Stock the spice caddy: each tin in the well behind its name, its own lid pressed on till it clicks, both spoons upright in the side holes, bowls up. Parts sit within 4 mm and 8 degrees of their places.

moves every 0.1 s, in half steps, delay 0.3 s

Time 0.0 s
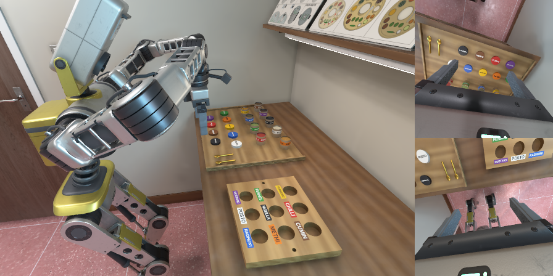C531 R490580406500600500517500401110e473535337 L485587505500600500483500598110e421542536

hold
B500500495
B502500482
L500500498 B504500465
B505500450
R501500496 L503500496 B506500439
B506499433
B506499433
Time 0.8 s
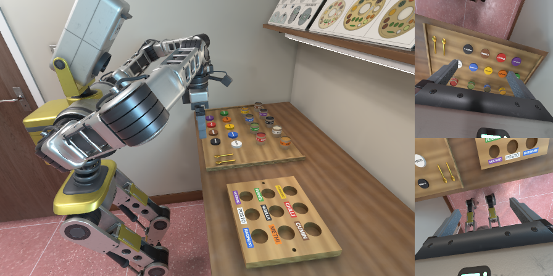C531 R490580399500600500510500401110e469535333 L492587498500600500489500599110e428542535

B506500440
B505500451
B503500465
R500500502 L500500502 B502500482
L498500502 B503500489
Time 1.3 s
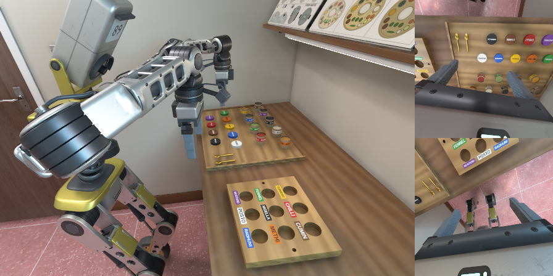C531 R486580376500600500487500401110e451535316 L512587472500600500513500599110e458542522

B506500481
B512500463
B517499447
B521498437
L501500498 B522499434
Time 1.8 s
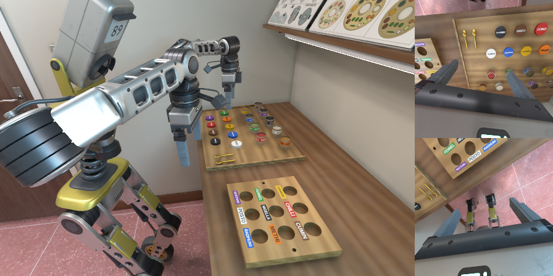C531 R485580369500600500478500402110e444535311 L518587462500600500521500598110e469542516

R499500498 B521499437
B517499445
R498500501 B513499459
B507500476
L500500504
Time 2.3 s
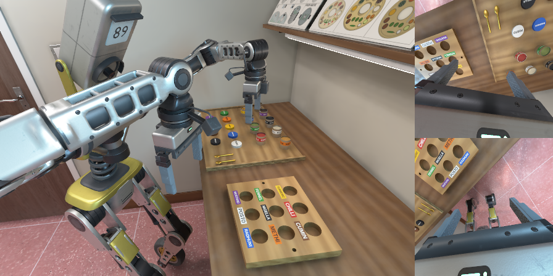C531 R482580344500600500455500411110e427535298 L537587426500600500544500590110e504542489

R502498504
hold
L500500500
hold
hold
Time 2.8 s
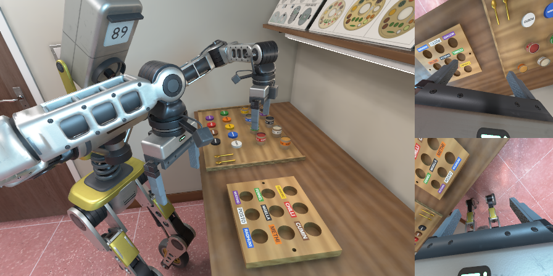C531 R480580341500600500452500413110e424535297 L539587420500600500548500588110e509542485

R485504490 L498502522502470504460
R470510477 L496506545502440508460
R457512470 L494506557503422510460
R454514468 L496506561501416511490
R453514466 L496506561498414510500e473516548
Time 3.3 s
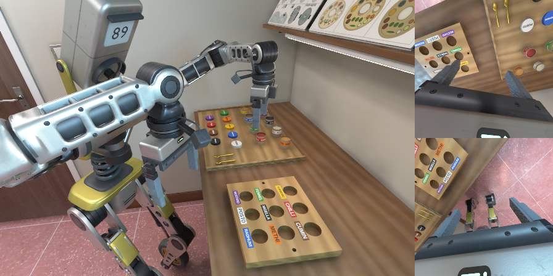C531 R477581338500600500452500413110e421536295 L539587425497600500529500596071e507543488

R453514466 L496508561498414510500
R451514467 L495508559497414511500
R453514466 L496508561496414509500
R453514466e442518483 L498506560493414508500
R453514466e441518486 L499506559492412506500
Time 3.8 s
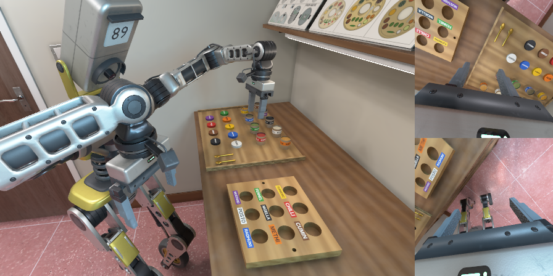C531 R466584330500600500452500413110e410540289 L538589439490599495459500591061e502547498

R453514466 L498506557492412506500
R453514466 L499508559491414505500
R461512473 L502506560490414503500
R472508481 L502506560489414501500
R485506490 L505506561490414498500
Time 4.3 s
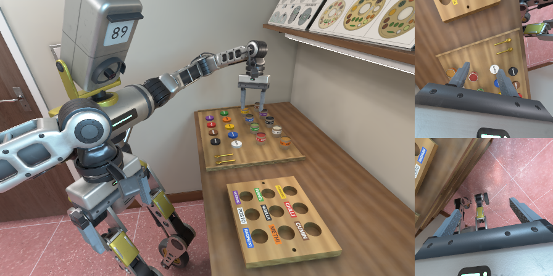C531 R453588321500600500452500412110e394546285 L537591455493598480406500534061e492558511

R495502496 L506508563490414498500e454560520
L504508563492412497500
L504508563491412496500
L505506565492414493500
L506506567494414492500
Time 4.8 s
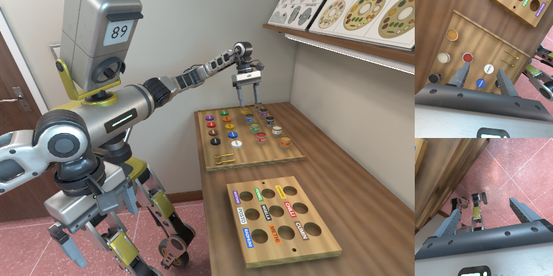C531 R448589318500600500452500413110e386550284 L538592471514595472410500456061e479574520

L505506570495414491500
L503506571497414490500e456510512
L501506572500412491500
L499506571500414491500
L499504562502426490500
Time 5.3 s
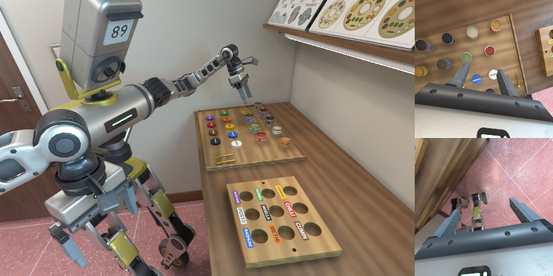C531 R448590318500600500452500413110e386550284 L540594489538592487469500405061e467585523

L498504548501442493500e483490507
L501502527501468497500
L500502509502488499500
hold
hold
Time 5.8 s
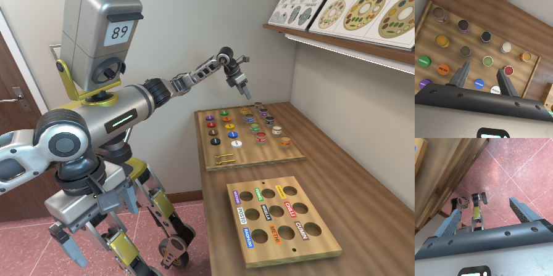C531 R448589318500600500452500413110e386550284 L539595506544588516535500406061e460583525

L500500500
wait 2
L512518496
L523536492498502501500
L529550491497504508500
L529554491496508514500
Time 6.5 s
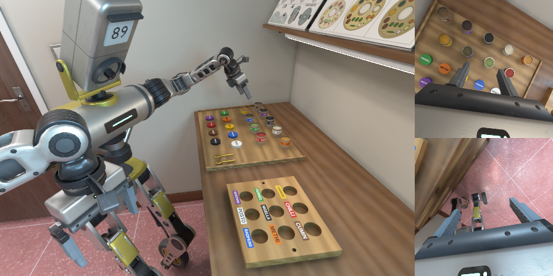C531 R448589318500600500452500413110e386550284 L540596506544588517536500407061e460583525

L524550490493514522500
L519542490492518527500
L516540492491518530500
L514540493491516530500
L511540492493516531500
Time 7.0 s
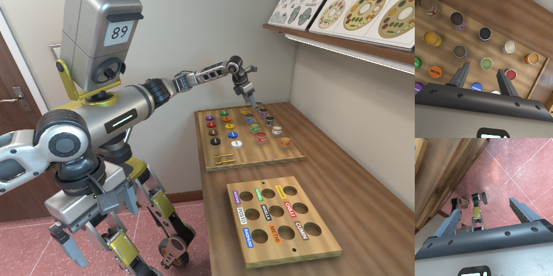C531 R448589318500600500452500413110e386550284 L547609503534594510528501404061e466578524

L510542493495516530500
L506548495496514527500
L505552497497510520500
L502546499498504510500
L502538499
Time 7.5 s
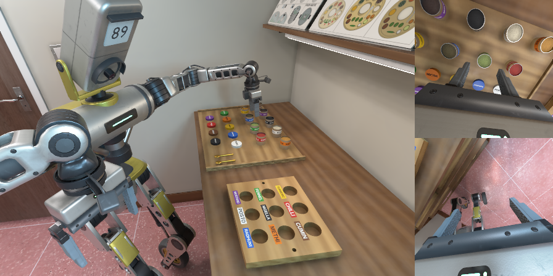C531 R448589318500600500452500413110e386550284 L550620501507600501513500401061e478571521

L500522500500500500500
hold
hold
hold
hold
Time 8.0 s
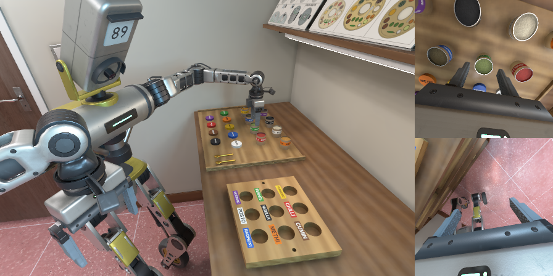C531 R448589318500600500452500413110e386550284 L550630501500600500510500401061e481570519

L500518500
L500536500
L500540500
L500532500
L499518498
hold
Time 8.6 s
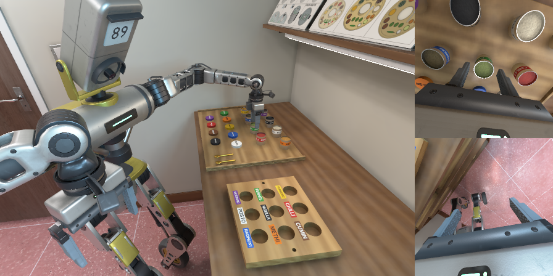C531 R448589318500600500452500413110e386550284 L550635501500600500510500401061e481570519

hold
hold
L501500502500500500477
hold
L500500500
hold
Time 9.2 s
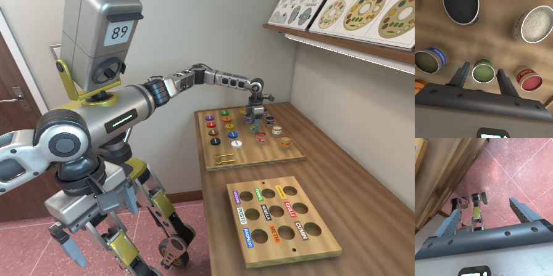C531 R448589318500600500452500413110e386550284 L550638501500600500510500401057e482570519

L500488496
L499466489
L498444474
L497430452
L496436428
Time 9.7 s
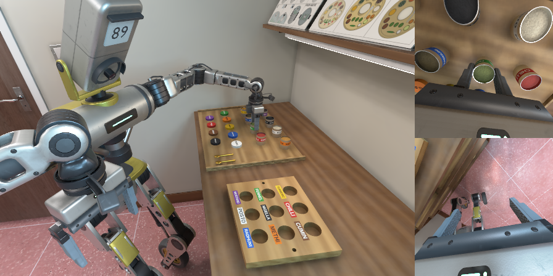C531 R448589318500600500452500413110e386550284 L550636500500600500510500401043e482570519

L494458406
L492480394
L493494388
Re500502500 L494498386e546474467
L492498387e548470461
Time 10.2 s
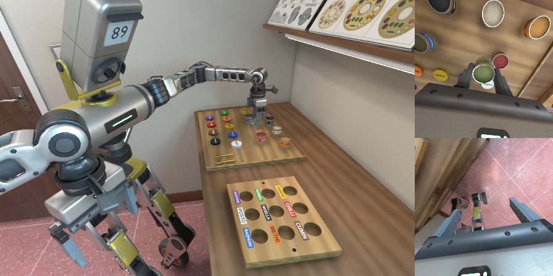C531 R448589318500600500452500413110e386550284 L549622480500600501510501401043e487567516

L493494388e552468452
L491498389e553468445
L493498388
L492498387
L492498387
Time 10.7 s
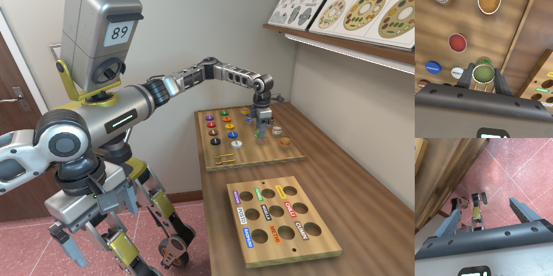C531 R448589318500600500452500413110e387551284 L547621452500600501510501401043e497561507

L493498388
L493496388
L491496387
L491498387e529482405
L493498388e523484402
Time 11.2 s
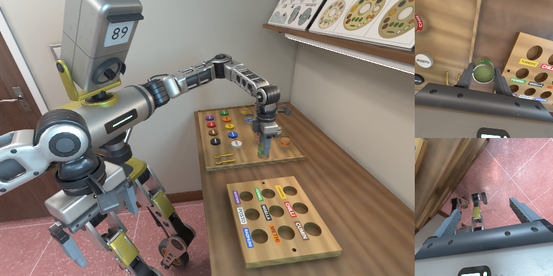C531 R448589318500600500452500413110e387551284 L545620422500600501510501401043e511555488

L494508399e518500409
L494530415
L497544443
L499544473
L502532495
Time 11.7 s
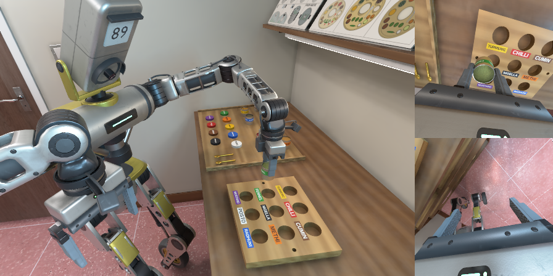C531 R448590318500600500452500413110e387551284 L542622394500600501510501401043e518552462

hold
L500502500
hold
hold
hold
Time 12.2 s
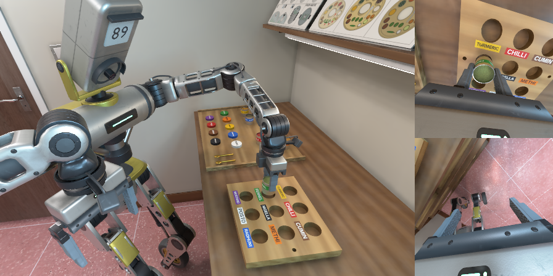C531 R448589318500600500452500413110e387551284 L542630388500600500510500401043e520557454

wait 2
L501508502
L501516502
L501526502
L500530500
L500530500
L499526498
L500514500
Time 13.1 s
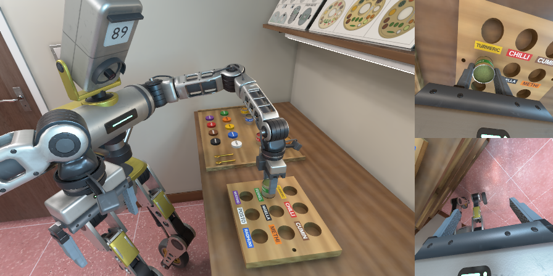C531 R448589318500600500452500413110e387551284 L542634389500600500510500401043e520558454

L500504500
hold
hold
L500504500499500498518
hold
L500502500500500500500
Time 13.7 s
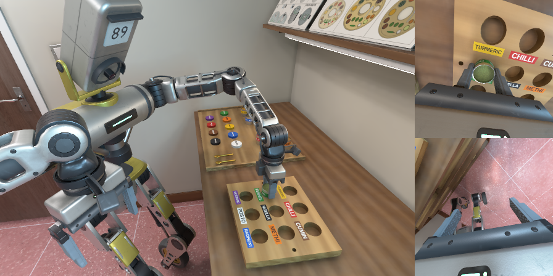C531 R448589318500600500452500413110e387551284 L542638388500600500510500401043e520561453

hold
L500486500
L500466500
L507446512500504500500
L516436535499508498500
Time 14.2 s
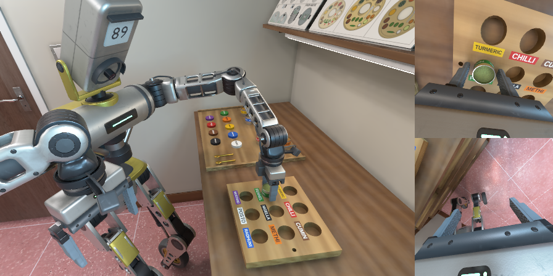C531 R448590318500600500452500413110e387551284 L542637388500600500510500401061e520560454

L527444560501512497500
L537468582501516497500
L545486594501518497500e486496573
L548492599500520496500e484498572
L546492600500520496500e480500569
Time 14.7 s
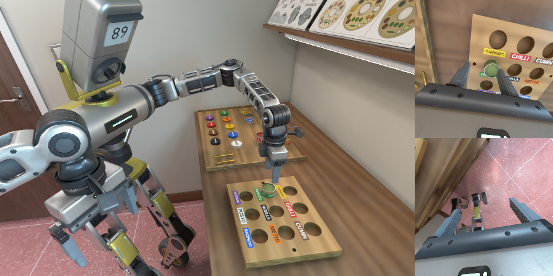C531 R448589318500600500452500413110e387551284 L547624400502600500502500400061e518555465

L546494600500520496500
L548494599501520497500
L548492599501520497500
L547492597500520496500
L547492597500520496500
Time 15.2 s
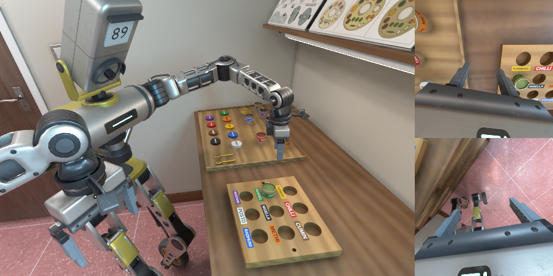C531 R448590318500600500452500413110e386551284 L560622427505600499483500401061e513556483

L545492598500520496500
L545492598500520496500
L542506589500518496500
L535530572499514498500e495506507
L523544549499508498500e499510503
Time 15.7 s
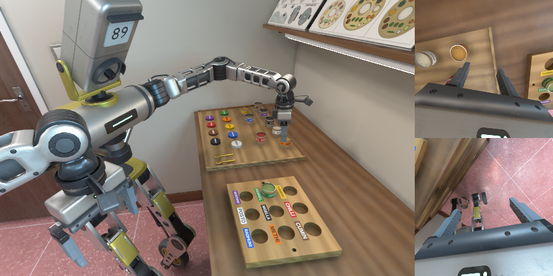C531 R448589318500600500452500413110e387551284 L573620453508600497466500406061e508559494

L512542523
L503530505
hold
L499504498
hold
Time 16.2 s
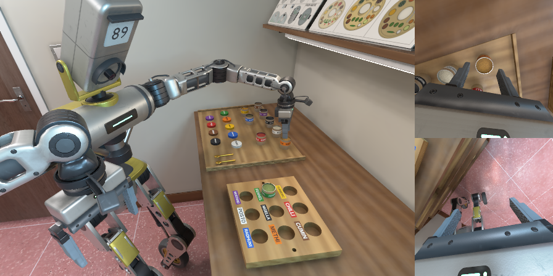C531 R448590318500600500452500413110e387551284 L578629464510599495459500409061e508562495

hold
L500520500
L501538497500502500500
L501542497
L501534497
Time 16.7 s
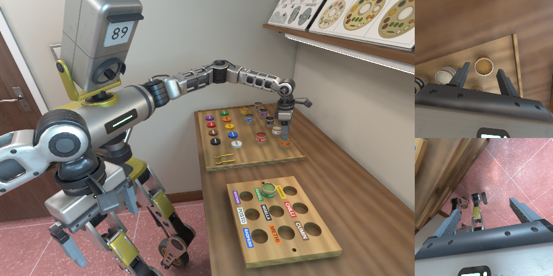C531 R448589318500600500452500413110e387551284 L578631464510599496459500409061e508563495

L502520499
L502506499
hold
hold
L500500500500500500478
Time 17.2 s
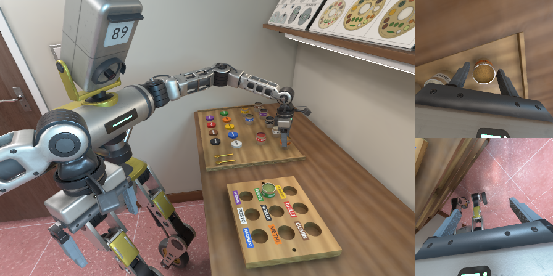C531 R448589318500600500452500413110e387551284 L578638463510599496459500409061e509565493

hold
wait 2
L498498496500500500496
L494484485
L489470467
L483468437
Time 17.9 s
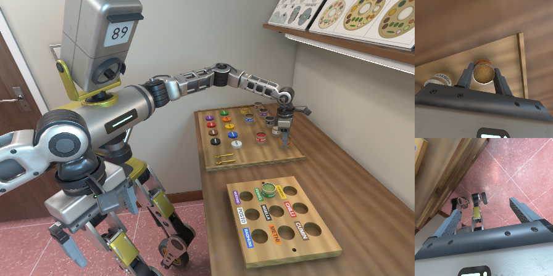C531 R448589318500600500452500413110e387551284 L578638463510599496459500409043e509565493

L476476411
L474480399
L472482395e520480460
L469482394
L469482394
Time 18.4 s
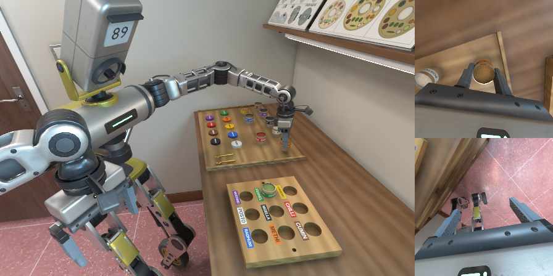C531 R448589318500600500452500413110e387551284 L574632448510599496459500409043e511562490

L469484394
L471484393
L471482393
L471482393
L469486394e513484421
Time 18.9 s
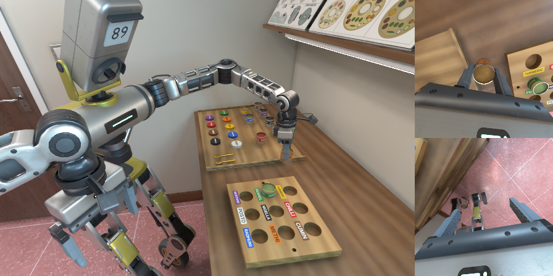C531 R448589318500600500452500413110e387551284 L566627420510599496459500409043e517558475

L469486394
L471488393
L472492395
L469492394
L469490394
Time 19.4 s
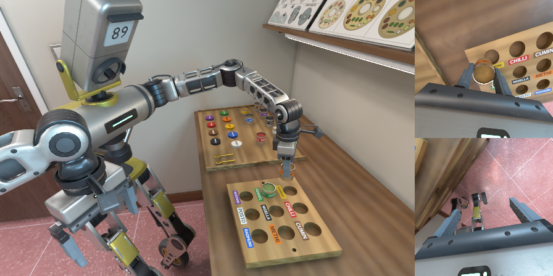C531 R448589318500600500452500413110e387551284 L558623394510599496459500409043e519555459

L470492391
L472498395
L476516411
L480536432
L489544463
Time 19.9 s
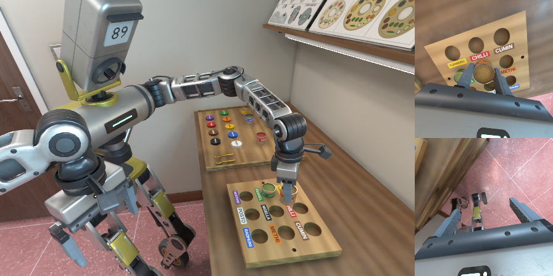C531 R448589318500600500452500413110e387551284 L550621366509599496459500409043e517556434

L497538486
L502522499
hold
hold
hold
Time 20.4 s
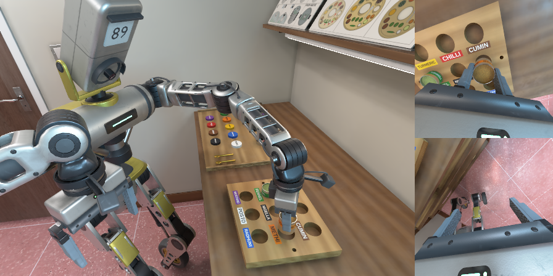C531 R448589318500600500452500413110e387551284 L546630350509599496459500409043e511564418

L502508499
L503516501
L502526499
L500530500
L500530500
L501526502
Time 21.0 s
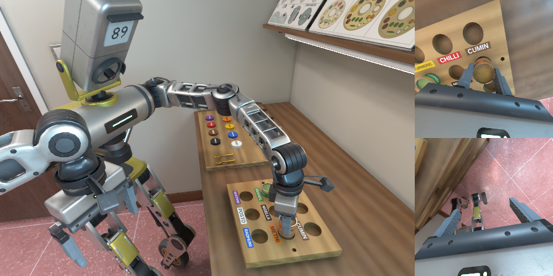C531 R448590318500600500452500413110e387551284 L546632351510599496459500409043e511565417

L500514500
hold
hold
L500506500500500500518
hold
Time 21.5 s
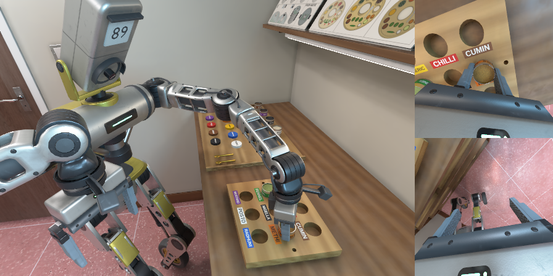C531 R448589318500600500452500413110e387551284 L546638351510599496459500409043e511568417

L500502500
hold
L500486500
L500464500
L501444515
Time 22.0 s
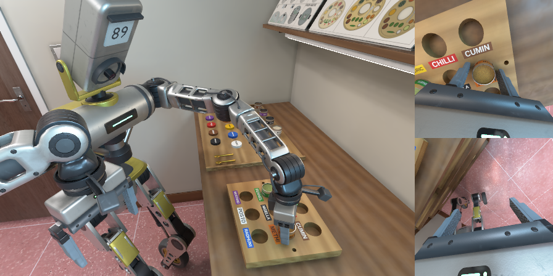C531 R448589318500600500452500413110e387551284 L546639350510599496459500409061e511568417

L503432539
L505444570
L505470595e531458601
L504490611e526468613
L506494614e517478613
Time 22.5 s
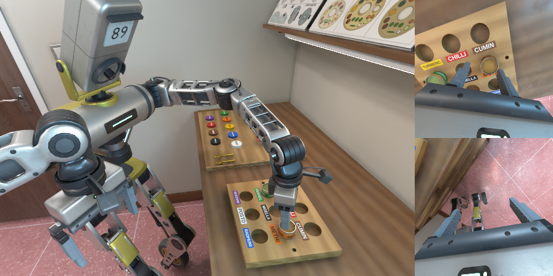C531 R448590318500600500452500413110e387551284 L547626356510599495458500409061e513562422

L506494614e508484609
L506496614
L506496614
L506496614
L506494614
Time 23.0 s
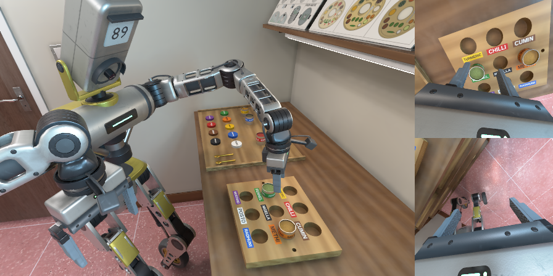C531 R448590318500600500452500413110e386551284 L548623388510599495459500409061e519553457

L505496613
L506496614
L506496614
L506494614e453512583
L505494613e451516575
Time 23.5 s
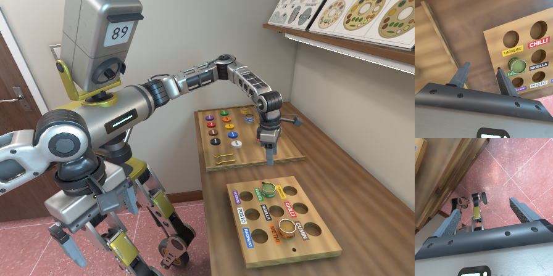C531 R448589318500600500452500413110e386551284 L550622419510599495459500409061e512555485

L507494612e449520570
L508494613
L506496614
L505496613
L505506604
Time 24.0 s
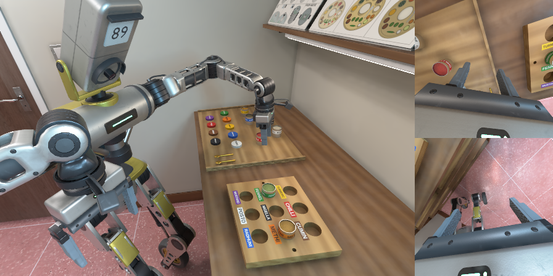C531 R448589318500600500452500413110e387551284 L552621446510599495458500409061e502559502

L505528588
L503544562
L501546529
L501532506
hold
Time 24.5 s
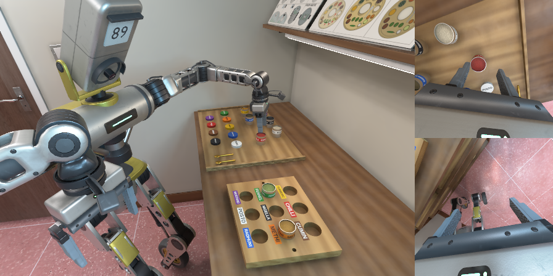C531 R448589318500600500452500413110e386551284 L553624473510599495459500409061e488566515

L502502499
hold
hold
L499520498
L499540498
L500544500
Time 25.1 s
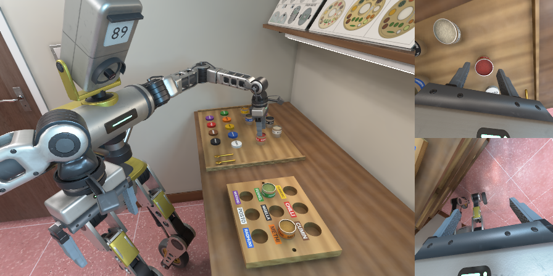C531 R448589318500600500452500413110e387551284 L553629475510599496459500409061e487567516

L502534499
L499518498
hold
hold
hold
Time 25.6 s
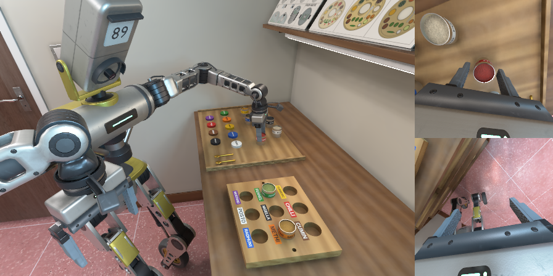C531 R448589318500600500452500413110e387551284 L554638474510599496458500409061e489568515

L500500500500500500478
hold
hold
hold
L501498497
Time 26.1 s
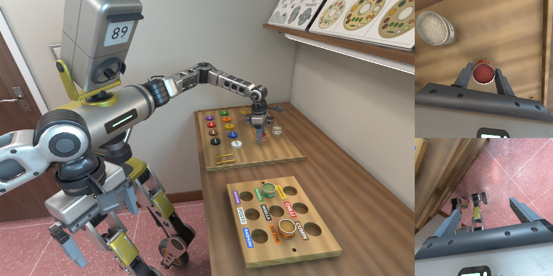C531 R448589318500600500452500413110e387551284 L553638474510599496459500409043e488568515

L502486483
L504472464
L507470435
L510476411e547474460
L511482397e556466448
L513482391
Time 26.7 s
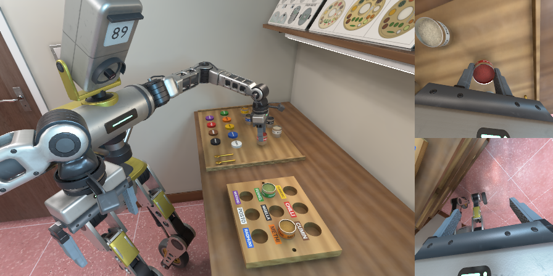C531 R448589318500600500452500413110e387551284 L554634469510599496459500409043e490567514

L510486391
L511486392
L511484392
L511484392
L511486392
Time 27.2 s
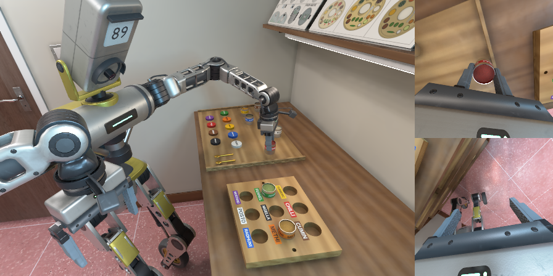C531 R448589318500600500452500413110e387551284 L556630441509599496459500409043e504559499

L510486391e535482407
L510484391
L511482392
L511484392
L511486392
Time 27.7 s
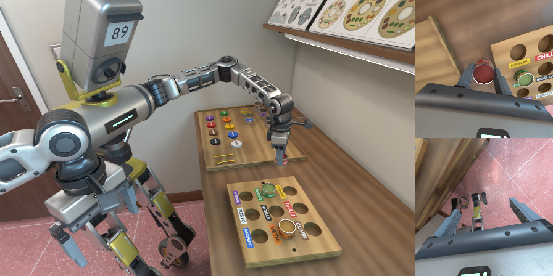C531 R448589318500600500452500413110e387551284 L559626412509599496459500409043e516555477

L511486392
L510488395
L509510409
L508532430
L506542461
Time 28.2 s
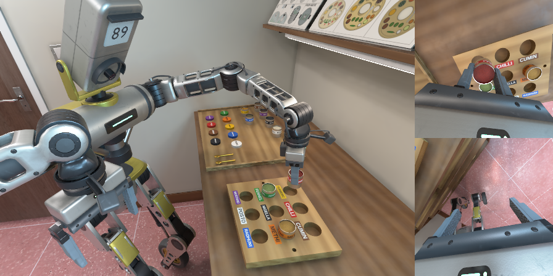C531 R448589318500600500452500413110e387551284 L562622384509599496459500409043e519555449

L504538486
L503522501
hold
hold
hold
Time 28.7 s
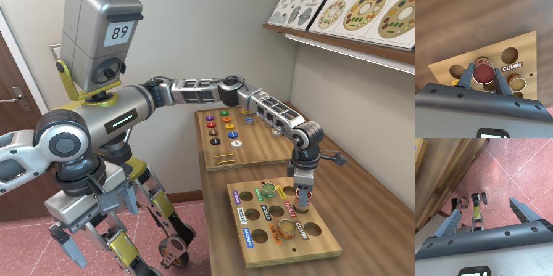C531 R448589318500600500452500413110e387551284 L563630371510599496459500409043e517563431

hold
L498508501
L498516501
L498526501
L500530500
L499530498
L500526500
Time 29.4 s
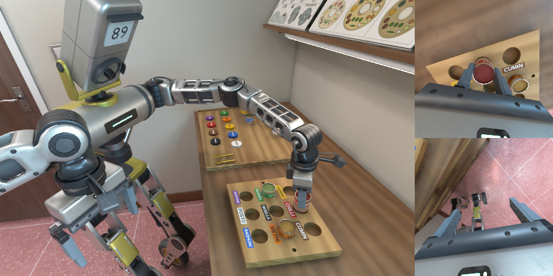C531 R448589318500600500452500413110e387551284 L563632371510599496458500409043e517563432

L500514500
hold
hold
L500504500500500500518
hold
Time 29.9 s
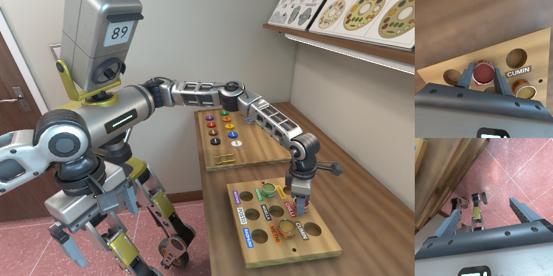C531 R448589318500600500452500413110e387551284 L563638371510599496459500409043e517567431

hold
hold
L500486500
L500466500
L501446511
L502434535501500502500
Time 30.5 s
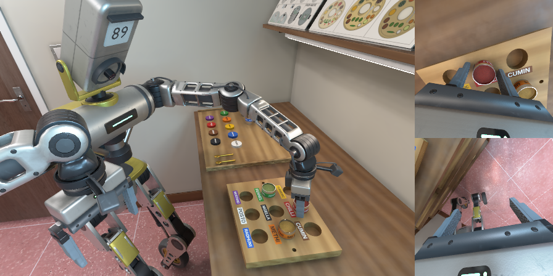C531 R448589318500600500452500413110e387551284 L563638371510599496459500409061e517567431

L508442566
L509468590502498504500e510466583
L510490605
L510496610502500504500
L510496610
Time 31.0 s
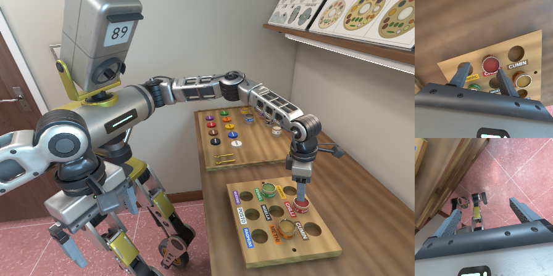C531 R448589318500600500452500413110e387551284 L564625381509599496459500409061e519557444

L512494609502500504500
L512494609
L510496610502500504500
L510496610
L510496610502500504500
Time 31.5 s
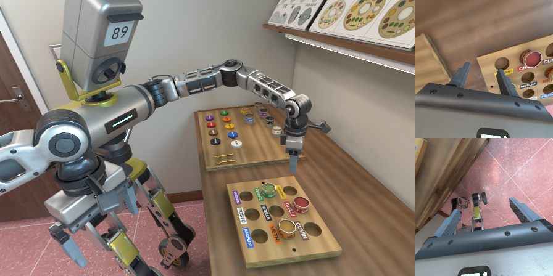C531 R448589318500600500452500413110e387551284 L567623407507600497459500409061e519556464

L510494610e476502562
L512494609502500504500e476500553
L511494607
L512496609501500502500
L510496610502500504500
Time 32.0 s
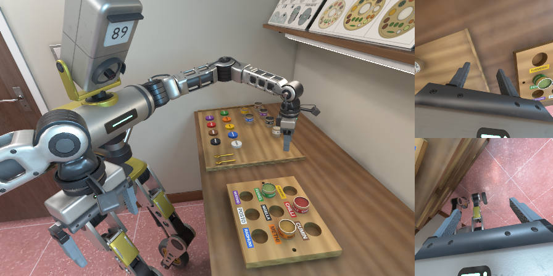C531 R448589318500600500452500413110e386551284 L570622439504600498459500409061e512556487

L510494610
L512494609
L512494609501500502500
L509508599502500504500
L508532579
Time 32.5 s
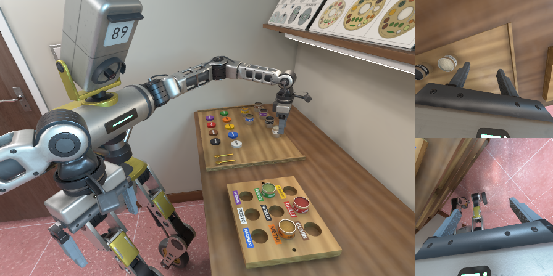C531 R448590318500600500452500413110e386551284 L573620468502600499459500409061e505559498

L506546554503500501500
L502544526
L500530504
hold
hold
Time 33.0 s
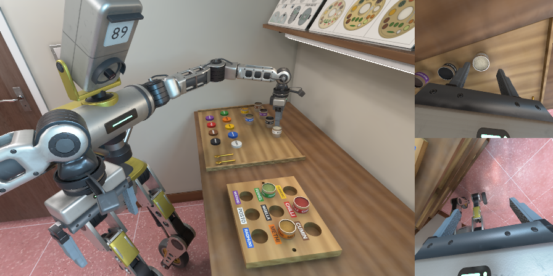C531 R448589318500600500452500413110e386551284 L575626489500600500459500409061e505562499

hold
L500520500
L498538501
L498542501
L499532498e505502493
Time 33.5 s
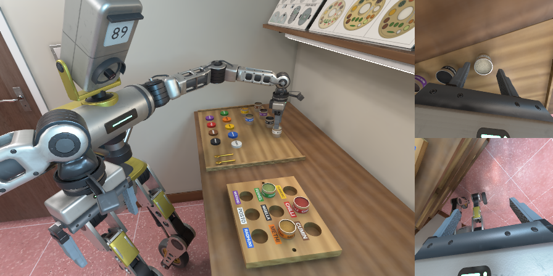C531 R448589318500600500452500413110e387551284 L575629489500600500459500409061e505563499

L499518498
hold
L500502500
hold
L500500500500500500478
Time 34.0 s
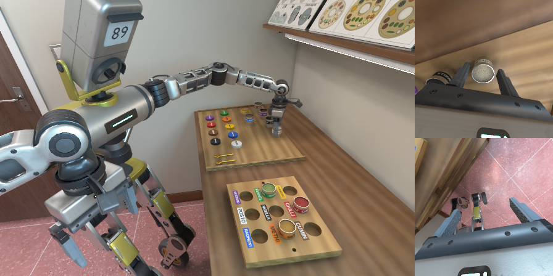C531 R448590318500600500452500413110e387551284 L575638489500600500459500409061e506565498

hold
hold
hold
L498498496
L493484483
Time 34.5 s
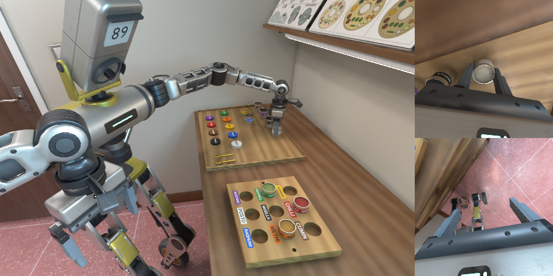C531 R448589318500600500452500413110e387551284 L575638489500600500459500409043e506565498

L487470466
L475468439
L464476415
L461482401
L459486397
L458486395
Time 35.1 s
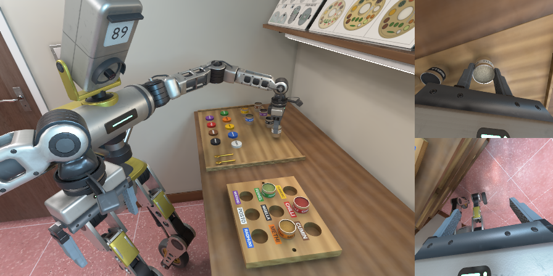C531 R448589318500600500452500413110e387551284 L572633482500600500459500409043e504563500

L457486396e516484478
L458486395e519482472
L459486395e521480466
L459488395
L458486395
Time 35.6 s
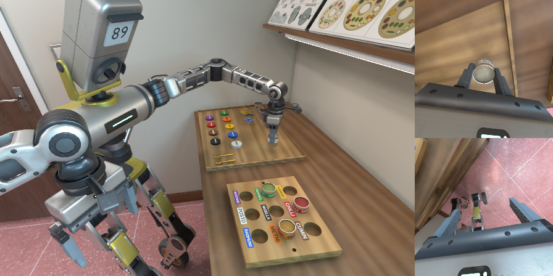C531 R448589318500600500452500413110e387551284 L561629455501600501459501409043e505560498

L457486396
L457486396
L459488395
L459488395e524484426
L459488395e520480422
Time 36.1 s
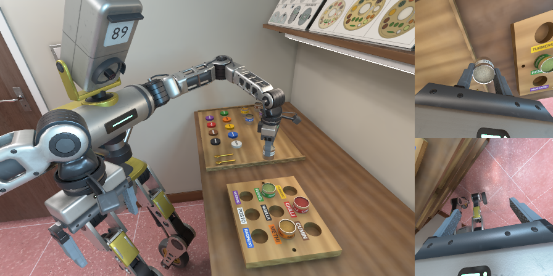C531 R448589318500600500452500413110e387551284 L548625424500600501459501409043e513555483

L458488395e515482417
L459490395
L459490395
L459490395
L459496400
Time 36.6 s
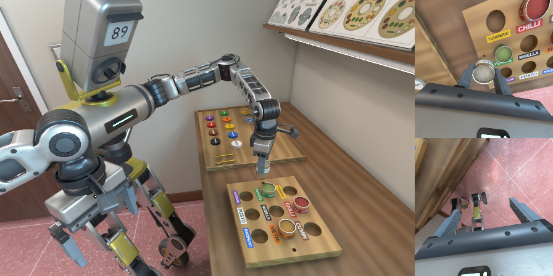C531 R448590318500600500452500413110e387551284 L538623399500600501459501409043e518551466

L463516413
L473534431
L486542460
L495538487
L500524500
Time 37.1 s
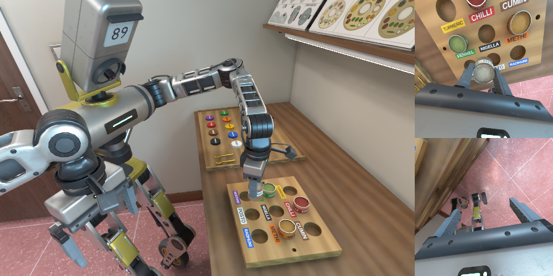C531 R448589318500600500452500413110e387551284 L527622372500600501459501409043e518552442

hold
hold
hold
L501508502
L499518503
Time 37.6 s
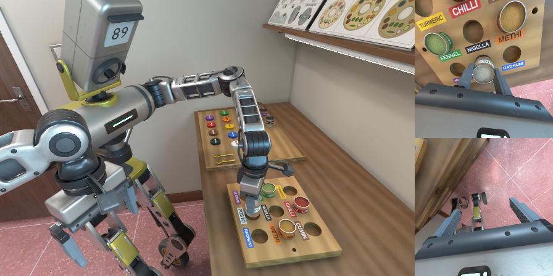C531 R448589318500600500452500413110e387551284 L525630367500600500459500409043e517556436

L498526501
L500528500
L502530499
L500526500e500508496
L499516498e499502494
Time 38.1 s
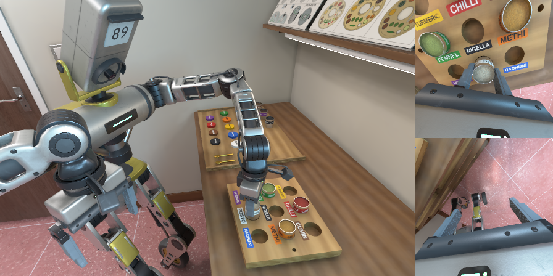C531 R448589318500600500452500413110e387551284 L525635367500600500459500409043e518558436

hold
hold
hold
L500500500
hold
hold
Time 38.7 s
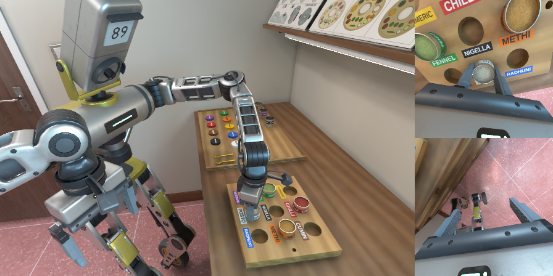C531 R448590318500600500452500413110e387551284 L525638367500600500459500409043e518559435

hold
L500500500500500500518
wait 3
L500492500
L500472500
L503452510
L510438531500498500500
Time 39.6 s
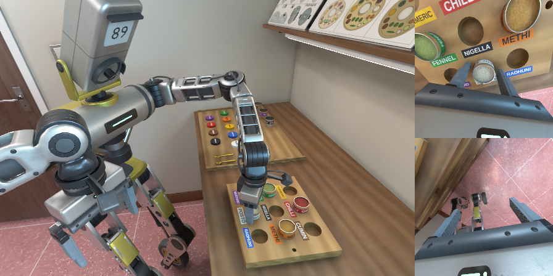C531 R448589318500600500452500413110e387551284 L525638367500600500459500409061e518559435

L517442559500498500500
L526464584499498498500
L532488599499496498500
L533496605
L533496607499496498500
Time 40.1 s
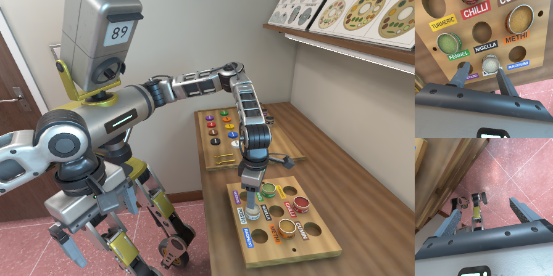C531 R448590318500600500452500413110e387551284 L527626374501600500460500408061e518553443

L533496607499496498500e483498597
L533498605499496498500e478500591
L534496604501496497500
L533496605
L533496605502496499500
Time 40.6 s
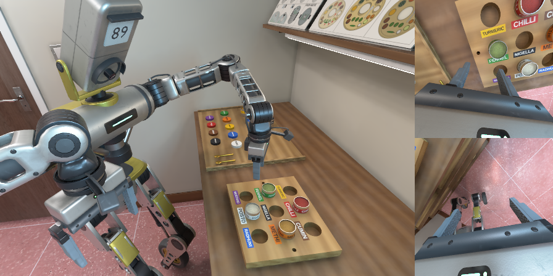C531 R448589318500600500452500413110e386551284 L537624404503600498463499407061e516552475

L533496607499496498500
L535496606499496498500
L533496607501496497500
L534496604501496497500
L533496605
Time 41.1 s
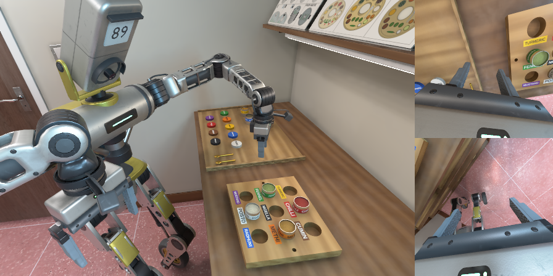C531 R448590318500600500452500413110e386551284 L546623432504600498466499406061e506557496

L533496605499496498500
L533496605501496497500
L534496604501496497500
L534496604501496497500
L533496605499496498500
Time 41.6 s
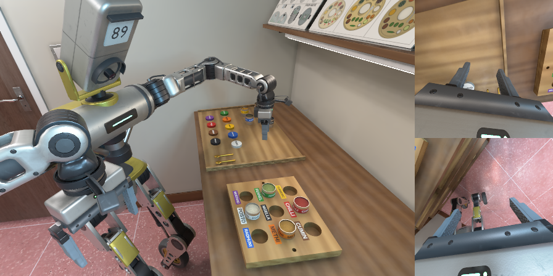C531 R448589318500600500452500413110e386551284 L555621460506600497469499405061e496563509

L533496607499496498500
L533494607501496497500
L533496605501496497500
L532496603501496497500e509490491
L532504596
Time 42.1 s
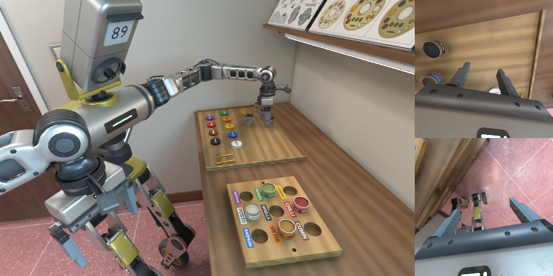C531 R448589318500600500452500413110e386551284 L564620489508600497473499404061e491565513

L529524582501498497500
L520544560
L510546531
L504536507
L500518500
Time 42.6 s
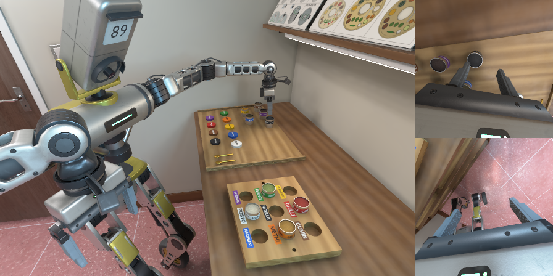C531 R448590318500600500452500413110e386550284 L571622512509600497475499403061e494563510

hold
hold
L502520499
L502538499
L500544500
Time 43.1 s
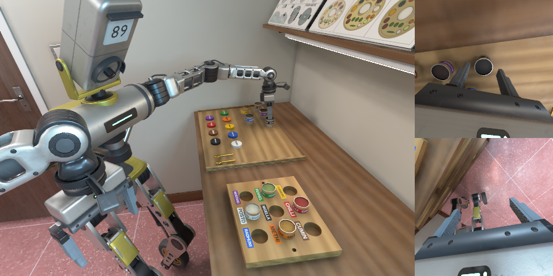C531 R448589318500600500452500413110e386550284 L573629516510599497475500403061e496565508

L500534500
L500518500
L500506500
hold
hold
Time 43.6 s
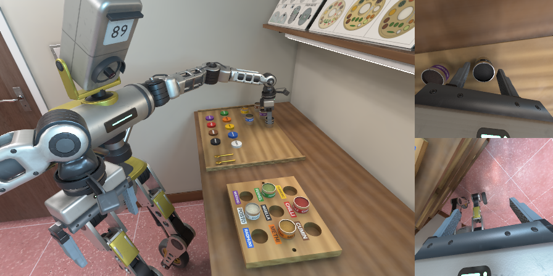C531 R448589318500600500452500413110e386550284 L573638516510599497475500403061e498567507

L500500500500500500478
hold
hold
hold
L501496497
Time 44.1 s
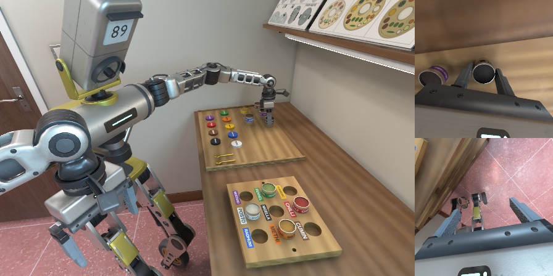C531 R448589318500600500452500413110e386550284 L573638516510599497475500403043e498567507

L499484485
L493472465
L488472439
L484478414
L481484399
L479486396
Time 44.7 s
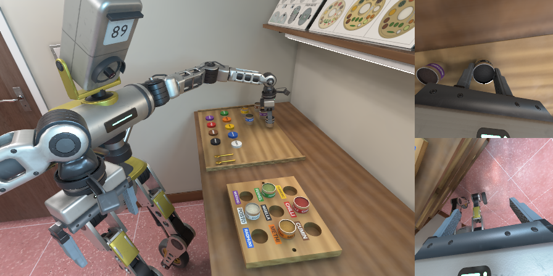C531 R448589318500600500452500413110e386550284 L572634510510599497475500403043e496566509

L478490394
L480490393
L480490393
L480490393
L480490393e529482469
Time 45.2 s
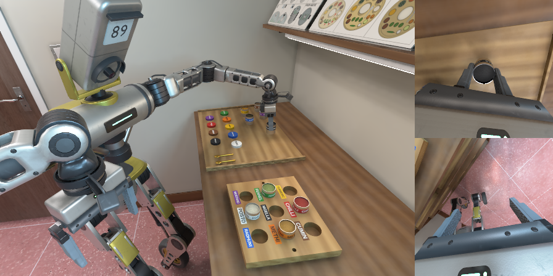C531 R448589318500600500452500413110e386550284 L566630481510599498475500403043e495565510

L480490393
L481488395
L478490394
L480490393
L480492393
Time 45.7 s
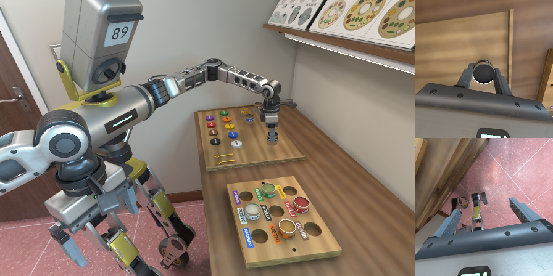C531 R448589318500600500452500413110e387551284 L560627452510599498475500403043e502561502

L481490395e535478438
L480490393
L480490393
L480490393
L481490395
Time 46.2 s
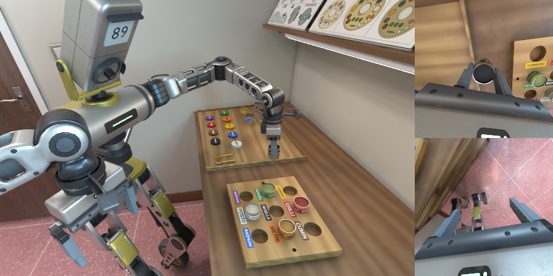C531 R448589318500600500452500413110e387550284 L555625424510599498475500403043e512556485

L480490393
L479490396e514486411
L479490396
L481488395
L481494395
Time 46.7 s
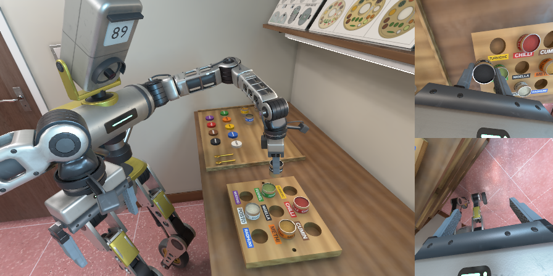C531 R448590318500600500452500413110e387550284 L550623398510599498475500403043e518554468

L483514412
L487536432
L495544464
L499538489
L500522500
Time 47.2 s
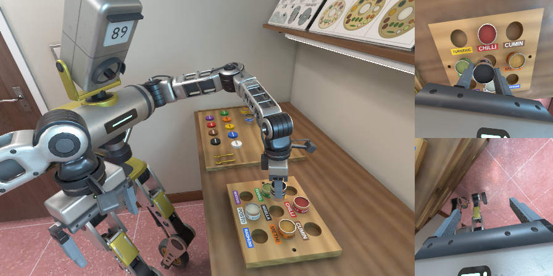C531 R448590317500600500452500413110e387551284 L545623372510600498475500403043e519554443

hold
hold
hold
L500506500
L500516500
L500526500
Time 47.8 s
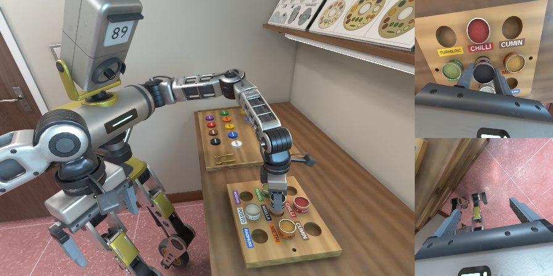C531 R448589318500600500452500413110e387551284 L544630369510599497475500403043e518559438

L500530500
L500530500
L500526500
L498516501
hold
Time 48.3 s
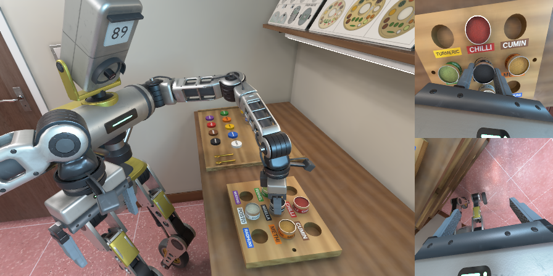C531 R448589318500600500452500413110e387551284 L544636369510599497475500403043e518562437

hold
L500504500500500500518
hold
hold
hold
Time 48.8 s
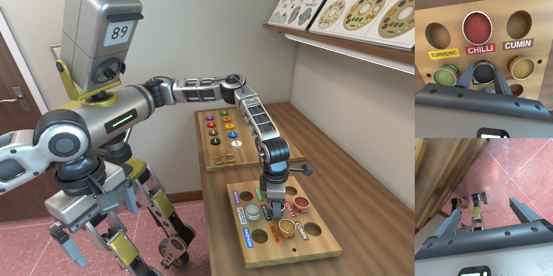C531 R448589318500600500452500413110e387551284 L544638369510599497475500403043e518563437

L500494500
L500476500
L500454504
L501438527
L500436552
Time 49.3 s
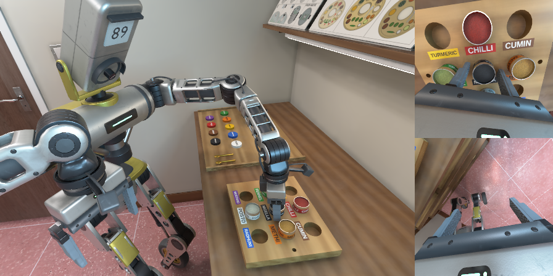C531 R448590318500600500452500413110e387551284 L544637369510599497475500403061e518562437

L502456580501500502500
L501482601502500504500e500478595
L502496612
L503496614
L502496612502500504500
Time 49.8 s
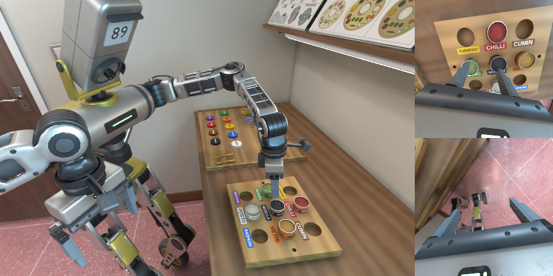C531 R448589318500600500452500413110e387551284 L544624382510599497475500403061e519555449

L502498612
L502498612502500504500
L501496613
L502496612501500502500
L502496612501500502500
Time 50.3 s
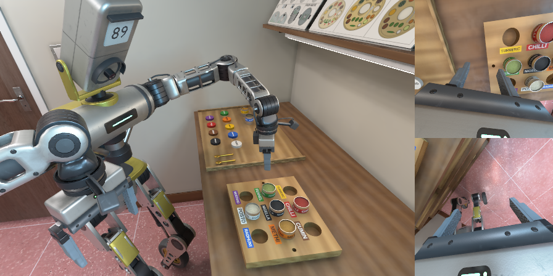C531 R448590318500600500452500413110e386551284 L545624412508600498475500403061e516554476

L502496612502500504500
L502496612
L502496612501500502500
L501496610501500502500
L502496612502500504500
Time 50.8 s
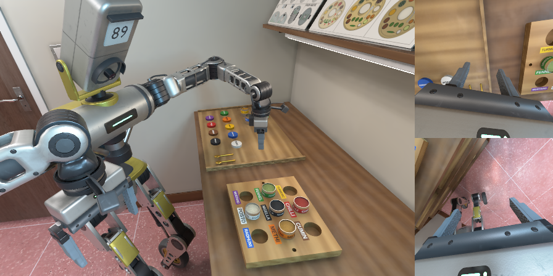C531 R448590318500600500452500413110e386551284 L546622445506600498475500403061e500561504

L502496612
L502496612
L502496612501500502500
L502498612502500504500
L502498612e467522515
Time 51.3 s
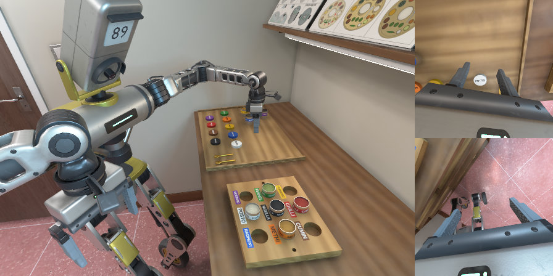C531 R448590318500600500452500413110e386551284 L546621472504600499475500403061e488566515

L502496612e474522511
L501496610501500502500e480516508
L501496610e485508506
L501500610e493504504
L502518594503500501500e498502501
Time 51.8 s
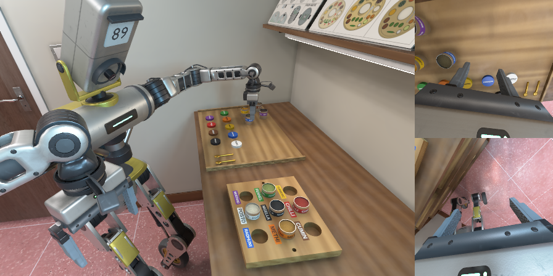C531 R448589318500600500452500413110e387550284 L547620505502600499475499403061e476573521

L501538572e504500500
L503546539503500501500e502498499
L501540515e502500499
L501522502
hold
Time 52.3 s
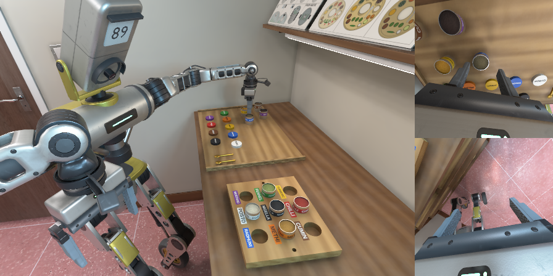C531 R448590318500600500452500413110e386551284 L548625526500600500475500403061e475573522

hold
hold
L500520500
L500538500
L500542500
L502534499
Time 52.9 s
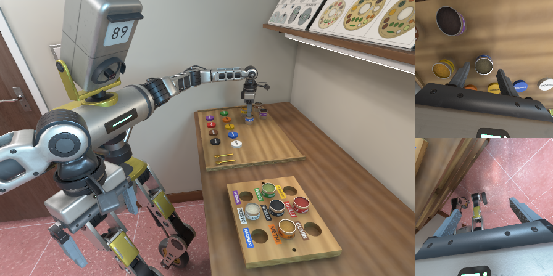C531 R448589318500600500452500413110e387551284 L548630527500600500475500403061e476573522

L500520500
hold
hold
hold
L500498500500500500478
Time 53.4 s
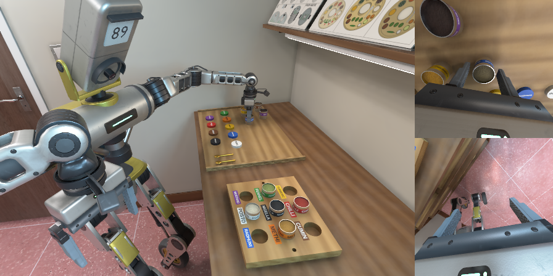C531 R448589318500600500452500413110e387551284 L548638527500600500475500403061e476573521

hold
hold
hold
hold
hold
L499492489
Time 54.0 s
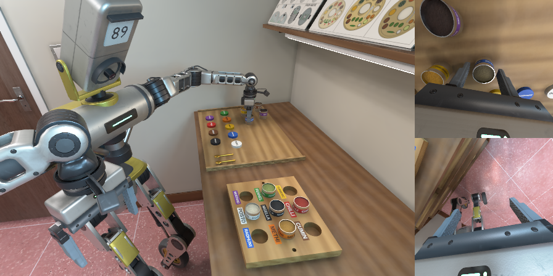C531 R448589318500600500452500413110e387551284 L548638527500600500475500403056e476573521

L498478474500500500495
L495472448
L491476419
L490484399e496506500
L488488391
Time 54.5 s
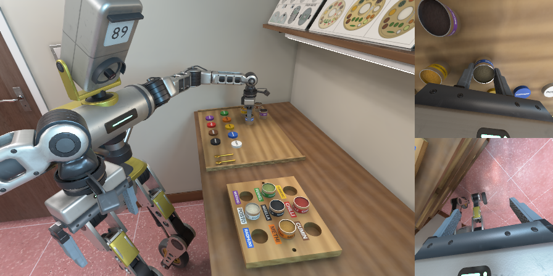C531 R448589318500600500452500413110e387551284 L547635523500600500475501403043e475573522

L489488388
L486490388498500501500
L486490388
L489492388
L489492388
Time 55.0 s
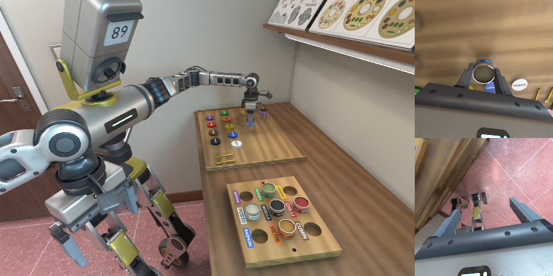C531 R448589318500600500452500413110e387550284 L544631496500600501475501403043e477572521

L489490388
L487490389
L487490389
L487490389e562464445
L489490388e562460438
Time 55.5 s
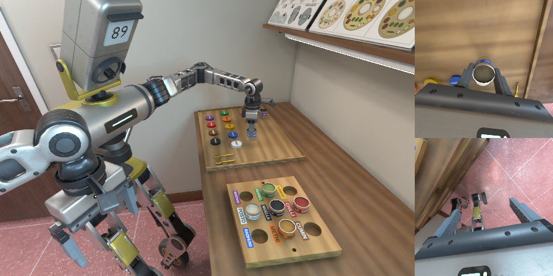C531 R448589318500600500452500413110e387550284 L541629466500600500475500403043e490566514

L489488388e559464433
L487490389e558470422
L489492388e554472417
L489492388e547476414
L489490388e542478408
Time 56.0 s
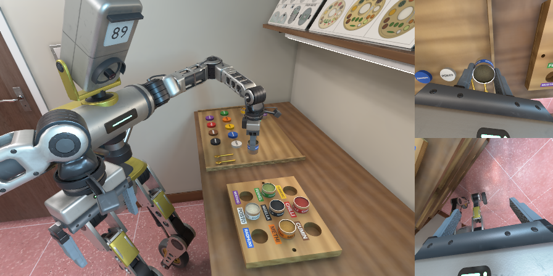C531 R448589318500600500452500413110e387550284 L537626436500600500475500403043e506557497

L487490389
L489490388
L487492389
L487492389
L487492389
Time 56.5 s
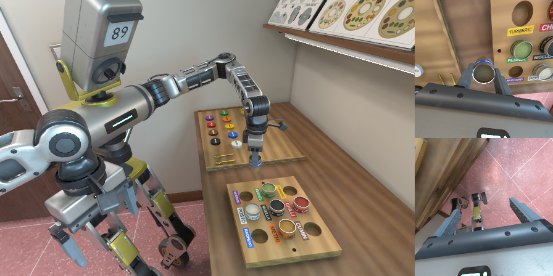C531 R448589318500600500452500413110e387551284 L534624409500600500475500403043e515552477

L489492388
L489494388
L489492388e484504393
L487492389e475502391
L489504397e470516400
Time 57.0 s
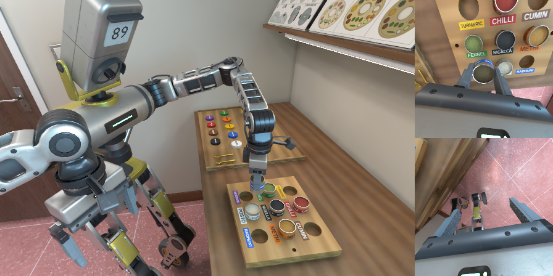C531 R448589318500600500452500413110e387551284 L530622376500600500475500403043e518552443

L491528414
L495544444
L499544476
L503532496
L503516501
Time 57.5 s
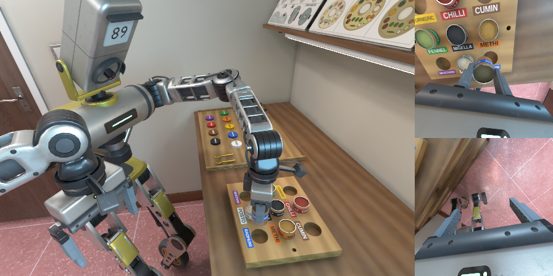C531 R448590318500600500452500413110e387551284 L527623352500600500475500403043e512556421

hold
hold
hold
L501506502
L501514502
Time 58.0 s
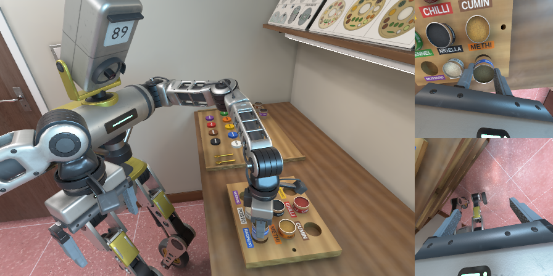C531 R448589318500600500452500413110e387551284 L527630348500600500475500403043e511560417

L500524500
L500530500
L498530501
L500526500
L500516500
hold
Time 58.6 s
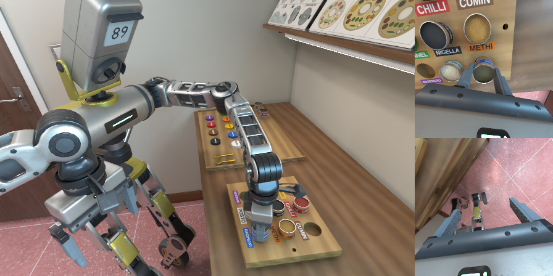C531 R448589318500600500452500413110e387551284 L527635349500600500475500403043e511563417

hold
L500500500
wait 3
L500500500500500500518
hold
hold
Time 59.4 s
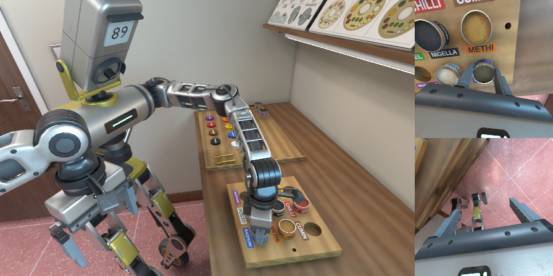C531 R448590318500600500452500413110e387551284 L527638349500600500475500403043e511565416

hold
hold
L500484500
L501462502
L502442521
L505436547500498500500
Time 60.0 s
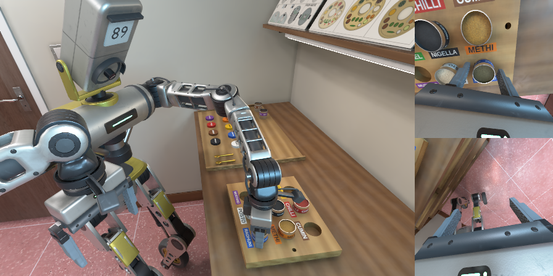C531 R448590318500600500452500413110e387551284 L527637349500600500475500403061e511564417

L507452578
L508478597500498500500
L510496610499498498500
L509498613499496498500
L509498611
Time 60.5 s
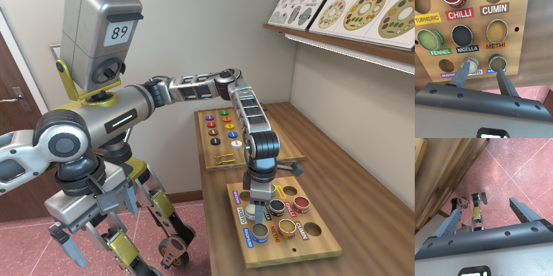C531 R448590318500600500452500413110e386551284 L528624363501600500477500403061e516554433

L509498611502498499500
L509498611502498499500e491492604
L509496613502498499500e482490604
L509496613502498499500
L509498611502496499500
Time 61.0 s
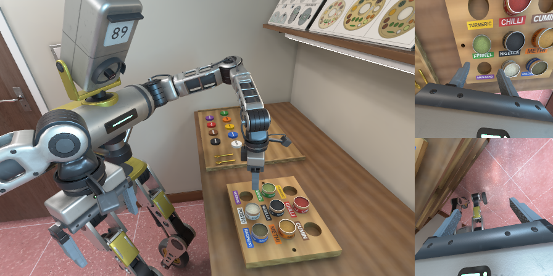C531 R448590318500600500452500413110e386551284 L531624390502600499479499402061e519552457

L510498610
L510496610499498498500
L509498613499498498500
L509498613502496499500
L509498611502496499500
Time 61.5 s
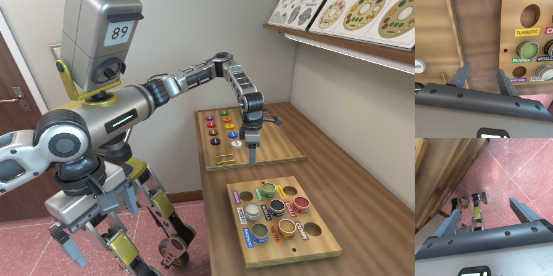C531 R448590318500600500452500413110e386551284 L534623423504600499481499402061e509554491

L510496610
L509496611501498497500
L509496613501496497500
L509498611
L510498610502498499500
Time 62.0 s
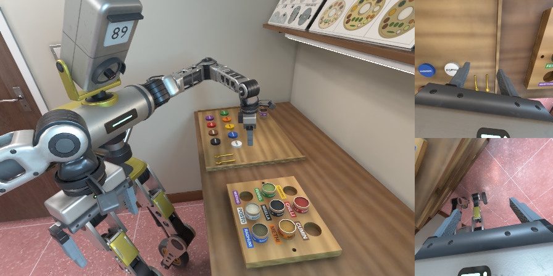C531 R448589318500600500452500413110e386551284 L536622453506600499484499401061e492564512

L510498610502496499500e441542526
L509496611
L510496610499498498500
L509498613501498497500
L509498611501496497500
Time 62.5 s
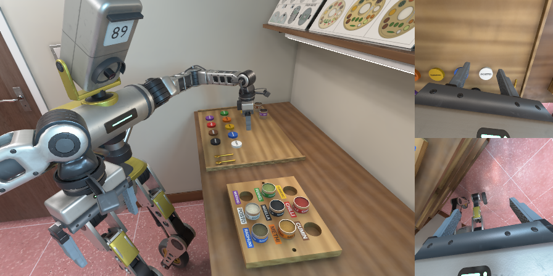C531 R448589318500600500452500413110e386550284 L539621479507600499487500401061e478573521

L509496611e478516505
L510496610502498499500e486510503
L511496612502498499500e494504501
L511496612501496497500e500498500
L510496610e508496498
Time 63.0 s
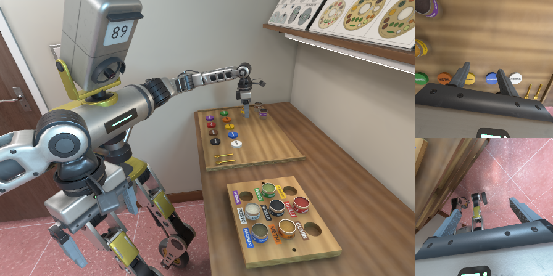C531 R448590318500600500452500413110e386551284 L542620512508600498489499401061e467580524

L510496610501498497500
L512498609502498499500
L512514595502498499500
L510536576
L506546546504498498500
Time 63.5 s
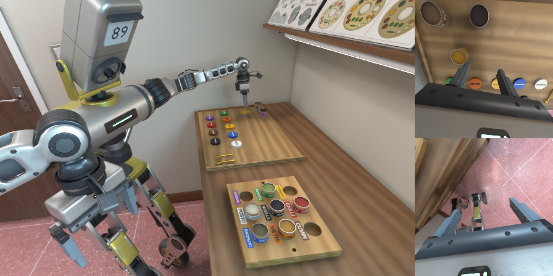C531 R448589318500600500452500413110e386551284 L544620542509600498492499400061e470577523

L503540519
L502526504
hold
hold
hold
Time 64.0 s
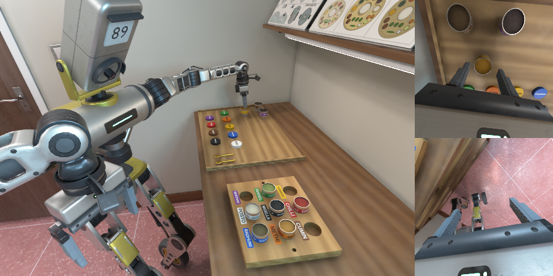C531 R448589318500600500452500413110e386551284 L545629553510599499493500400061e475575522

L500520500
L501538502e501506497
L501542502e503508496
L503534501
L500518500
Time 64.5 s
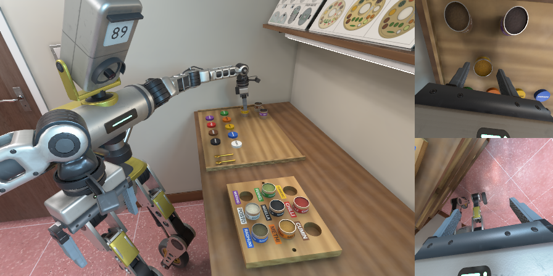C531 R448589318500600500452500413110e387551284 L545632553510599500493500400061e474575522

L500506500
hold
hold
L500500500500500500478
hold
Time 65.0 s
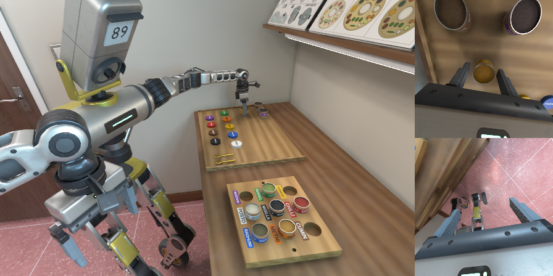C531 R448589318500600500452500413110e387551284 L545638553510599499493500400061e475576522

hold
hold
L501498497
L502486483500500500496
L504472464
L507470435
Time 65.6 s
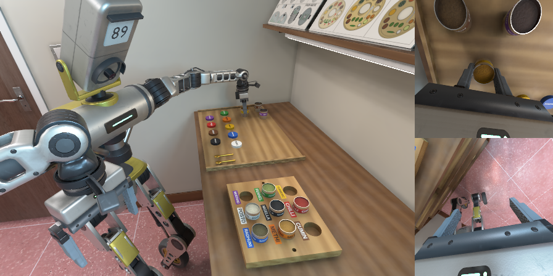C531 R448589318500600500452500413110e387551284 L545638553510599499493500400043e475576522

L510478411
L510484398e484512504
L510488391e496512500
L512490390
L512490390
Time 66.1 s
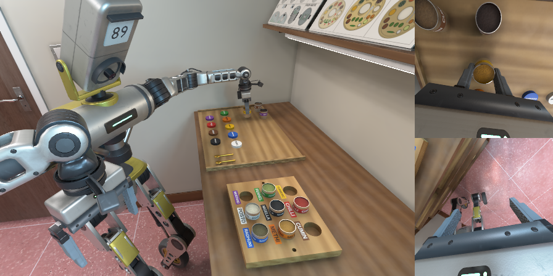C531 R448589318500600500452500413110e387551284 L547632537510599500493501400043e471577523

L512492390
L510492391
L512490390
L512490390
L512490390
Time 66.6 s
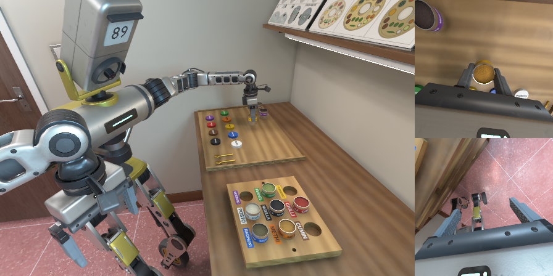C531 R448589318500600500452500413110e387551284 L550629505510599500493501400043e474575522

L511490392
L511490392
L510490391
L512490390
L512490390
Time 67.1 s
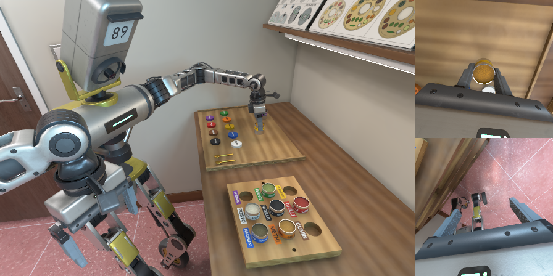C531 R448589318500600500452500413110e387551284 L553627476510599500493501400043e487567516

L512490390
L511490392e556466434
L511490392
L513490391
L512490390
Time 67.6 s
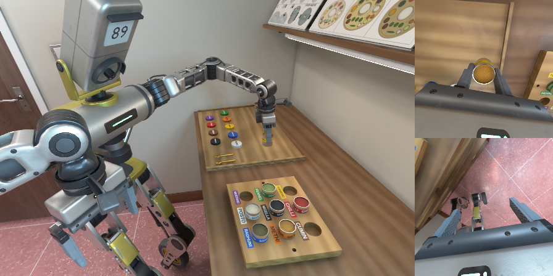C531 R448589318500600500452500413110e387551284 L556625446510600500493500400043e503559500

L510490391
L510490391
L512490390e528484404
L513490391
L512494394
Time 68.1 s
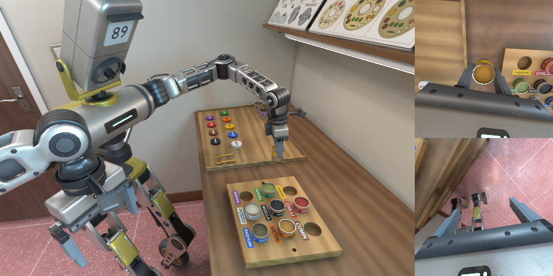C531 R448589318500600500452500413110e387550284 L558622420510600500493500400043e513554482

L509516409
L507536431
L505544461
L502538487
L500522500
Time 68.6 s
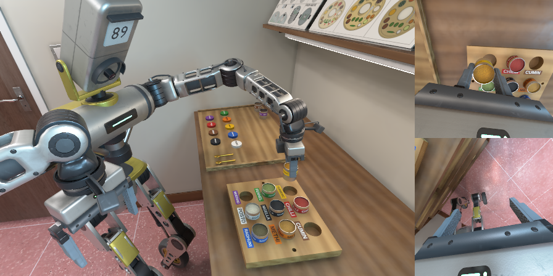C531 R448590318500600500452500413110e387551284 L561623393510600500493501400043e519554456

hold
hold
L501508502
L501516502
L501526502
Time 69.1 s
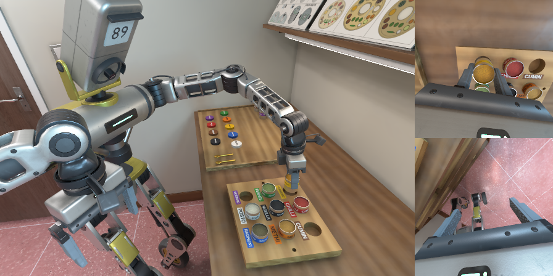C531 R448589318500600500452500413110e387551284 L561630390510599499493500400043e520558451

L500530500
L500530500
L500526500
hold
L499504498
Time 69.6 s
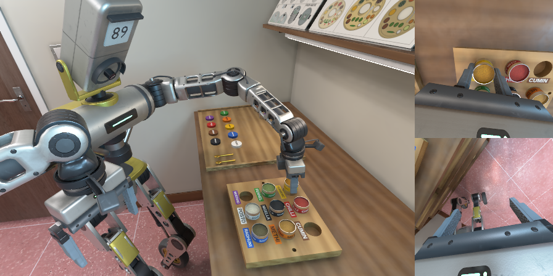C531 R448589318500600500452500413110e387551284 L561636390510599499493500400043e520560450

hold
hold
L500502500500500500518
hold
hold
hold
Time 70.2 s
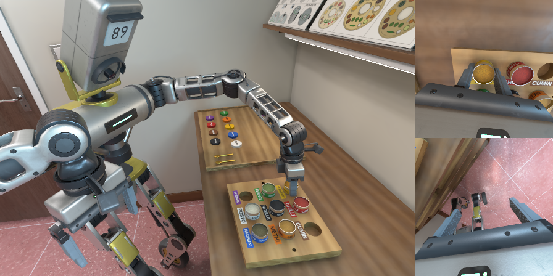C531 R448590318500600500452500413110e387551284 L561638390510599500493500400061e520562450

L499488498
L499464498
L501442515499498498500
L502432542499496498500
L505446574499492498500
L506470598501490497500
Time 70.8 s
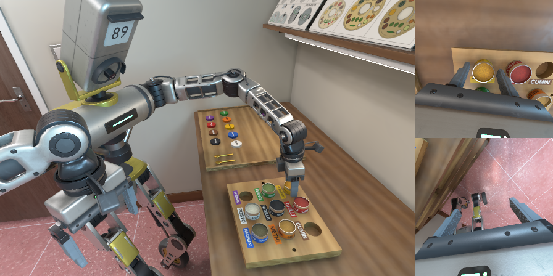C531 R448590318500600500452500413110e387551284 L561633390510599499493500400061e520559452

L507490612501490497500e480486596
L507496616500488496500
L506496614500488496500
L506496614501488497500
L507496616501488497500
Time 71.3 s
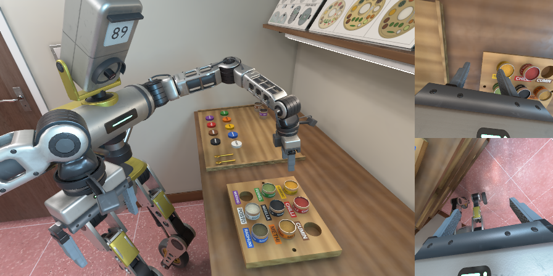C531 R448589318500600500452500413110e387551284 L563624410513599500500500400061e517554470

L507496616501488497500
L505496617503490496500
L506496614503490496500
L506496614501488497500
L507494616500488496500
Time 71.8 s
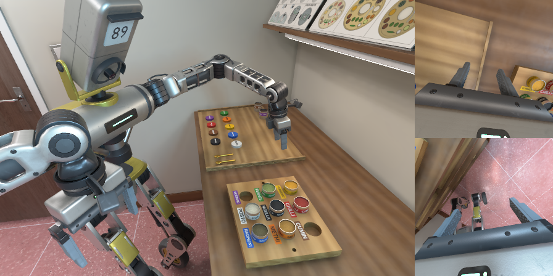C531 R448589318500600500452500413110e386551284 L565623444517599501512499401061e505557497

L507496616502488495500
L506496614503488496500
L506496614503488496500
L507494616501488497500
L507496616501488497500
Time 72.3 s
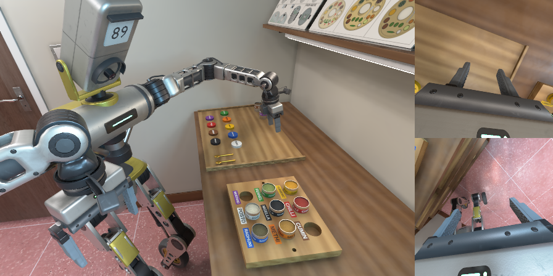C531 R448589318500600500452500413110e386551284 L566621475520598504522500402061e493564511

L507496616503488496500
L507496616503488496500
L507494616503488496500
L506496614503488496500
L506496614503490496500
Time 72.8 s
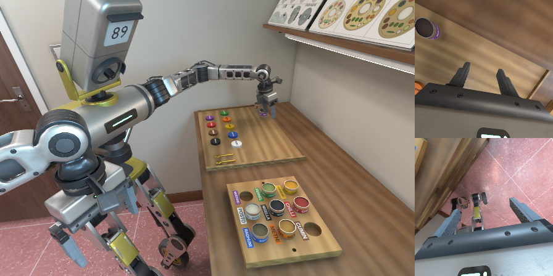C531 R448589318500600500452500413110e386551284 L568620503522597507531500405061e486568517

L506506605503490496500
L506528589503490496500
L503542562
L502544530
L502532508
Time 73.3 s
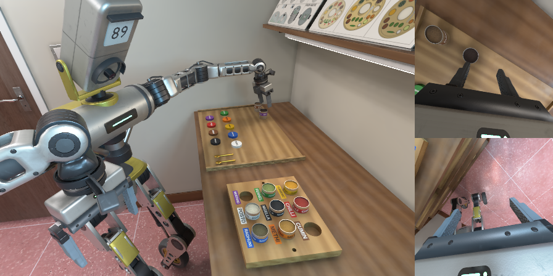C531 R448589318500600500452500413110e386551284 L570621536524596511542500409061e486568516

L500516500
hold
hold
hold
L502520499
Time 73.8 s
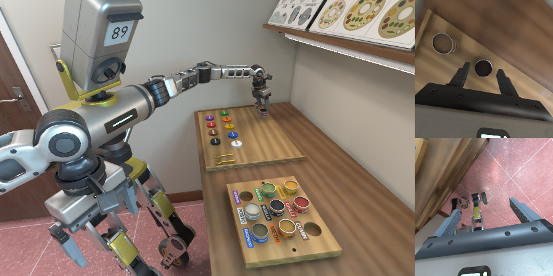C531 R448589318500600500452500413110e386551284 L570629542525596512543500410061e488568515

L501540502
L501544502
L500536500
L500520500
hold
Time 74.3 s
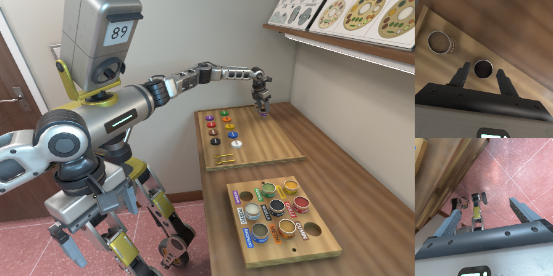C531 R448589318500600500452500413110e386551284 L570633542525596512543500410061e489568515

hold
hold
L500500500500500500478
hold
hold
hold
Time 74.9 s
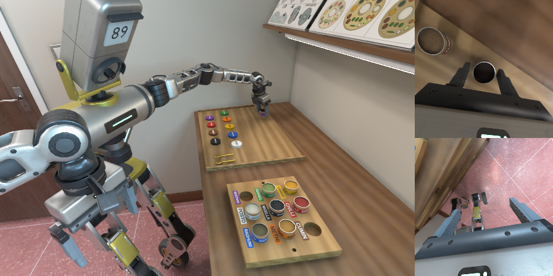C531 R448589318500600500452500413110e387551284 L570638542525596512543500410061e490568514

L497492490
L492478477
L487470453
L477474426
L473480406
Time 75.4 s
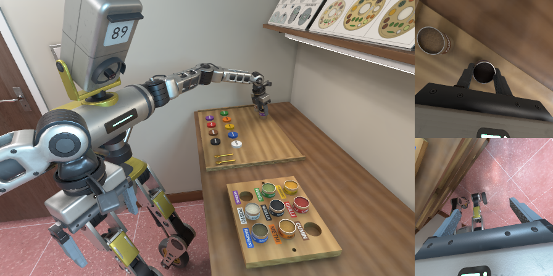C531 R448589318500600500452500413110e387551284 L570637541525596512543500410043e489568514

L469486399
L469490394
L469492394
L469492394
L469492394e503502496
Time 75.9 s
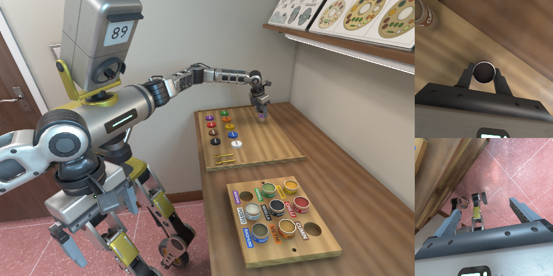C531 R448589318500600500452500413110e387551284 L563631519525596513543500410043e478570521

L468492392e510504493
L469492394
L469492394
L467492395
L467490395
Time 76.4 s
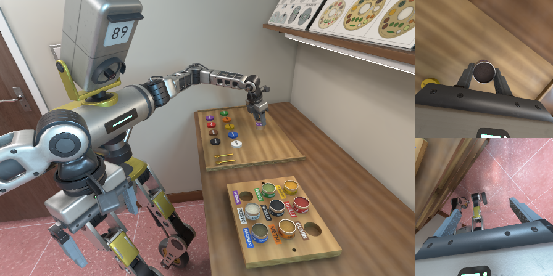C531 R448589318500600500452500413110e387551284 L555628491525596512543500410043e480570520

L470490396
L470492396
L469492394
L469490394e560476446
L467490395e560470439
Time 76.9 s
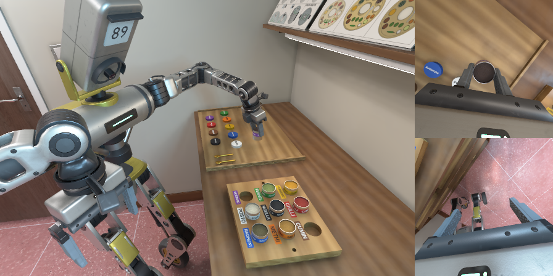C531 R448589318500600500452500413110e387551284 L547626466525596512543500410043e488567515

L470490396e560476430
L470492396e558480422
L469492394e555480415
L469490394e549484409
L467490395e542484403
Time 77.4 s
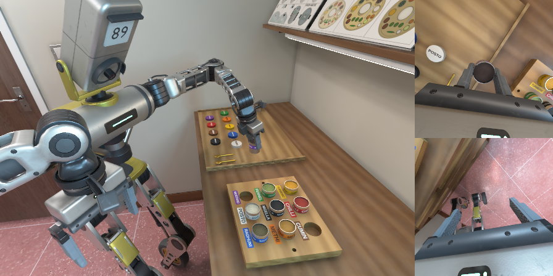C531 R448589318500600500452500413110e387550284 L538624435525596512543500410043e508560495

L470490396e535484398
L470490396e526486396
L467492395
L470504405
L477526422
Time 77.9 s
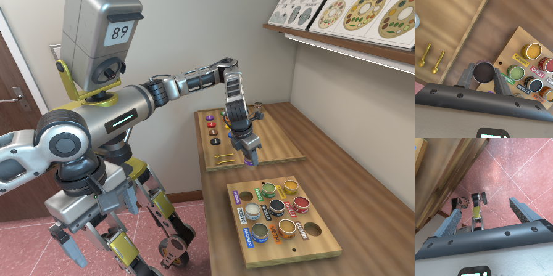C531 R448589318500600500452500413110e387550284 L529621407525596512543501410043e518556468

L486542448
L494544476
L499530494
L500514500
hold
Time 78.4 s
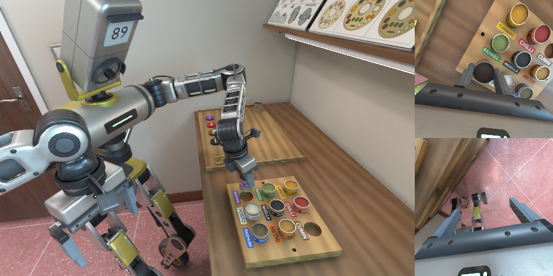C531 R448589318500600500452500413110e387551284 L523627386525596512543501410043e520559449

hold
hold
L501508502
L501516502
L501526502
L500528500
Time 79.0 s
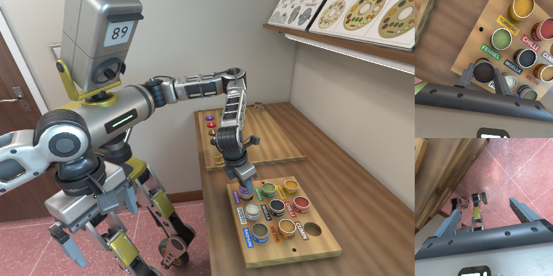C531 R448589318500600500452500413110e387551284 L523630386525596512543500410043e520560449

L500530500
L500526500
L500516500
hold
hold
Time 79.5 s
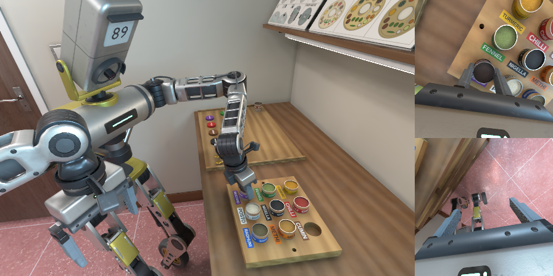C531 R448589318500600500452500413110e387551284 L523637387525596512543500410043e520564448

L500500500
hold
hold
hold
L500500500500500500518
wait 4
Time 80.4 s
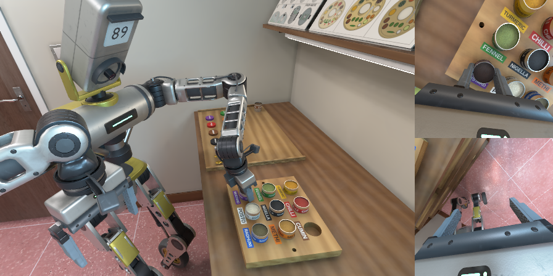C531 R448589318500600500452500413110e387551284 L523638387525596512543500410059e520565448

L500482500
L499460503
L504442520
L513434545501500497500
L520452577502502495500
L524478601502502495500
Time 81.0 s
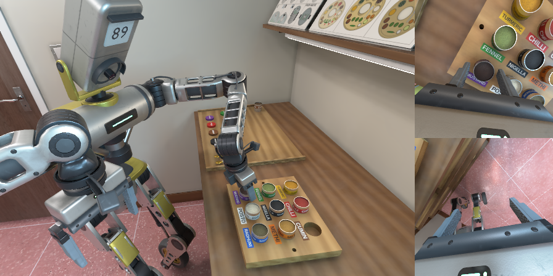C531 R448589318500600500452500413110e387551284 L523634387525596512543500410061e520563449

L526494610504502495500
L527496612504504495500e471498608
L526498610503504494500e461502611
L526496610502502495500e451508609
L527496612504502495500
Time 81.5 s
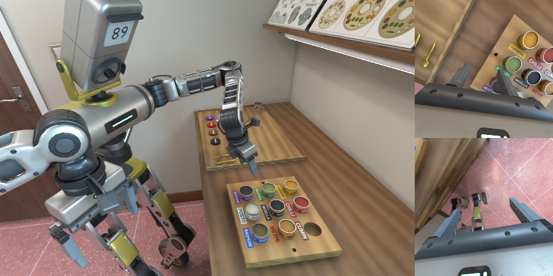C531 R448589318500600500452500413110e387551284 L529624408529595513542500409061e518558471

L527496612504502495500
L527496612503502494500
L527496612503502494500
L526496610503504494500
L526496610502504495500
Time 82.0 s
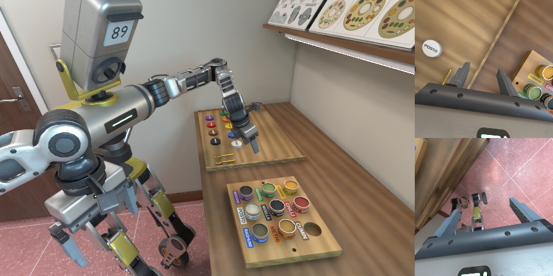C531 R448590318500600500452500413110e386551284 L537623440534593514539500408061e500563505

L527496612502502495500
L527496612503502494500e421530539
L527496612503504494500e429532528
L528496609503504494500e435530523
L526496610
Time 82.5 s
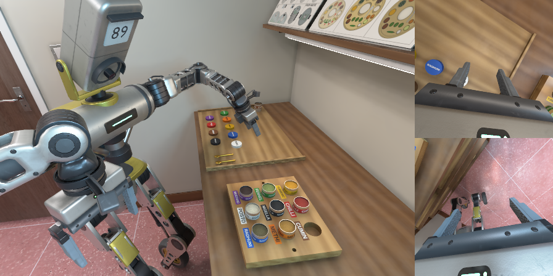C531 R448589318500600500452500413110e386551284 L544622470539591515537499407061e477571521

L526496610502502495500
L527496612503504494500
L527496612503504494500e469514505
L526494610503504494500e477514503
L526496610503502494500e489508501
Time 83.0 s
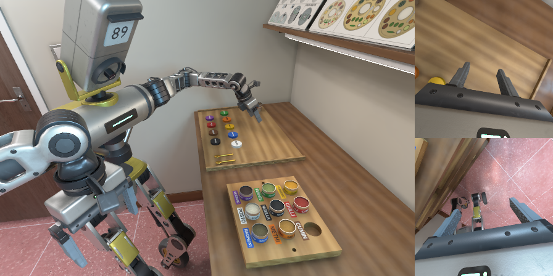C531 R448590318500600500452500413110e386551284 L552621500544588515534499406061e463576526

L526496610503502494500e500502500
L528494609502504495500e508502498
L526494610502504495500
L526494610503502494500
L528496609503502494500
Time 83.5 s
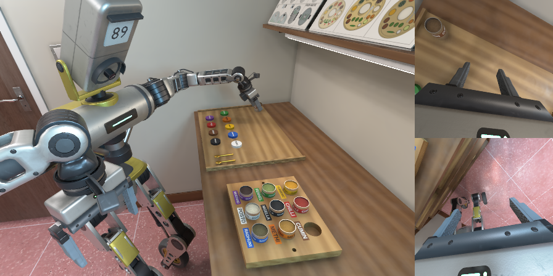C531 R448589318500600500452500413110e386551284 L558620527549586516531500405061e460578526

L528498609503504494500
L525514595502504495500
L520536577
L513542547503500496500
L507538521
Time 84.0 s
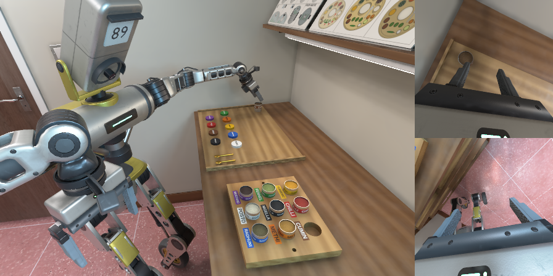C531 R448589318500600500452500413110e386551284 L566619559554583515528499404061e471574523

L502526504
L502512499
hold
hold
L502522499
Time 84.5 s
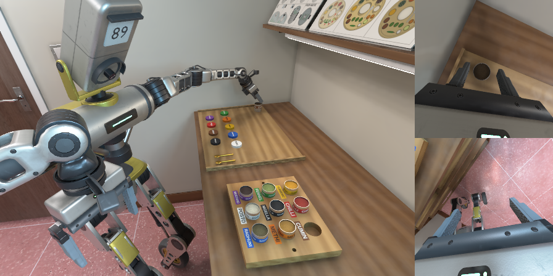C531 R448589318500600500452500413110e386551284 L568628568556582516528500404061e477573521

L503542501
L501546502
L502536504
L499520503
L501504502
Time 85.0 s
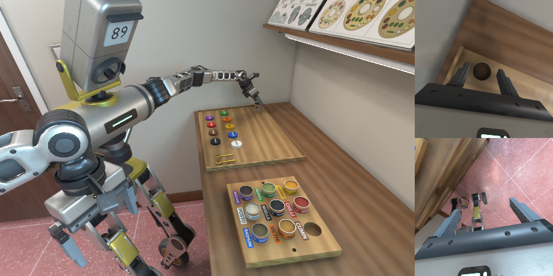C531 R448589318500600500452500413110e387551284 L569634568555582516528500404061e480572519

hold
hold
L500500500501502502478
hold
L500500500500500500500
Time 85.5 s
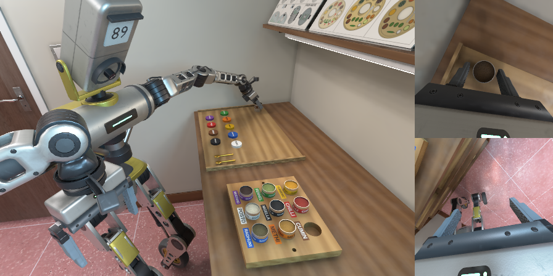C531 R448589318500600500452500413110e387551284 L569637568556582516528500404061e483572518

hold
L500500496
L499496485498500501496
L500484478
L499474473
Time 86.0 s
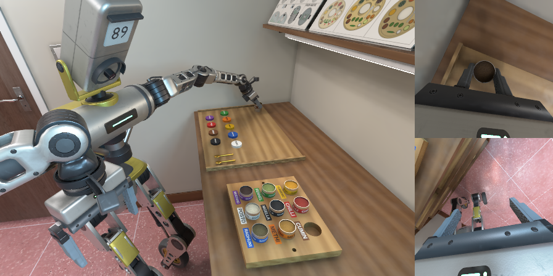C531 R448589318500600500452500413110e387551284 L569637568555582516527500404043e483571518

L499476446
L500480414
L500482396502500499500
L500486389
L499490387e480502506
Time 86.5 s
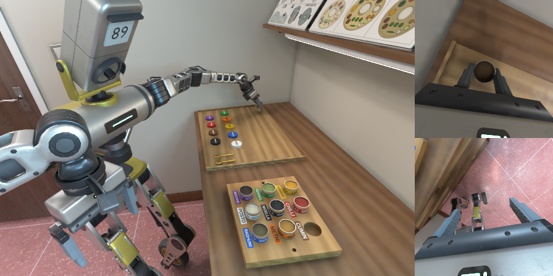C531 R448589318500600500452500413110e387551284 L569634560555582515527499404043e475573522

L499494387e492504502
L501494386e502500499
L500494385e510498497
L499494386
L499494387
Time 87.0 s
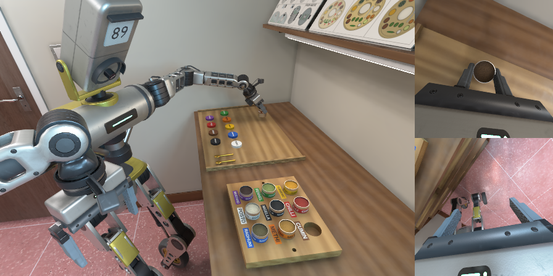C531 R448589318500600500452500413110e387550284 L568630529555582516527500404043e467573525

L499492387
L499492387
L499494387
L499494387
L499494387
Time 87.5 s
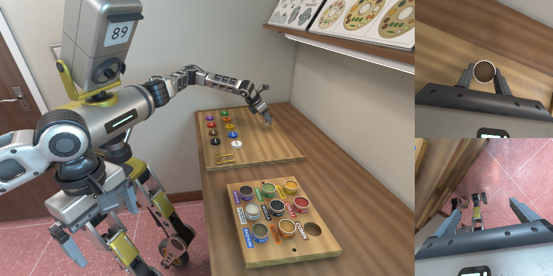C531 R448589318500600500452500413110e387551284 L568628501555582516527500404043e473571523

L499494387
L499492387
L500492389e568482444
L499492390e568480435
L499492387e567480429
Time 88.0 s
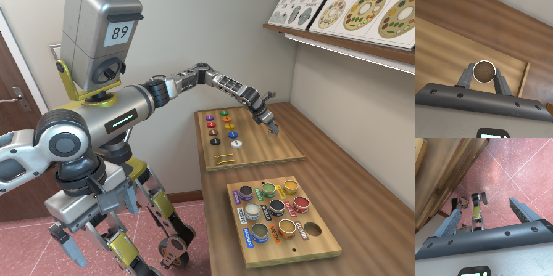C531 R448589318500600500452500413110e387551284 L567626468555582516527500404043e492567512

L499492387e563486422
L499492387e560486412
L498494388
L499494387
L500494389
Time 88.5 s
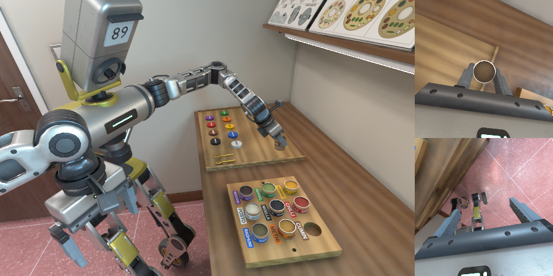C531 R448590318500600500452500413110e387551284 L567624441555582516527500404043e507564496

L499492387
L498492388e523494398
L498492388e516494392
L499492387
L499492387
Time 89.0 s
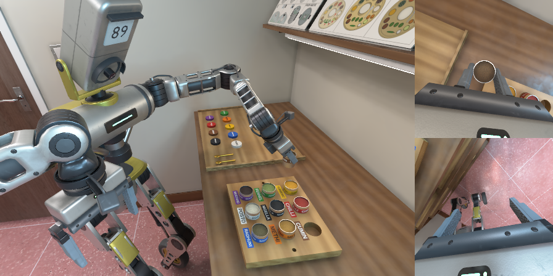C531 R448590318500600500452500413110e387551284 L567623408555582516527500404043e519562465

L499494387
L499492387
L498492388
L499494390
L500514405
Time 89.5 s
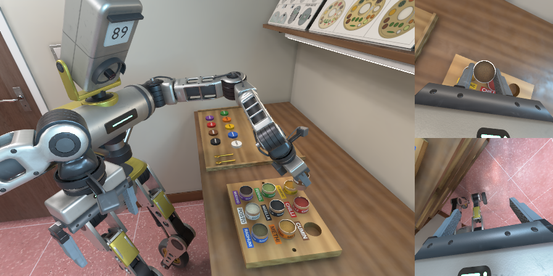C531 R448589318500600500452500413110e387551284 L566621381555582516528500404043e519563441

L500536423
L502546456
L502540483
L504524500
hold
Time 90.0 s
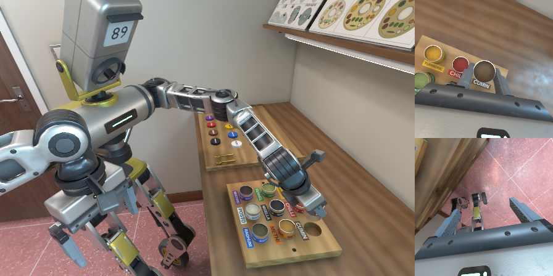C531 R448590318500600500452500413110e387551284 L565625353554582516527500404043e506571409

hold
L500500500
hold
L501508502
L501518502
L503526501
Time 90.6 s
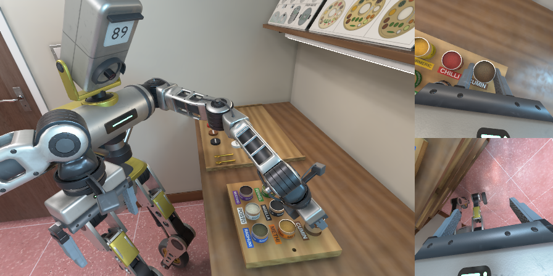C531 R448589318500600500452500413110e387551284 L566629353555582516527500404043e505572408

L502530499
L500528500
L500526500
L500516500
hold
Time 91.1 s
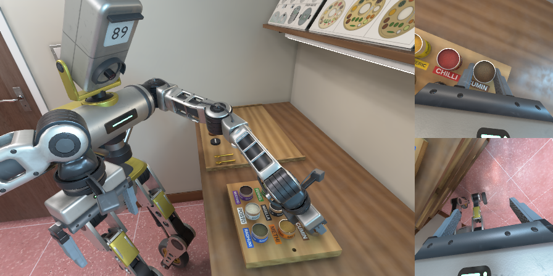C531 R448590318500600500452500413110e387551284 L566635353555582516527500404043e504575407

hold
L498504501500500500523
hold
hold
hold
hold
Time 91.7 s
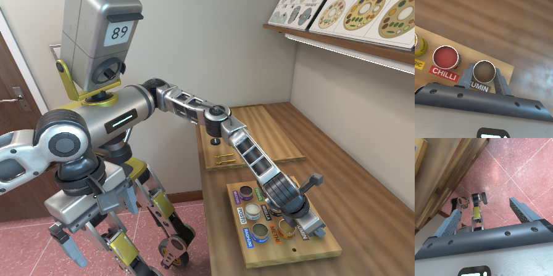C531 R448589318500600500452500413110e387551284 L566637353556582516527500404043e503577407

hold
hold
hold
L502490499
L502470499
L497448508
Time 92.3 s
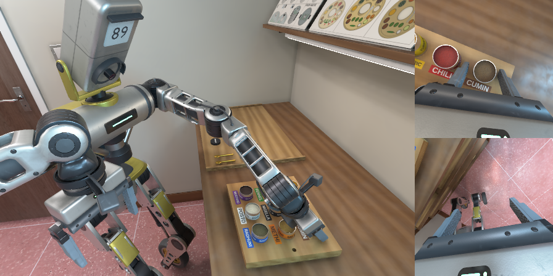C531 R448589318500600500452500413110e387551284 L566638353555582516527500404066e503577407

L490434528498502505500
L482442552498502510500
L474468579498504513500
L466494595496504514500
L464504603497504515500
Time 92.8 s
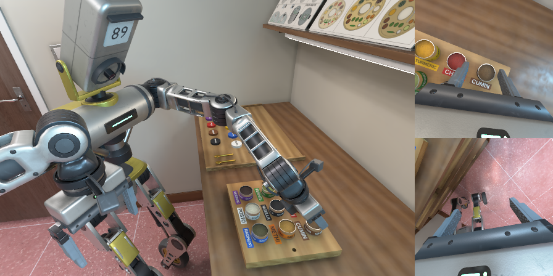C531 R448589318500600500452500413110e387551284 L564625358553584514526500403066e511568418

L462506604497504515500e524488618
L462506604498504517500e512486618
L462506604498504517500
L464508603498504517500
L465506605497504515500
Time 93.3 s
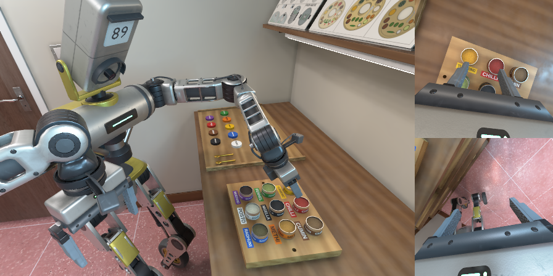C531 R448590318500600500452500413110e386551284 L555625385543590509522500402066e520564450

L465506605497504515500
L464506603499504516500
L463506601499504516500
L463504601497504515500
L464504603497504515500
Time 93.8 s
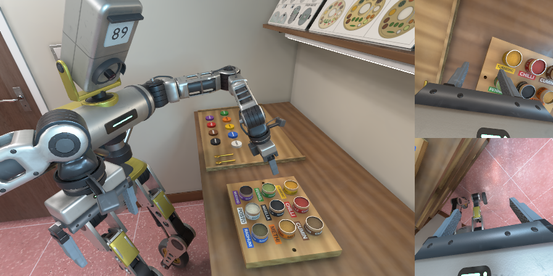C531 R448589318500600500452500413110e387551284 L547626410532595506518500402066e517564474

L464504603499504516500
L464504603499504516500
L464504603499504514500
L464504603499504514500
L463504601499504516500
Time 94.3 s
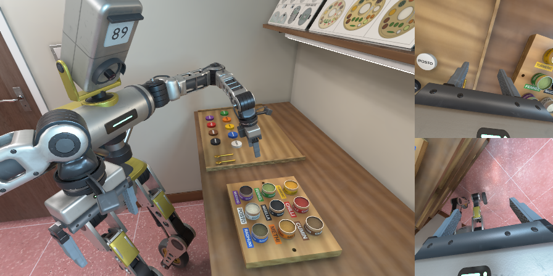C531 R448590318500600500452500413110e387551284 L536627440517599503514500401066e500567505

L463504601498504517500
L468514594499502514500
L475534577499502512500
L481548550
L492546523
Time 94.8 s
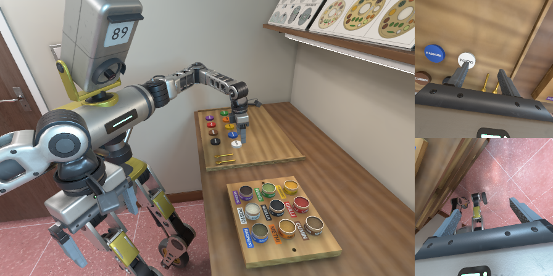C531 R448590318500600500452500413110e387551284 L527628464505600500511499401066e482569519

L498532505501500502500
L500516500
hold
L500500500
hold
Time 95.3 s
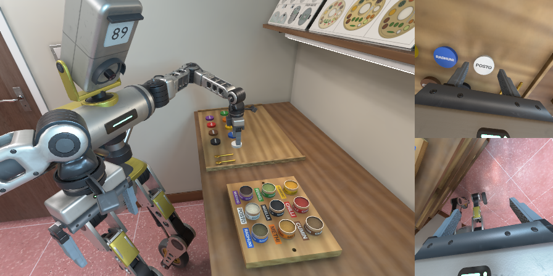C531 R448590318500600500452500413110e387551284 L524638473500600500510500401066e474569523

L502506499
L500520500
L500528500
L499526498
L499518498
hold
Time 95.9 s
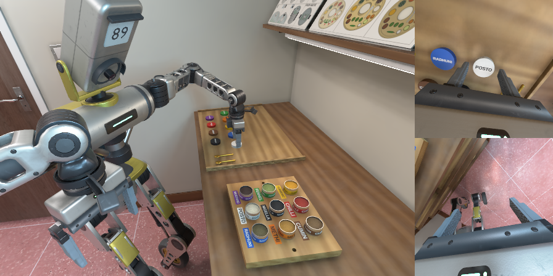C531 R448589318500600500452500413110e387551284 L524642473500600500510500401066e475569522

hold
L500500500
hold
L500500500500500500460
L500500500500500500460
L500500500500500500460
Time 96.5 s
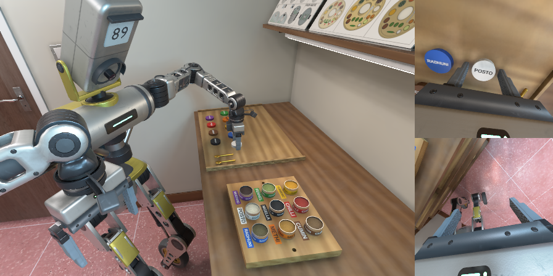C531 R448589318500600500452500413110e387551284 L524644473500600500510500401066e475569522

L500500500500500500490
L501494493500500500490
L500478479500500500490
L500468457
L499466433
L498472411
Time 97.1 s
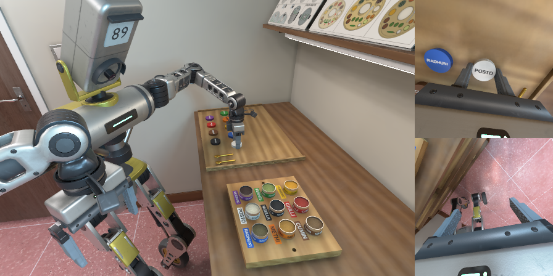C531 R448589318500600500452500413110e387551284 L524643472500600500510500401049e476569522

L499478399
Re500500500 L500482396e579490445
L499482394
L499480394
L497484395
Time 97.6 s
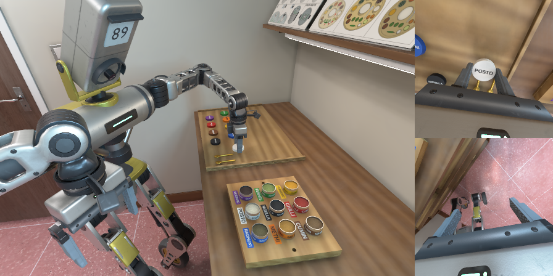C531 R448589318500600500452500413110e387551284 L524636451500600500510500401049e488569515

L500484396
L497484395
L497484395
L499484394e544486402
L499484394
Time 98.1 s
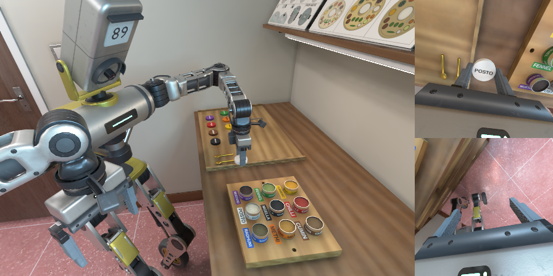C531 R448589318500600500452500413110e387551284 L523631420500600501510501401049e511565490

L499486394
L499490394
L499492394
L498490397
L498490406
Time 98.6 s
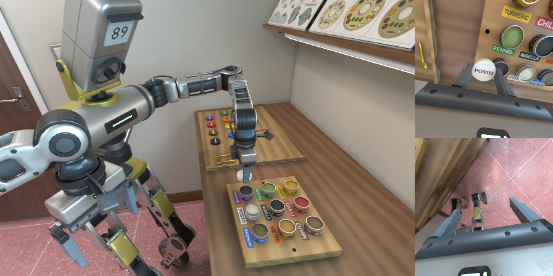C531 R448589318500600500452500413110e387551284 L522627394500600500510501401049e519563469

L498492422
L500494444
L500496466
L501500486
hold
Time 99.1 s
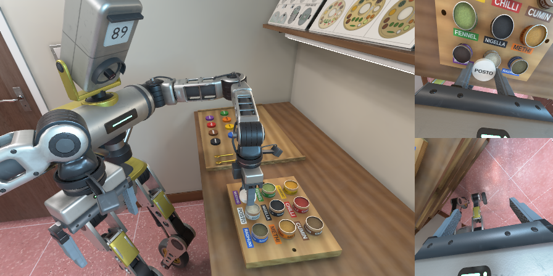C531 R448590318500600500452500413110e387551284 L522625370500600500510500401049e520563443

L500500500
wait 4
L507512501
L514524501
L514528501
L511522499
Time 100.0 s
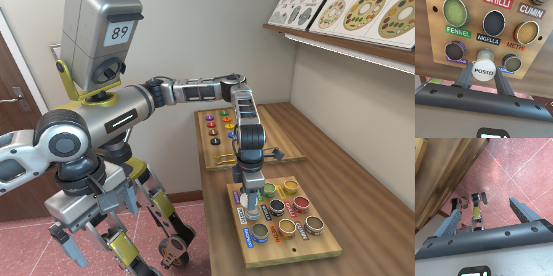C531 R448589318500600500452500413110e387551284 L522625367500600500510500401049e519563439

L506518499
L504516500
L502520499
L500524500
L500528500
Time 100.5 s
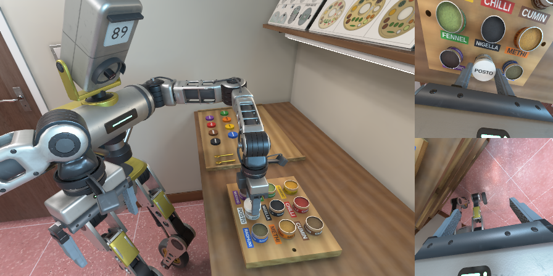C531 R448589318500600500452500413110e387551284 L525630367500600500510500401049e519566438

L500530500
L500530500
L500526500
L500518500
L500508500
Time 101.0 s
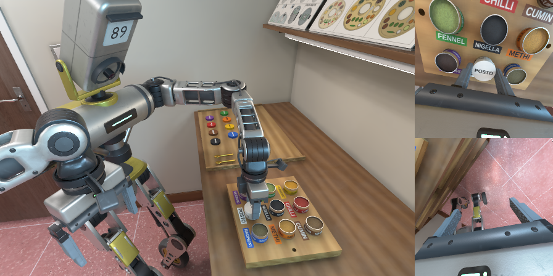C531 R448589318500600500452500412110e387551284 L525634367500600500510500401049e519568438

L500506500
hold
hold
hold
L500500500500500500500
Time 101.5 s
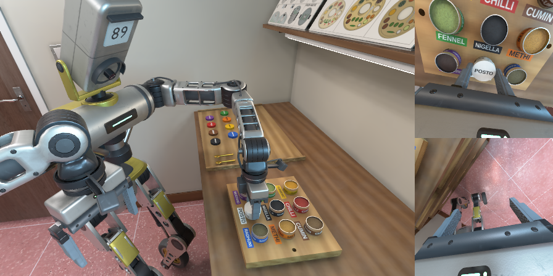C531 R448589318500600500452500413110e387551284 L525634367500600500510500400049e519568438

hold
hold
hold
L500500500500500500517
hold
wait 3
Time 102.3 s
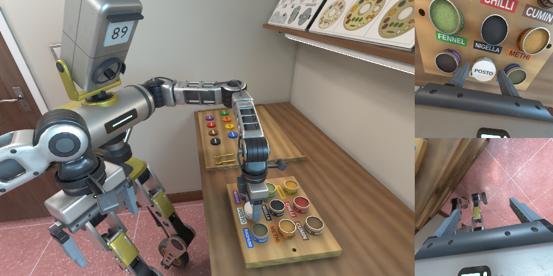C531 R448589318500600500452500413110e387551284 L525634367500600500510500400066e519568438

L500486500
L499466503
L499454528
L498454557500502500500
L497470585500504500500
L494488600500504500500
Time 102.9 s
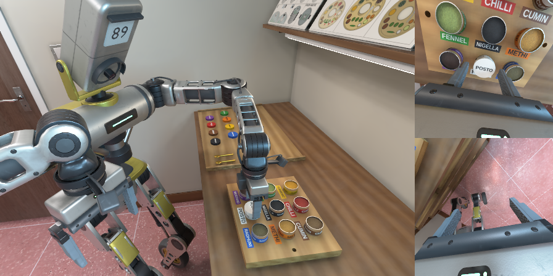C531 R448589318500600500452500413110e387551284 L525630368500600500510500400066e519566439

L491502607501504502500
L491504607501504502500
L488506606501506502500
L484506608
L482504607502504499500
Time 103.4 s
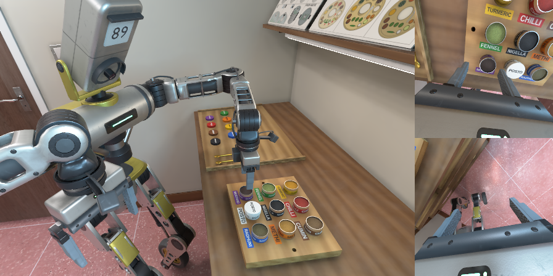C531 R448589318500600500452500413110e387551284 L523625395500600500506500400066e519563467

L481504605502506499500
L478504604
L476506605501504502500
L474506604501504502500
L471504603500504500500
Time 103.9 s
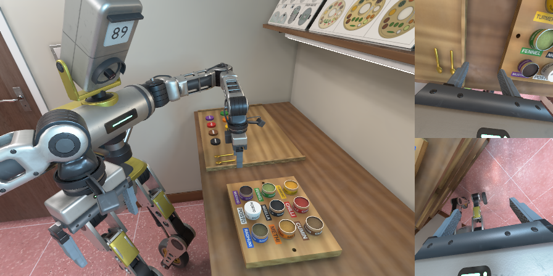C531 R448590318500600500452500413110e387551284 L519626424501600500502500400066e508565495

L471504603500506500500
L468504603
L465504602503504501500e383516561
L463504601503504501500e377518554
L463504601500504500500e369516539
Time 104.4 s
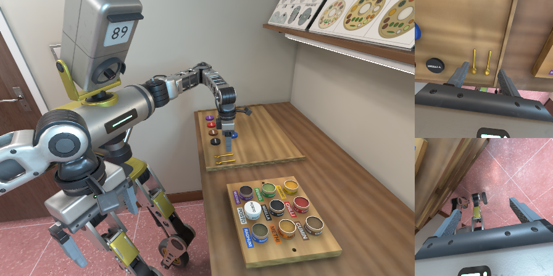C531 R448589318500600500452500413110e387551284 L512627449500600499498499400066e489568514

L462506599500504500500e367512527
L465524584501504502500e390506515
L473544564501504502500e421500505
L484550538e458498502
L494540514e488502499
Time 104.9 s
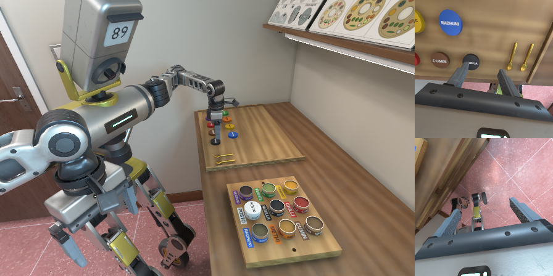C531 R448589318500600500452500413110e387551284 L501630477500600499494499400066e450572528

L499524503e502502499
Le503496501
L500502500
hold
L500500500
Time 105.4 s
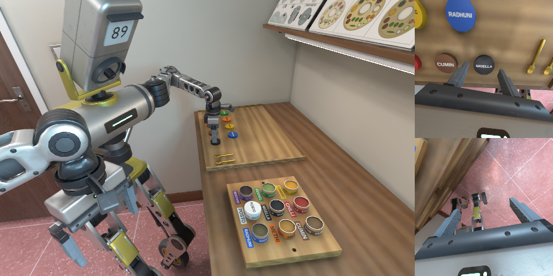C531 R448590318500600500452500413110e387551284 L499638482500600500493500400066e445571528

L502512499
L502524499
L502528499
L500524500
L500514500
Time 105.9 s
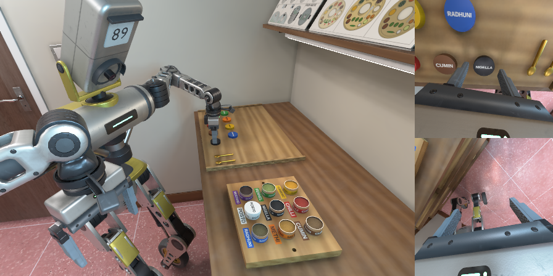C531 R448589318500600500452500413110e387551284 L499640482500600500493500400066e445571528

L500506500
hold
hold
L500498500500500500460
L500498500500500500460
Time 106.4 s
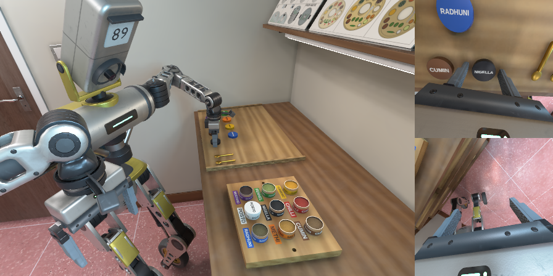C531 R448589318500600500452500413110e387551284 L499644482500600500493500400066e447571528

L500500500500500500460
L500500500500500500490
L499500498500500500490
L505488488500500500490
L511472474
L520468449e553508497
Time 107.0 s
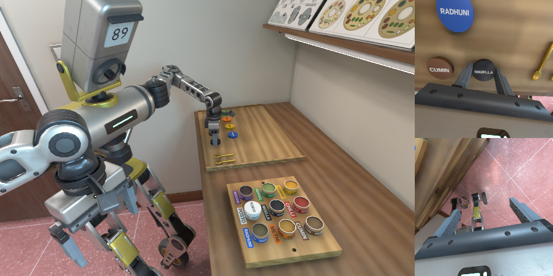C531 R448589318500600500452500413110e387551284 L499644482500600500493500400048e447571528

L528472424e587508490
L535478407
L536482402
L537484399
L537486399
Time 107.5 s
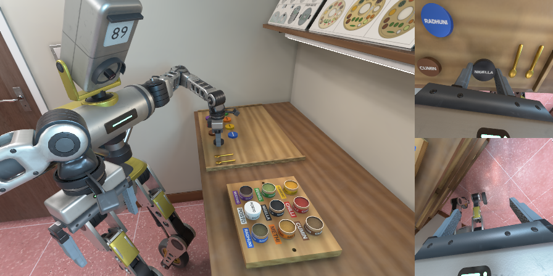C531 R448589318500600500452500413110e387551284 L504638469500600500493500400048e459572527

L537486399499500498500
L537486399
L537486399e590478414
L538486401e579476409
L538486401
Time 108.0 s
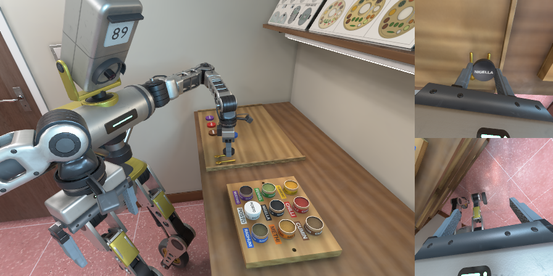C531 R448589318500600500452500413110e387551284 L514634442500600500493500400048e492568512

L537486399
L537486399
L537486399
L538488401
L537488399
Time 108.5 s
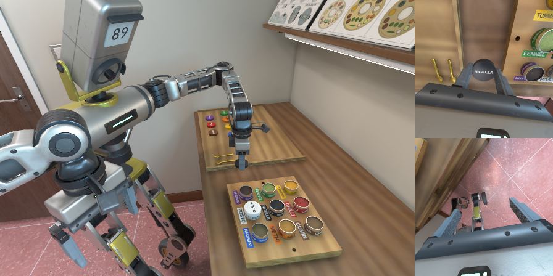C531 R448589318500600500452500413110e387551284 L524630415500600500493500400048e512563488

L538490401
L536490402e510494398
L535490407
L534490414
L526494434
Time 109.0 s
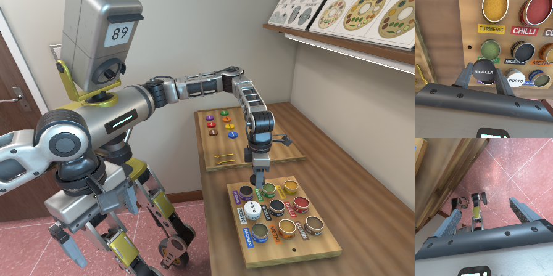C531 R448589318500600500452500413110e387551284 L535627386500600500493500400048e520561455

L519496454
L510498477
hold
hold
hold
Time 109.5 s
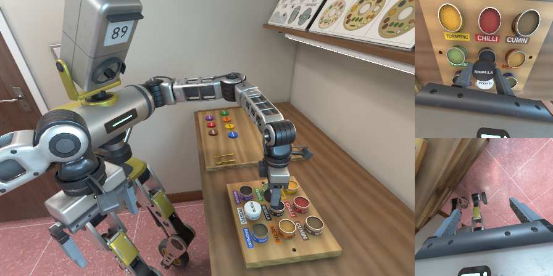C531 R448590318500600500452500413110e387551284 L540625370500600500493500400048e519562438

hold
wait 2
L508512498
L515522499
L515526499
L511522499
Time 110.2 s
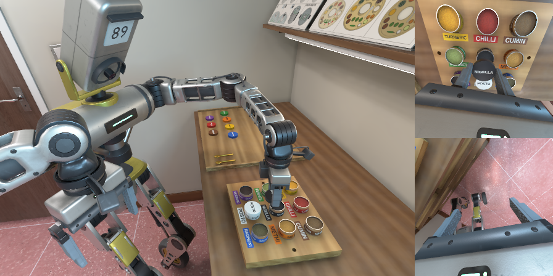C531 R448589318500600500452500413110e387551284 L541626370500600500493500400048e519562438

L508518498
L504516498
L502520499
L500524500
L500530500
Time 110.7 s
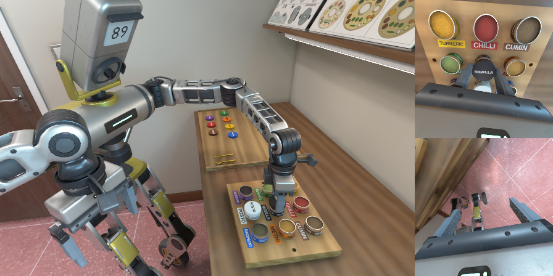C531 R448589318500600500452500413110e387551284 L544631369500600500493500400048e518565436

L500530500
L500534500
L500530500
L500520500
L500508500
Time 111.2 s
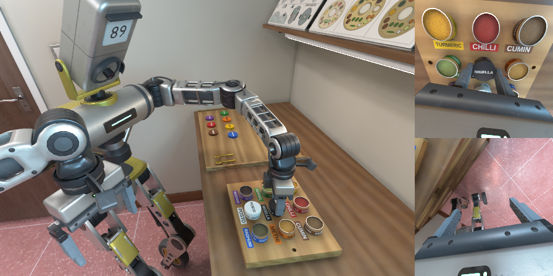C531 R448589318500600500452500413110e387550284 L544634369501600500493500400048e518567435

L500506500
hold
hold
hold
L500500500
hold
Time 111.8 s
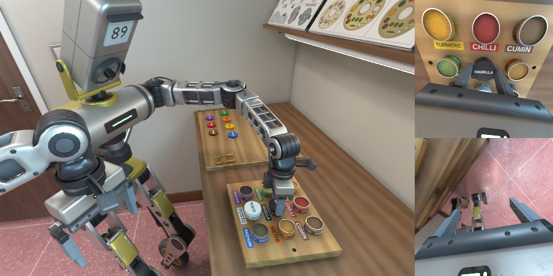C531 R448589318500600500452500413110e387551284 L544634369501600500493500400048e518567436

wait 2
L500502500500500500518
hold
L500498500
L500482500
L497462504
L494452532
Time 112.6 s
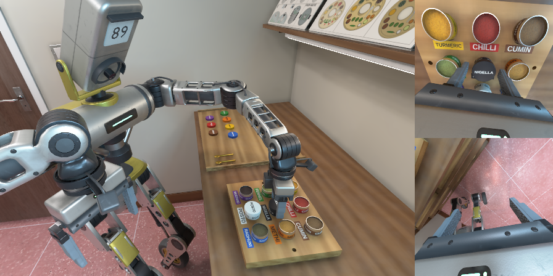C531 R448589318500600500452500413110e387551284 L544634369500600500493500400066e518567436

L490456566
L484472594
L480492608
L480504612
L481504614
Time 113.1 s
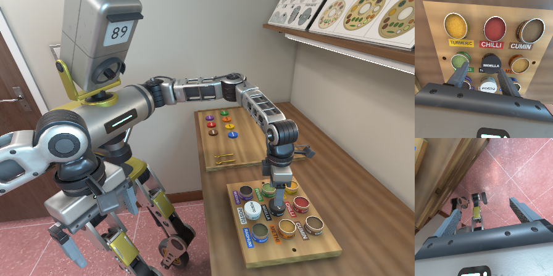C531 R448590318500600500452500413110e387551284 L543626376501600500493500400066e520562444

L479504615
L479506615
L480506612
L480504612
L480504612
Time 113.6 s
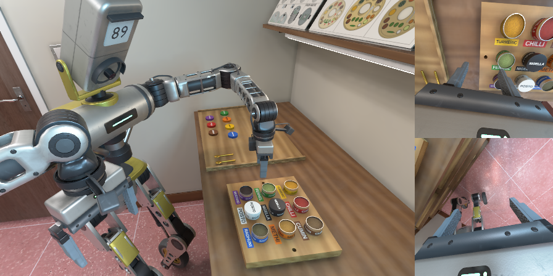C531 R448589318500600500452500413110e386551284 L537625409501600499493500400066e515562481

L480504612
L480504612
L480504612
L481504614
L480504612
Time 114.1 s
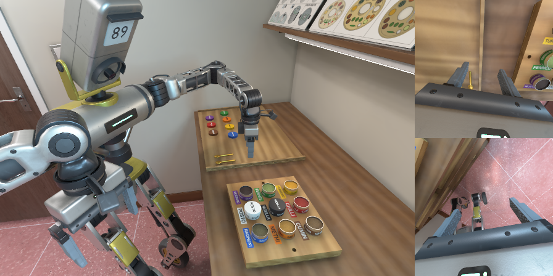C531 R448589318500600500452500413110e386551284 L532626439501600500493500400066e499565506

L480504612
L480504612e405524543
L481506614
L480506612
L481522598
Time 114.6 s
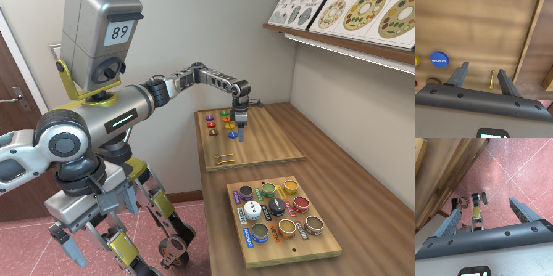C531 R448589318500600500452500413110e387551284 L527627469501600500493500400066e474570522

L486540580
L492548549e472510503
L497544520
L501528502
hold
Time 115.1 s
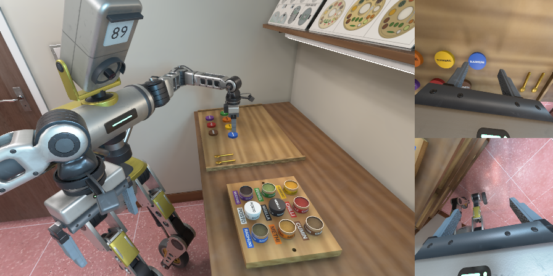C531 R448589318500600500452500413110e387550284 L522633494500600500493500400066e457574527

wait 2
L500500500
L500502500
L500512500
L499524498
L499528498
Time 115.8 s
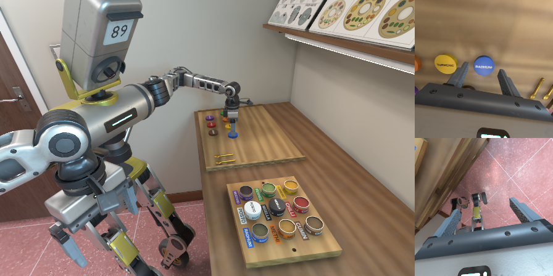C531 R448590318500600500452500413110e386550284 L522638495500600500493500400066e458574527

L500524500
L500514500
hold
hold
hold
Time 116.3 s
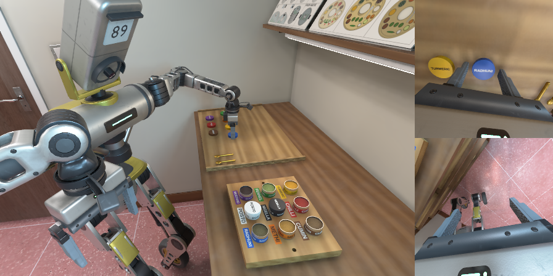C531 R448589318500600500452500413110e386550284 L522644495500600500493500400066e459573527

L500500500500500500460
L500500500500500500460
L500500500500500500460
L500500500500500500490
L500494496500500500490
L501480481500500500490
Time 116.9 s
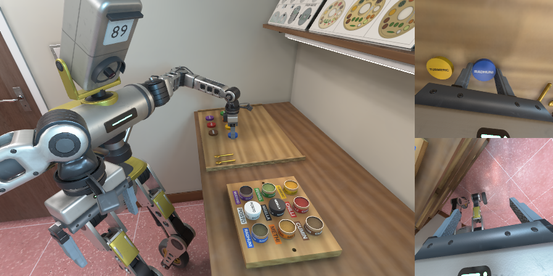C531 R448589318500600500452500413110e386550284 L522644495500600500493500400048e459573527

L502468456
L502468427
L503474406e554498487
L501482395
L501484391
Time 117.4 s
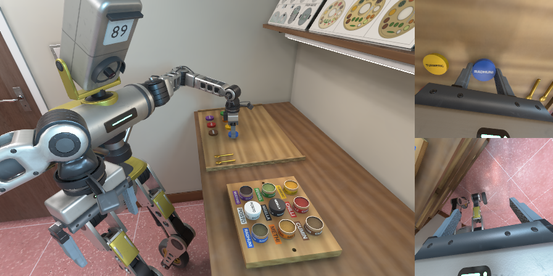C531 R448589318500600500452500413110e386550284 L522639486501600500493500400048e463572526

L501486391
L503488390
L503488390
L501488391
L501488391
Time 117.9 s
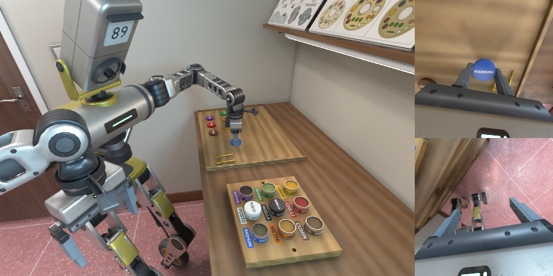C531 R448589318500600500452500413110e387551284 L522635458500600500493500400048e484569518

L503486390e580472420
L503486390
L503486390
L501488391
L501488391
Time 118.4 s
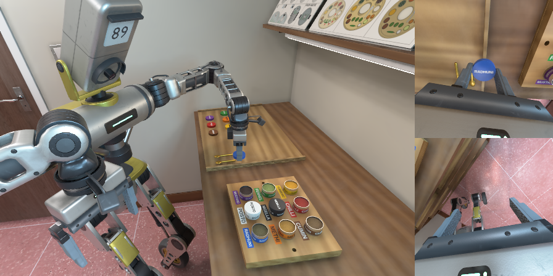C531 R448590318500600500452500413110e387551284 L523631428500600500493500400048e506563497

L501488391
L501490391
L503492390e522488391
L503492390e514494393
L503490390e505496393
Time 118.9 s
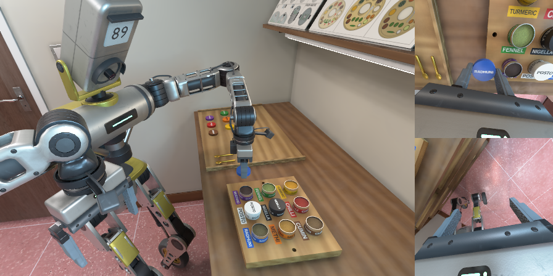C531 R448589318500600500452500413110e387551284 L523628399500600500493500400048e518560470

L501494391
L503492390
L502494393
L502494400
L500494414
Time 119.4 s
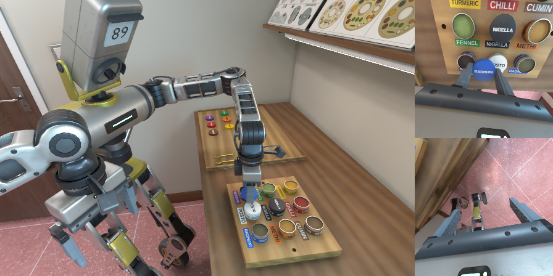C531 R448589318500600500452500413110e387551284 L524626369500600501493501400048e519559440

L500496436
L502498461
L502500483
hold
hold
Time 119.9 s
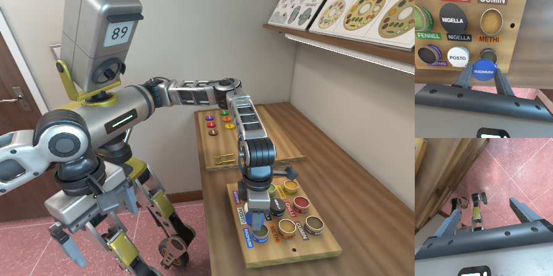C531 R448589318500600500452500413110e387551284 L523625349500600500493500400048e512562420

hold
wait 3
L509510500
L515522499
L514526497
L511522499
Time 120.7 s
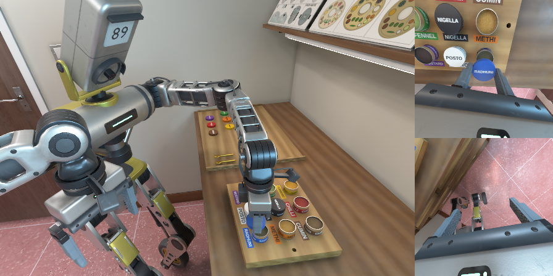C531 R448589318500600500452500413110e387551284 L524625349500600500493500400048e512562420

L506518499
L504516500
L502520499
L500526500
L500530500
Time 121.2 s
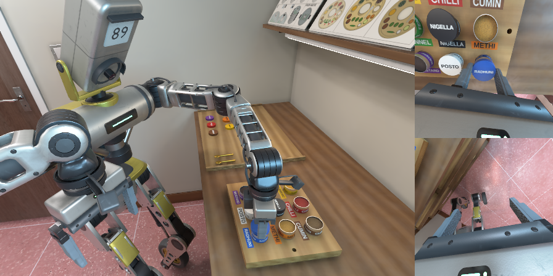C531 R448589318500600500452500413110e387551284 L527631348500600500493500400048e512565418

L500534500
L499532503
hold
L500518500
L500508500
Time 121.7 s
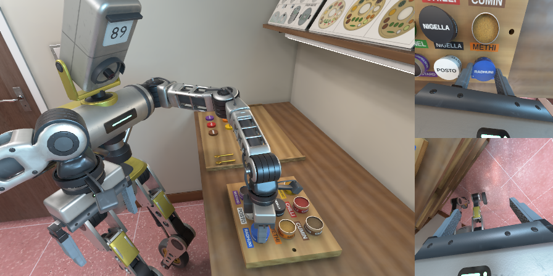C531 R448589318500600500452500413110e387551284 L527634348501600499493499400048e511567418

L500504500
hold
hold
L500500500
hold
hold
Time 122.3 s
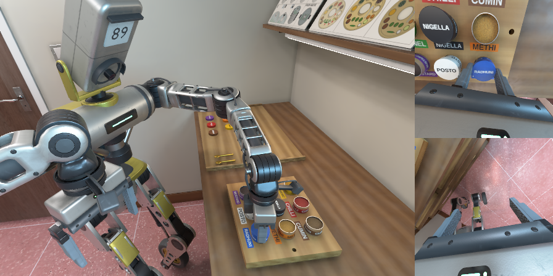C531 R448589318500600500452500413110e387551284 L527634348501600500493500400048e511567418

hold
L500500500500500500518
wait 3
L500492500
L499474503
L499458516
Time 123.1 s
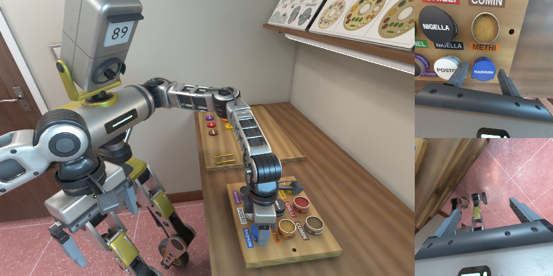C531 R448589318500600500452500413110e387551284 L527634348500600500493500400066e511567418

L497454547
L497462576
L495480598
L493496607
L495504611501500502500
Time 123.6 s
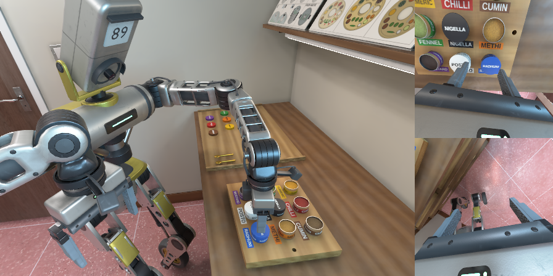C531 R448590317500600500452500413110e387551284 L527626355501600500493500400066e514563423

L495504611
L493504612
L493504612
L493504612
L495504611
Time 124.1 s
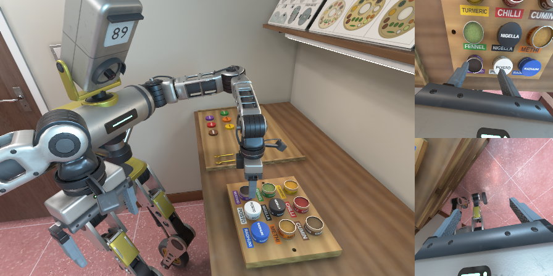C531 R448589318500600500452500413110e387551284 L525625386500600500493500400066e520559458

L495504611
L495504611e456502602
L495504611
L494502609
L492502610
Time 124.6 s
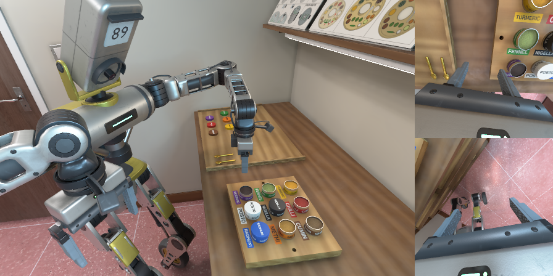C531 R448590318500600500452500413110e387551284 L524626416500600500493500400066e512560487

L494504609
L494504609
L495504611
L495502611
L494502609
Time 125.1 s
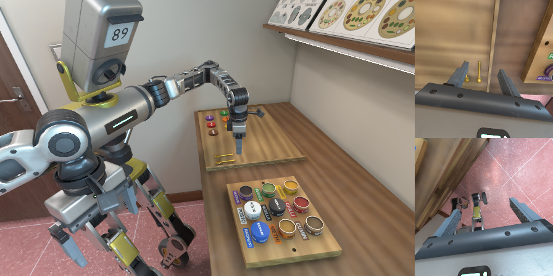C531 R448589318500600500452500413110e387551284 L523626442500600500492500400066e498565507

L494504609
L495504611
L495502611e419524522
L494502609
L494504609
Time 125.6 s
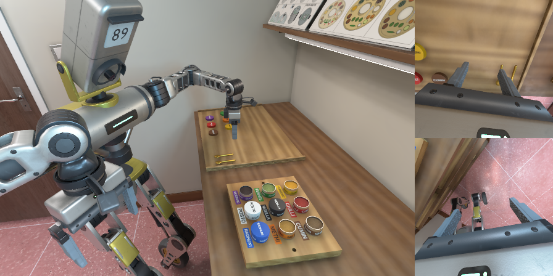C531 R448589318500600500452500413110e387551284 L521627472500600500493500400066e473572523

L495504611
L495504611e454510504
L495512602e462512502
L496530583e475510500
L498546560
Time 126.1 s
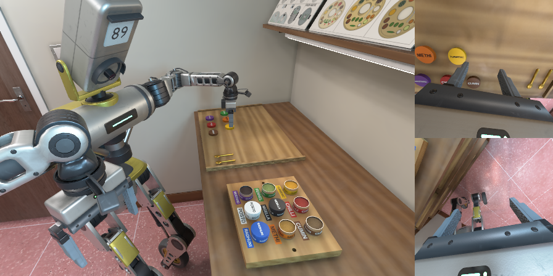C531 R448590318500600500452500413110e387551284 L520628502500600500493500400066e454576527

L498548530
L498536510
L500516500
hold
L501500497
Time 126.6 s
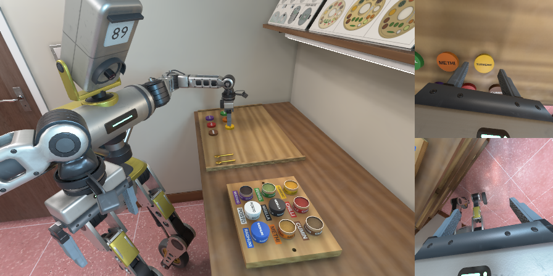C531 R448589318500600500452500413110e387551284 L519638518500600500493500400066e448578527

hold
L500506500
L502518499
L504526498
L504526498
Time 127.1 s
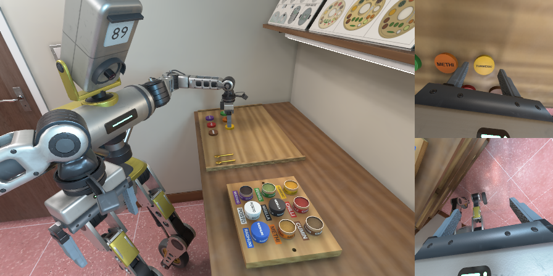C531 R448589318500600500452500413110e387551284 L519639518500600500493500400066e448578527

L502520499e502508499
L500510500
hold
hold
L500500500500500500460
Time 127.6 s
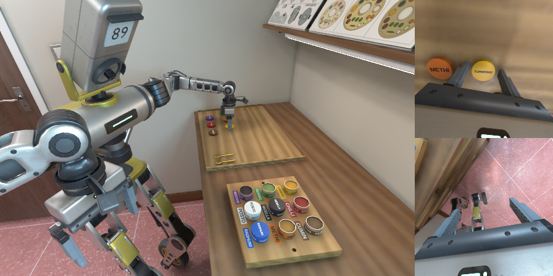C531 R448590318500600500452500413110e387551284 L520644517500600500493500400066e449578527

L500500500500500500460
L500500500500500500460
L500500500500500500490
L499500498500500500490
L502488487500500500490
L508472473
L518466448
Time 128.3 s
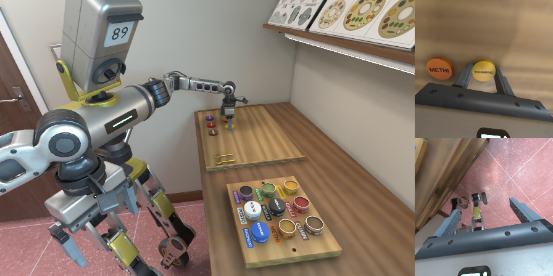C531 R448589318500600500452500413110e387551284 L520644518500600500493500400048e449579527

L524470422
L528478404e554496494
L532484397
L534486396
L531488396
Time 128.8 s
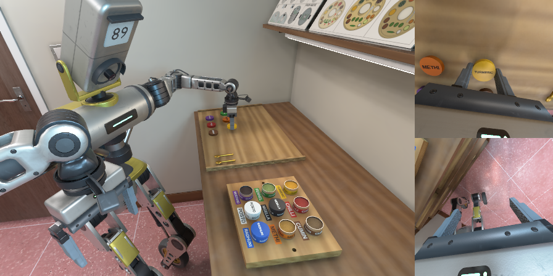C531 R448589318500600500452500413110e387551284 L524638504500600500493500400048e457577527

L531488396
L531488396
L532490397
L532490397
L534488396
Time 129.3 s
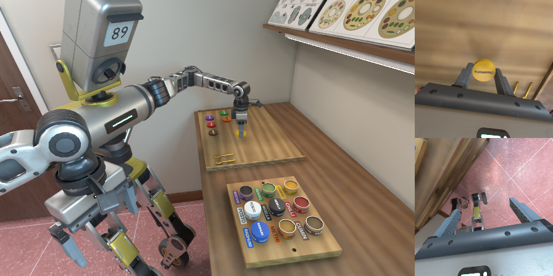C531 R448590318500600500452500413110e387551284 L531634479500600500493500400048e474572522

L534486396
L531488396e575468427
L531488396e569468421
L534486396e563480417
L532488397e557486411
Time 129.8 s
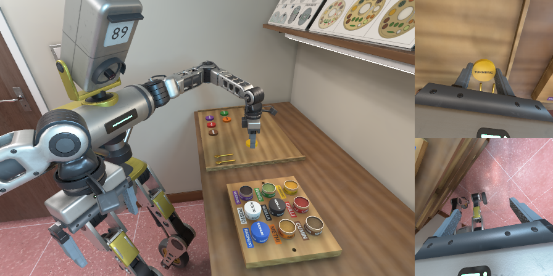C531 R448589318500600500452500413110e387551284 L540631451500600500493500400048e497565508

L532490397e549484409
L532488397
L534488396
L532490397
L530490403
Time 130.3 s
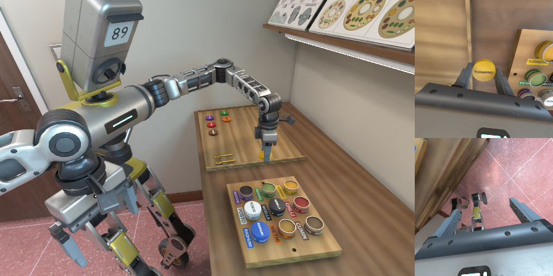C531 R448589318500600500452500413110e387551284 L548628424500600500493500400048e513559485

L528488411
L522492430
L515494451
L508498476
L503498492
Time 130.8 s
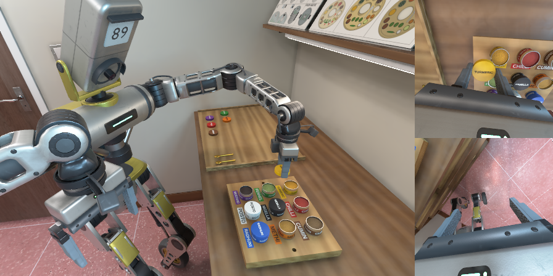C531 R448590318500600500452500413110e387551284 L556625397499600500493500400048e520559458

hold
hold
hold
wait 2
L507512501
L513524500
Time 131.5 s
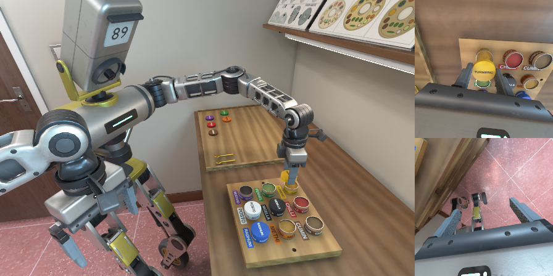C531 R448589318500600500452500413110e387551284 L558624390500600500493500400048e520559451

L515528499
L511524499
L506518499
L504516500
L503520501
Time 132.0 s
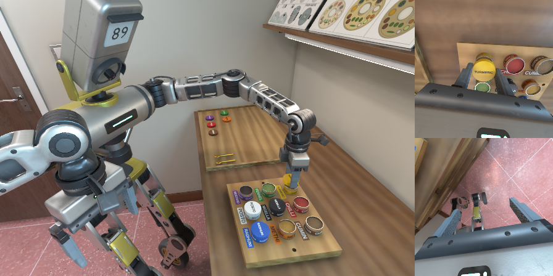C531 R448590318500600500452500413110e387551284 L560629390500600500493500400048e520561449

L500526500
L500530500
L500530500
L500534500
L500530500
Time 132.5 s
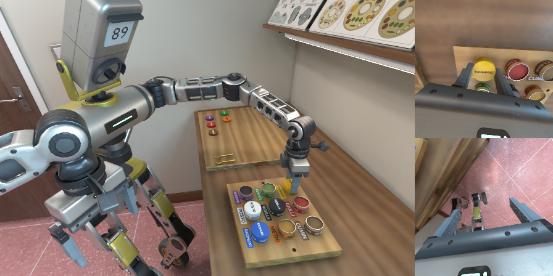C531 R448589318500600500452500413110e387551284 L561634390500600500493500400048e520564448

L500518500
L500508500
L500506500
hold
hold
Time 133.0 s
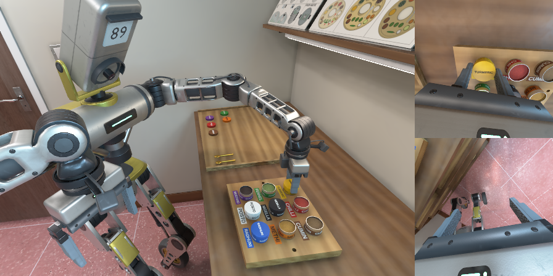C531 R448590318500600500452500413110e387551284 L561634390500600500493500400048e520565448

hold
L500500500
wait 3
L500502500500500500518
hold
hold
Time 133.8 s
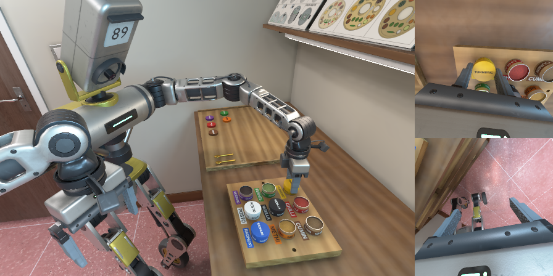C531 R448589318500600500452500413110e387551284 L561634390500600500493500400048e520565448

hold
L500498500
L500482500
L500460504
L501450531499506498500
L504454563499512498500
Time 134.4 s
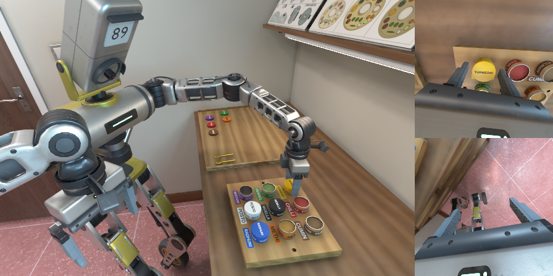C531 R448589318500600500452500413110e387551284 L561633390500600500493500400066e520564448

L504472593500518496500
L498490607499522494500
L489500612499524494500
L483504610499526494500
L476504610499526494500
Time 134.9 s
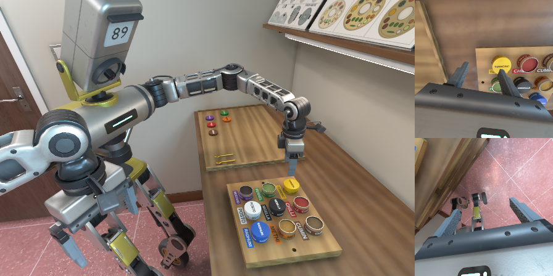C531 R448590318500600500452500413110e387551284 L562624405503600499483500402066e520559461

L471504608497524495500
L463504605497524495500
L457504604498524496500
L451504600498524496500
L446504599497526495500
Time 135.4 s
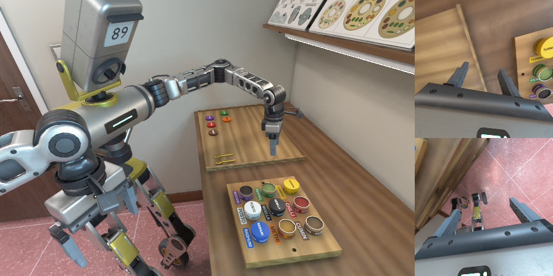C531 R448589318500600500452500413110e387551284 L555625437509599495458500409066e506562497

L439504595497526495500
L436504593497524495500
L433504587497524495500e388542554
L427504586496524497500
L426504582495524496500
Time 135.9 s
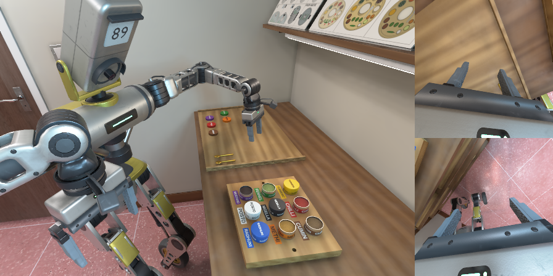C531 R448589318500600500452500413110e387551284 L540626463513599490438500421066e481569519

L421504582495524496500e372540520
L418504580496526497500e375536507
L416504576495526498500e378528496
L414504572495526498500e383520487
L413506571496524497500e387516478
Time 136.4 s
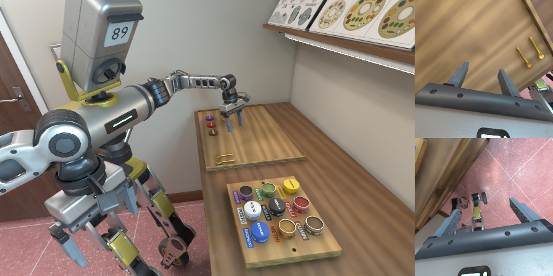C531 R448589318500600500452500413110e387551284 L522627483514598484424500435066e455579527

L423520561496522497500e405514473
L437540547496518497500e426500476
L461548529497512499500e455484487
L484544513e487472500
L498528501e500478504
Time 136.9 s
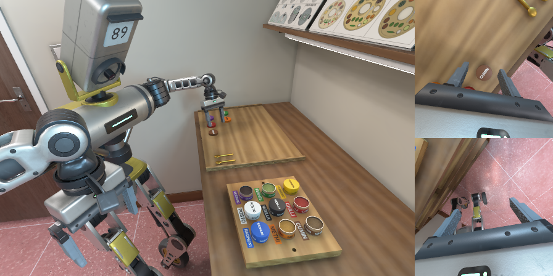C531 R448589318500600500452500413110e387551284 L500630501513596476411500453066e424585523

L500512500
L500502500
hold
hold
L500510500e504490503
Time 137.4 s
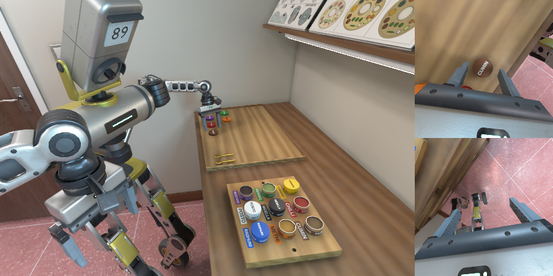C531 R448589318500600500452500413110e387551284 L497638504512596475410500457066e418580522

L500524500e505478506
L500528500e505478506
L500524500e507482505
L500514500
L500506500
hold
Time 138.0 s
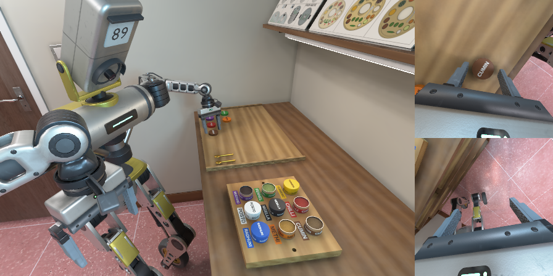C531 R448590318500600500452500413110e387551284 L497642504512596475410500457066e419577523

hold
L500500500500500500460
L498500501500500500460
L498500501500500500460
L500500500500500500490
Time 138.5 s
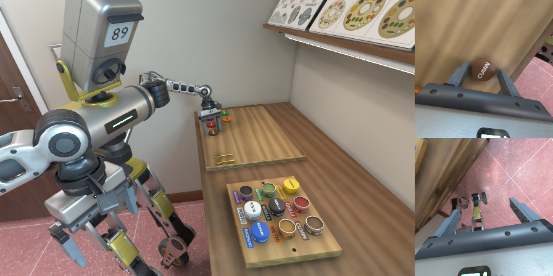C531 R448589318500600500452500413110e387551284 L497643504512596475410500457066e420576523

L502498499500500500490
L505486488500500500490e509484504
L513472473e521466509
L526466446
L536470422
L543478405
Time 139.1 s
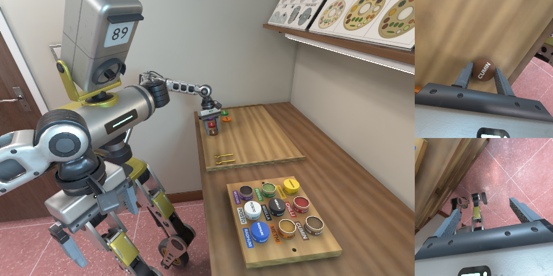C531 R448589318500600500452500413110e387551284 L497642503512596475410500457049e420575523

L544484400e585502516
L545488397e599506511
L545488397e608506504
L548490398e618498497
L548490398e623496485
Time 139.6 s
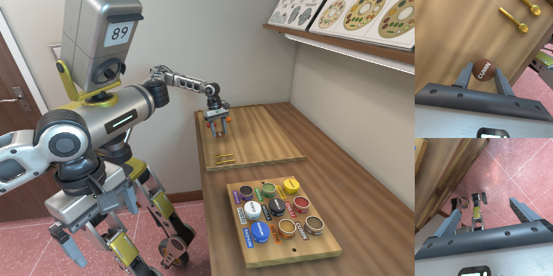C531 R448589318500600500452500413110e387551284 L507635483512596475410500457049e436571527

L546490399e624496473
L546488399
L545488397
L547488396
L548488398
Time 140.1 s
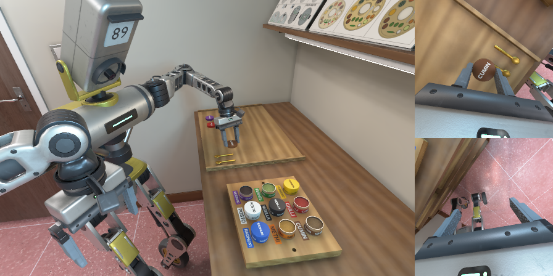C531 R448589318500600500452500413110e387551284 L519633455512596475410500457049e468570525

L546488399
L545490397e586484414
L545490397e579484409
L546488399e568484406
L544490400
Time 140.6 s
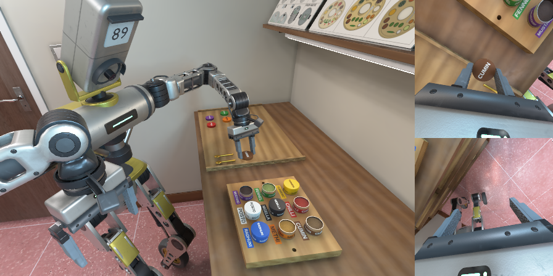C531 R448589318500600500452500413110e387551284 L532629425512596475410500457049e502567503

L546490399
L546490399
L546490399
L545492397
L547494396
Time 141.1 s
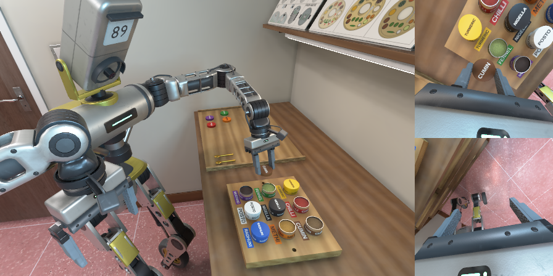C531 R448590318500600500452500413110e386550284 L544627397512596475410500457049e517564476

L548494398
L545494404
L542494412
L533496430
L524496451
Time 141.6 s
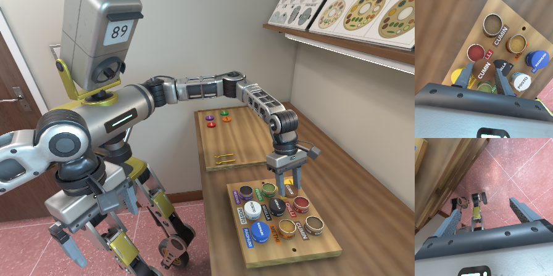C531 R448589318500600500452500413110e387550284 L555625373511596475410500457049e520565452

L513498477
L506500495
hold
hold
L500500500
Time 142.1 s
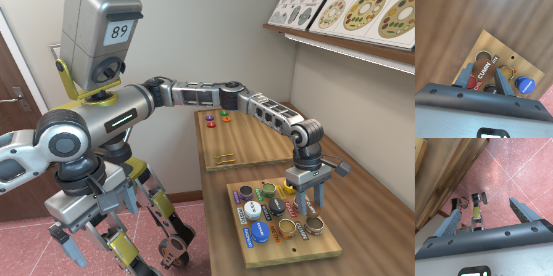C531 R448590318500600500452500413110e387550284 L562624356512596475410500457049e517567430

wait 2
L506512490
L510524481
L509528479
L508522485
L504518491
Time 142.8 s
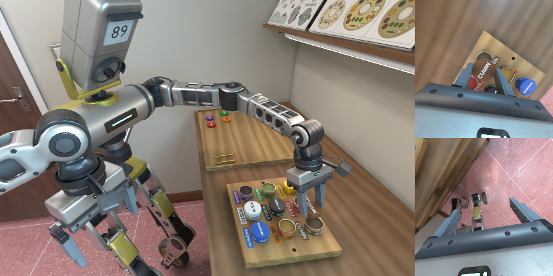C531 R448589318500600500452500413110e386550284 L563626355512596475410500457049e515569426

L502514495
L502518499
L500526500
L500534500
L500536500
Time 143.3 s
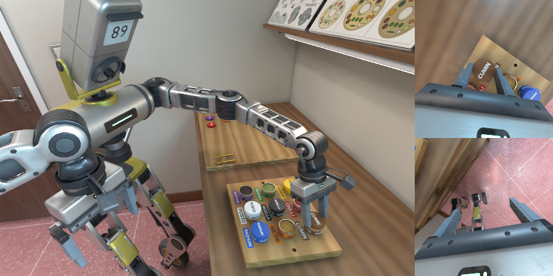C531 R448589318500600500452500413110e386550284 L565630352512596475410500457049e513571422

L500540500
L498536501
L498520501
L498504501
L498502501
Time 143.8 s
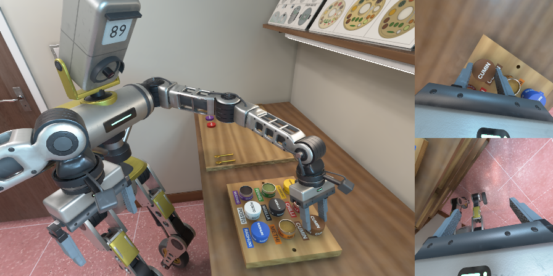C531 R448589318500600500452500412110e386550284 L565634352513596474410500457049e513574421

L498502501
hold
hold
L498502501501500502517
hold
hold
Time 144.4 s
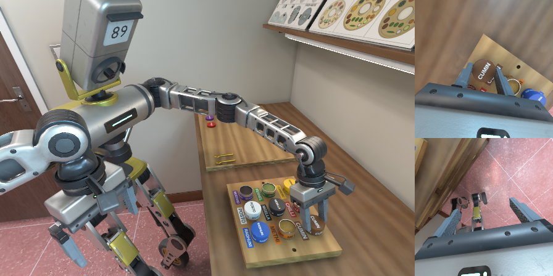C531 R448589318500600500452500413110e386550284 L565634352512596475410500457049e513573421

hold
L500494500
L501476502
L499456507
L489452531500502500500
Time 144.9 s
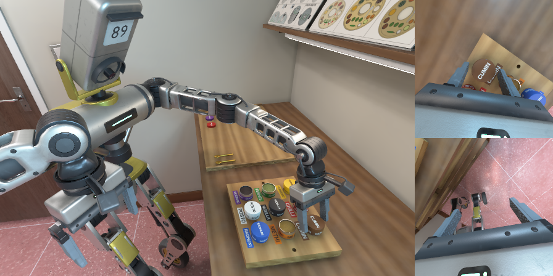C531 R448589318500600500452500413110e386550284 L565634352512596475410500457066e513573421

L476460558500504500500
L467474583503506501500e531470615
L460490596503508501500e520474623
L456502605504510503500
L455506607504510503500
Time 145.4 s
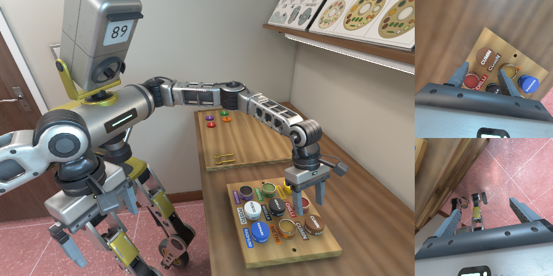C531 R448589318500600500452500413110e386550284 L561624363512596475409500459066e519566439

L455504607504510503500
L455504607504510503500
L455504607504510503500
L456504609503510501500
L456506609503510501500
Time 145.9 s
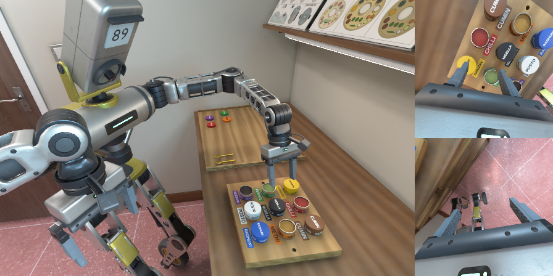C531 R448589318500600500452500412110e387551284 L549624391509597477406501467066e518563470

L457506606504510503500
L457504606504508503500
L457504606504508503500
L455504607504510503500
L457504606504510503500
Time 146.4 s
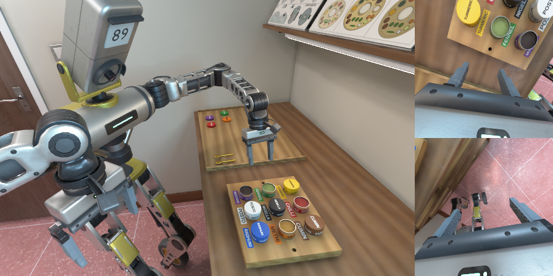C531 R448589318500600500452500413110e387551284 L539625416506597478403501475066e510565492

L457504606505510502500
L457504606504510500500
L457504606503510501500
L456504605504508503500
L457504604505508502500
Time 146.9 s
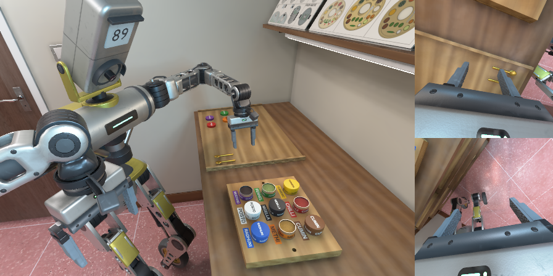C531 R448590318500600500452500413110e387551284 L526626448504598481401501484066e484569518

L458502606505510502500e397518527
L457502606503510501500
L457504604503510501500
L456504605505508502500
L458502606505508502500e418506498
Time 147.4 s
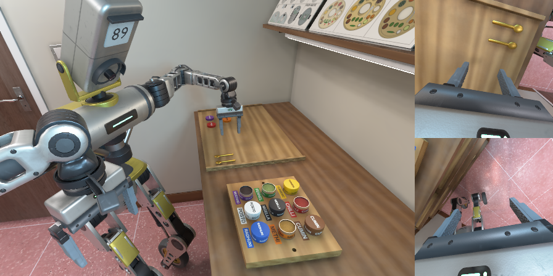C531 R448589318500600500452500413110e387551284 L516626473502599483400500492066e461572526

L457504606504510500500e424504493
L457504606504510500500e429502490
L457502606504510500500e442500488
L458502606504510500500e446498488
L463518592504508500500e460500489
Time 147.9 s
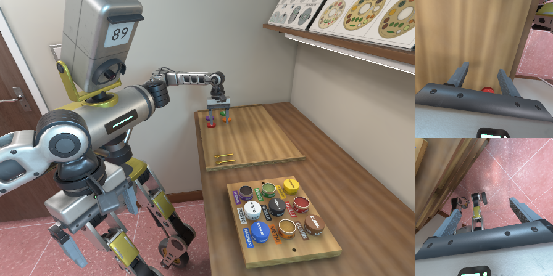C531 R448589318500600500452500413110e387551284 L504627501500599486400500500066e436574527

L469540575503506501500e476504492
L482550548503504501500e491512496
L492544520
L499528503
L500512500
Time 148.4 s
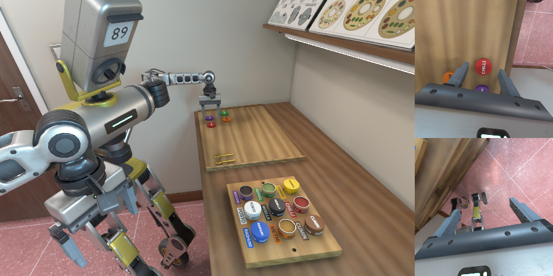C531 R448590318500600500452500413110e387551284 L495633525499599489400500507066e424574524

hold
hold
L502514499
L502526499
L502528499
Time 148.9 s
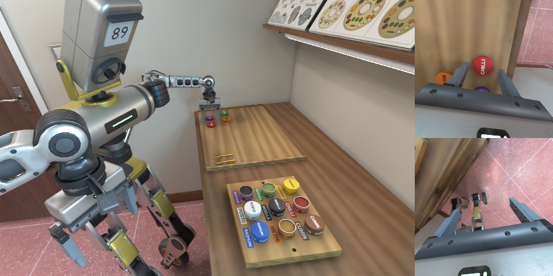C531 R448589318500600500452500413110e387551284 L494638527499599490400500507066e423576524

L502522499
L500512500
L500504500
hold
hold
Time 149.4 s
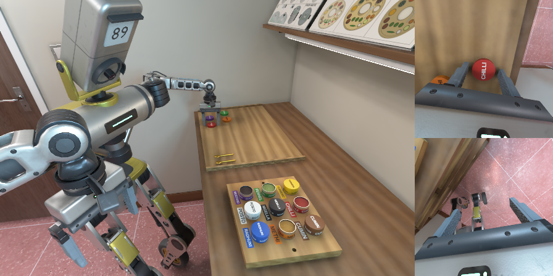C531 R448589318500600500452500413110e387551284 L495644526499599490400500507066e424577524

L500500500500500500460
L500500500500500500460
L500500500500500500460
L500500500500500500490
L504492491500500500490
L510476477500500500490
L522466452e516498505
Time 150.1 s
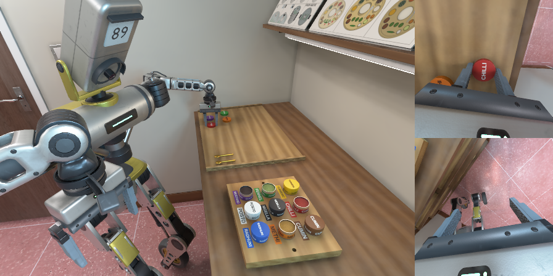C531 R448589318500600500452500413110e387551284 L495644526499599490400500507048e424577524

L533468426e531500508
L544476407e547500512
L546484399e558500512
L547488396e575500510
L549490395e583498508
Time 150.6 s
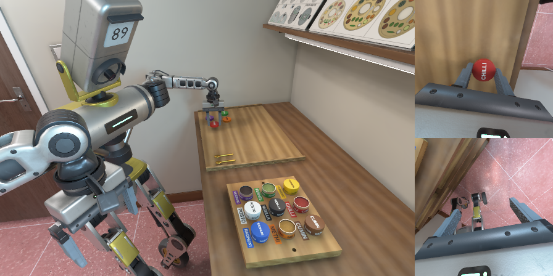C531 R448589318500600500452500413110e387551284 L500637514499599490400500507048e428576525

L548492393e592496503
L548490393e600490497
L547490396e604490488
L547490396
L549490395
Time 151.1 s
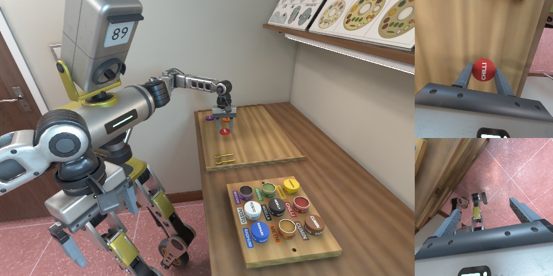C531 R448589318500600500452500413110e387551284 L514634483499600490400500507048e454575527

L547492396
L549492395
L549490395
L549490395
L547490396
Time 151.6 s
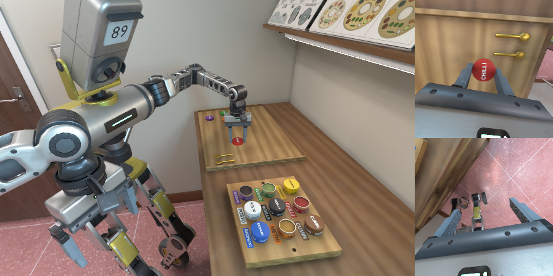C531 R448590318500600500452500413110e387550284 L527632455499599490400500507048e484568518

L547490396
L547490396
L549490395
L549490395
L546490394e548488393
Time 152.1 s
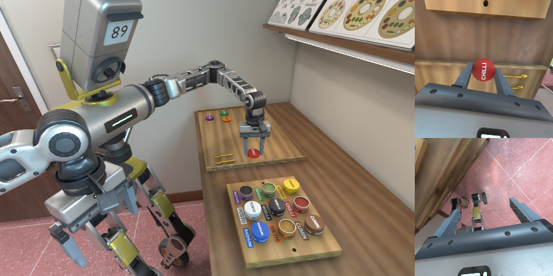C531 R448589318500600500452500413110e387550284 L539629427499599490400500507048e507563496

L547490396e537490395
L547488396e530496389
L547490396e521500385
L546492399
L545492404
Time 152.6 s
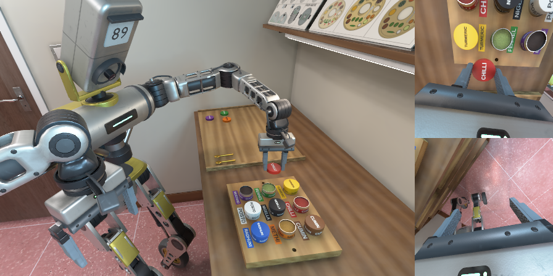C531 R448590318500600500452500413110e387551284 L551627402499599490400499507048e517561474

L538494421
L527496443
L517498468
L507498487
hold
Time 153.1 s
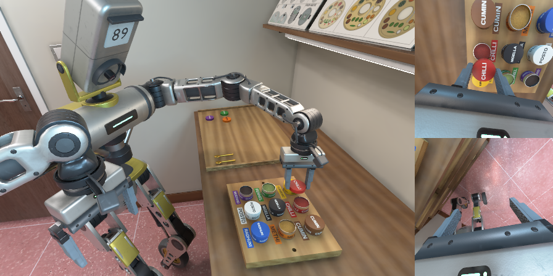C531 R448589318500600500452500413110e387551284 L561625377499599490400499507048e519562443

hold
hold
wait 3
L501512493
L501524484
L500528482
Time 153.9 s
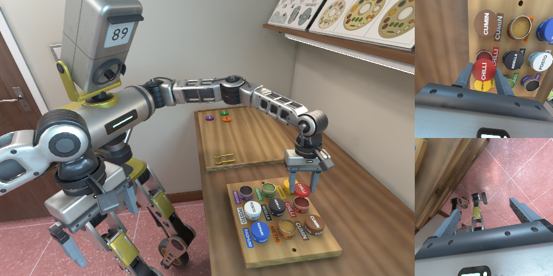C531 R448589318500600500452500413110e387551284 L563625375499599490400500507048e518563437

L500522487
L501516493
L500516496
L499520498
L500526500
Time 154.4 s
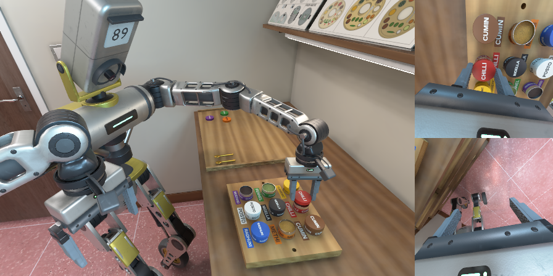C531 R448589318500600500452500413110e387551284 L563630371499599490400500507048e517567432

L500532500
L500534500
L498538501
L500534500
L498520501
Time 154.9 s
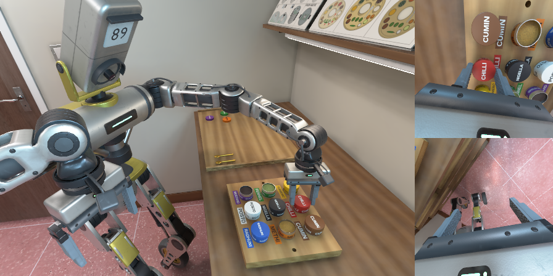C531 R448589318500600500452500413110e387551284 L563634371500599489400501507048e517569431

L498508501
L498506501
hold
hold
hold
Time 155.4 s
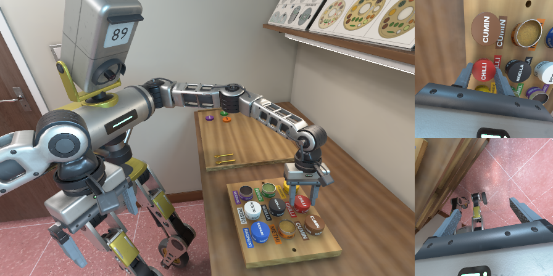C531 R448590318500600500452500413110e387551284 L563634371500599489400501507048e517569432

L500500500500500500500
hold
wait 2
L500500500500500500518
hold
hold
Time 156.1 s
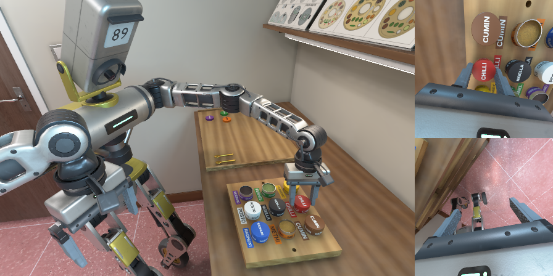C531 R448589318500600500452500413110e387551284 L563634371500599489400501507048e517569432

L499484503501500502500
L498464505
L491454530500498500500
L482456564500494500500
L476472592500490500500
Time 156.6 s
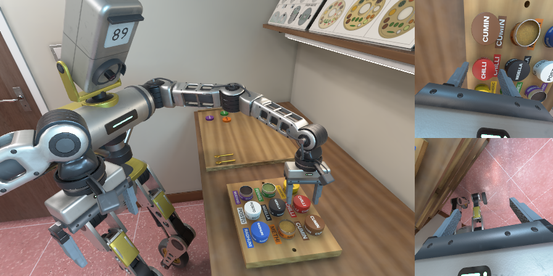C531 R448589318500600500452500413110e387551284 L563632371499599489400500507066e517568432

L474490604500488500500
L469502609501488502500
L470504611499486503500
L470504611498486501500
L470504611500486500500
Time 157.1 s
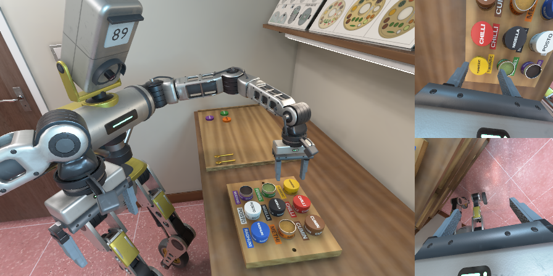C531 R448590318500600500452500413110e387551284 L557624391501599489400501500066e520561455

L470504611501488502500
L470504611501488502500
L470504611501486502500
L469504609501486502500
L469502609501488502500
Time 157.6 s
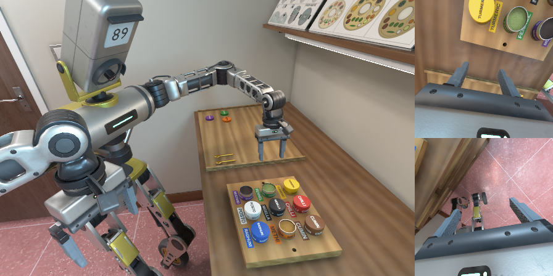C531 R448590318500600500452500413110e387551284 L549625424502599488401500486066e510562491

L471502608500488500500
L471502608500486500500
L469504609503486501500
L470504611503488501500
L472504610501488502500e412530544
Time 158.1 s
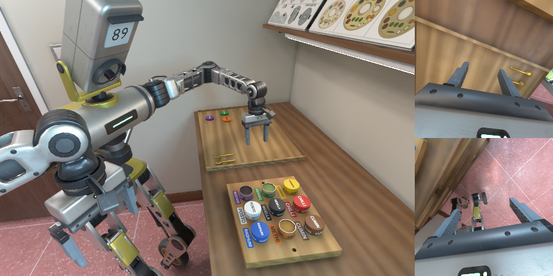C531 R448589318500600500452500413110e387551284 L542626450503599488403500475066e495566509

L471504608500486500500
L471504608500486500500
L469504609501488502500
L470502611501488502500
L472502610502486499500e433520510
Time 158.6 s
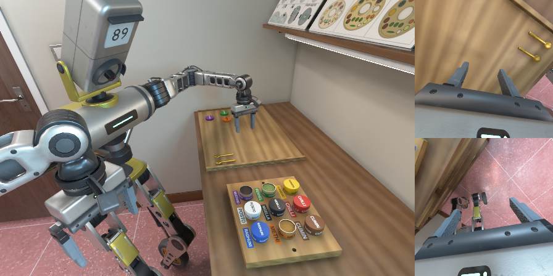C531 R448589318500600500452500413110e387551284 L533627482504599489407500462066e468574524

L470504611502486499500e442518506
L471504608501486502500e452514503
L471502608501486502500e458508502
L471502608502488499500e464504501
L469504609502488499500e470504500
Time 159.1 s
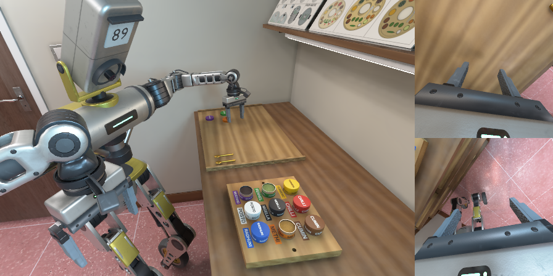C531 R448589318500600500452500413110e387551284 L525628512505599490413499451066e451579527

L475520594503488501500
L481542576501490502500
L488548547
L494544519502498499500
L499526503
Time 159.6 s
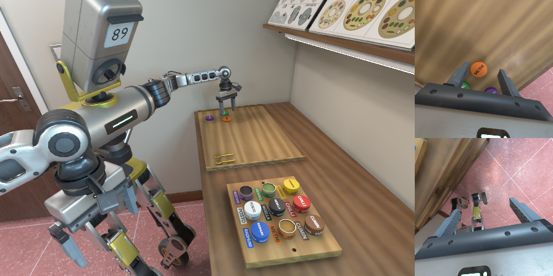C531 R448589318500600500452500413110e387551284 L518632538505599491418499442066e445580527

L502510499
hold
hold
L499514498e499510498
L499526498
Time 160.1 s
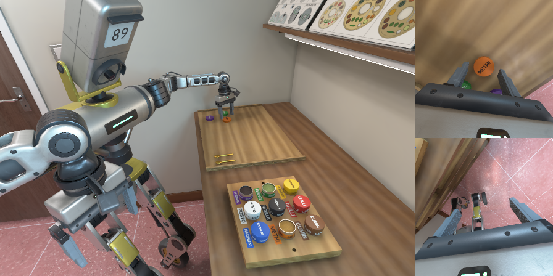C531 R448589318500600500452500413110e387551284 L518638540506599492419500442066e444581527

L500528500
L500522500
L500512500
L500504500
hold
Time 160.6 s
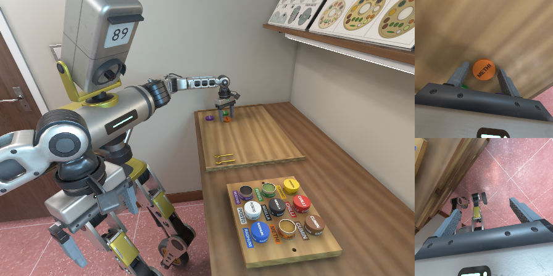C531 R448589318500600500452500413110e387551284 L518643540506599492419500442066e445582527

hold
L500500500500500500460
L500500500500500500460
L500500500500500500460
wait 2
L500500500500500500460
L500500500500500500490
L500500500500500500490
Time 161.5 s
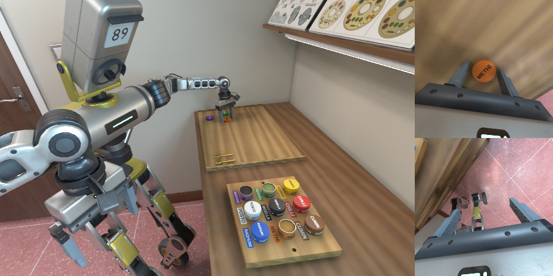C531 R448589318500600500452500413110e387551284 L518644540506599492419500442049e445582527

L500490491500500500490
L503474476
L507466449e496498500
L513470421
L516478401
L515486391e512500501
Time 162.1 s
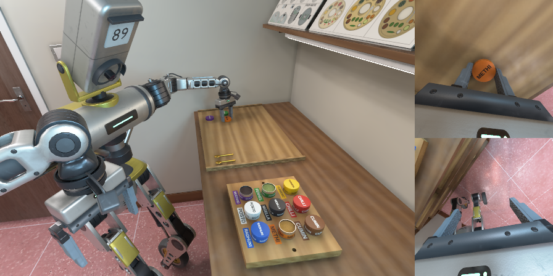C531 R448589318500600500452500413110e387551284 L518641536506599492419500441049e444582527

L516490388e521502500
L517490387e534498500
L517490387e545492499
L517492387e551492498
L517492387
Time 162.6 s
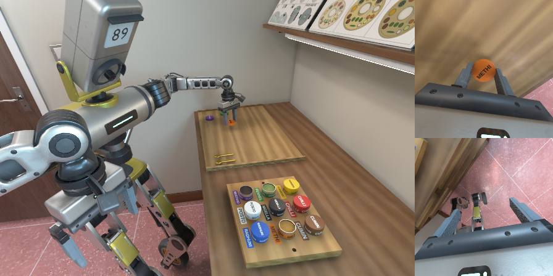C531 R448590318500600500452500413110e387551284 L521636512506600492419501441049e447581527

L517492387
L516492388
L516492388
L516492388
L517492387
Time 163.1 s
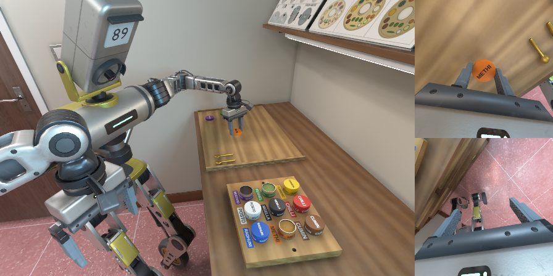C531 R448590318500600500452500413110e387551284 L526634479506600492419500442049e467576525

L517492387
L516492388
L516490388e588460427
L517490387
L518490389
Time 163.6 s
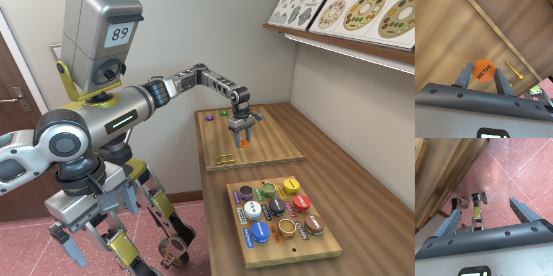C531 R448589318500600500452500413110e387551284 L530632452506600492419500442049e487568516

L516492388
L516492388
L517490387
L517492387e540484395
L516492388e532488393
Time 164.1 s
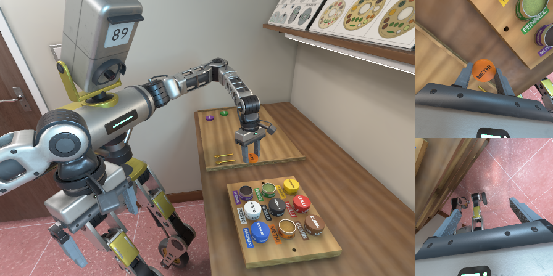C531 R448589318500600500452500413110e387551284 L534630422506600492419500441049e509559493

L516492388e523492393
L516492388
L518492389
L518492389
L516492392
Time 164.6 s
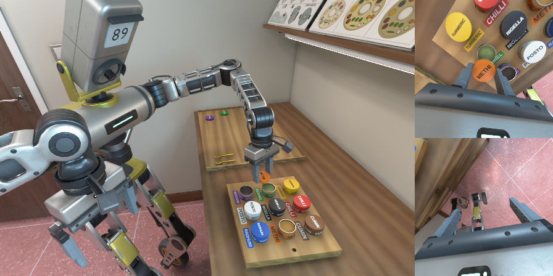C531 R448589318500600500452500413110e387551284 L539627388506600492419500441049e519556458

L514492398
L512494415
L510496438
L506496465
L504498486
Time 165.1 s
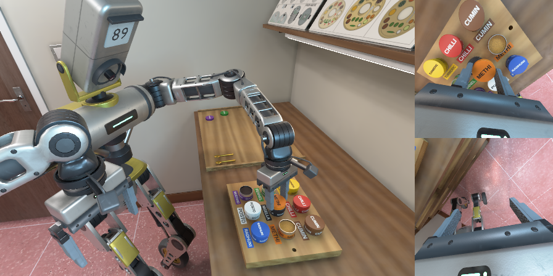C531 R448589318500600500452500413110e387551284 L542625362505600492419500441049e517559434

hold
hold
hold
hold
hold
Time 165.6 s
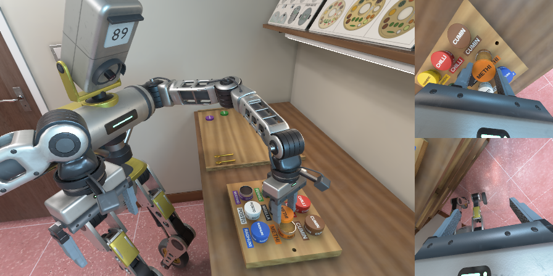C531 R448589318500600500452500413110e387551284 L543625353506599492419500442049e514561424

hold
L506512495
L511524487
L510528485
L508522489
L505518493
L503516496
L502520499
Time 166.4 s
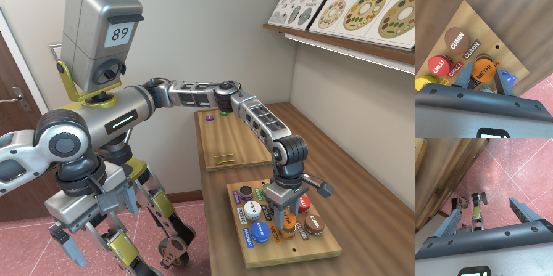C531 R448590318500600500452500413110e387551284 L545629351506599492419500442049e512565420

L503524501
L500532500
L500534500
L500534500
L498532501
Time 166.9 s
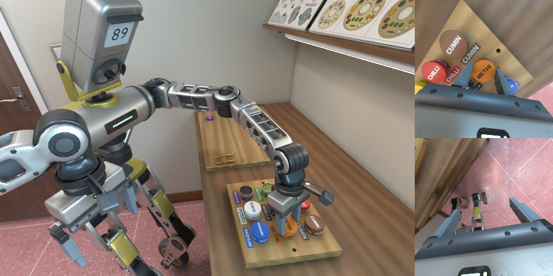C531 R448589318500600500452500413110e387551284 L546634350506599492419500442049e512567419

L498520501
L498506501
L498504501
hold
L498504501
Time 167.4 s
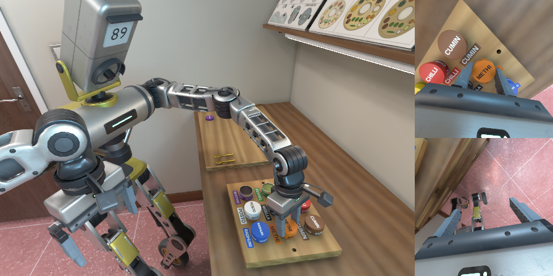C531 R448590318500600500452500413110e387551284 L546634350507599491419500442049e512568419

hold
L500500500500500500500
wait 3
L500500500500500500517
hold
hold
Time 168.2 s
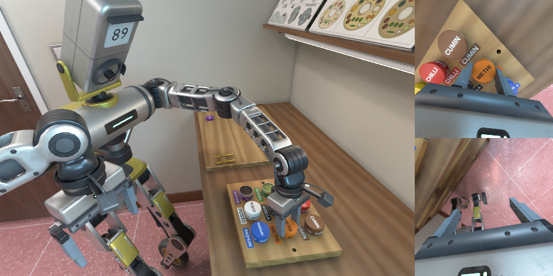C531 R448589318500600500452500413110e387551284 L546634350507599491419500442049e512567419

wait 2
L498484501
L497464504501500502500
L493452529
L483454558500498500500
L479468588500496500500
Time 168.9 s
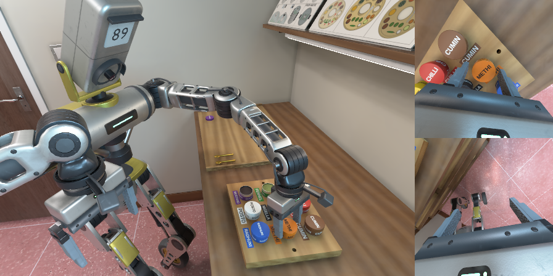C531 R448589318500600500452500413110e387551284 L546633350507599491419500442066e512567419

L473488603501494502500
L470502606502494504500
L471504608504494503500
L469504609503494501500
L469504609501494502500
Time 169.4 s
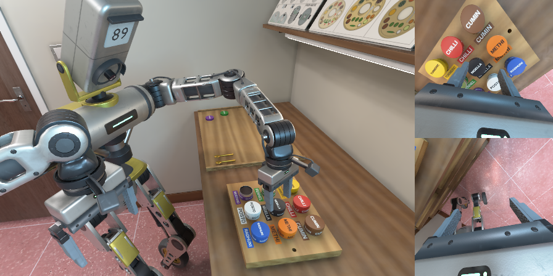C531 R448589318500600500452500413110e387551284 L541624370506599492421500439066e519557446

L469504609502494504500
L472504610504494503500
L471504608e468500603
L471504608501496502500
L471504608501494502500
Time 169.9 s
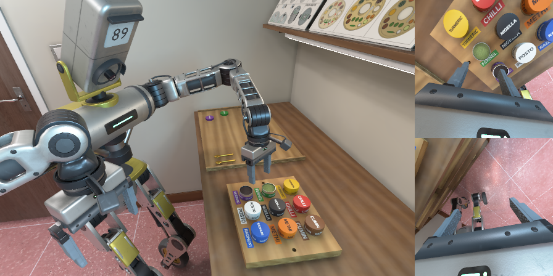C531 R448589318500600500452500413110e387551284 L533625398505600493424500435066e517556474

L471504608504494503500
L470504606504494503500
L470502606503494501500
L471502608501494502500
L471502608501494502500
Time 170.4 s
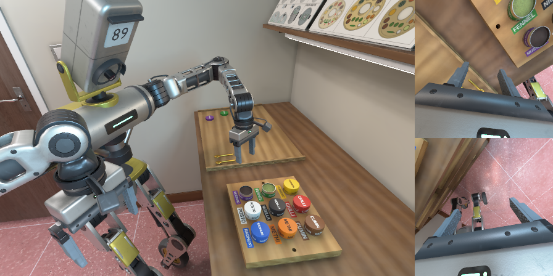C531 R448589318500600500452500413110e387551284 L526626424505600495427500432066e506559496

L470504606504494503500
L470504606504494503500
L471504608e389554543
L473502607501494502500e388554532
L470502606501494502500e392546518
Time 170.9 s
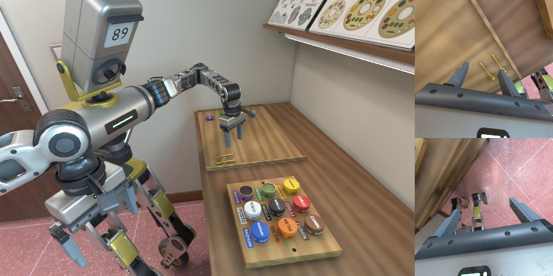C531 R448589318500600500452500413110e387551284 L518626455504600496431500428066e477572521

L471502608503494501500e396536509
L471504608503494501500
L471504608504494503500e415496502
L471502608504494503500e423484500
L472502605e433472497
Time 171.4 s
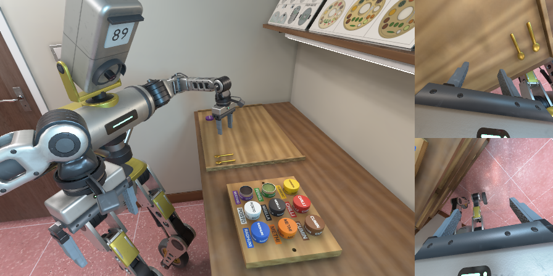C531 R448589318500600500452500413110e387551284 L510627484503600497435500424066e447584526

L472502605501496502500e441476495
L473502607503494501500
L471502608503494501500
L470502606503494501500
L470504606501494502500e477498494
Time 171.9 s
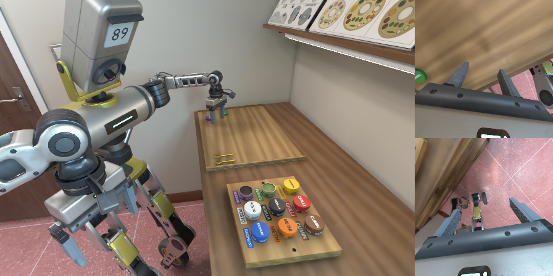C531 R448589318500600500452500413110e387551284 L503627510501600498438499422066e432579526

L472504605501494502500e489502497
L476520592e495502498
L481542571503498501500e499508498
L488550542503498501500
L497544515
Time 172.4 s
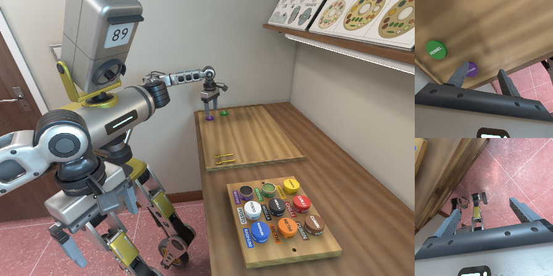C531 R448590318500600500452500413110e387551284 L496628538500600499443499418066e425578524

L499526503
hold
hold
hold
L500514500
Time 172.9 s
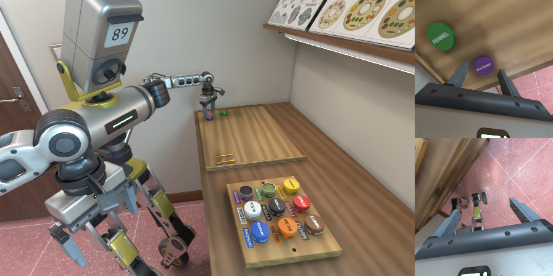C531 R448589318500600500452500413110e387551284 L493638549500600500444500417066e425580524

L500528500
L500530500
L498522501
L498512501
hold
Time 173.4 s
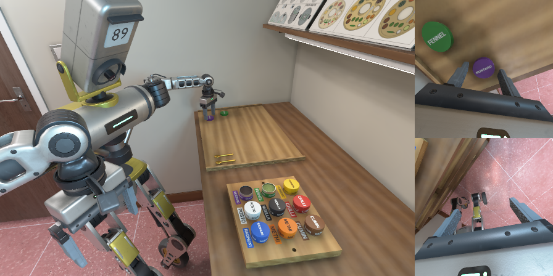C531 R448589318500600500452500413110e387551284 L493642549500600500444500417066e425581524

hold
hold
L500500500500500500460
L500500500500500500460e499508498
L500500500500500500460
L500500500500500500490
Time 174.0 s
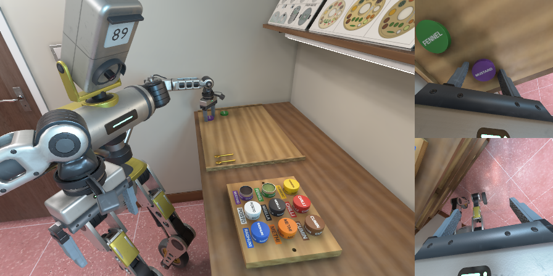C531 R448589318500600500452500413110e387551284 L493644549500600500444500417065e425581524

L502492490500500500490
L505476475500500500490
L510466450
L514468423e493492499
L519476402e497502499
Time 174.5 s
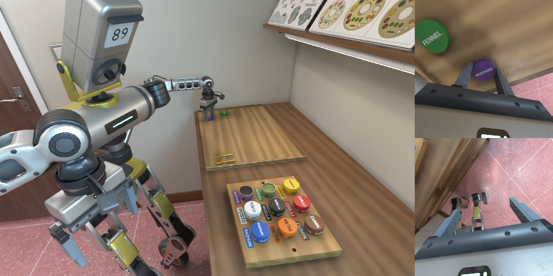C531 R448589318500600500452500413110e387551284 L493644548500600500444500417049e425582524

L520484392e505502502
L521488390e518504504
L520490388e526506507
L520492388e539504509
L520492388e551498511
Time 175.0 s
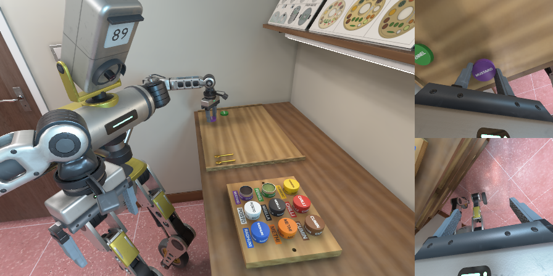C531 R448589318500600500452500413110e387551284 L497636524500600501444501417049e425581524

L521490390e565498511
L521490390e575498510
L520490388e587498506
L520490388
L521492390
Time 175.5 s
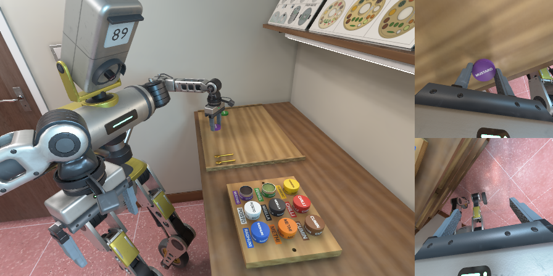C531 R448590318500600500452500413110e387551284 L502634494500600501444501417049e440581527

L520492388
L520490388
L520490388
L521490390
L521490390
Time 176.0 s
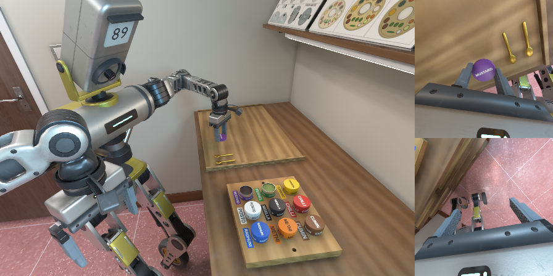C531 R448590318500600500452500413110e387551284 L507631464500600501443500418049e471574523

L520490388
L520490388e597456401
L520490388
L521488390
L520490388
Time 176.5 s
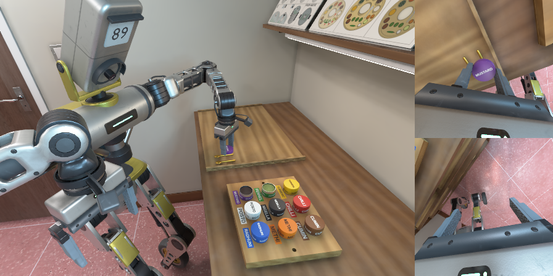C531 R448589318500600500452500413110e387551284 L512629438500600501444500417049e497564507

L520490388
L519490390
L519492399e524486404
L515494417
L511494440
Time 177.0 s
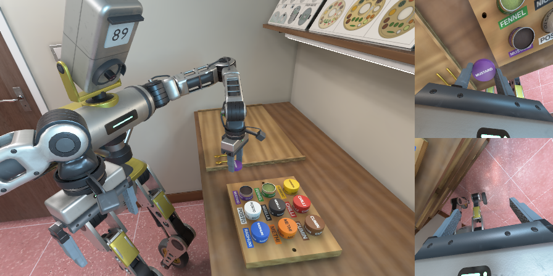C531 R448589318500600500452500413110e387551284 L517626408500600501444500417049e515556478

L506496465
L503498485
hold
hold
hold
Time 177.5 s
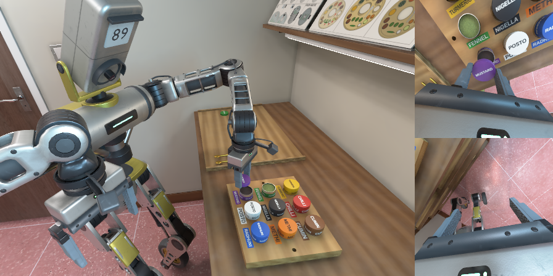C531 R448590318500600500452500413110e387551284 L520625388500600500444500417049e519555458

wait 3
L505512497
L511524492
L511526492
L508522494
L504518495
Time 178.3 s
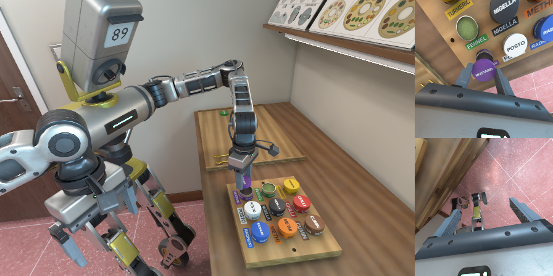C531 R448589318500600500452500413110e387551284 L521626387500600500444500417049e519555458

L504518498
L502520499
L500524500
L500526500
L500536500
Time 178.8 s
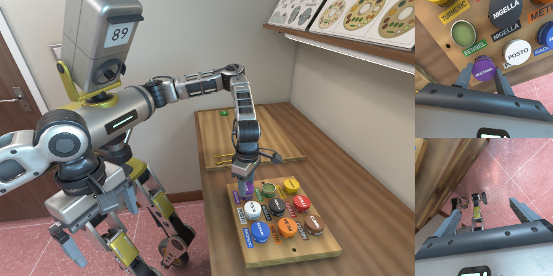C531 R448589318500600500452500413110e387551284 L523632386500600500444500417049e520558456

L500534500
L500520500
L500512500
L500504500
hold
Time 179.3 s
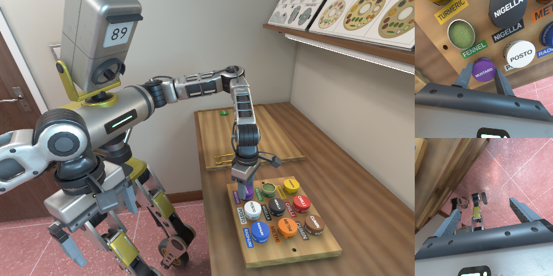C531 R448589318500600500452500413110e387551284 L523635386500600500444500417048e520560455

L500502500
hold
hold
L500504500500500500518
hold
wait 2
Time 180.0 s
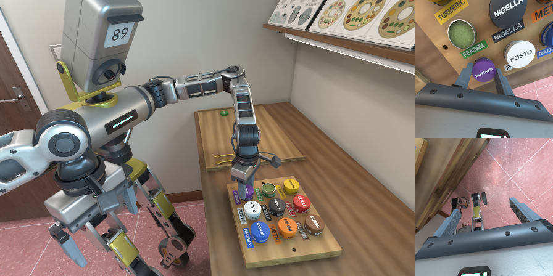C531 R448589318500600500452500413110e387551284 L523635386500600500444500417048e520560455

L500486500
L501462502
L499450523
L496452556500498500500
L496466588e484480585
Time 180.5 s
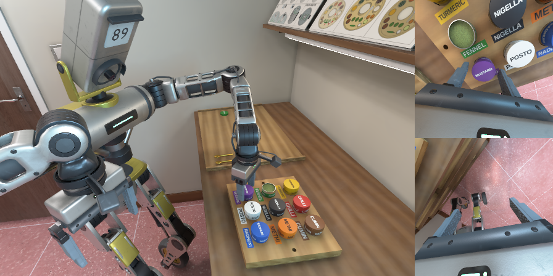C531 R448589318500600500452500413110e387551284 L523633386500600500444500417066e520560455

L496484604501496502500e476492605
L493500612e468508612
L494504614500498500500e458514610
L494504614500496500500e449520608
L492504615e438522605
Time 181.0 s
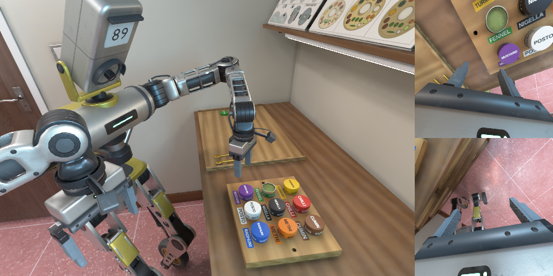C531 R448589318500600500452500413110e387551284 L522624409500600500445500416066e515556479

L495504616503498501500
L494502614503496501500
L494502614
L494504614500496500500
L495504616
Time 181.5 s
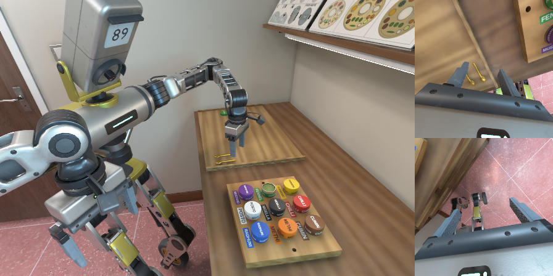C531 R448589318500600500452500413110e387551284 L521625439500600500448500415066e497563507

L495502616502496499500
L495502616
L495504616501496502500e410538527
L494504614501496502500e417536519
L494504614e424534510
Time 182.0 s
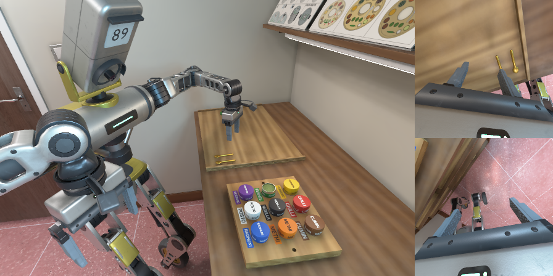C531 R448589318500600500452500413110e387551284 L519626467500600500450500413066e476573522

L494502614502498499500
L497502615502496499500
L494504614
L494504614500496500500e463490503
L494502614
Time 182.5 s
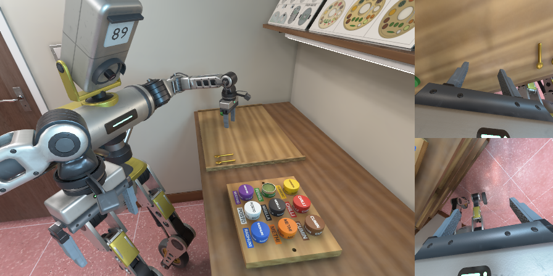C531 R448589318500600500452500413110e387551284 L518627500500600500453500412066e451582527

L497502615502496499500
L497502615
L496504613502498499500e503498501
L496504613502498499500e512498501
L496502613502496499500e523494501
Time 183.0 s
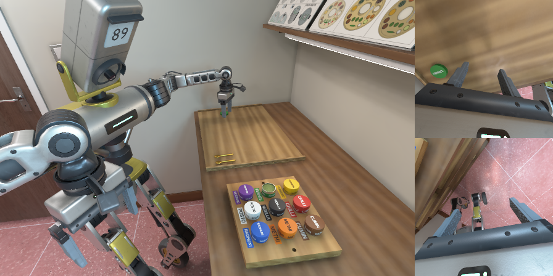C531 R448589318500600500452500413110e387551284 L517627531500600499456499410066e445579527

L496514604e528490501
L498534587501498502500e533496498
L499546559e530504498
L503546528502500499500e514510497
L503534505
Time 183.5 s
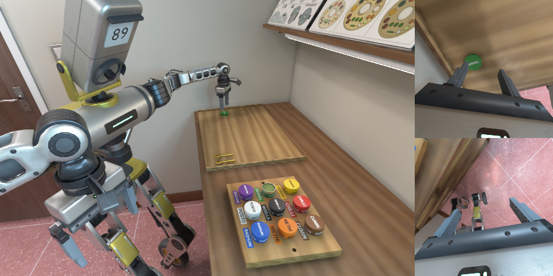C531 R448590318500600500452500413110e387551284 L515631559500600499458499409066e451578527

hold
hold
L502500499
hold
L502508499
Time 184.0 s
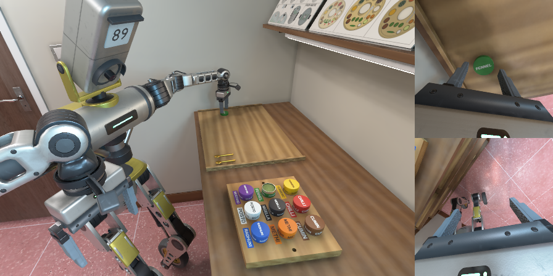C531 R448589318500600500452500413110e387551284 L515638562500600500458500409066e452580527

L502522499
L500528500
L500526500
L500518500
hold
hold
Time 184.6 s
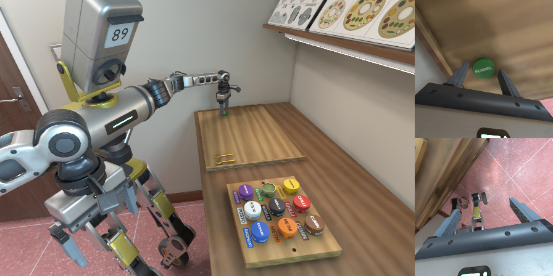C531 R448589318500600500452500413110e387551284 L515642562500600500458500409066e453580527

hold
L500500500500500500460
L500500500500500500460
L500500500500500500460
L500500500500500500490
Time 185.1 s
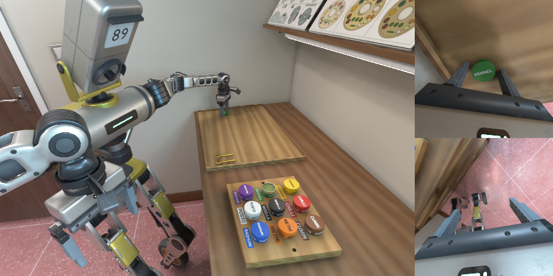C531 R448589318500600500452500413110e387551284 L515644562500600500458500409066e453581527

L500492491500500500490
L503476476500500500490
L507466449e478502500
L511470422
L514478402
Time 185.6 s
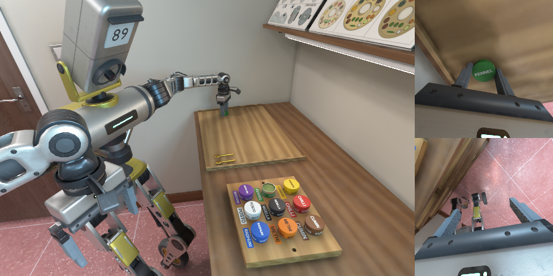C531 R448589318500600500452500413110e387551284 L515643561500600500458500409049e452580527

L516484392
L516488388e497506499
L516490388e506508499
L517492387e513502500
L517492387e527496499
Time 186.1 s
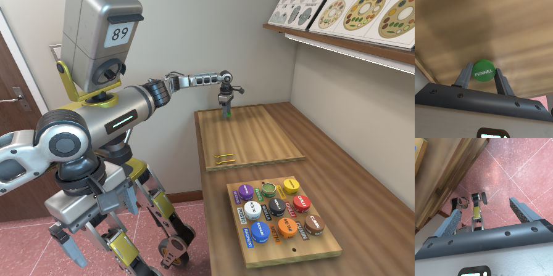C531 R448590318500600500452500413110e387551284 L519636538500600501458501409049e447581527

L517492387e533496498
L517492390e544490497
L517492390e552488495
L516490388e559488492
L516490388
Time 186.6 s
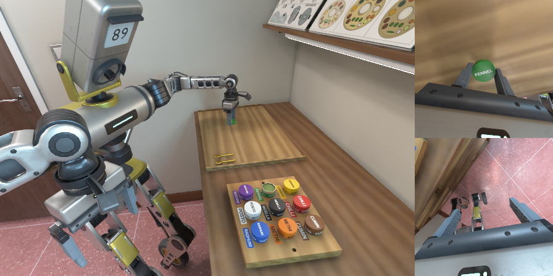C531 R448589318500600500452500413110e387551284 L523634508500600500458500409049e455580527

L517492390
L517492390
L516490388
L517490390
L517492390
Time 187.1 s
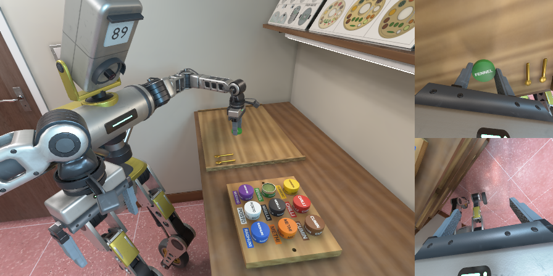C531 R448590318500600500452500413110e387551284 L527632478500600500458500409049e474574523

L518492389
L517490387
L516490388
L517490390e571468415
L517490390e564470407
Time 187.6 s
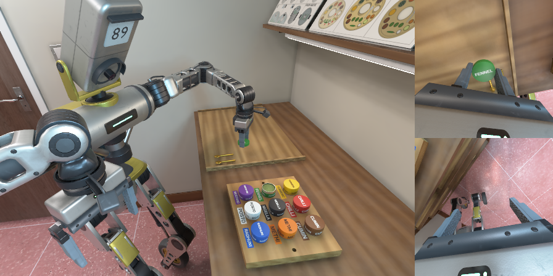C531 R448589318500600500452500413110e387551284 L531629448500600500458500409049e497564507

L517490390e555472403
L516492388e549484400
L518490389e541488397
L516492392e531490400
L515492399
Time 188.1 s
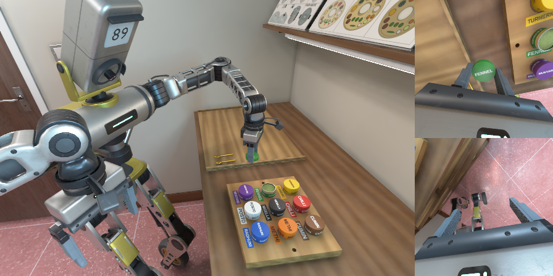C531 R448590318500600500452500413110e387551284 L535627418500600500458500409049e514557482

L512492415
L509494439
L505498466
L502500487
hold
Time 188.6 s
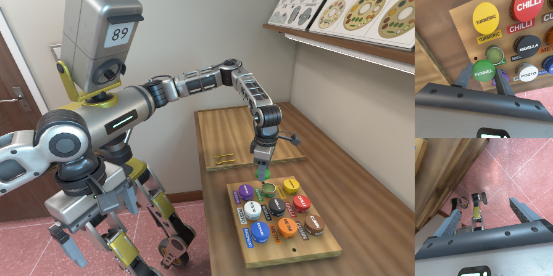C531 R448590318500600500452500413110e387551284 L539625392500600500458500409049e519556459

hold
hold
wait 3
L507512496
L515522494
L515526494
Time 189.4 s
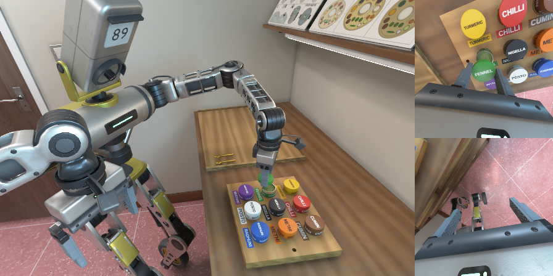C531 R448589318500600500452500413110e387551284 L539625389500600500458500409049e519556457

L511522494
L505518497
L504516498
L502520499
L500524500
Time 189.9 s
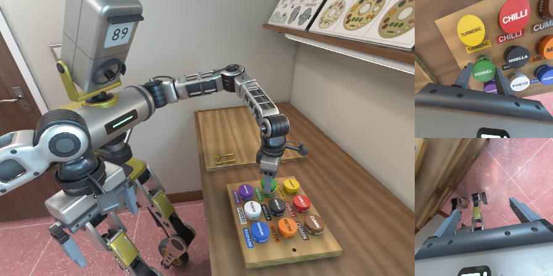C531 R448589318500600500452500413110e387551284 L542630388500600500458500409049e520559455

L500528500
L500528500
L498528501
hold
L498516501
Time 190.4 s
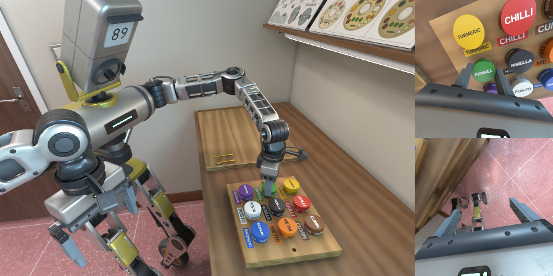C531 R448589318500600500452500413110e387551284 L542634388500600500458500409049e520561454

L498506501
hold
L498504501
hold
hold
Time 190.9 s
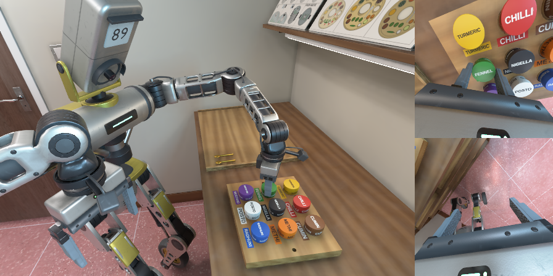C531 R448590318500600500452500413110e387551284 L542634388500600500458500409049e520561454

L500500500500500500500
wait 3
R520508499496500493460 L500500500500500500517
R542518498492502484460 L500498500
R555524498487502480460 L500480500501500502500
R562526497486502478460 L498458505
R564526498486502478460 L496436522
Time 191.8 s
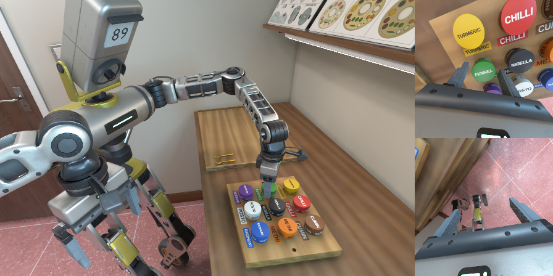C531 R452591317505600497451500413080e388551284 L542634388501600500458500409066e520561454

R564526498487502475482 L493426547
R564524498487502475500 L489428569
R563524499487502475500e530500502 L484436585
R563524499485502476500e533498503 L483442592
R563524499485502476500 L484444594
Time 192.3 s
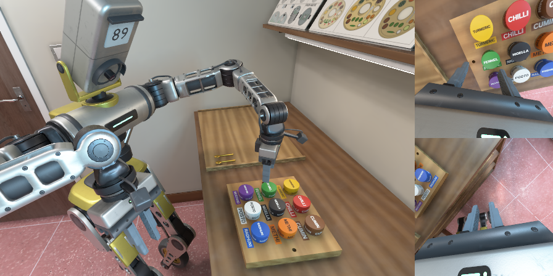C531 R469598317525595484449499414023e397552284 L541618397500600500458500409066e518554465

R563524496487502475500 L483444592
R563524496487502475500 L483446588
R562524497486502478500 L485454575
R560522498486502478500 L490466557
R551518498490502481500 L496482531
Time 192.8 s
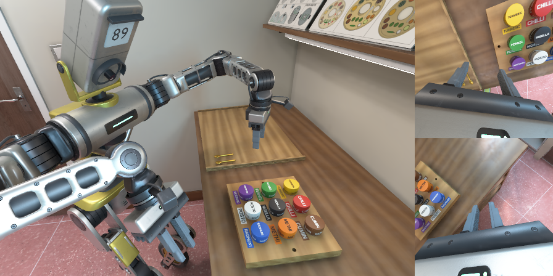C531 R486605316545585472448500415023e407553285 L537603421500600500458500409066e510551488

R538514498492502484500 L499494512
R521508498
R507502501498500496500
hold
hold
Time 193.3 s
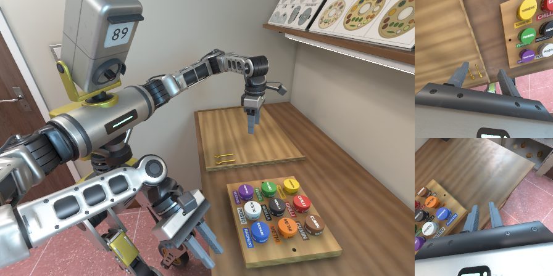C531 R498609315556575464446500416023e415556286 L535598429500600500458500409066e506552495

hold
hold
B500500503
B500500512
B500500524
R501500502 B500500537
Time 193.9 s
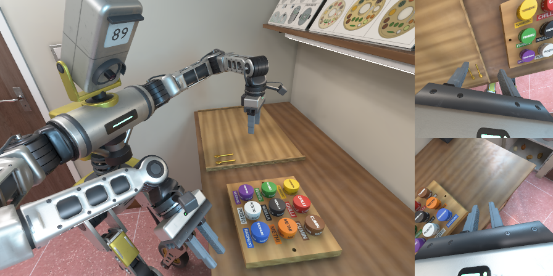C531 R498609316557574464446500416023e416557286 L535598430500600500459500409066e506552495

L499500503 B500500549
R503500501 B500500559
B500500567
R501500502 B500500573
R501500502500498500500 L501500502500498500500 B500500577
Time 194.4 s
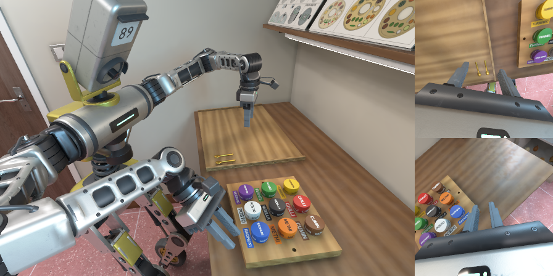C531 R512609330561574473459500409023e434557289 L531598448500600500473500404066e492552509

B500500577
B500500576
B500500573
B500500567
L500500498 B500500559
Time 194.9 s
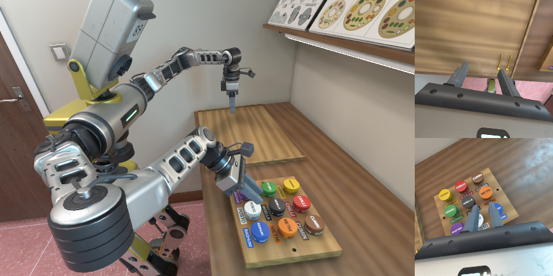C531 R529609359566574489484500401023e461557298 L518598478500600500498500400066e468552525

R498500498 B500500549
B500500538
B500500526
R500500498 L500500498500502500500 B500500513
R501500496500502500500 L502500498
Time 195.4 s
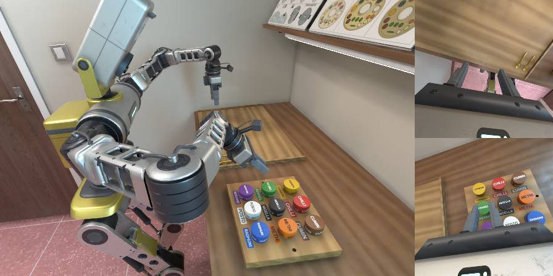C531 R537609387567574504507500400023e486557313 L500598501500600500521500402066e440552536

hold
R500500500
L500500500
hold
hold
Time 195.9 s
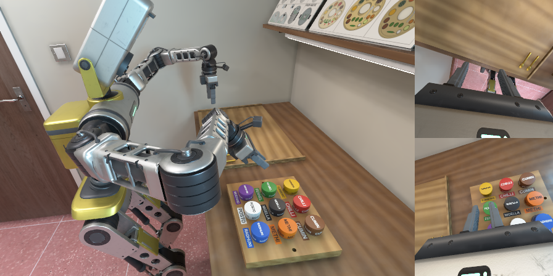C531 R538609391567574506509500400023e490557317 L497598503500600500523500403066e434552537

R491510517
R479520537
R467532557
R461540572
R455544581
R455546583
R455546583
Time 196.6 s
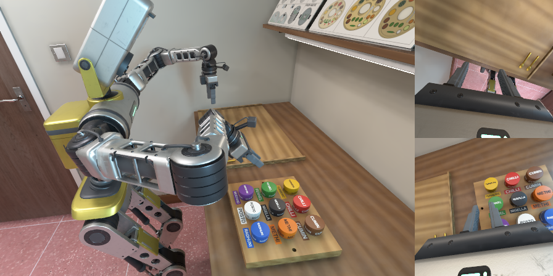C531 R533614400567574506509500400023e497559328 L497598503500600500523500403066e434552537

R454546585
R452546585500498500500
R453546583
R458544578
R461540570
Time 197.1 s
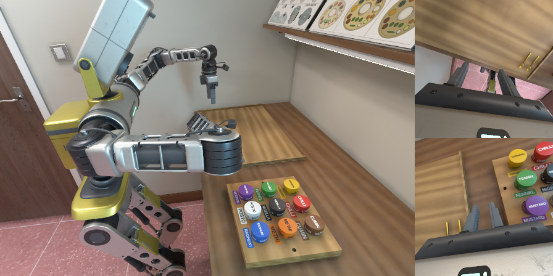C531 R521626422567574506509500400023e504568355 L497598503500600500523500403066e434552537

R470530554
R480518535
R491508517
hold
hold
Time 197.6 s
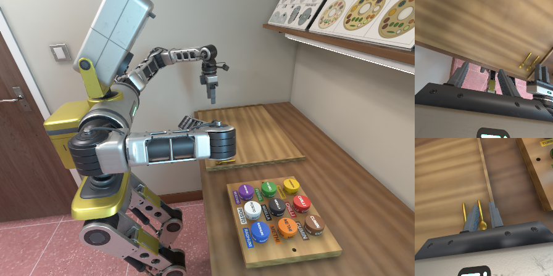C531 R511636440567574506510499400023e502575374 L497598503500600500523500403066e434552537

hold
R500500500
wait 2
R500514500
R500528502
R500530502
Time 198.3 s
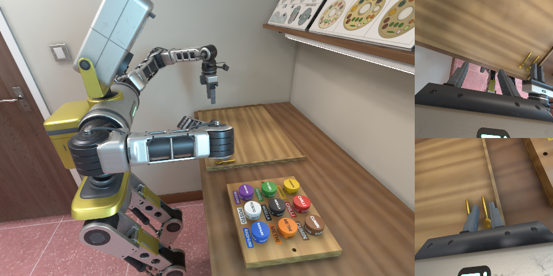C531 R510637441567574506510500400023e502576375 L497598503500600500523500403066e434552537

R500522500
R500512498
hold
hold
R500500500500500500477
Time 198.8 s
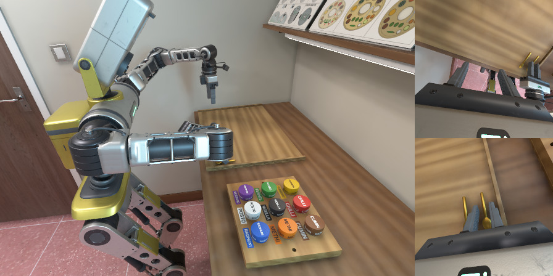C531 R510643442567574506510500400023e501578375 L497598503500600500523500403066e434552537

hold
hold
hold
R500496500
R500478500502500500500
R503460496506506501500
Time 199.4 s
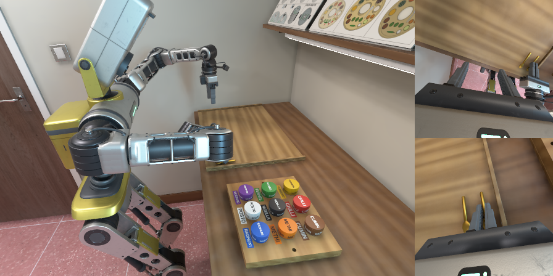C531 R510643441567574506510500400007e501579375 L497598503500600500523500403066e434552537

R508454489524526504500
R513460482544550506500
R519468475555560508500
R521472471557562508500
R522474467557562508500e503510452
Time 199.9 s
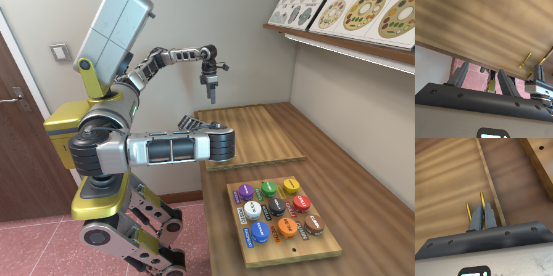C531 R512634439566575507491517402007e502577370 L497598503500600500523500403066e434552537

R522474469557562508500e503504450
R524476470557560508500e497520451
R526482466557560508500e493530450
R527488464558562506500e495514450
R527494464558562506500e492514452
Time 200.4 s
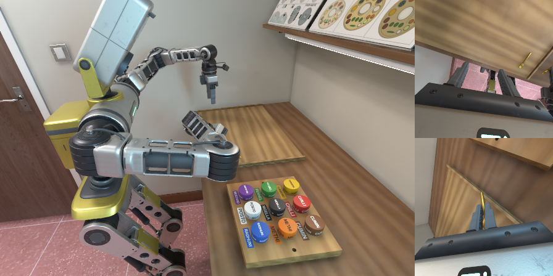C531 R518627431565576510441558443007e502582357 L497598503500600500523500403066e434552537

R529498464558560506500e486526451
R529500463558560506500
R529498463558560504500
R529498463558562504500
R529498463556562504500
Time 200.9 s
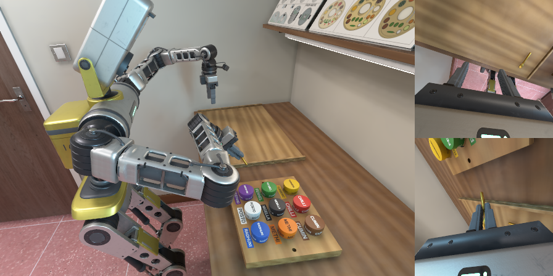C531 R525625421567573513426565517007e499589343 L497598503500600500523500403066e434552537

R527500462556562504500
R527500462556560504500
R529498461558560504500e479522470
R529498461557562502500e485510473
R527500460552560503500e483514479
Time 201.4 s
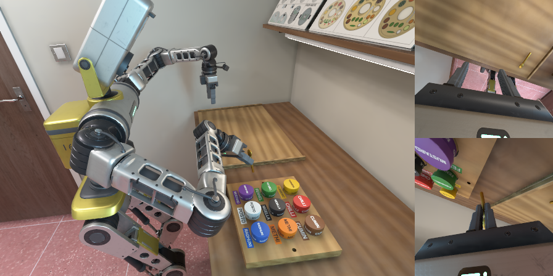C531 R532625411571569512453535581007e493599334 L497598503500600500523500403066e434552537

R524508466534538502500e483512479
R519514473514514500500
R511510484
hold
R500500500
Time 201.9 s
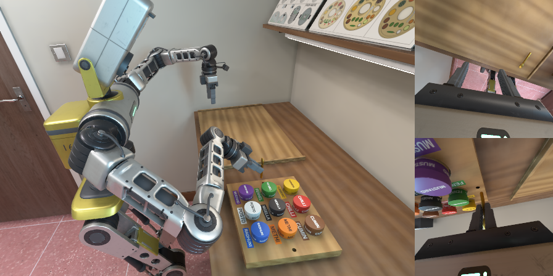C531 R539626402574567508490500599007e488602327 L497598503500600500523500403066e434552537

hold
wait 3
R502508502500508500500
R504516503500514498500
R502524502500512498500e507500516
R500528500e508486501
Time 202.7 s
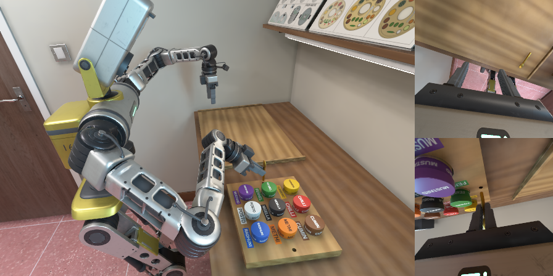C531 R540627401574567508490500599007e488602326 L497598503500600500523500403066e434552537

R500530500e507482495
R500528500500500502500e507484497
R500518498e504490499
hold
hold
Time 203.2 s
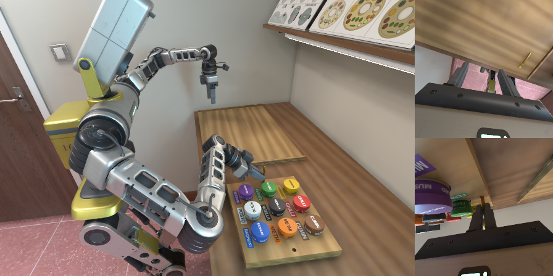C531 R540634401575566502497500600007e489601329 L497598503500600500523500403066e434552537

hold
R500502500500500500516
hold
hold
hold
R496498499
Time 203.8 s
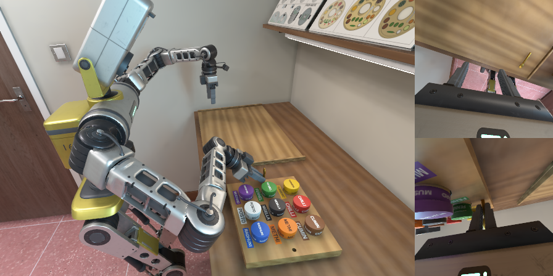C531 R540635401575567502497500600015e490600328 L497598503500600500523500403066e434552537

R478488500
R458478499498498500500
R447464501484486499500e516466499
R448458507468472498500e535432510
R459468525452458495500e547410533
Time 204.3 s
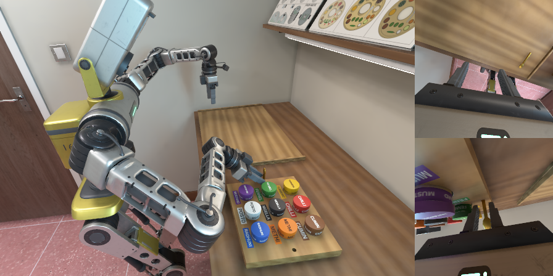C531 R537634401575567503497500600023e490600328 L497598503500600500523500403066e434552537

R471486539440448495500e545418557
R479498549434442494500e539426568
R481504551434440494500e529436574
R481504551434440494500e522446571
R481506551436440495500e514456568
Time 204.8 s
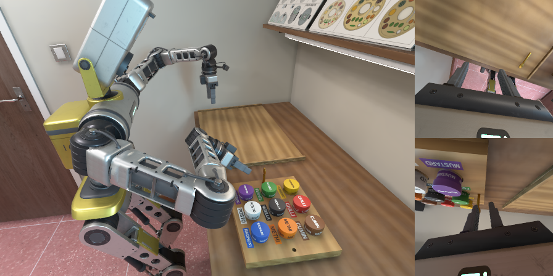C531 R526627407576565503465538586023e500580338 L497598503500600500523500403066e434552537

R483506552436440497500e510454569
R480504553436440497500
R480504553436438497500
R480506553438438497500
R481506551438438497500
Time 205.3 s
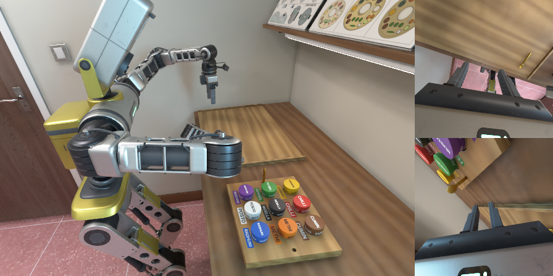C531 R522628420577564506437573528023e504569353 L497598503500600500523500403066e434552537

R478506553435438499500
R479508551435438499500
R479510551435438499500e484478558
R481508551437438499500e482482554
R481508551437438501500
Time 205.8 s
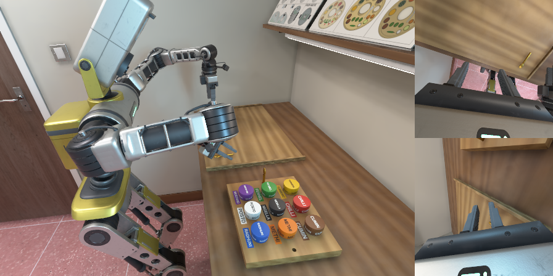C531 R516630435573567510449564442023e501557374 L497598503500600500523500403066e434552537

R479510549435438501500
R480514545439442499500e481508547
R486522534457460500500e490530535
R493530519480480500500e499538516
R496520509e501526506
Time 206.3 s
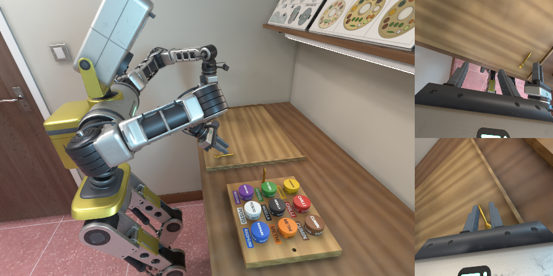C531 R510632449568573508497515401023e495554389 L497598503500600500523500403066e434552537

R498508502498498500500
R500500500
hold
hold
hold
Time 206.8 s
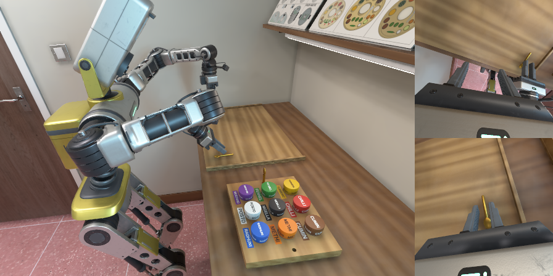C531 R509637453567574507511500401023e495559391 L497598503500600500523500403066e434552537

hold
R502514502e505524497
R502526502500502500500e507542495
R502530500e505538497
R500522500
R500512500
R500504500
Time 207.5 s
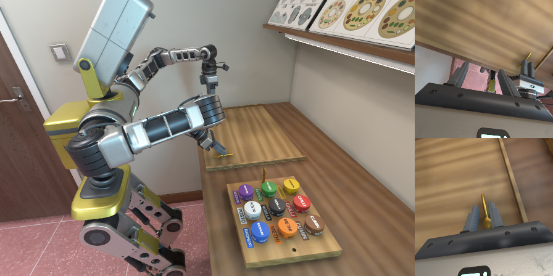C531 R509640453567574506510500400023e496565391 L497598503500600500523500403066e434552537

hold
hold
R500500500500500500477
hold
hold
hold
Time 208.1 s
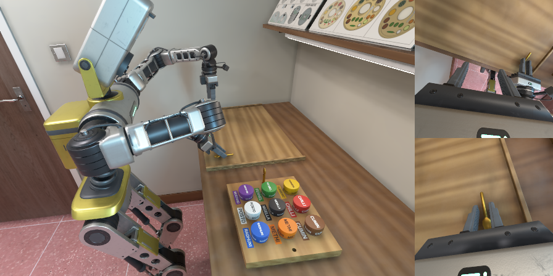C531 R509643453567574506510500400023e496566391 L497598503500600500523500403066e434552537

R500496500
R500478498502500500500
R504456491506504501500
R513444464522524504500
R522442435537544507500
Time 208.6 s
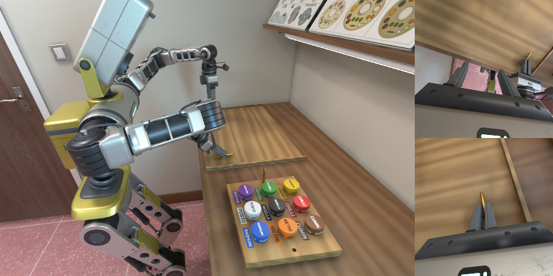C531 R509642453567574506510500400007e496566391 L497598503500600500523500403066e434552537

R527446415548554506500
R529450408552558507500
R531452406554558508500
R533454404554558508500
R534462402552558507500
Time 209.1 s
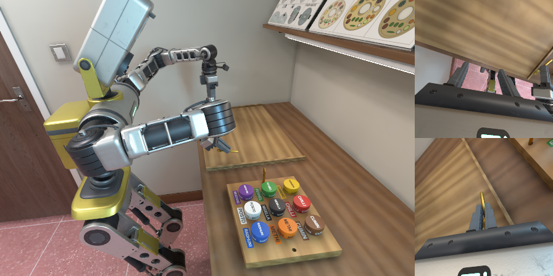C531 R514628438566575507478528407007e501560375 L497598503500600500523500403066e434552537

R532474400552556507500
R535486396552556507500
R535496395554558508500
R535500395554558506500
R535500395552556505500
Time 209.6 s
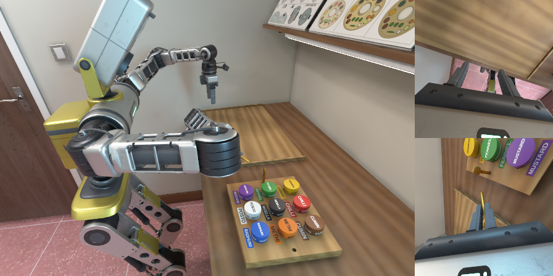C531 R522618412565575510436561454007e501561341 L497598503500600500523500403066e434552537

R535500395552556505500
R535500395554556504500e415516408
R535500393552556503500e411508417
R535500393552556503500e413502432
R537498393552558503500e416506444
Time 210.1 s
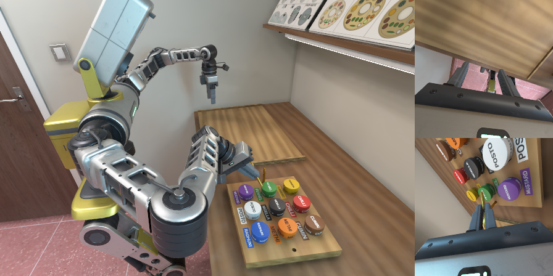C531 R532618381568573513428562531007e480570304 L497598503500600500523500403066e434552537

R537498393552558503500e423504456
R535500393552556503500e431496465
R535502396552556503500
R528518412550554503500
R520538434542548501500
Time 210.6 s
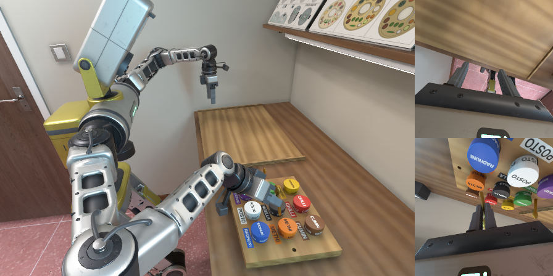C531 R542617352572569511459530586007e459570290 L497598503500600500523500403066e434552537

R513544464526530501500
R504540489
R500524500
hold
hold
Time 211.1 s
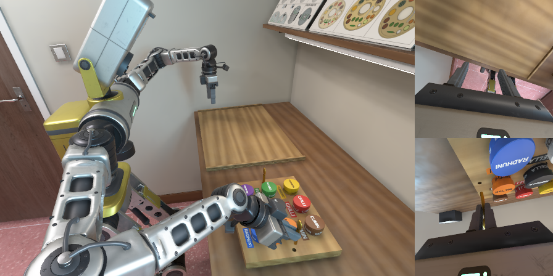C531 R546625337574567507490500600007e453571287 L497598503500600500523500403066e434552537

hold
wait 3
R500508500500508500500
R502518500500516498500
R500524500
R500528500500504500500
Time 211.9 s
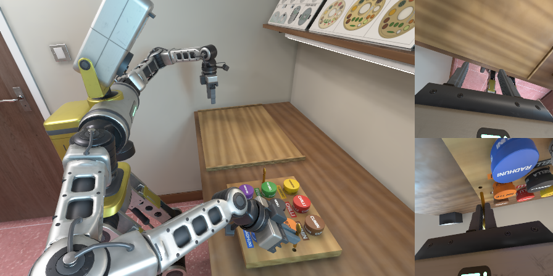C531 R546627338574567507490500600007e453571287 L497598503500600500523500403066e434552537

R500530500
R500528500
R500518500
hold
hold
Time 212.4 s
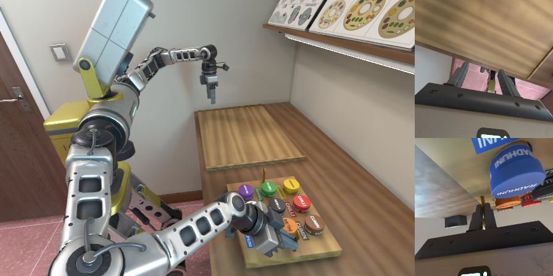C531 R546634338575567502497500600007e457574289 L497598503500600500523500403066e434552537

R498502500500500500516
hold
hold
hold
R492496499
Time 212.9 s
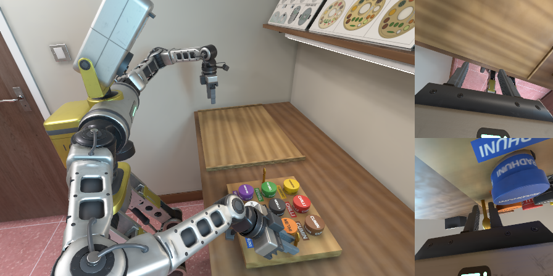C531 R546635338575566502497500600023e457574289 L497598503500600500523500403066e434552537

R474488499
R456472498
R445454498
R449432499
R464414500
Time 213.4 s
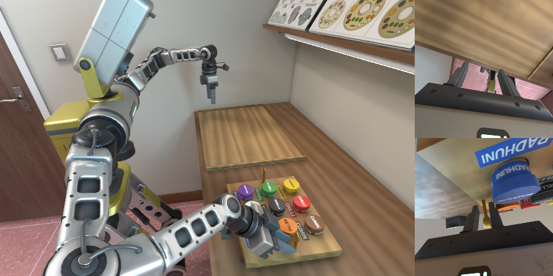C531 R541632337575566502497500600023e453572287 L497598503500600500523500403066e434552537

R478410498
R486416500
R490430500
R494450499
R498472500
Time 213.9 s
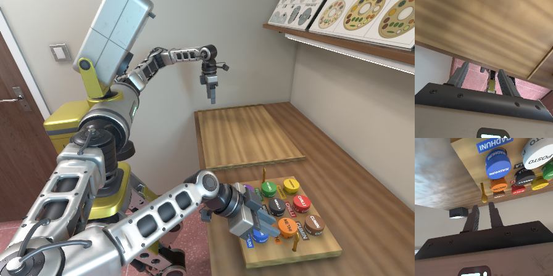C531 R532611337575566502497500600023e441568284 L497598503500600500523500403066e434552537

R500488500
hold
hold
hold
hold
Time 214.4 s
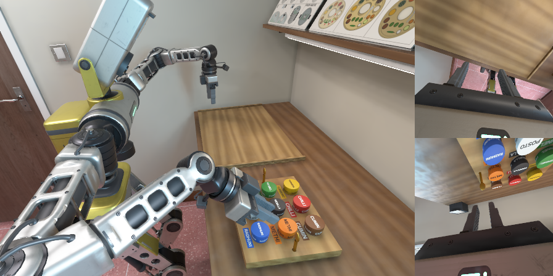C531 R531604337575566502497500600023e440567284 L497598503500600500523500403066e434552537

hold
hold
hold
hold
hold
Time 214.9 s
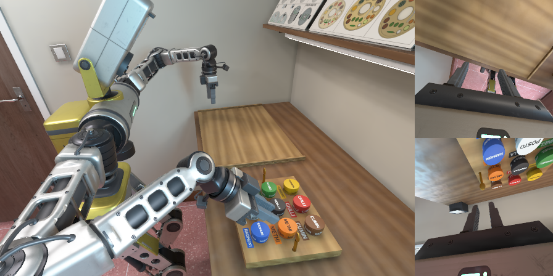C531 R531604337575566502497500600023e440567284 L497598503500600500523500403066e434552537

hold
hold
hold
hold
hold
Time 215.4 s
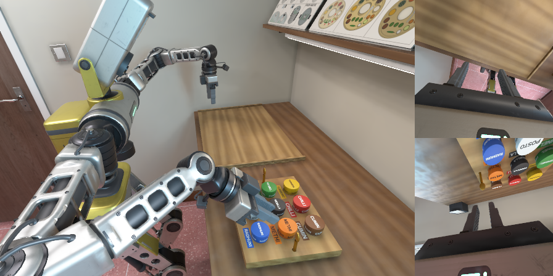C531 R531604337575566502497500600023e440567284 L497598503500600500523500403066e434552537

hold
hold
hold
hold
hold
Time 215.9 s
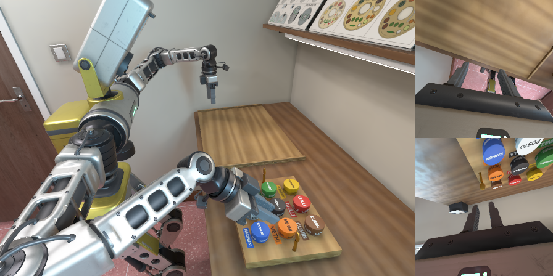C531 R531604337575566502497500600023e440567284 L497598503500600500523500403066e434552537

done
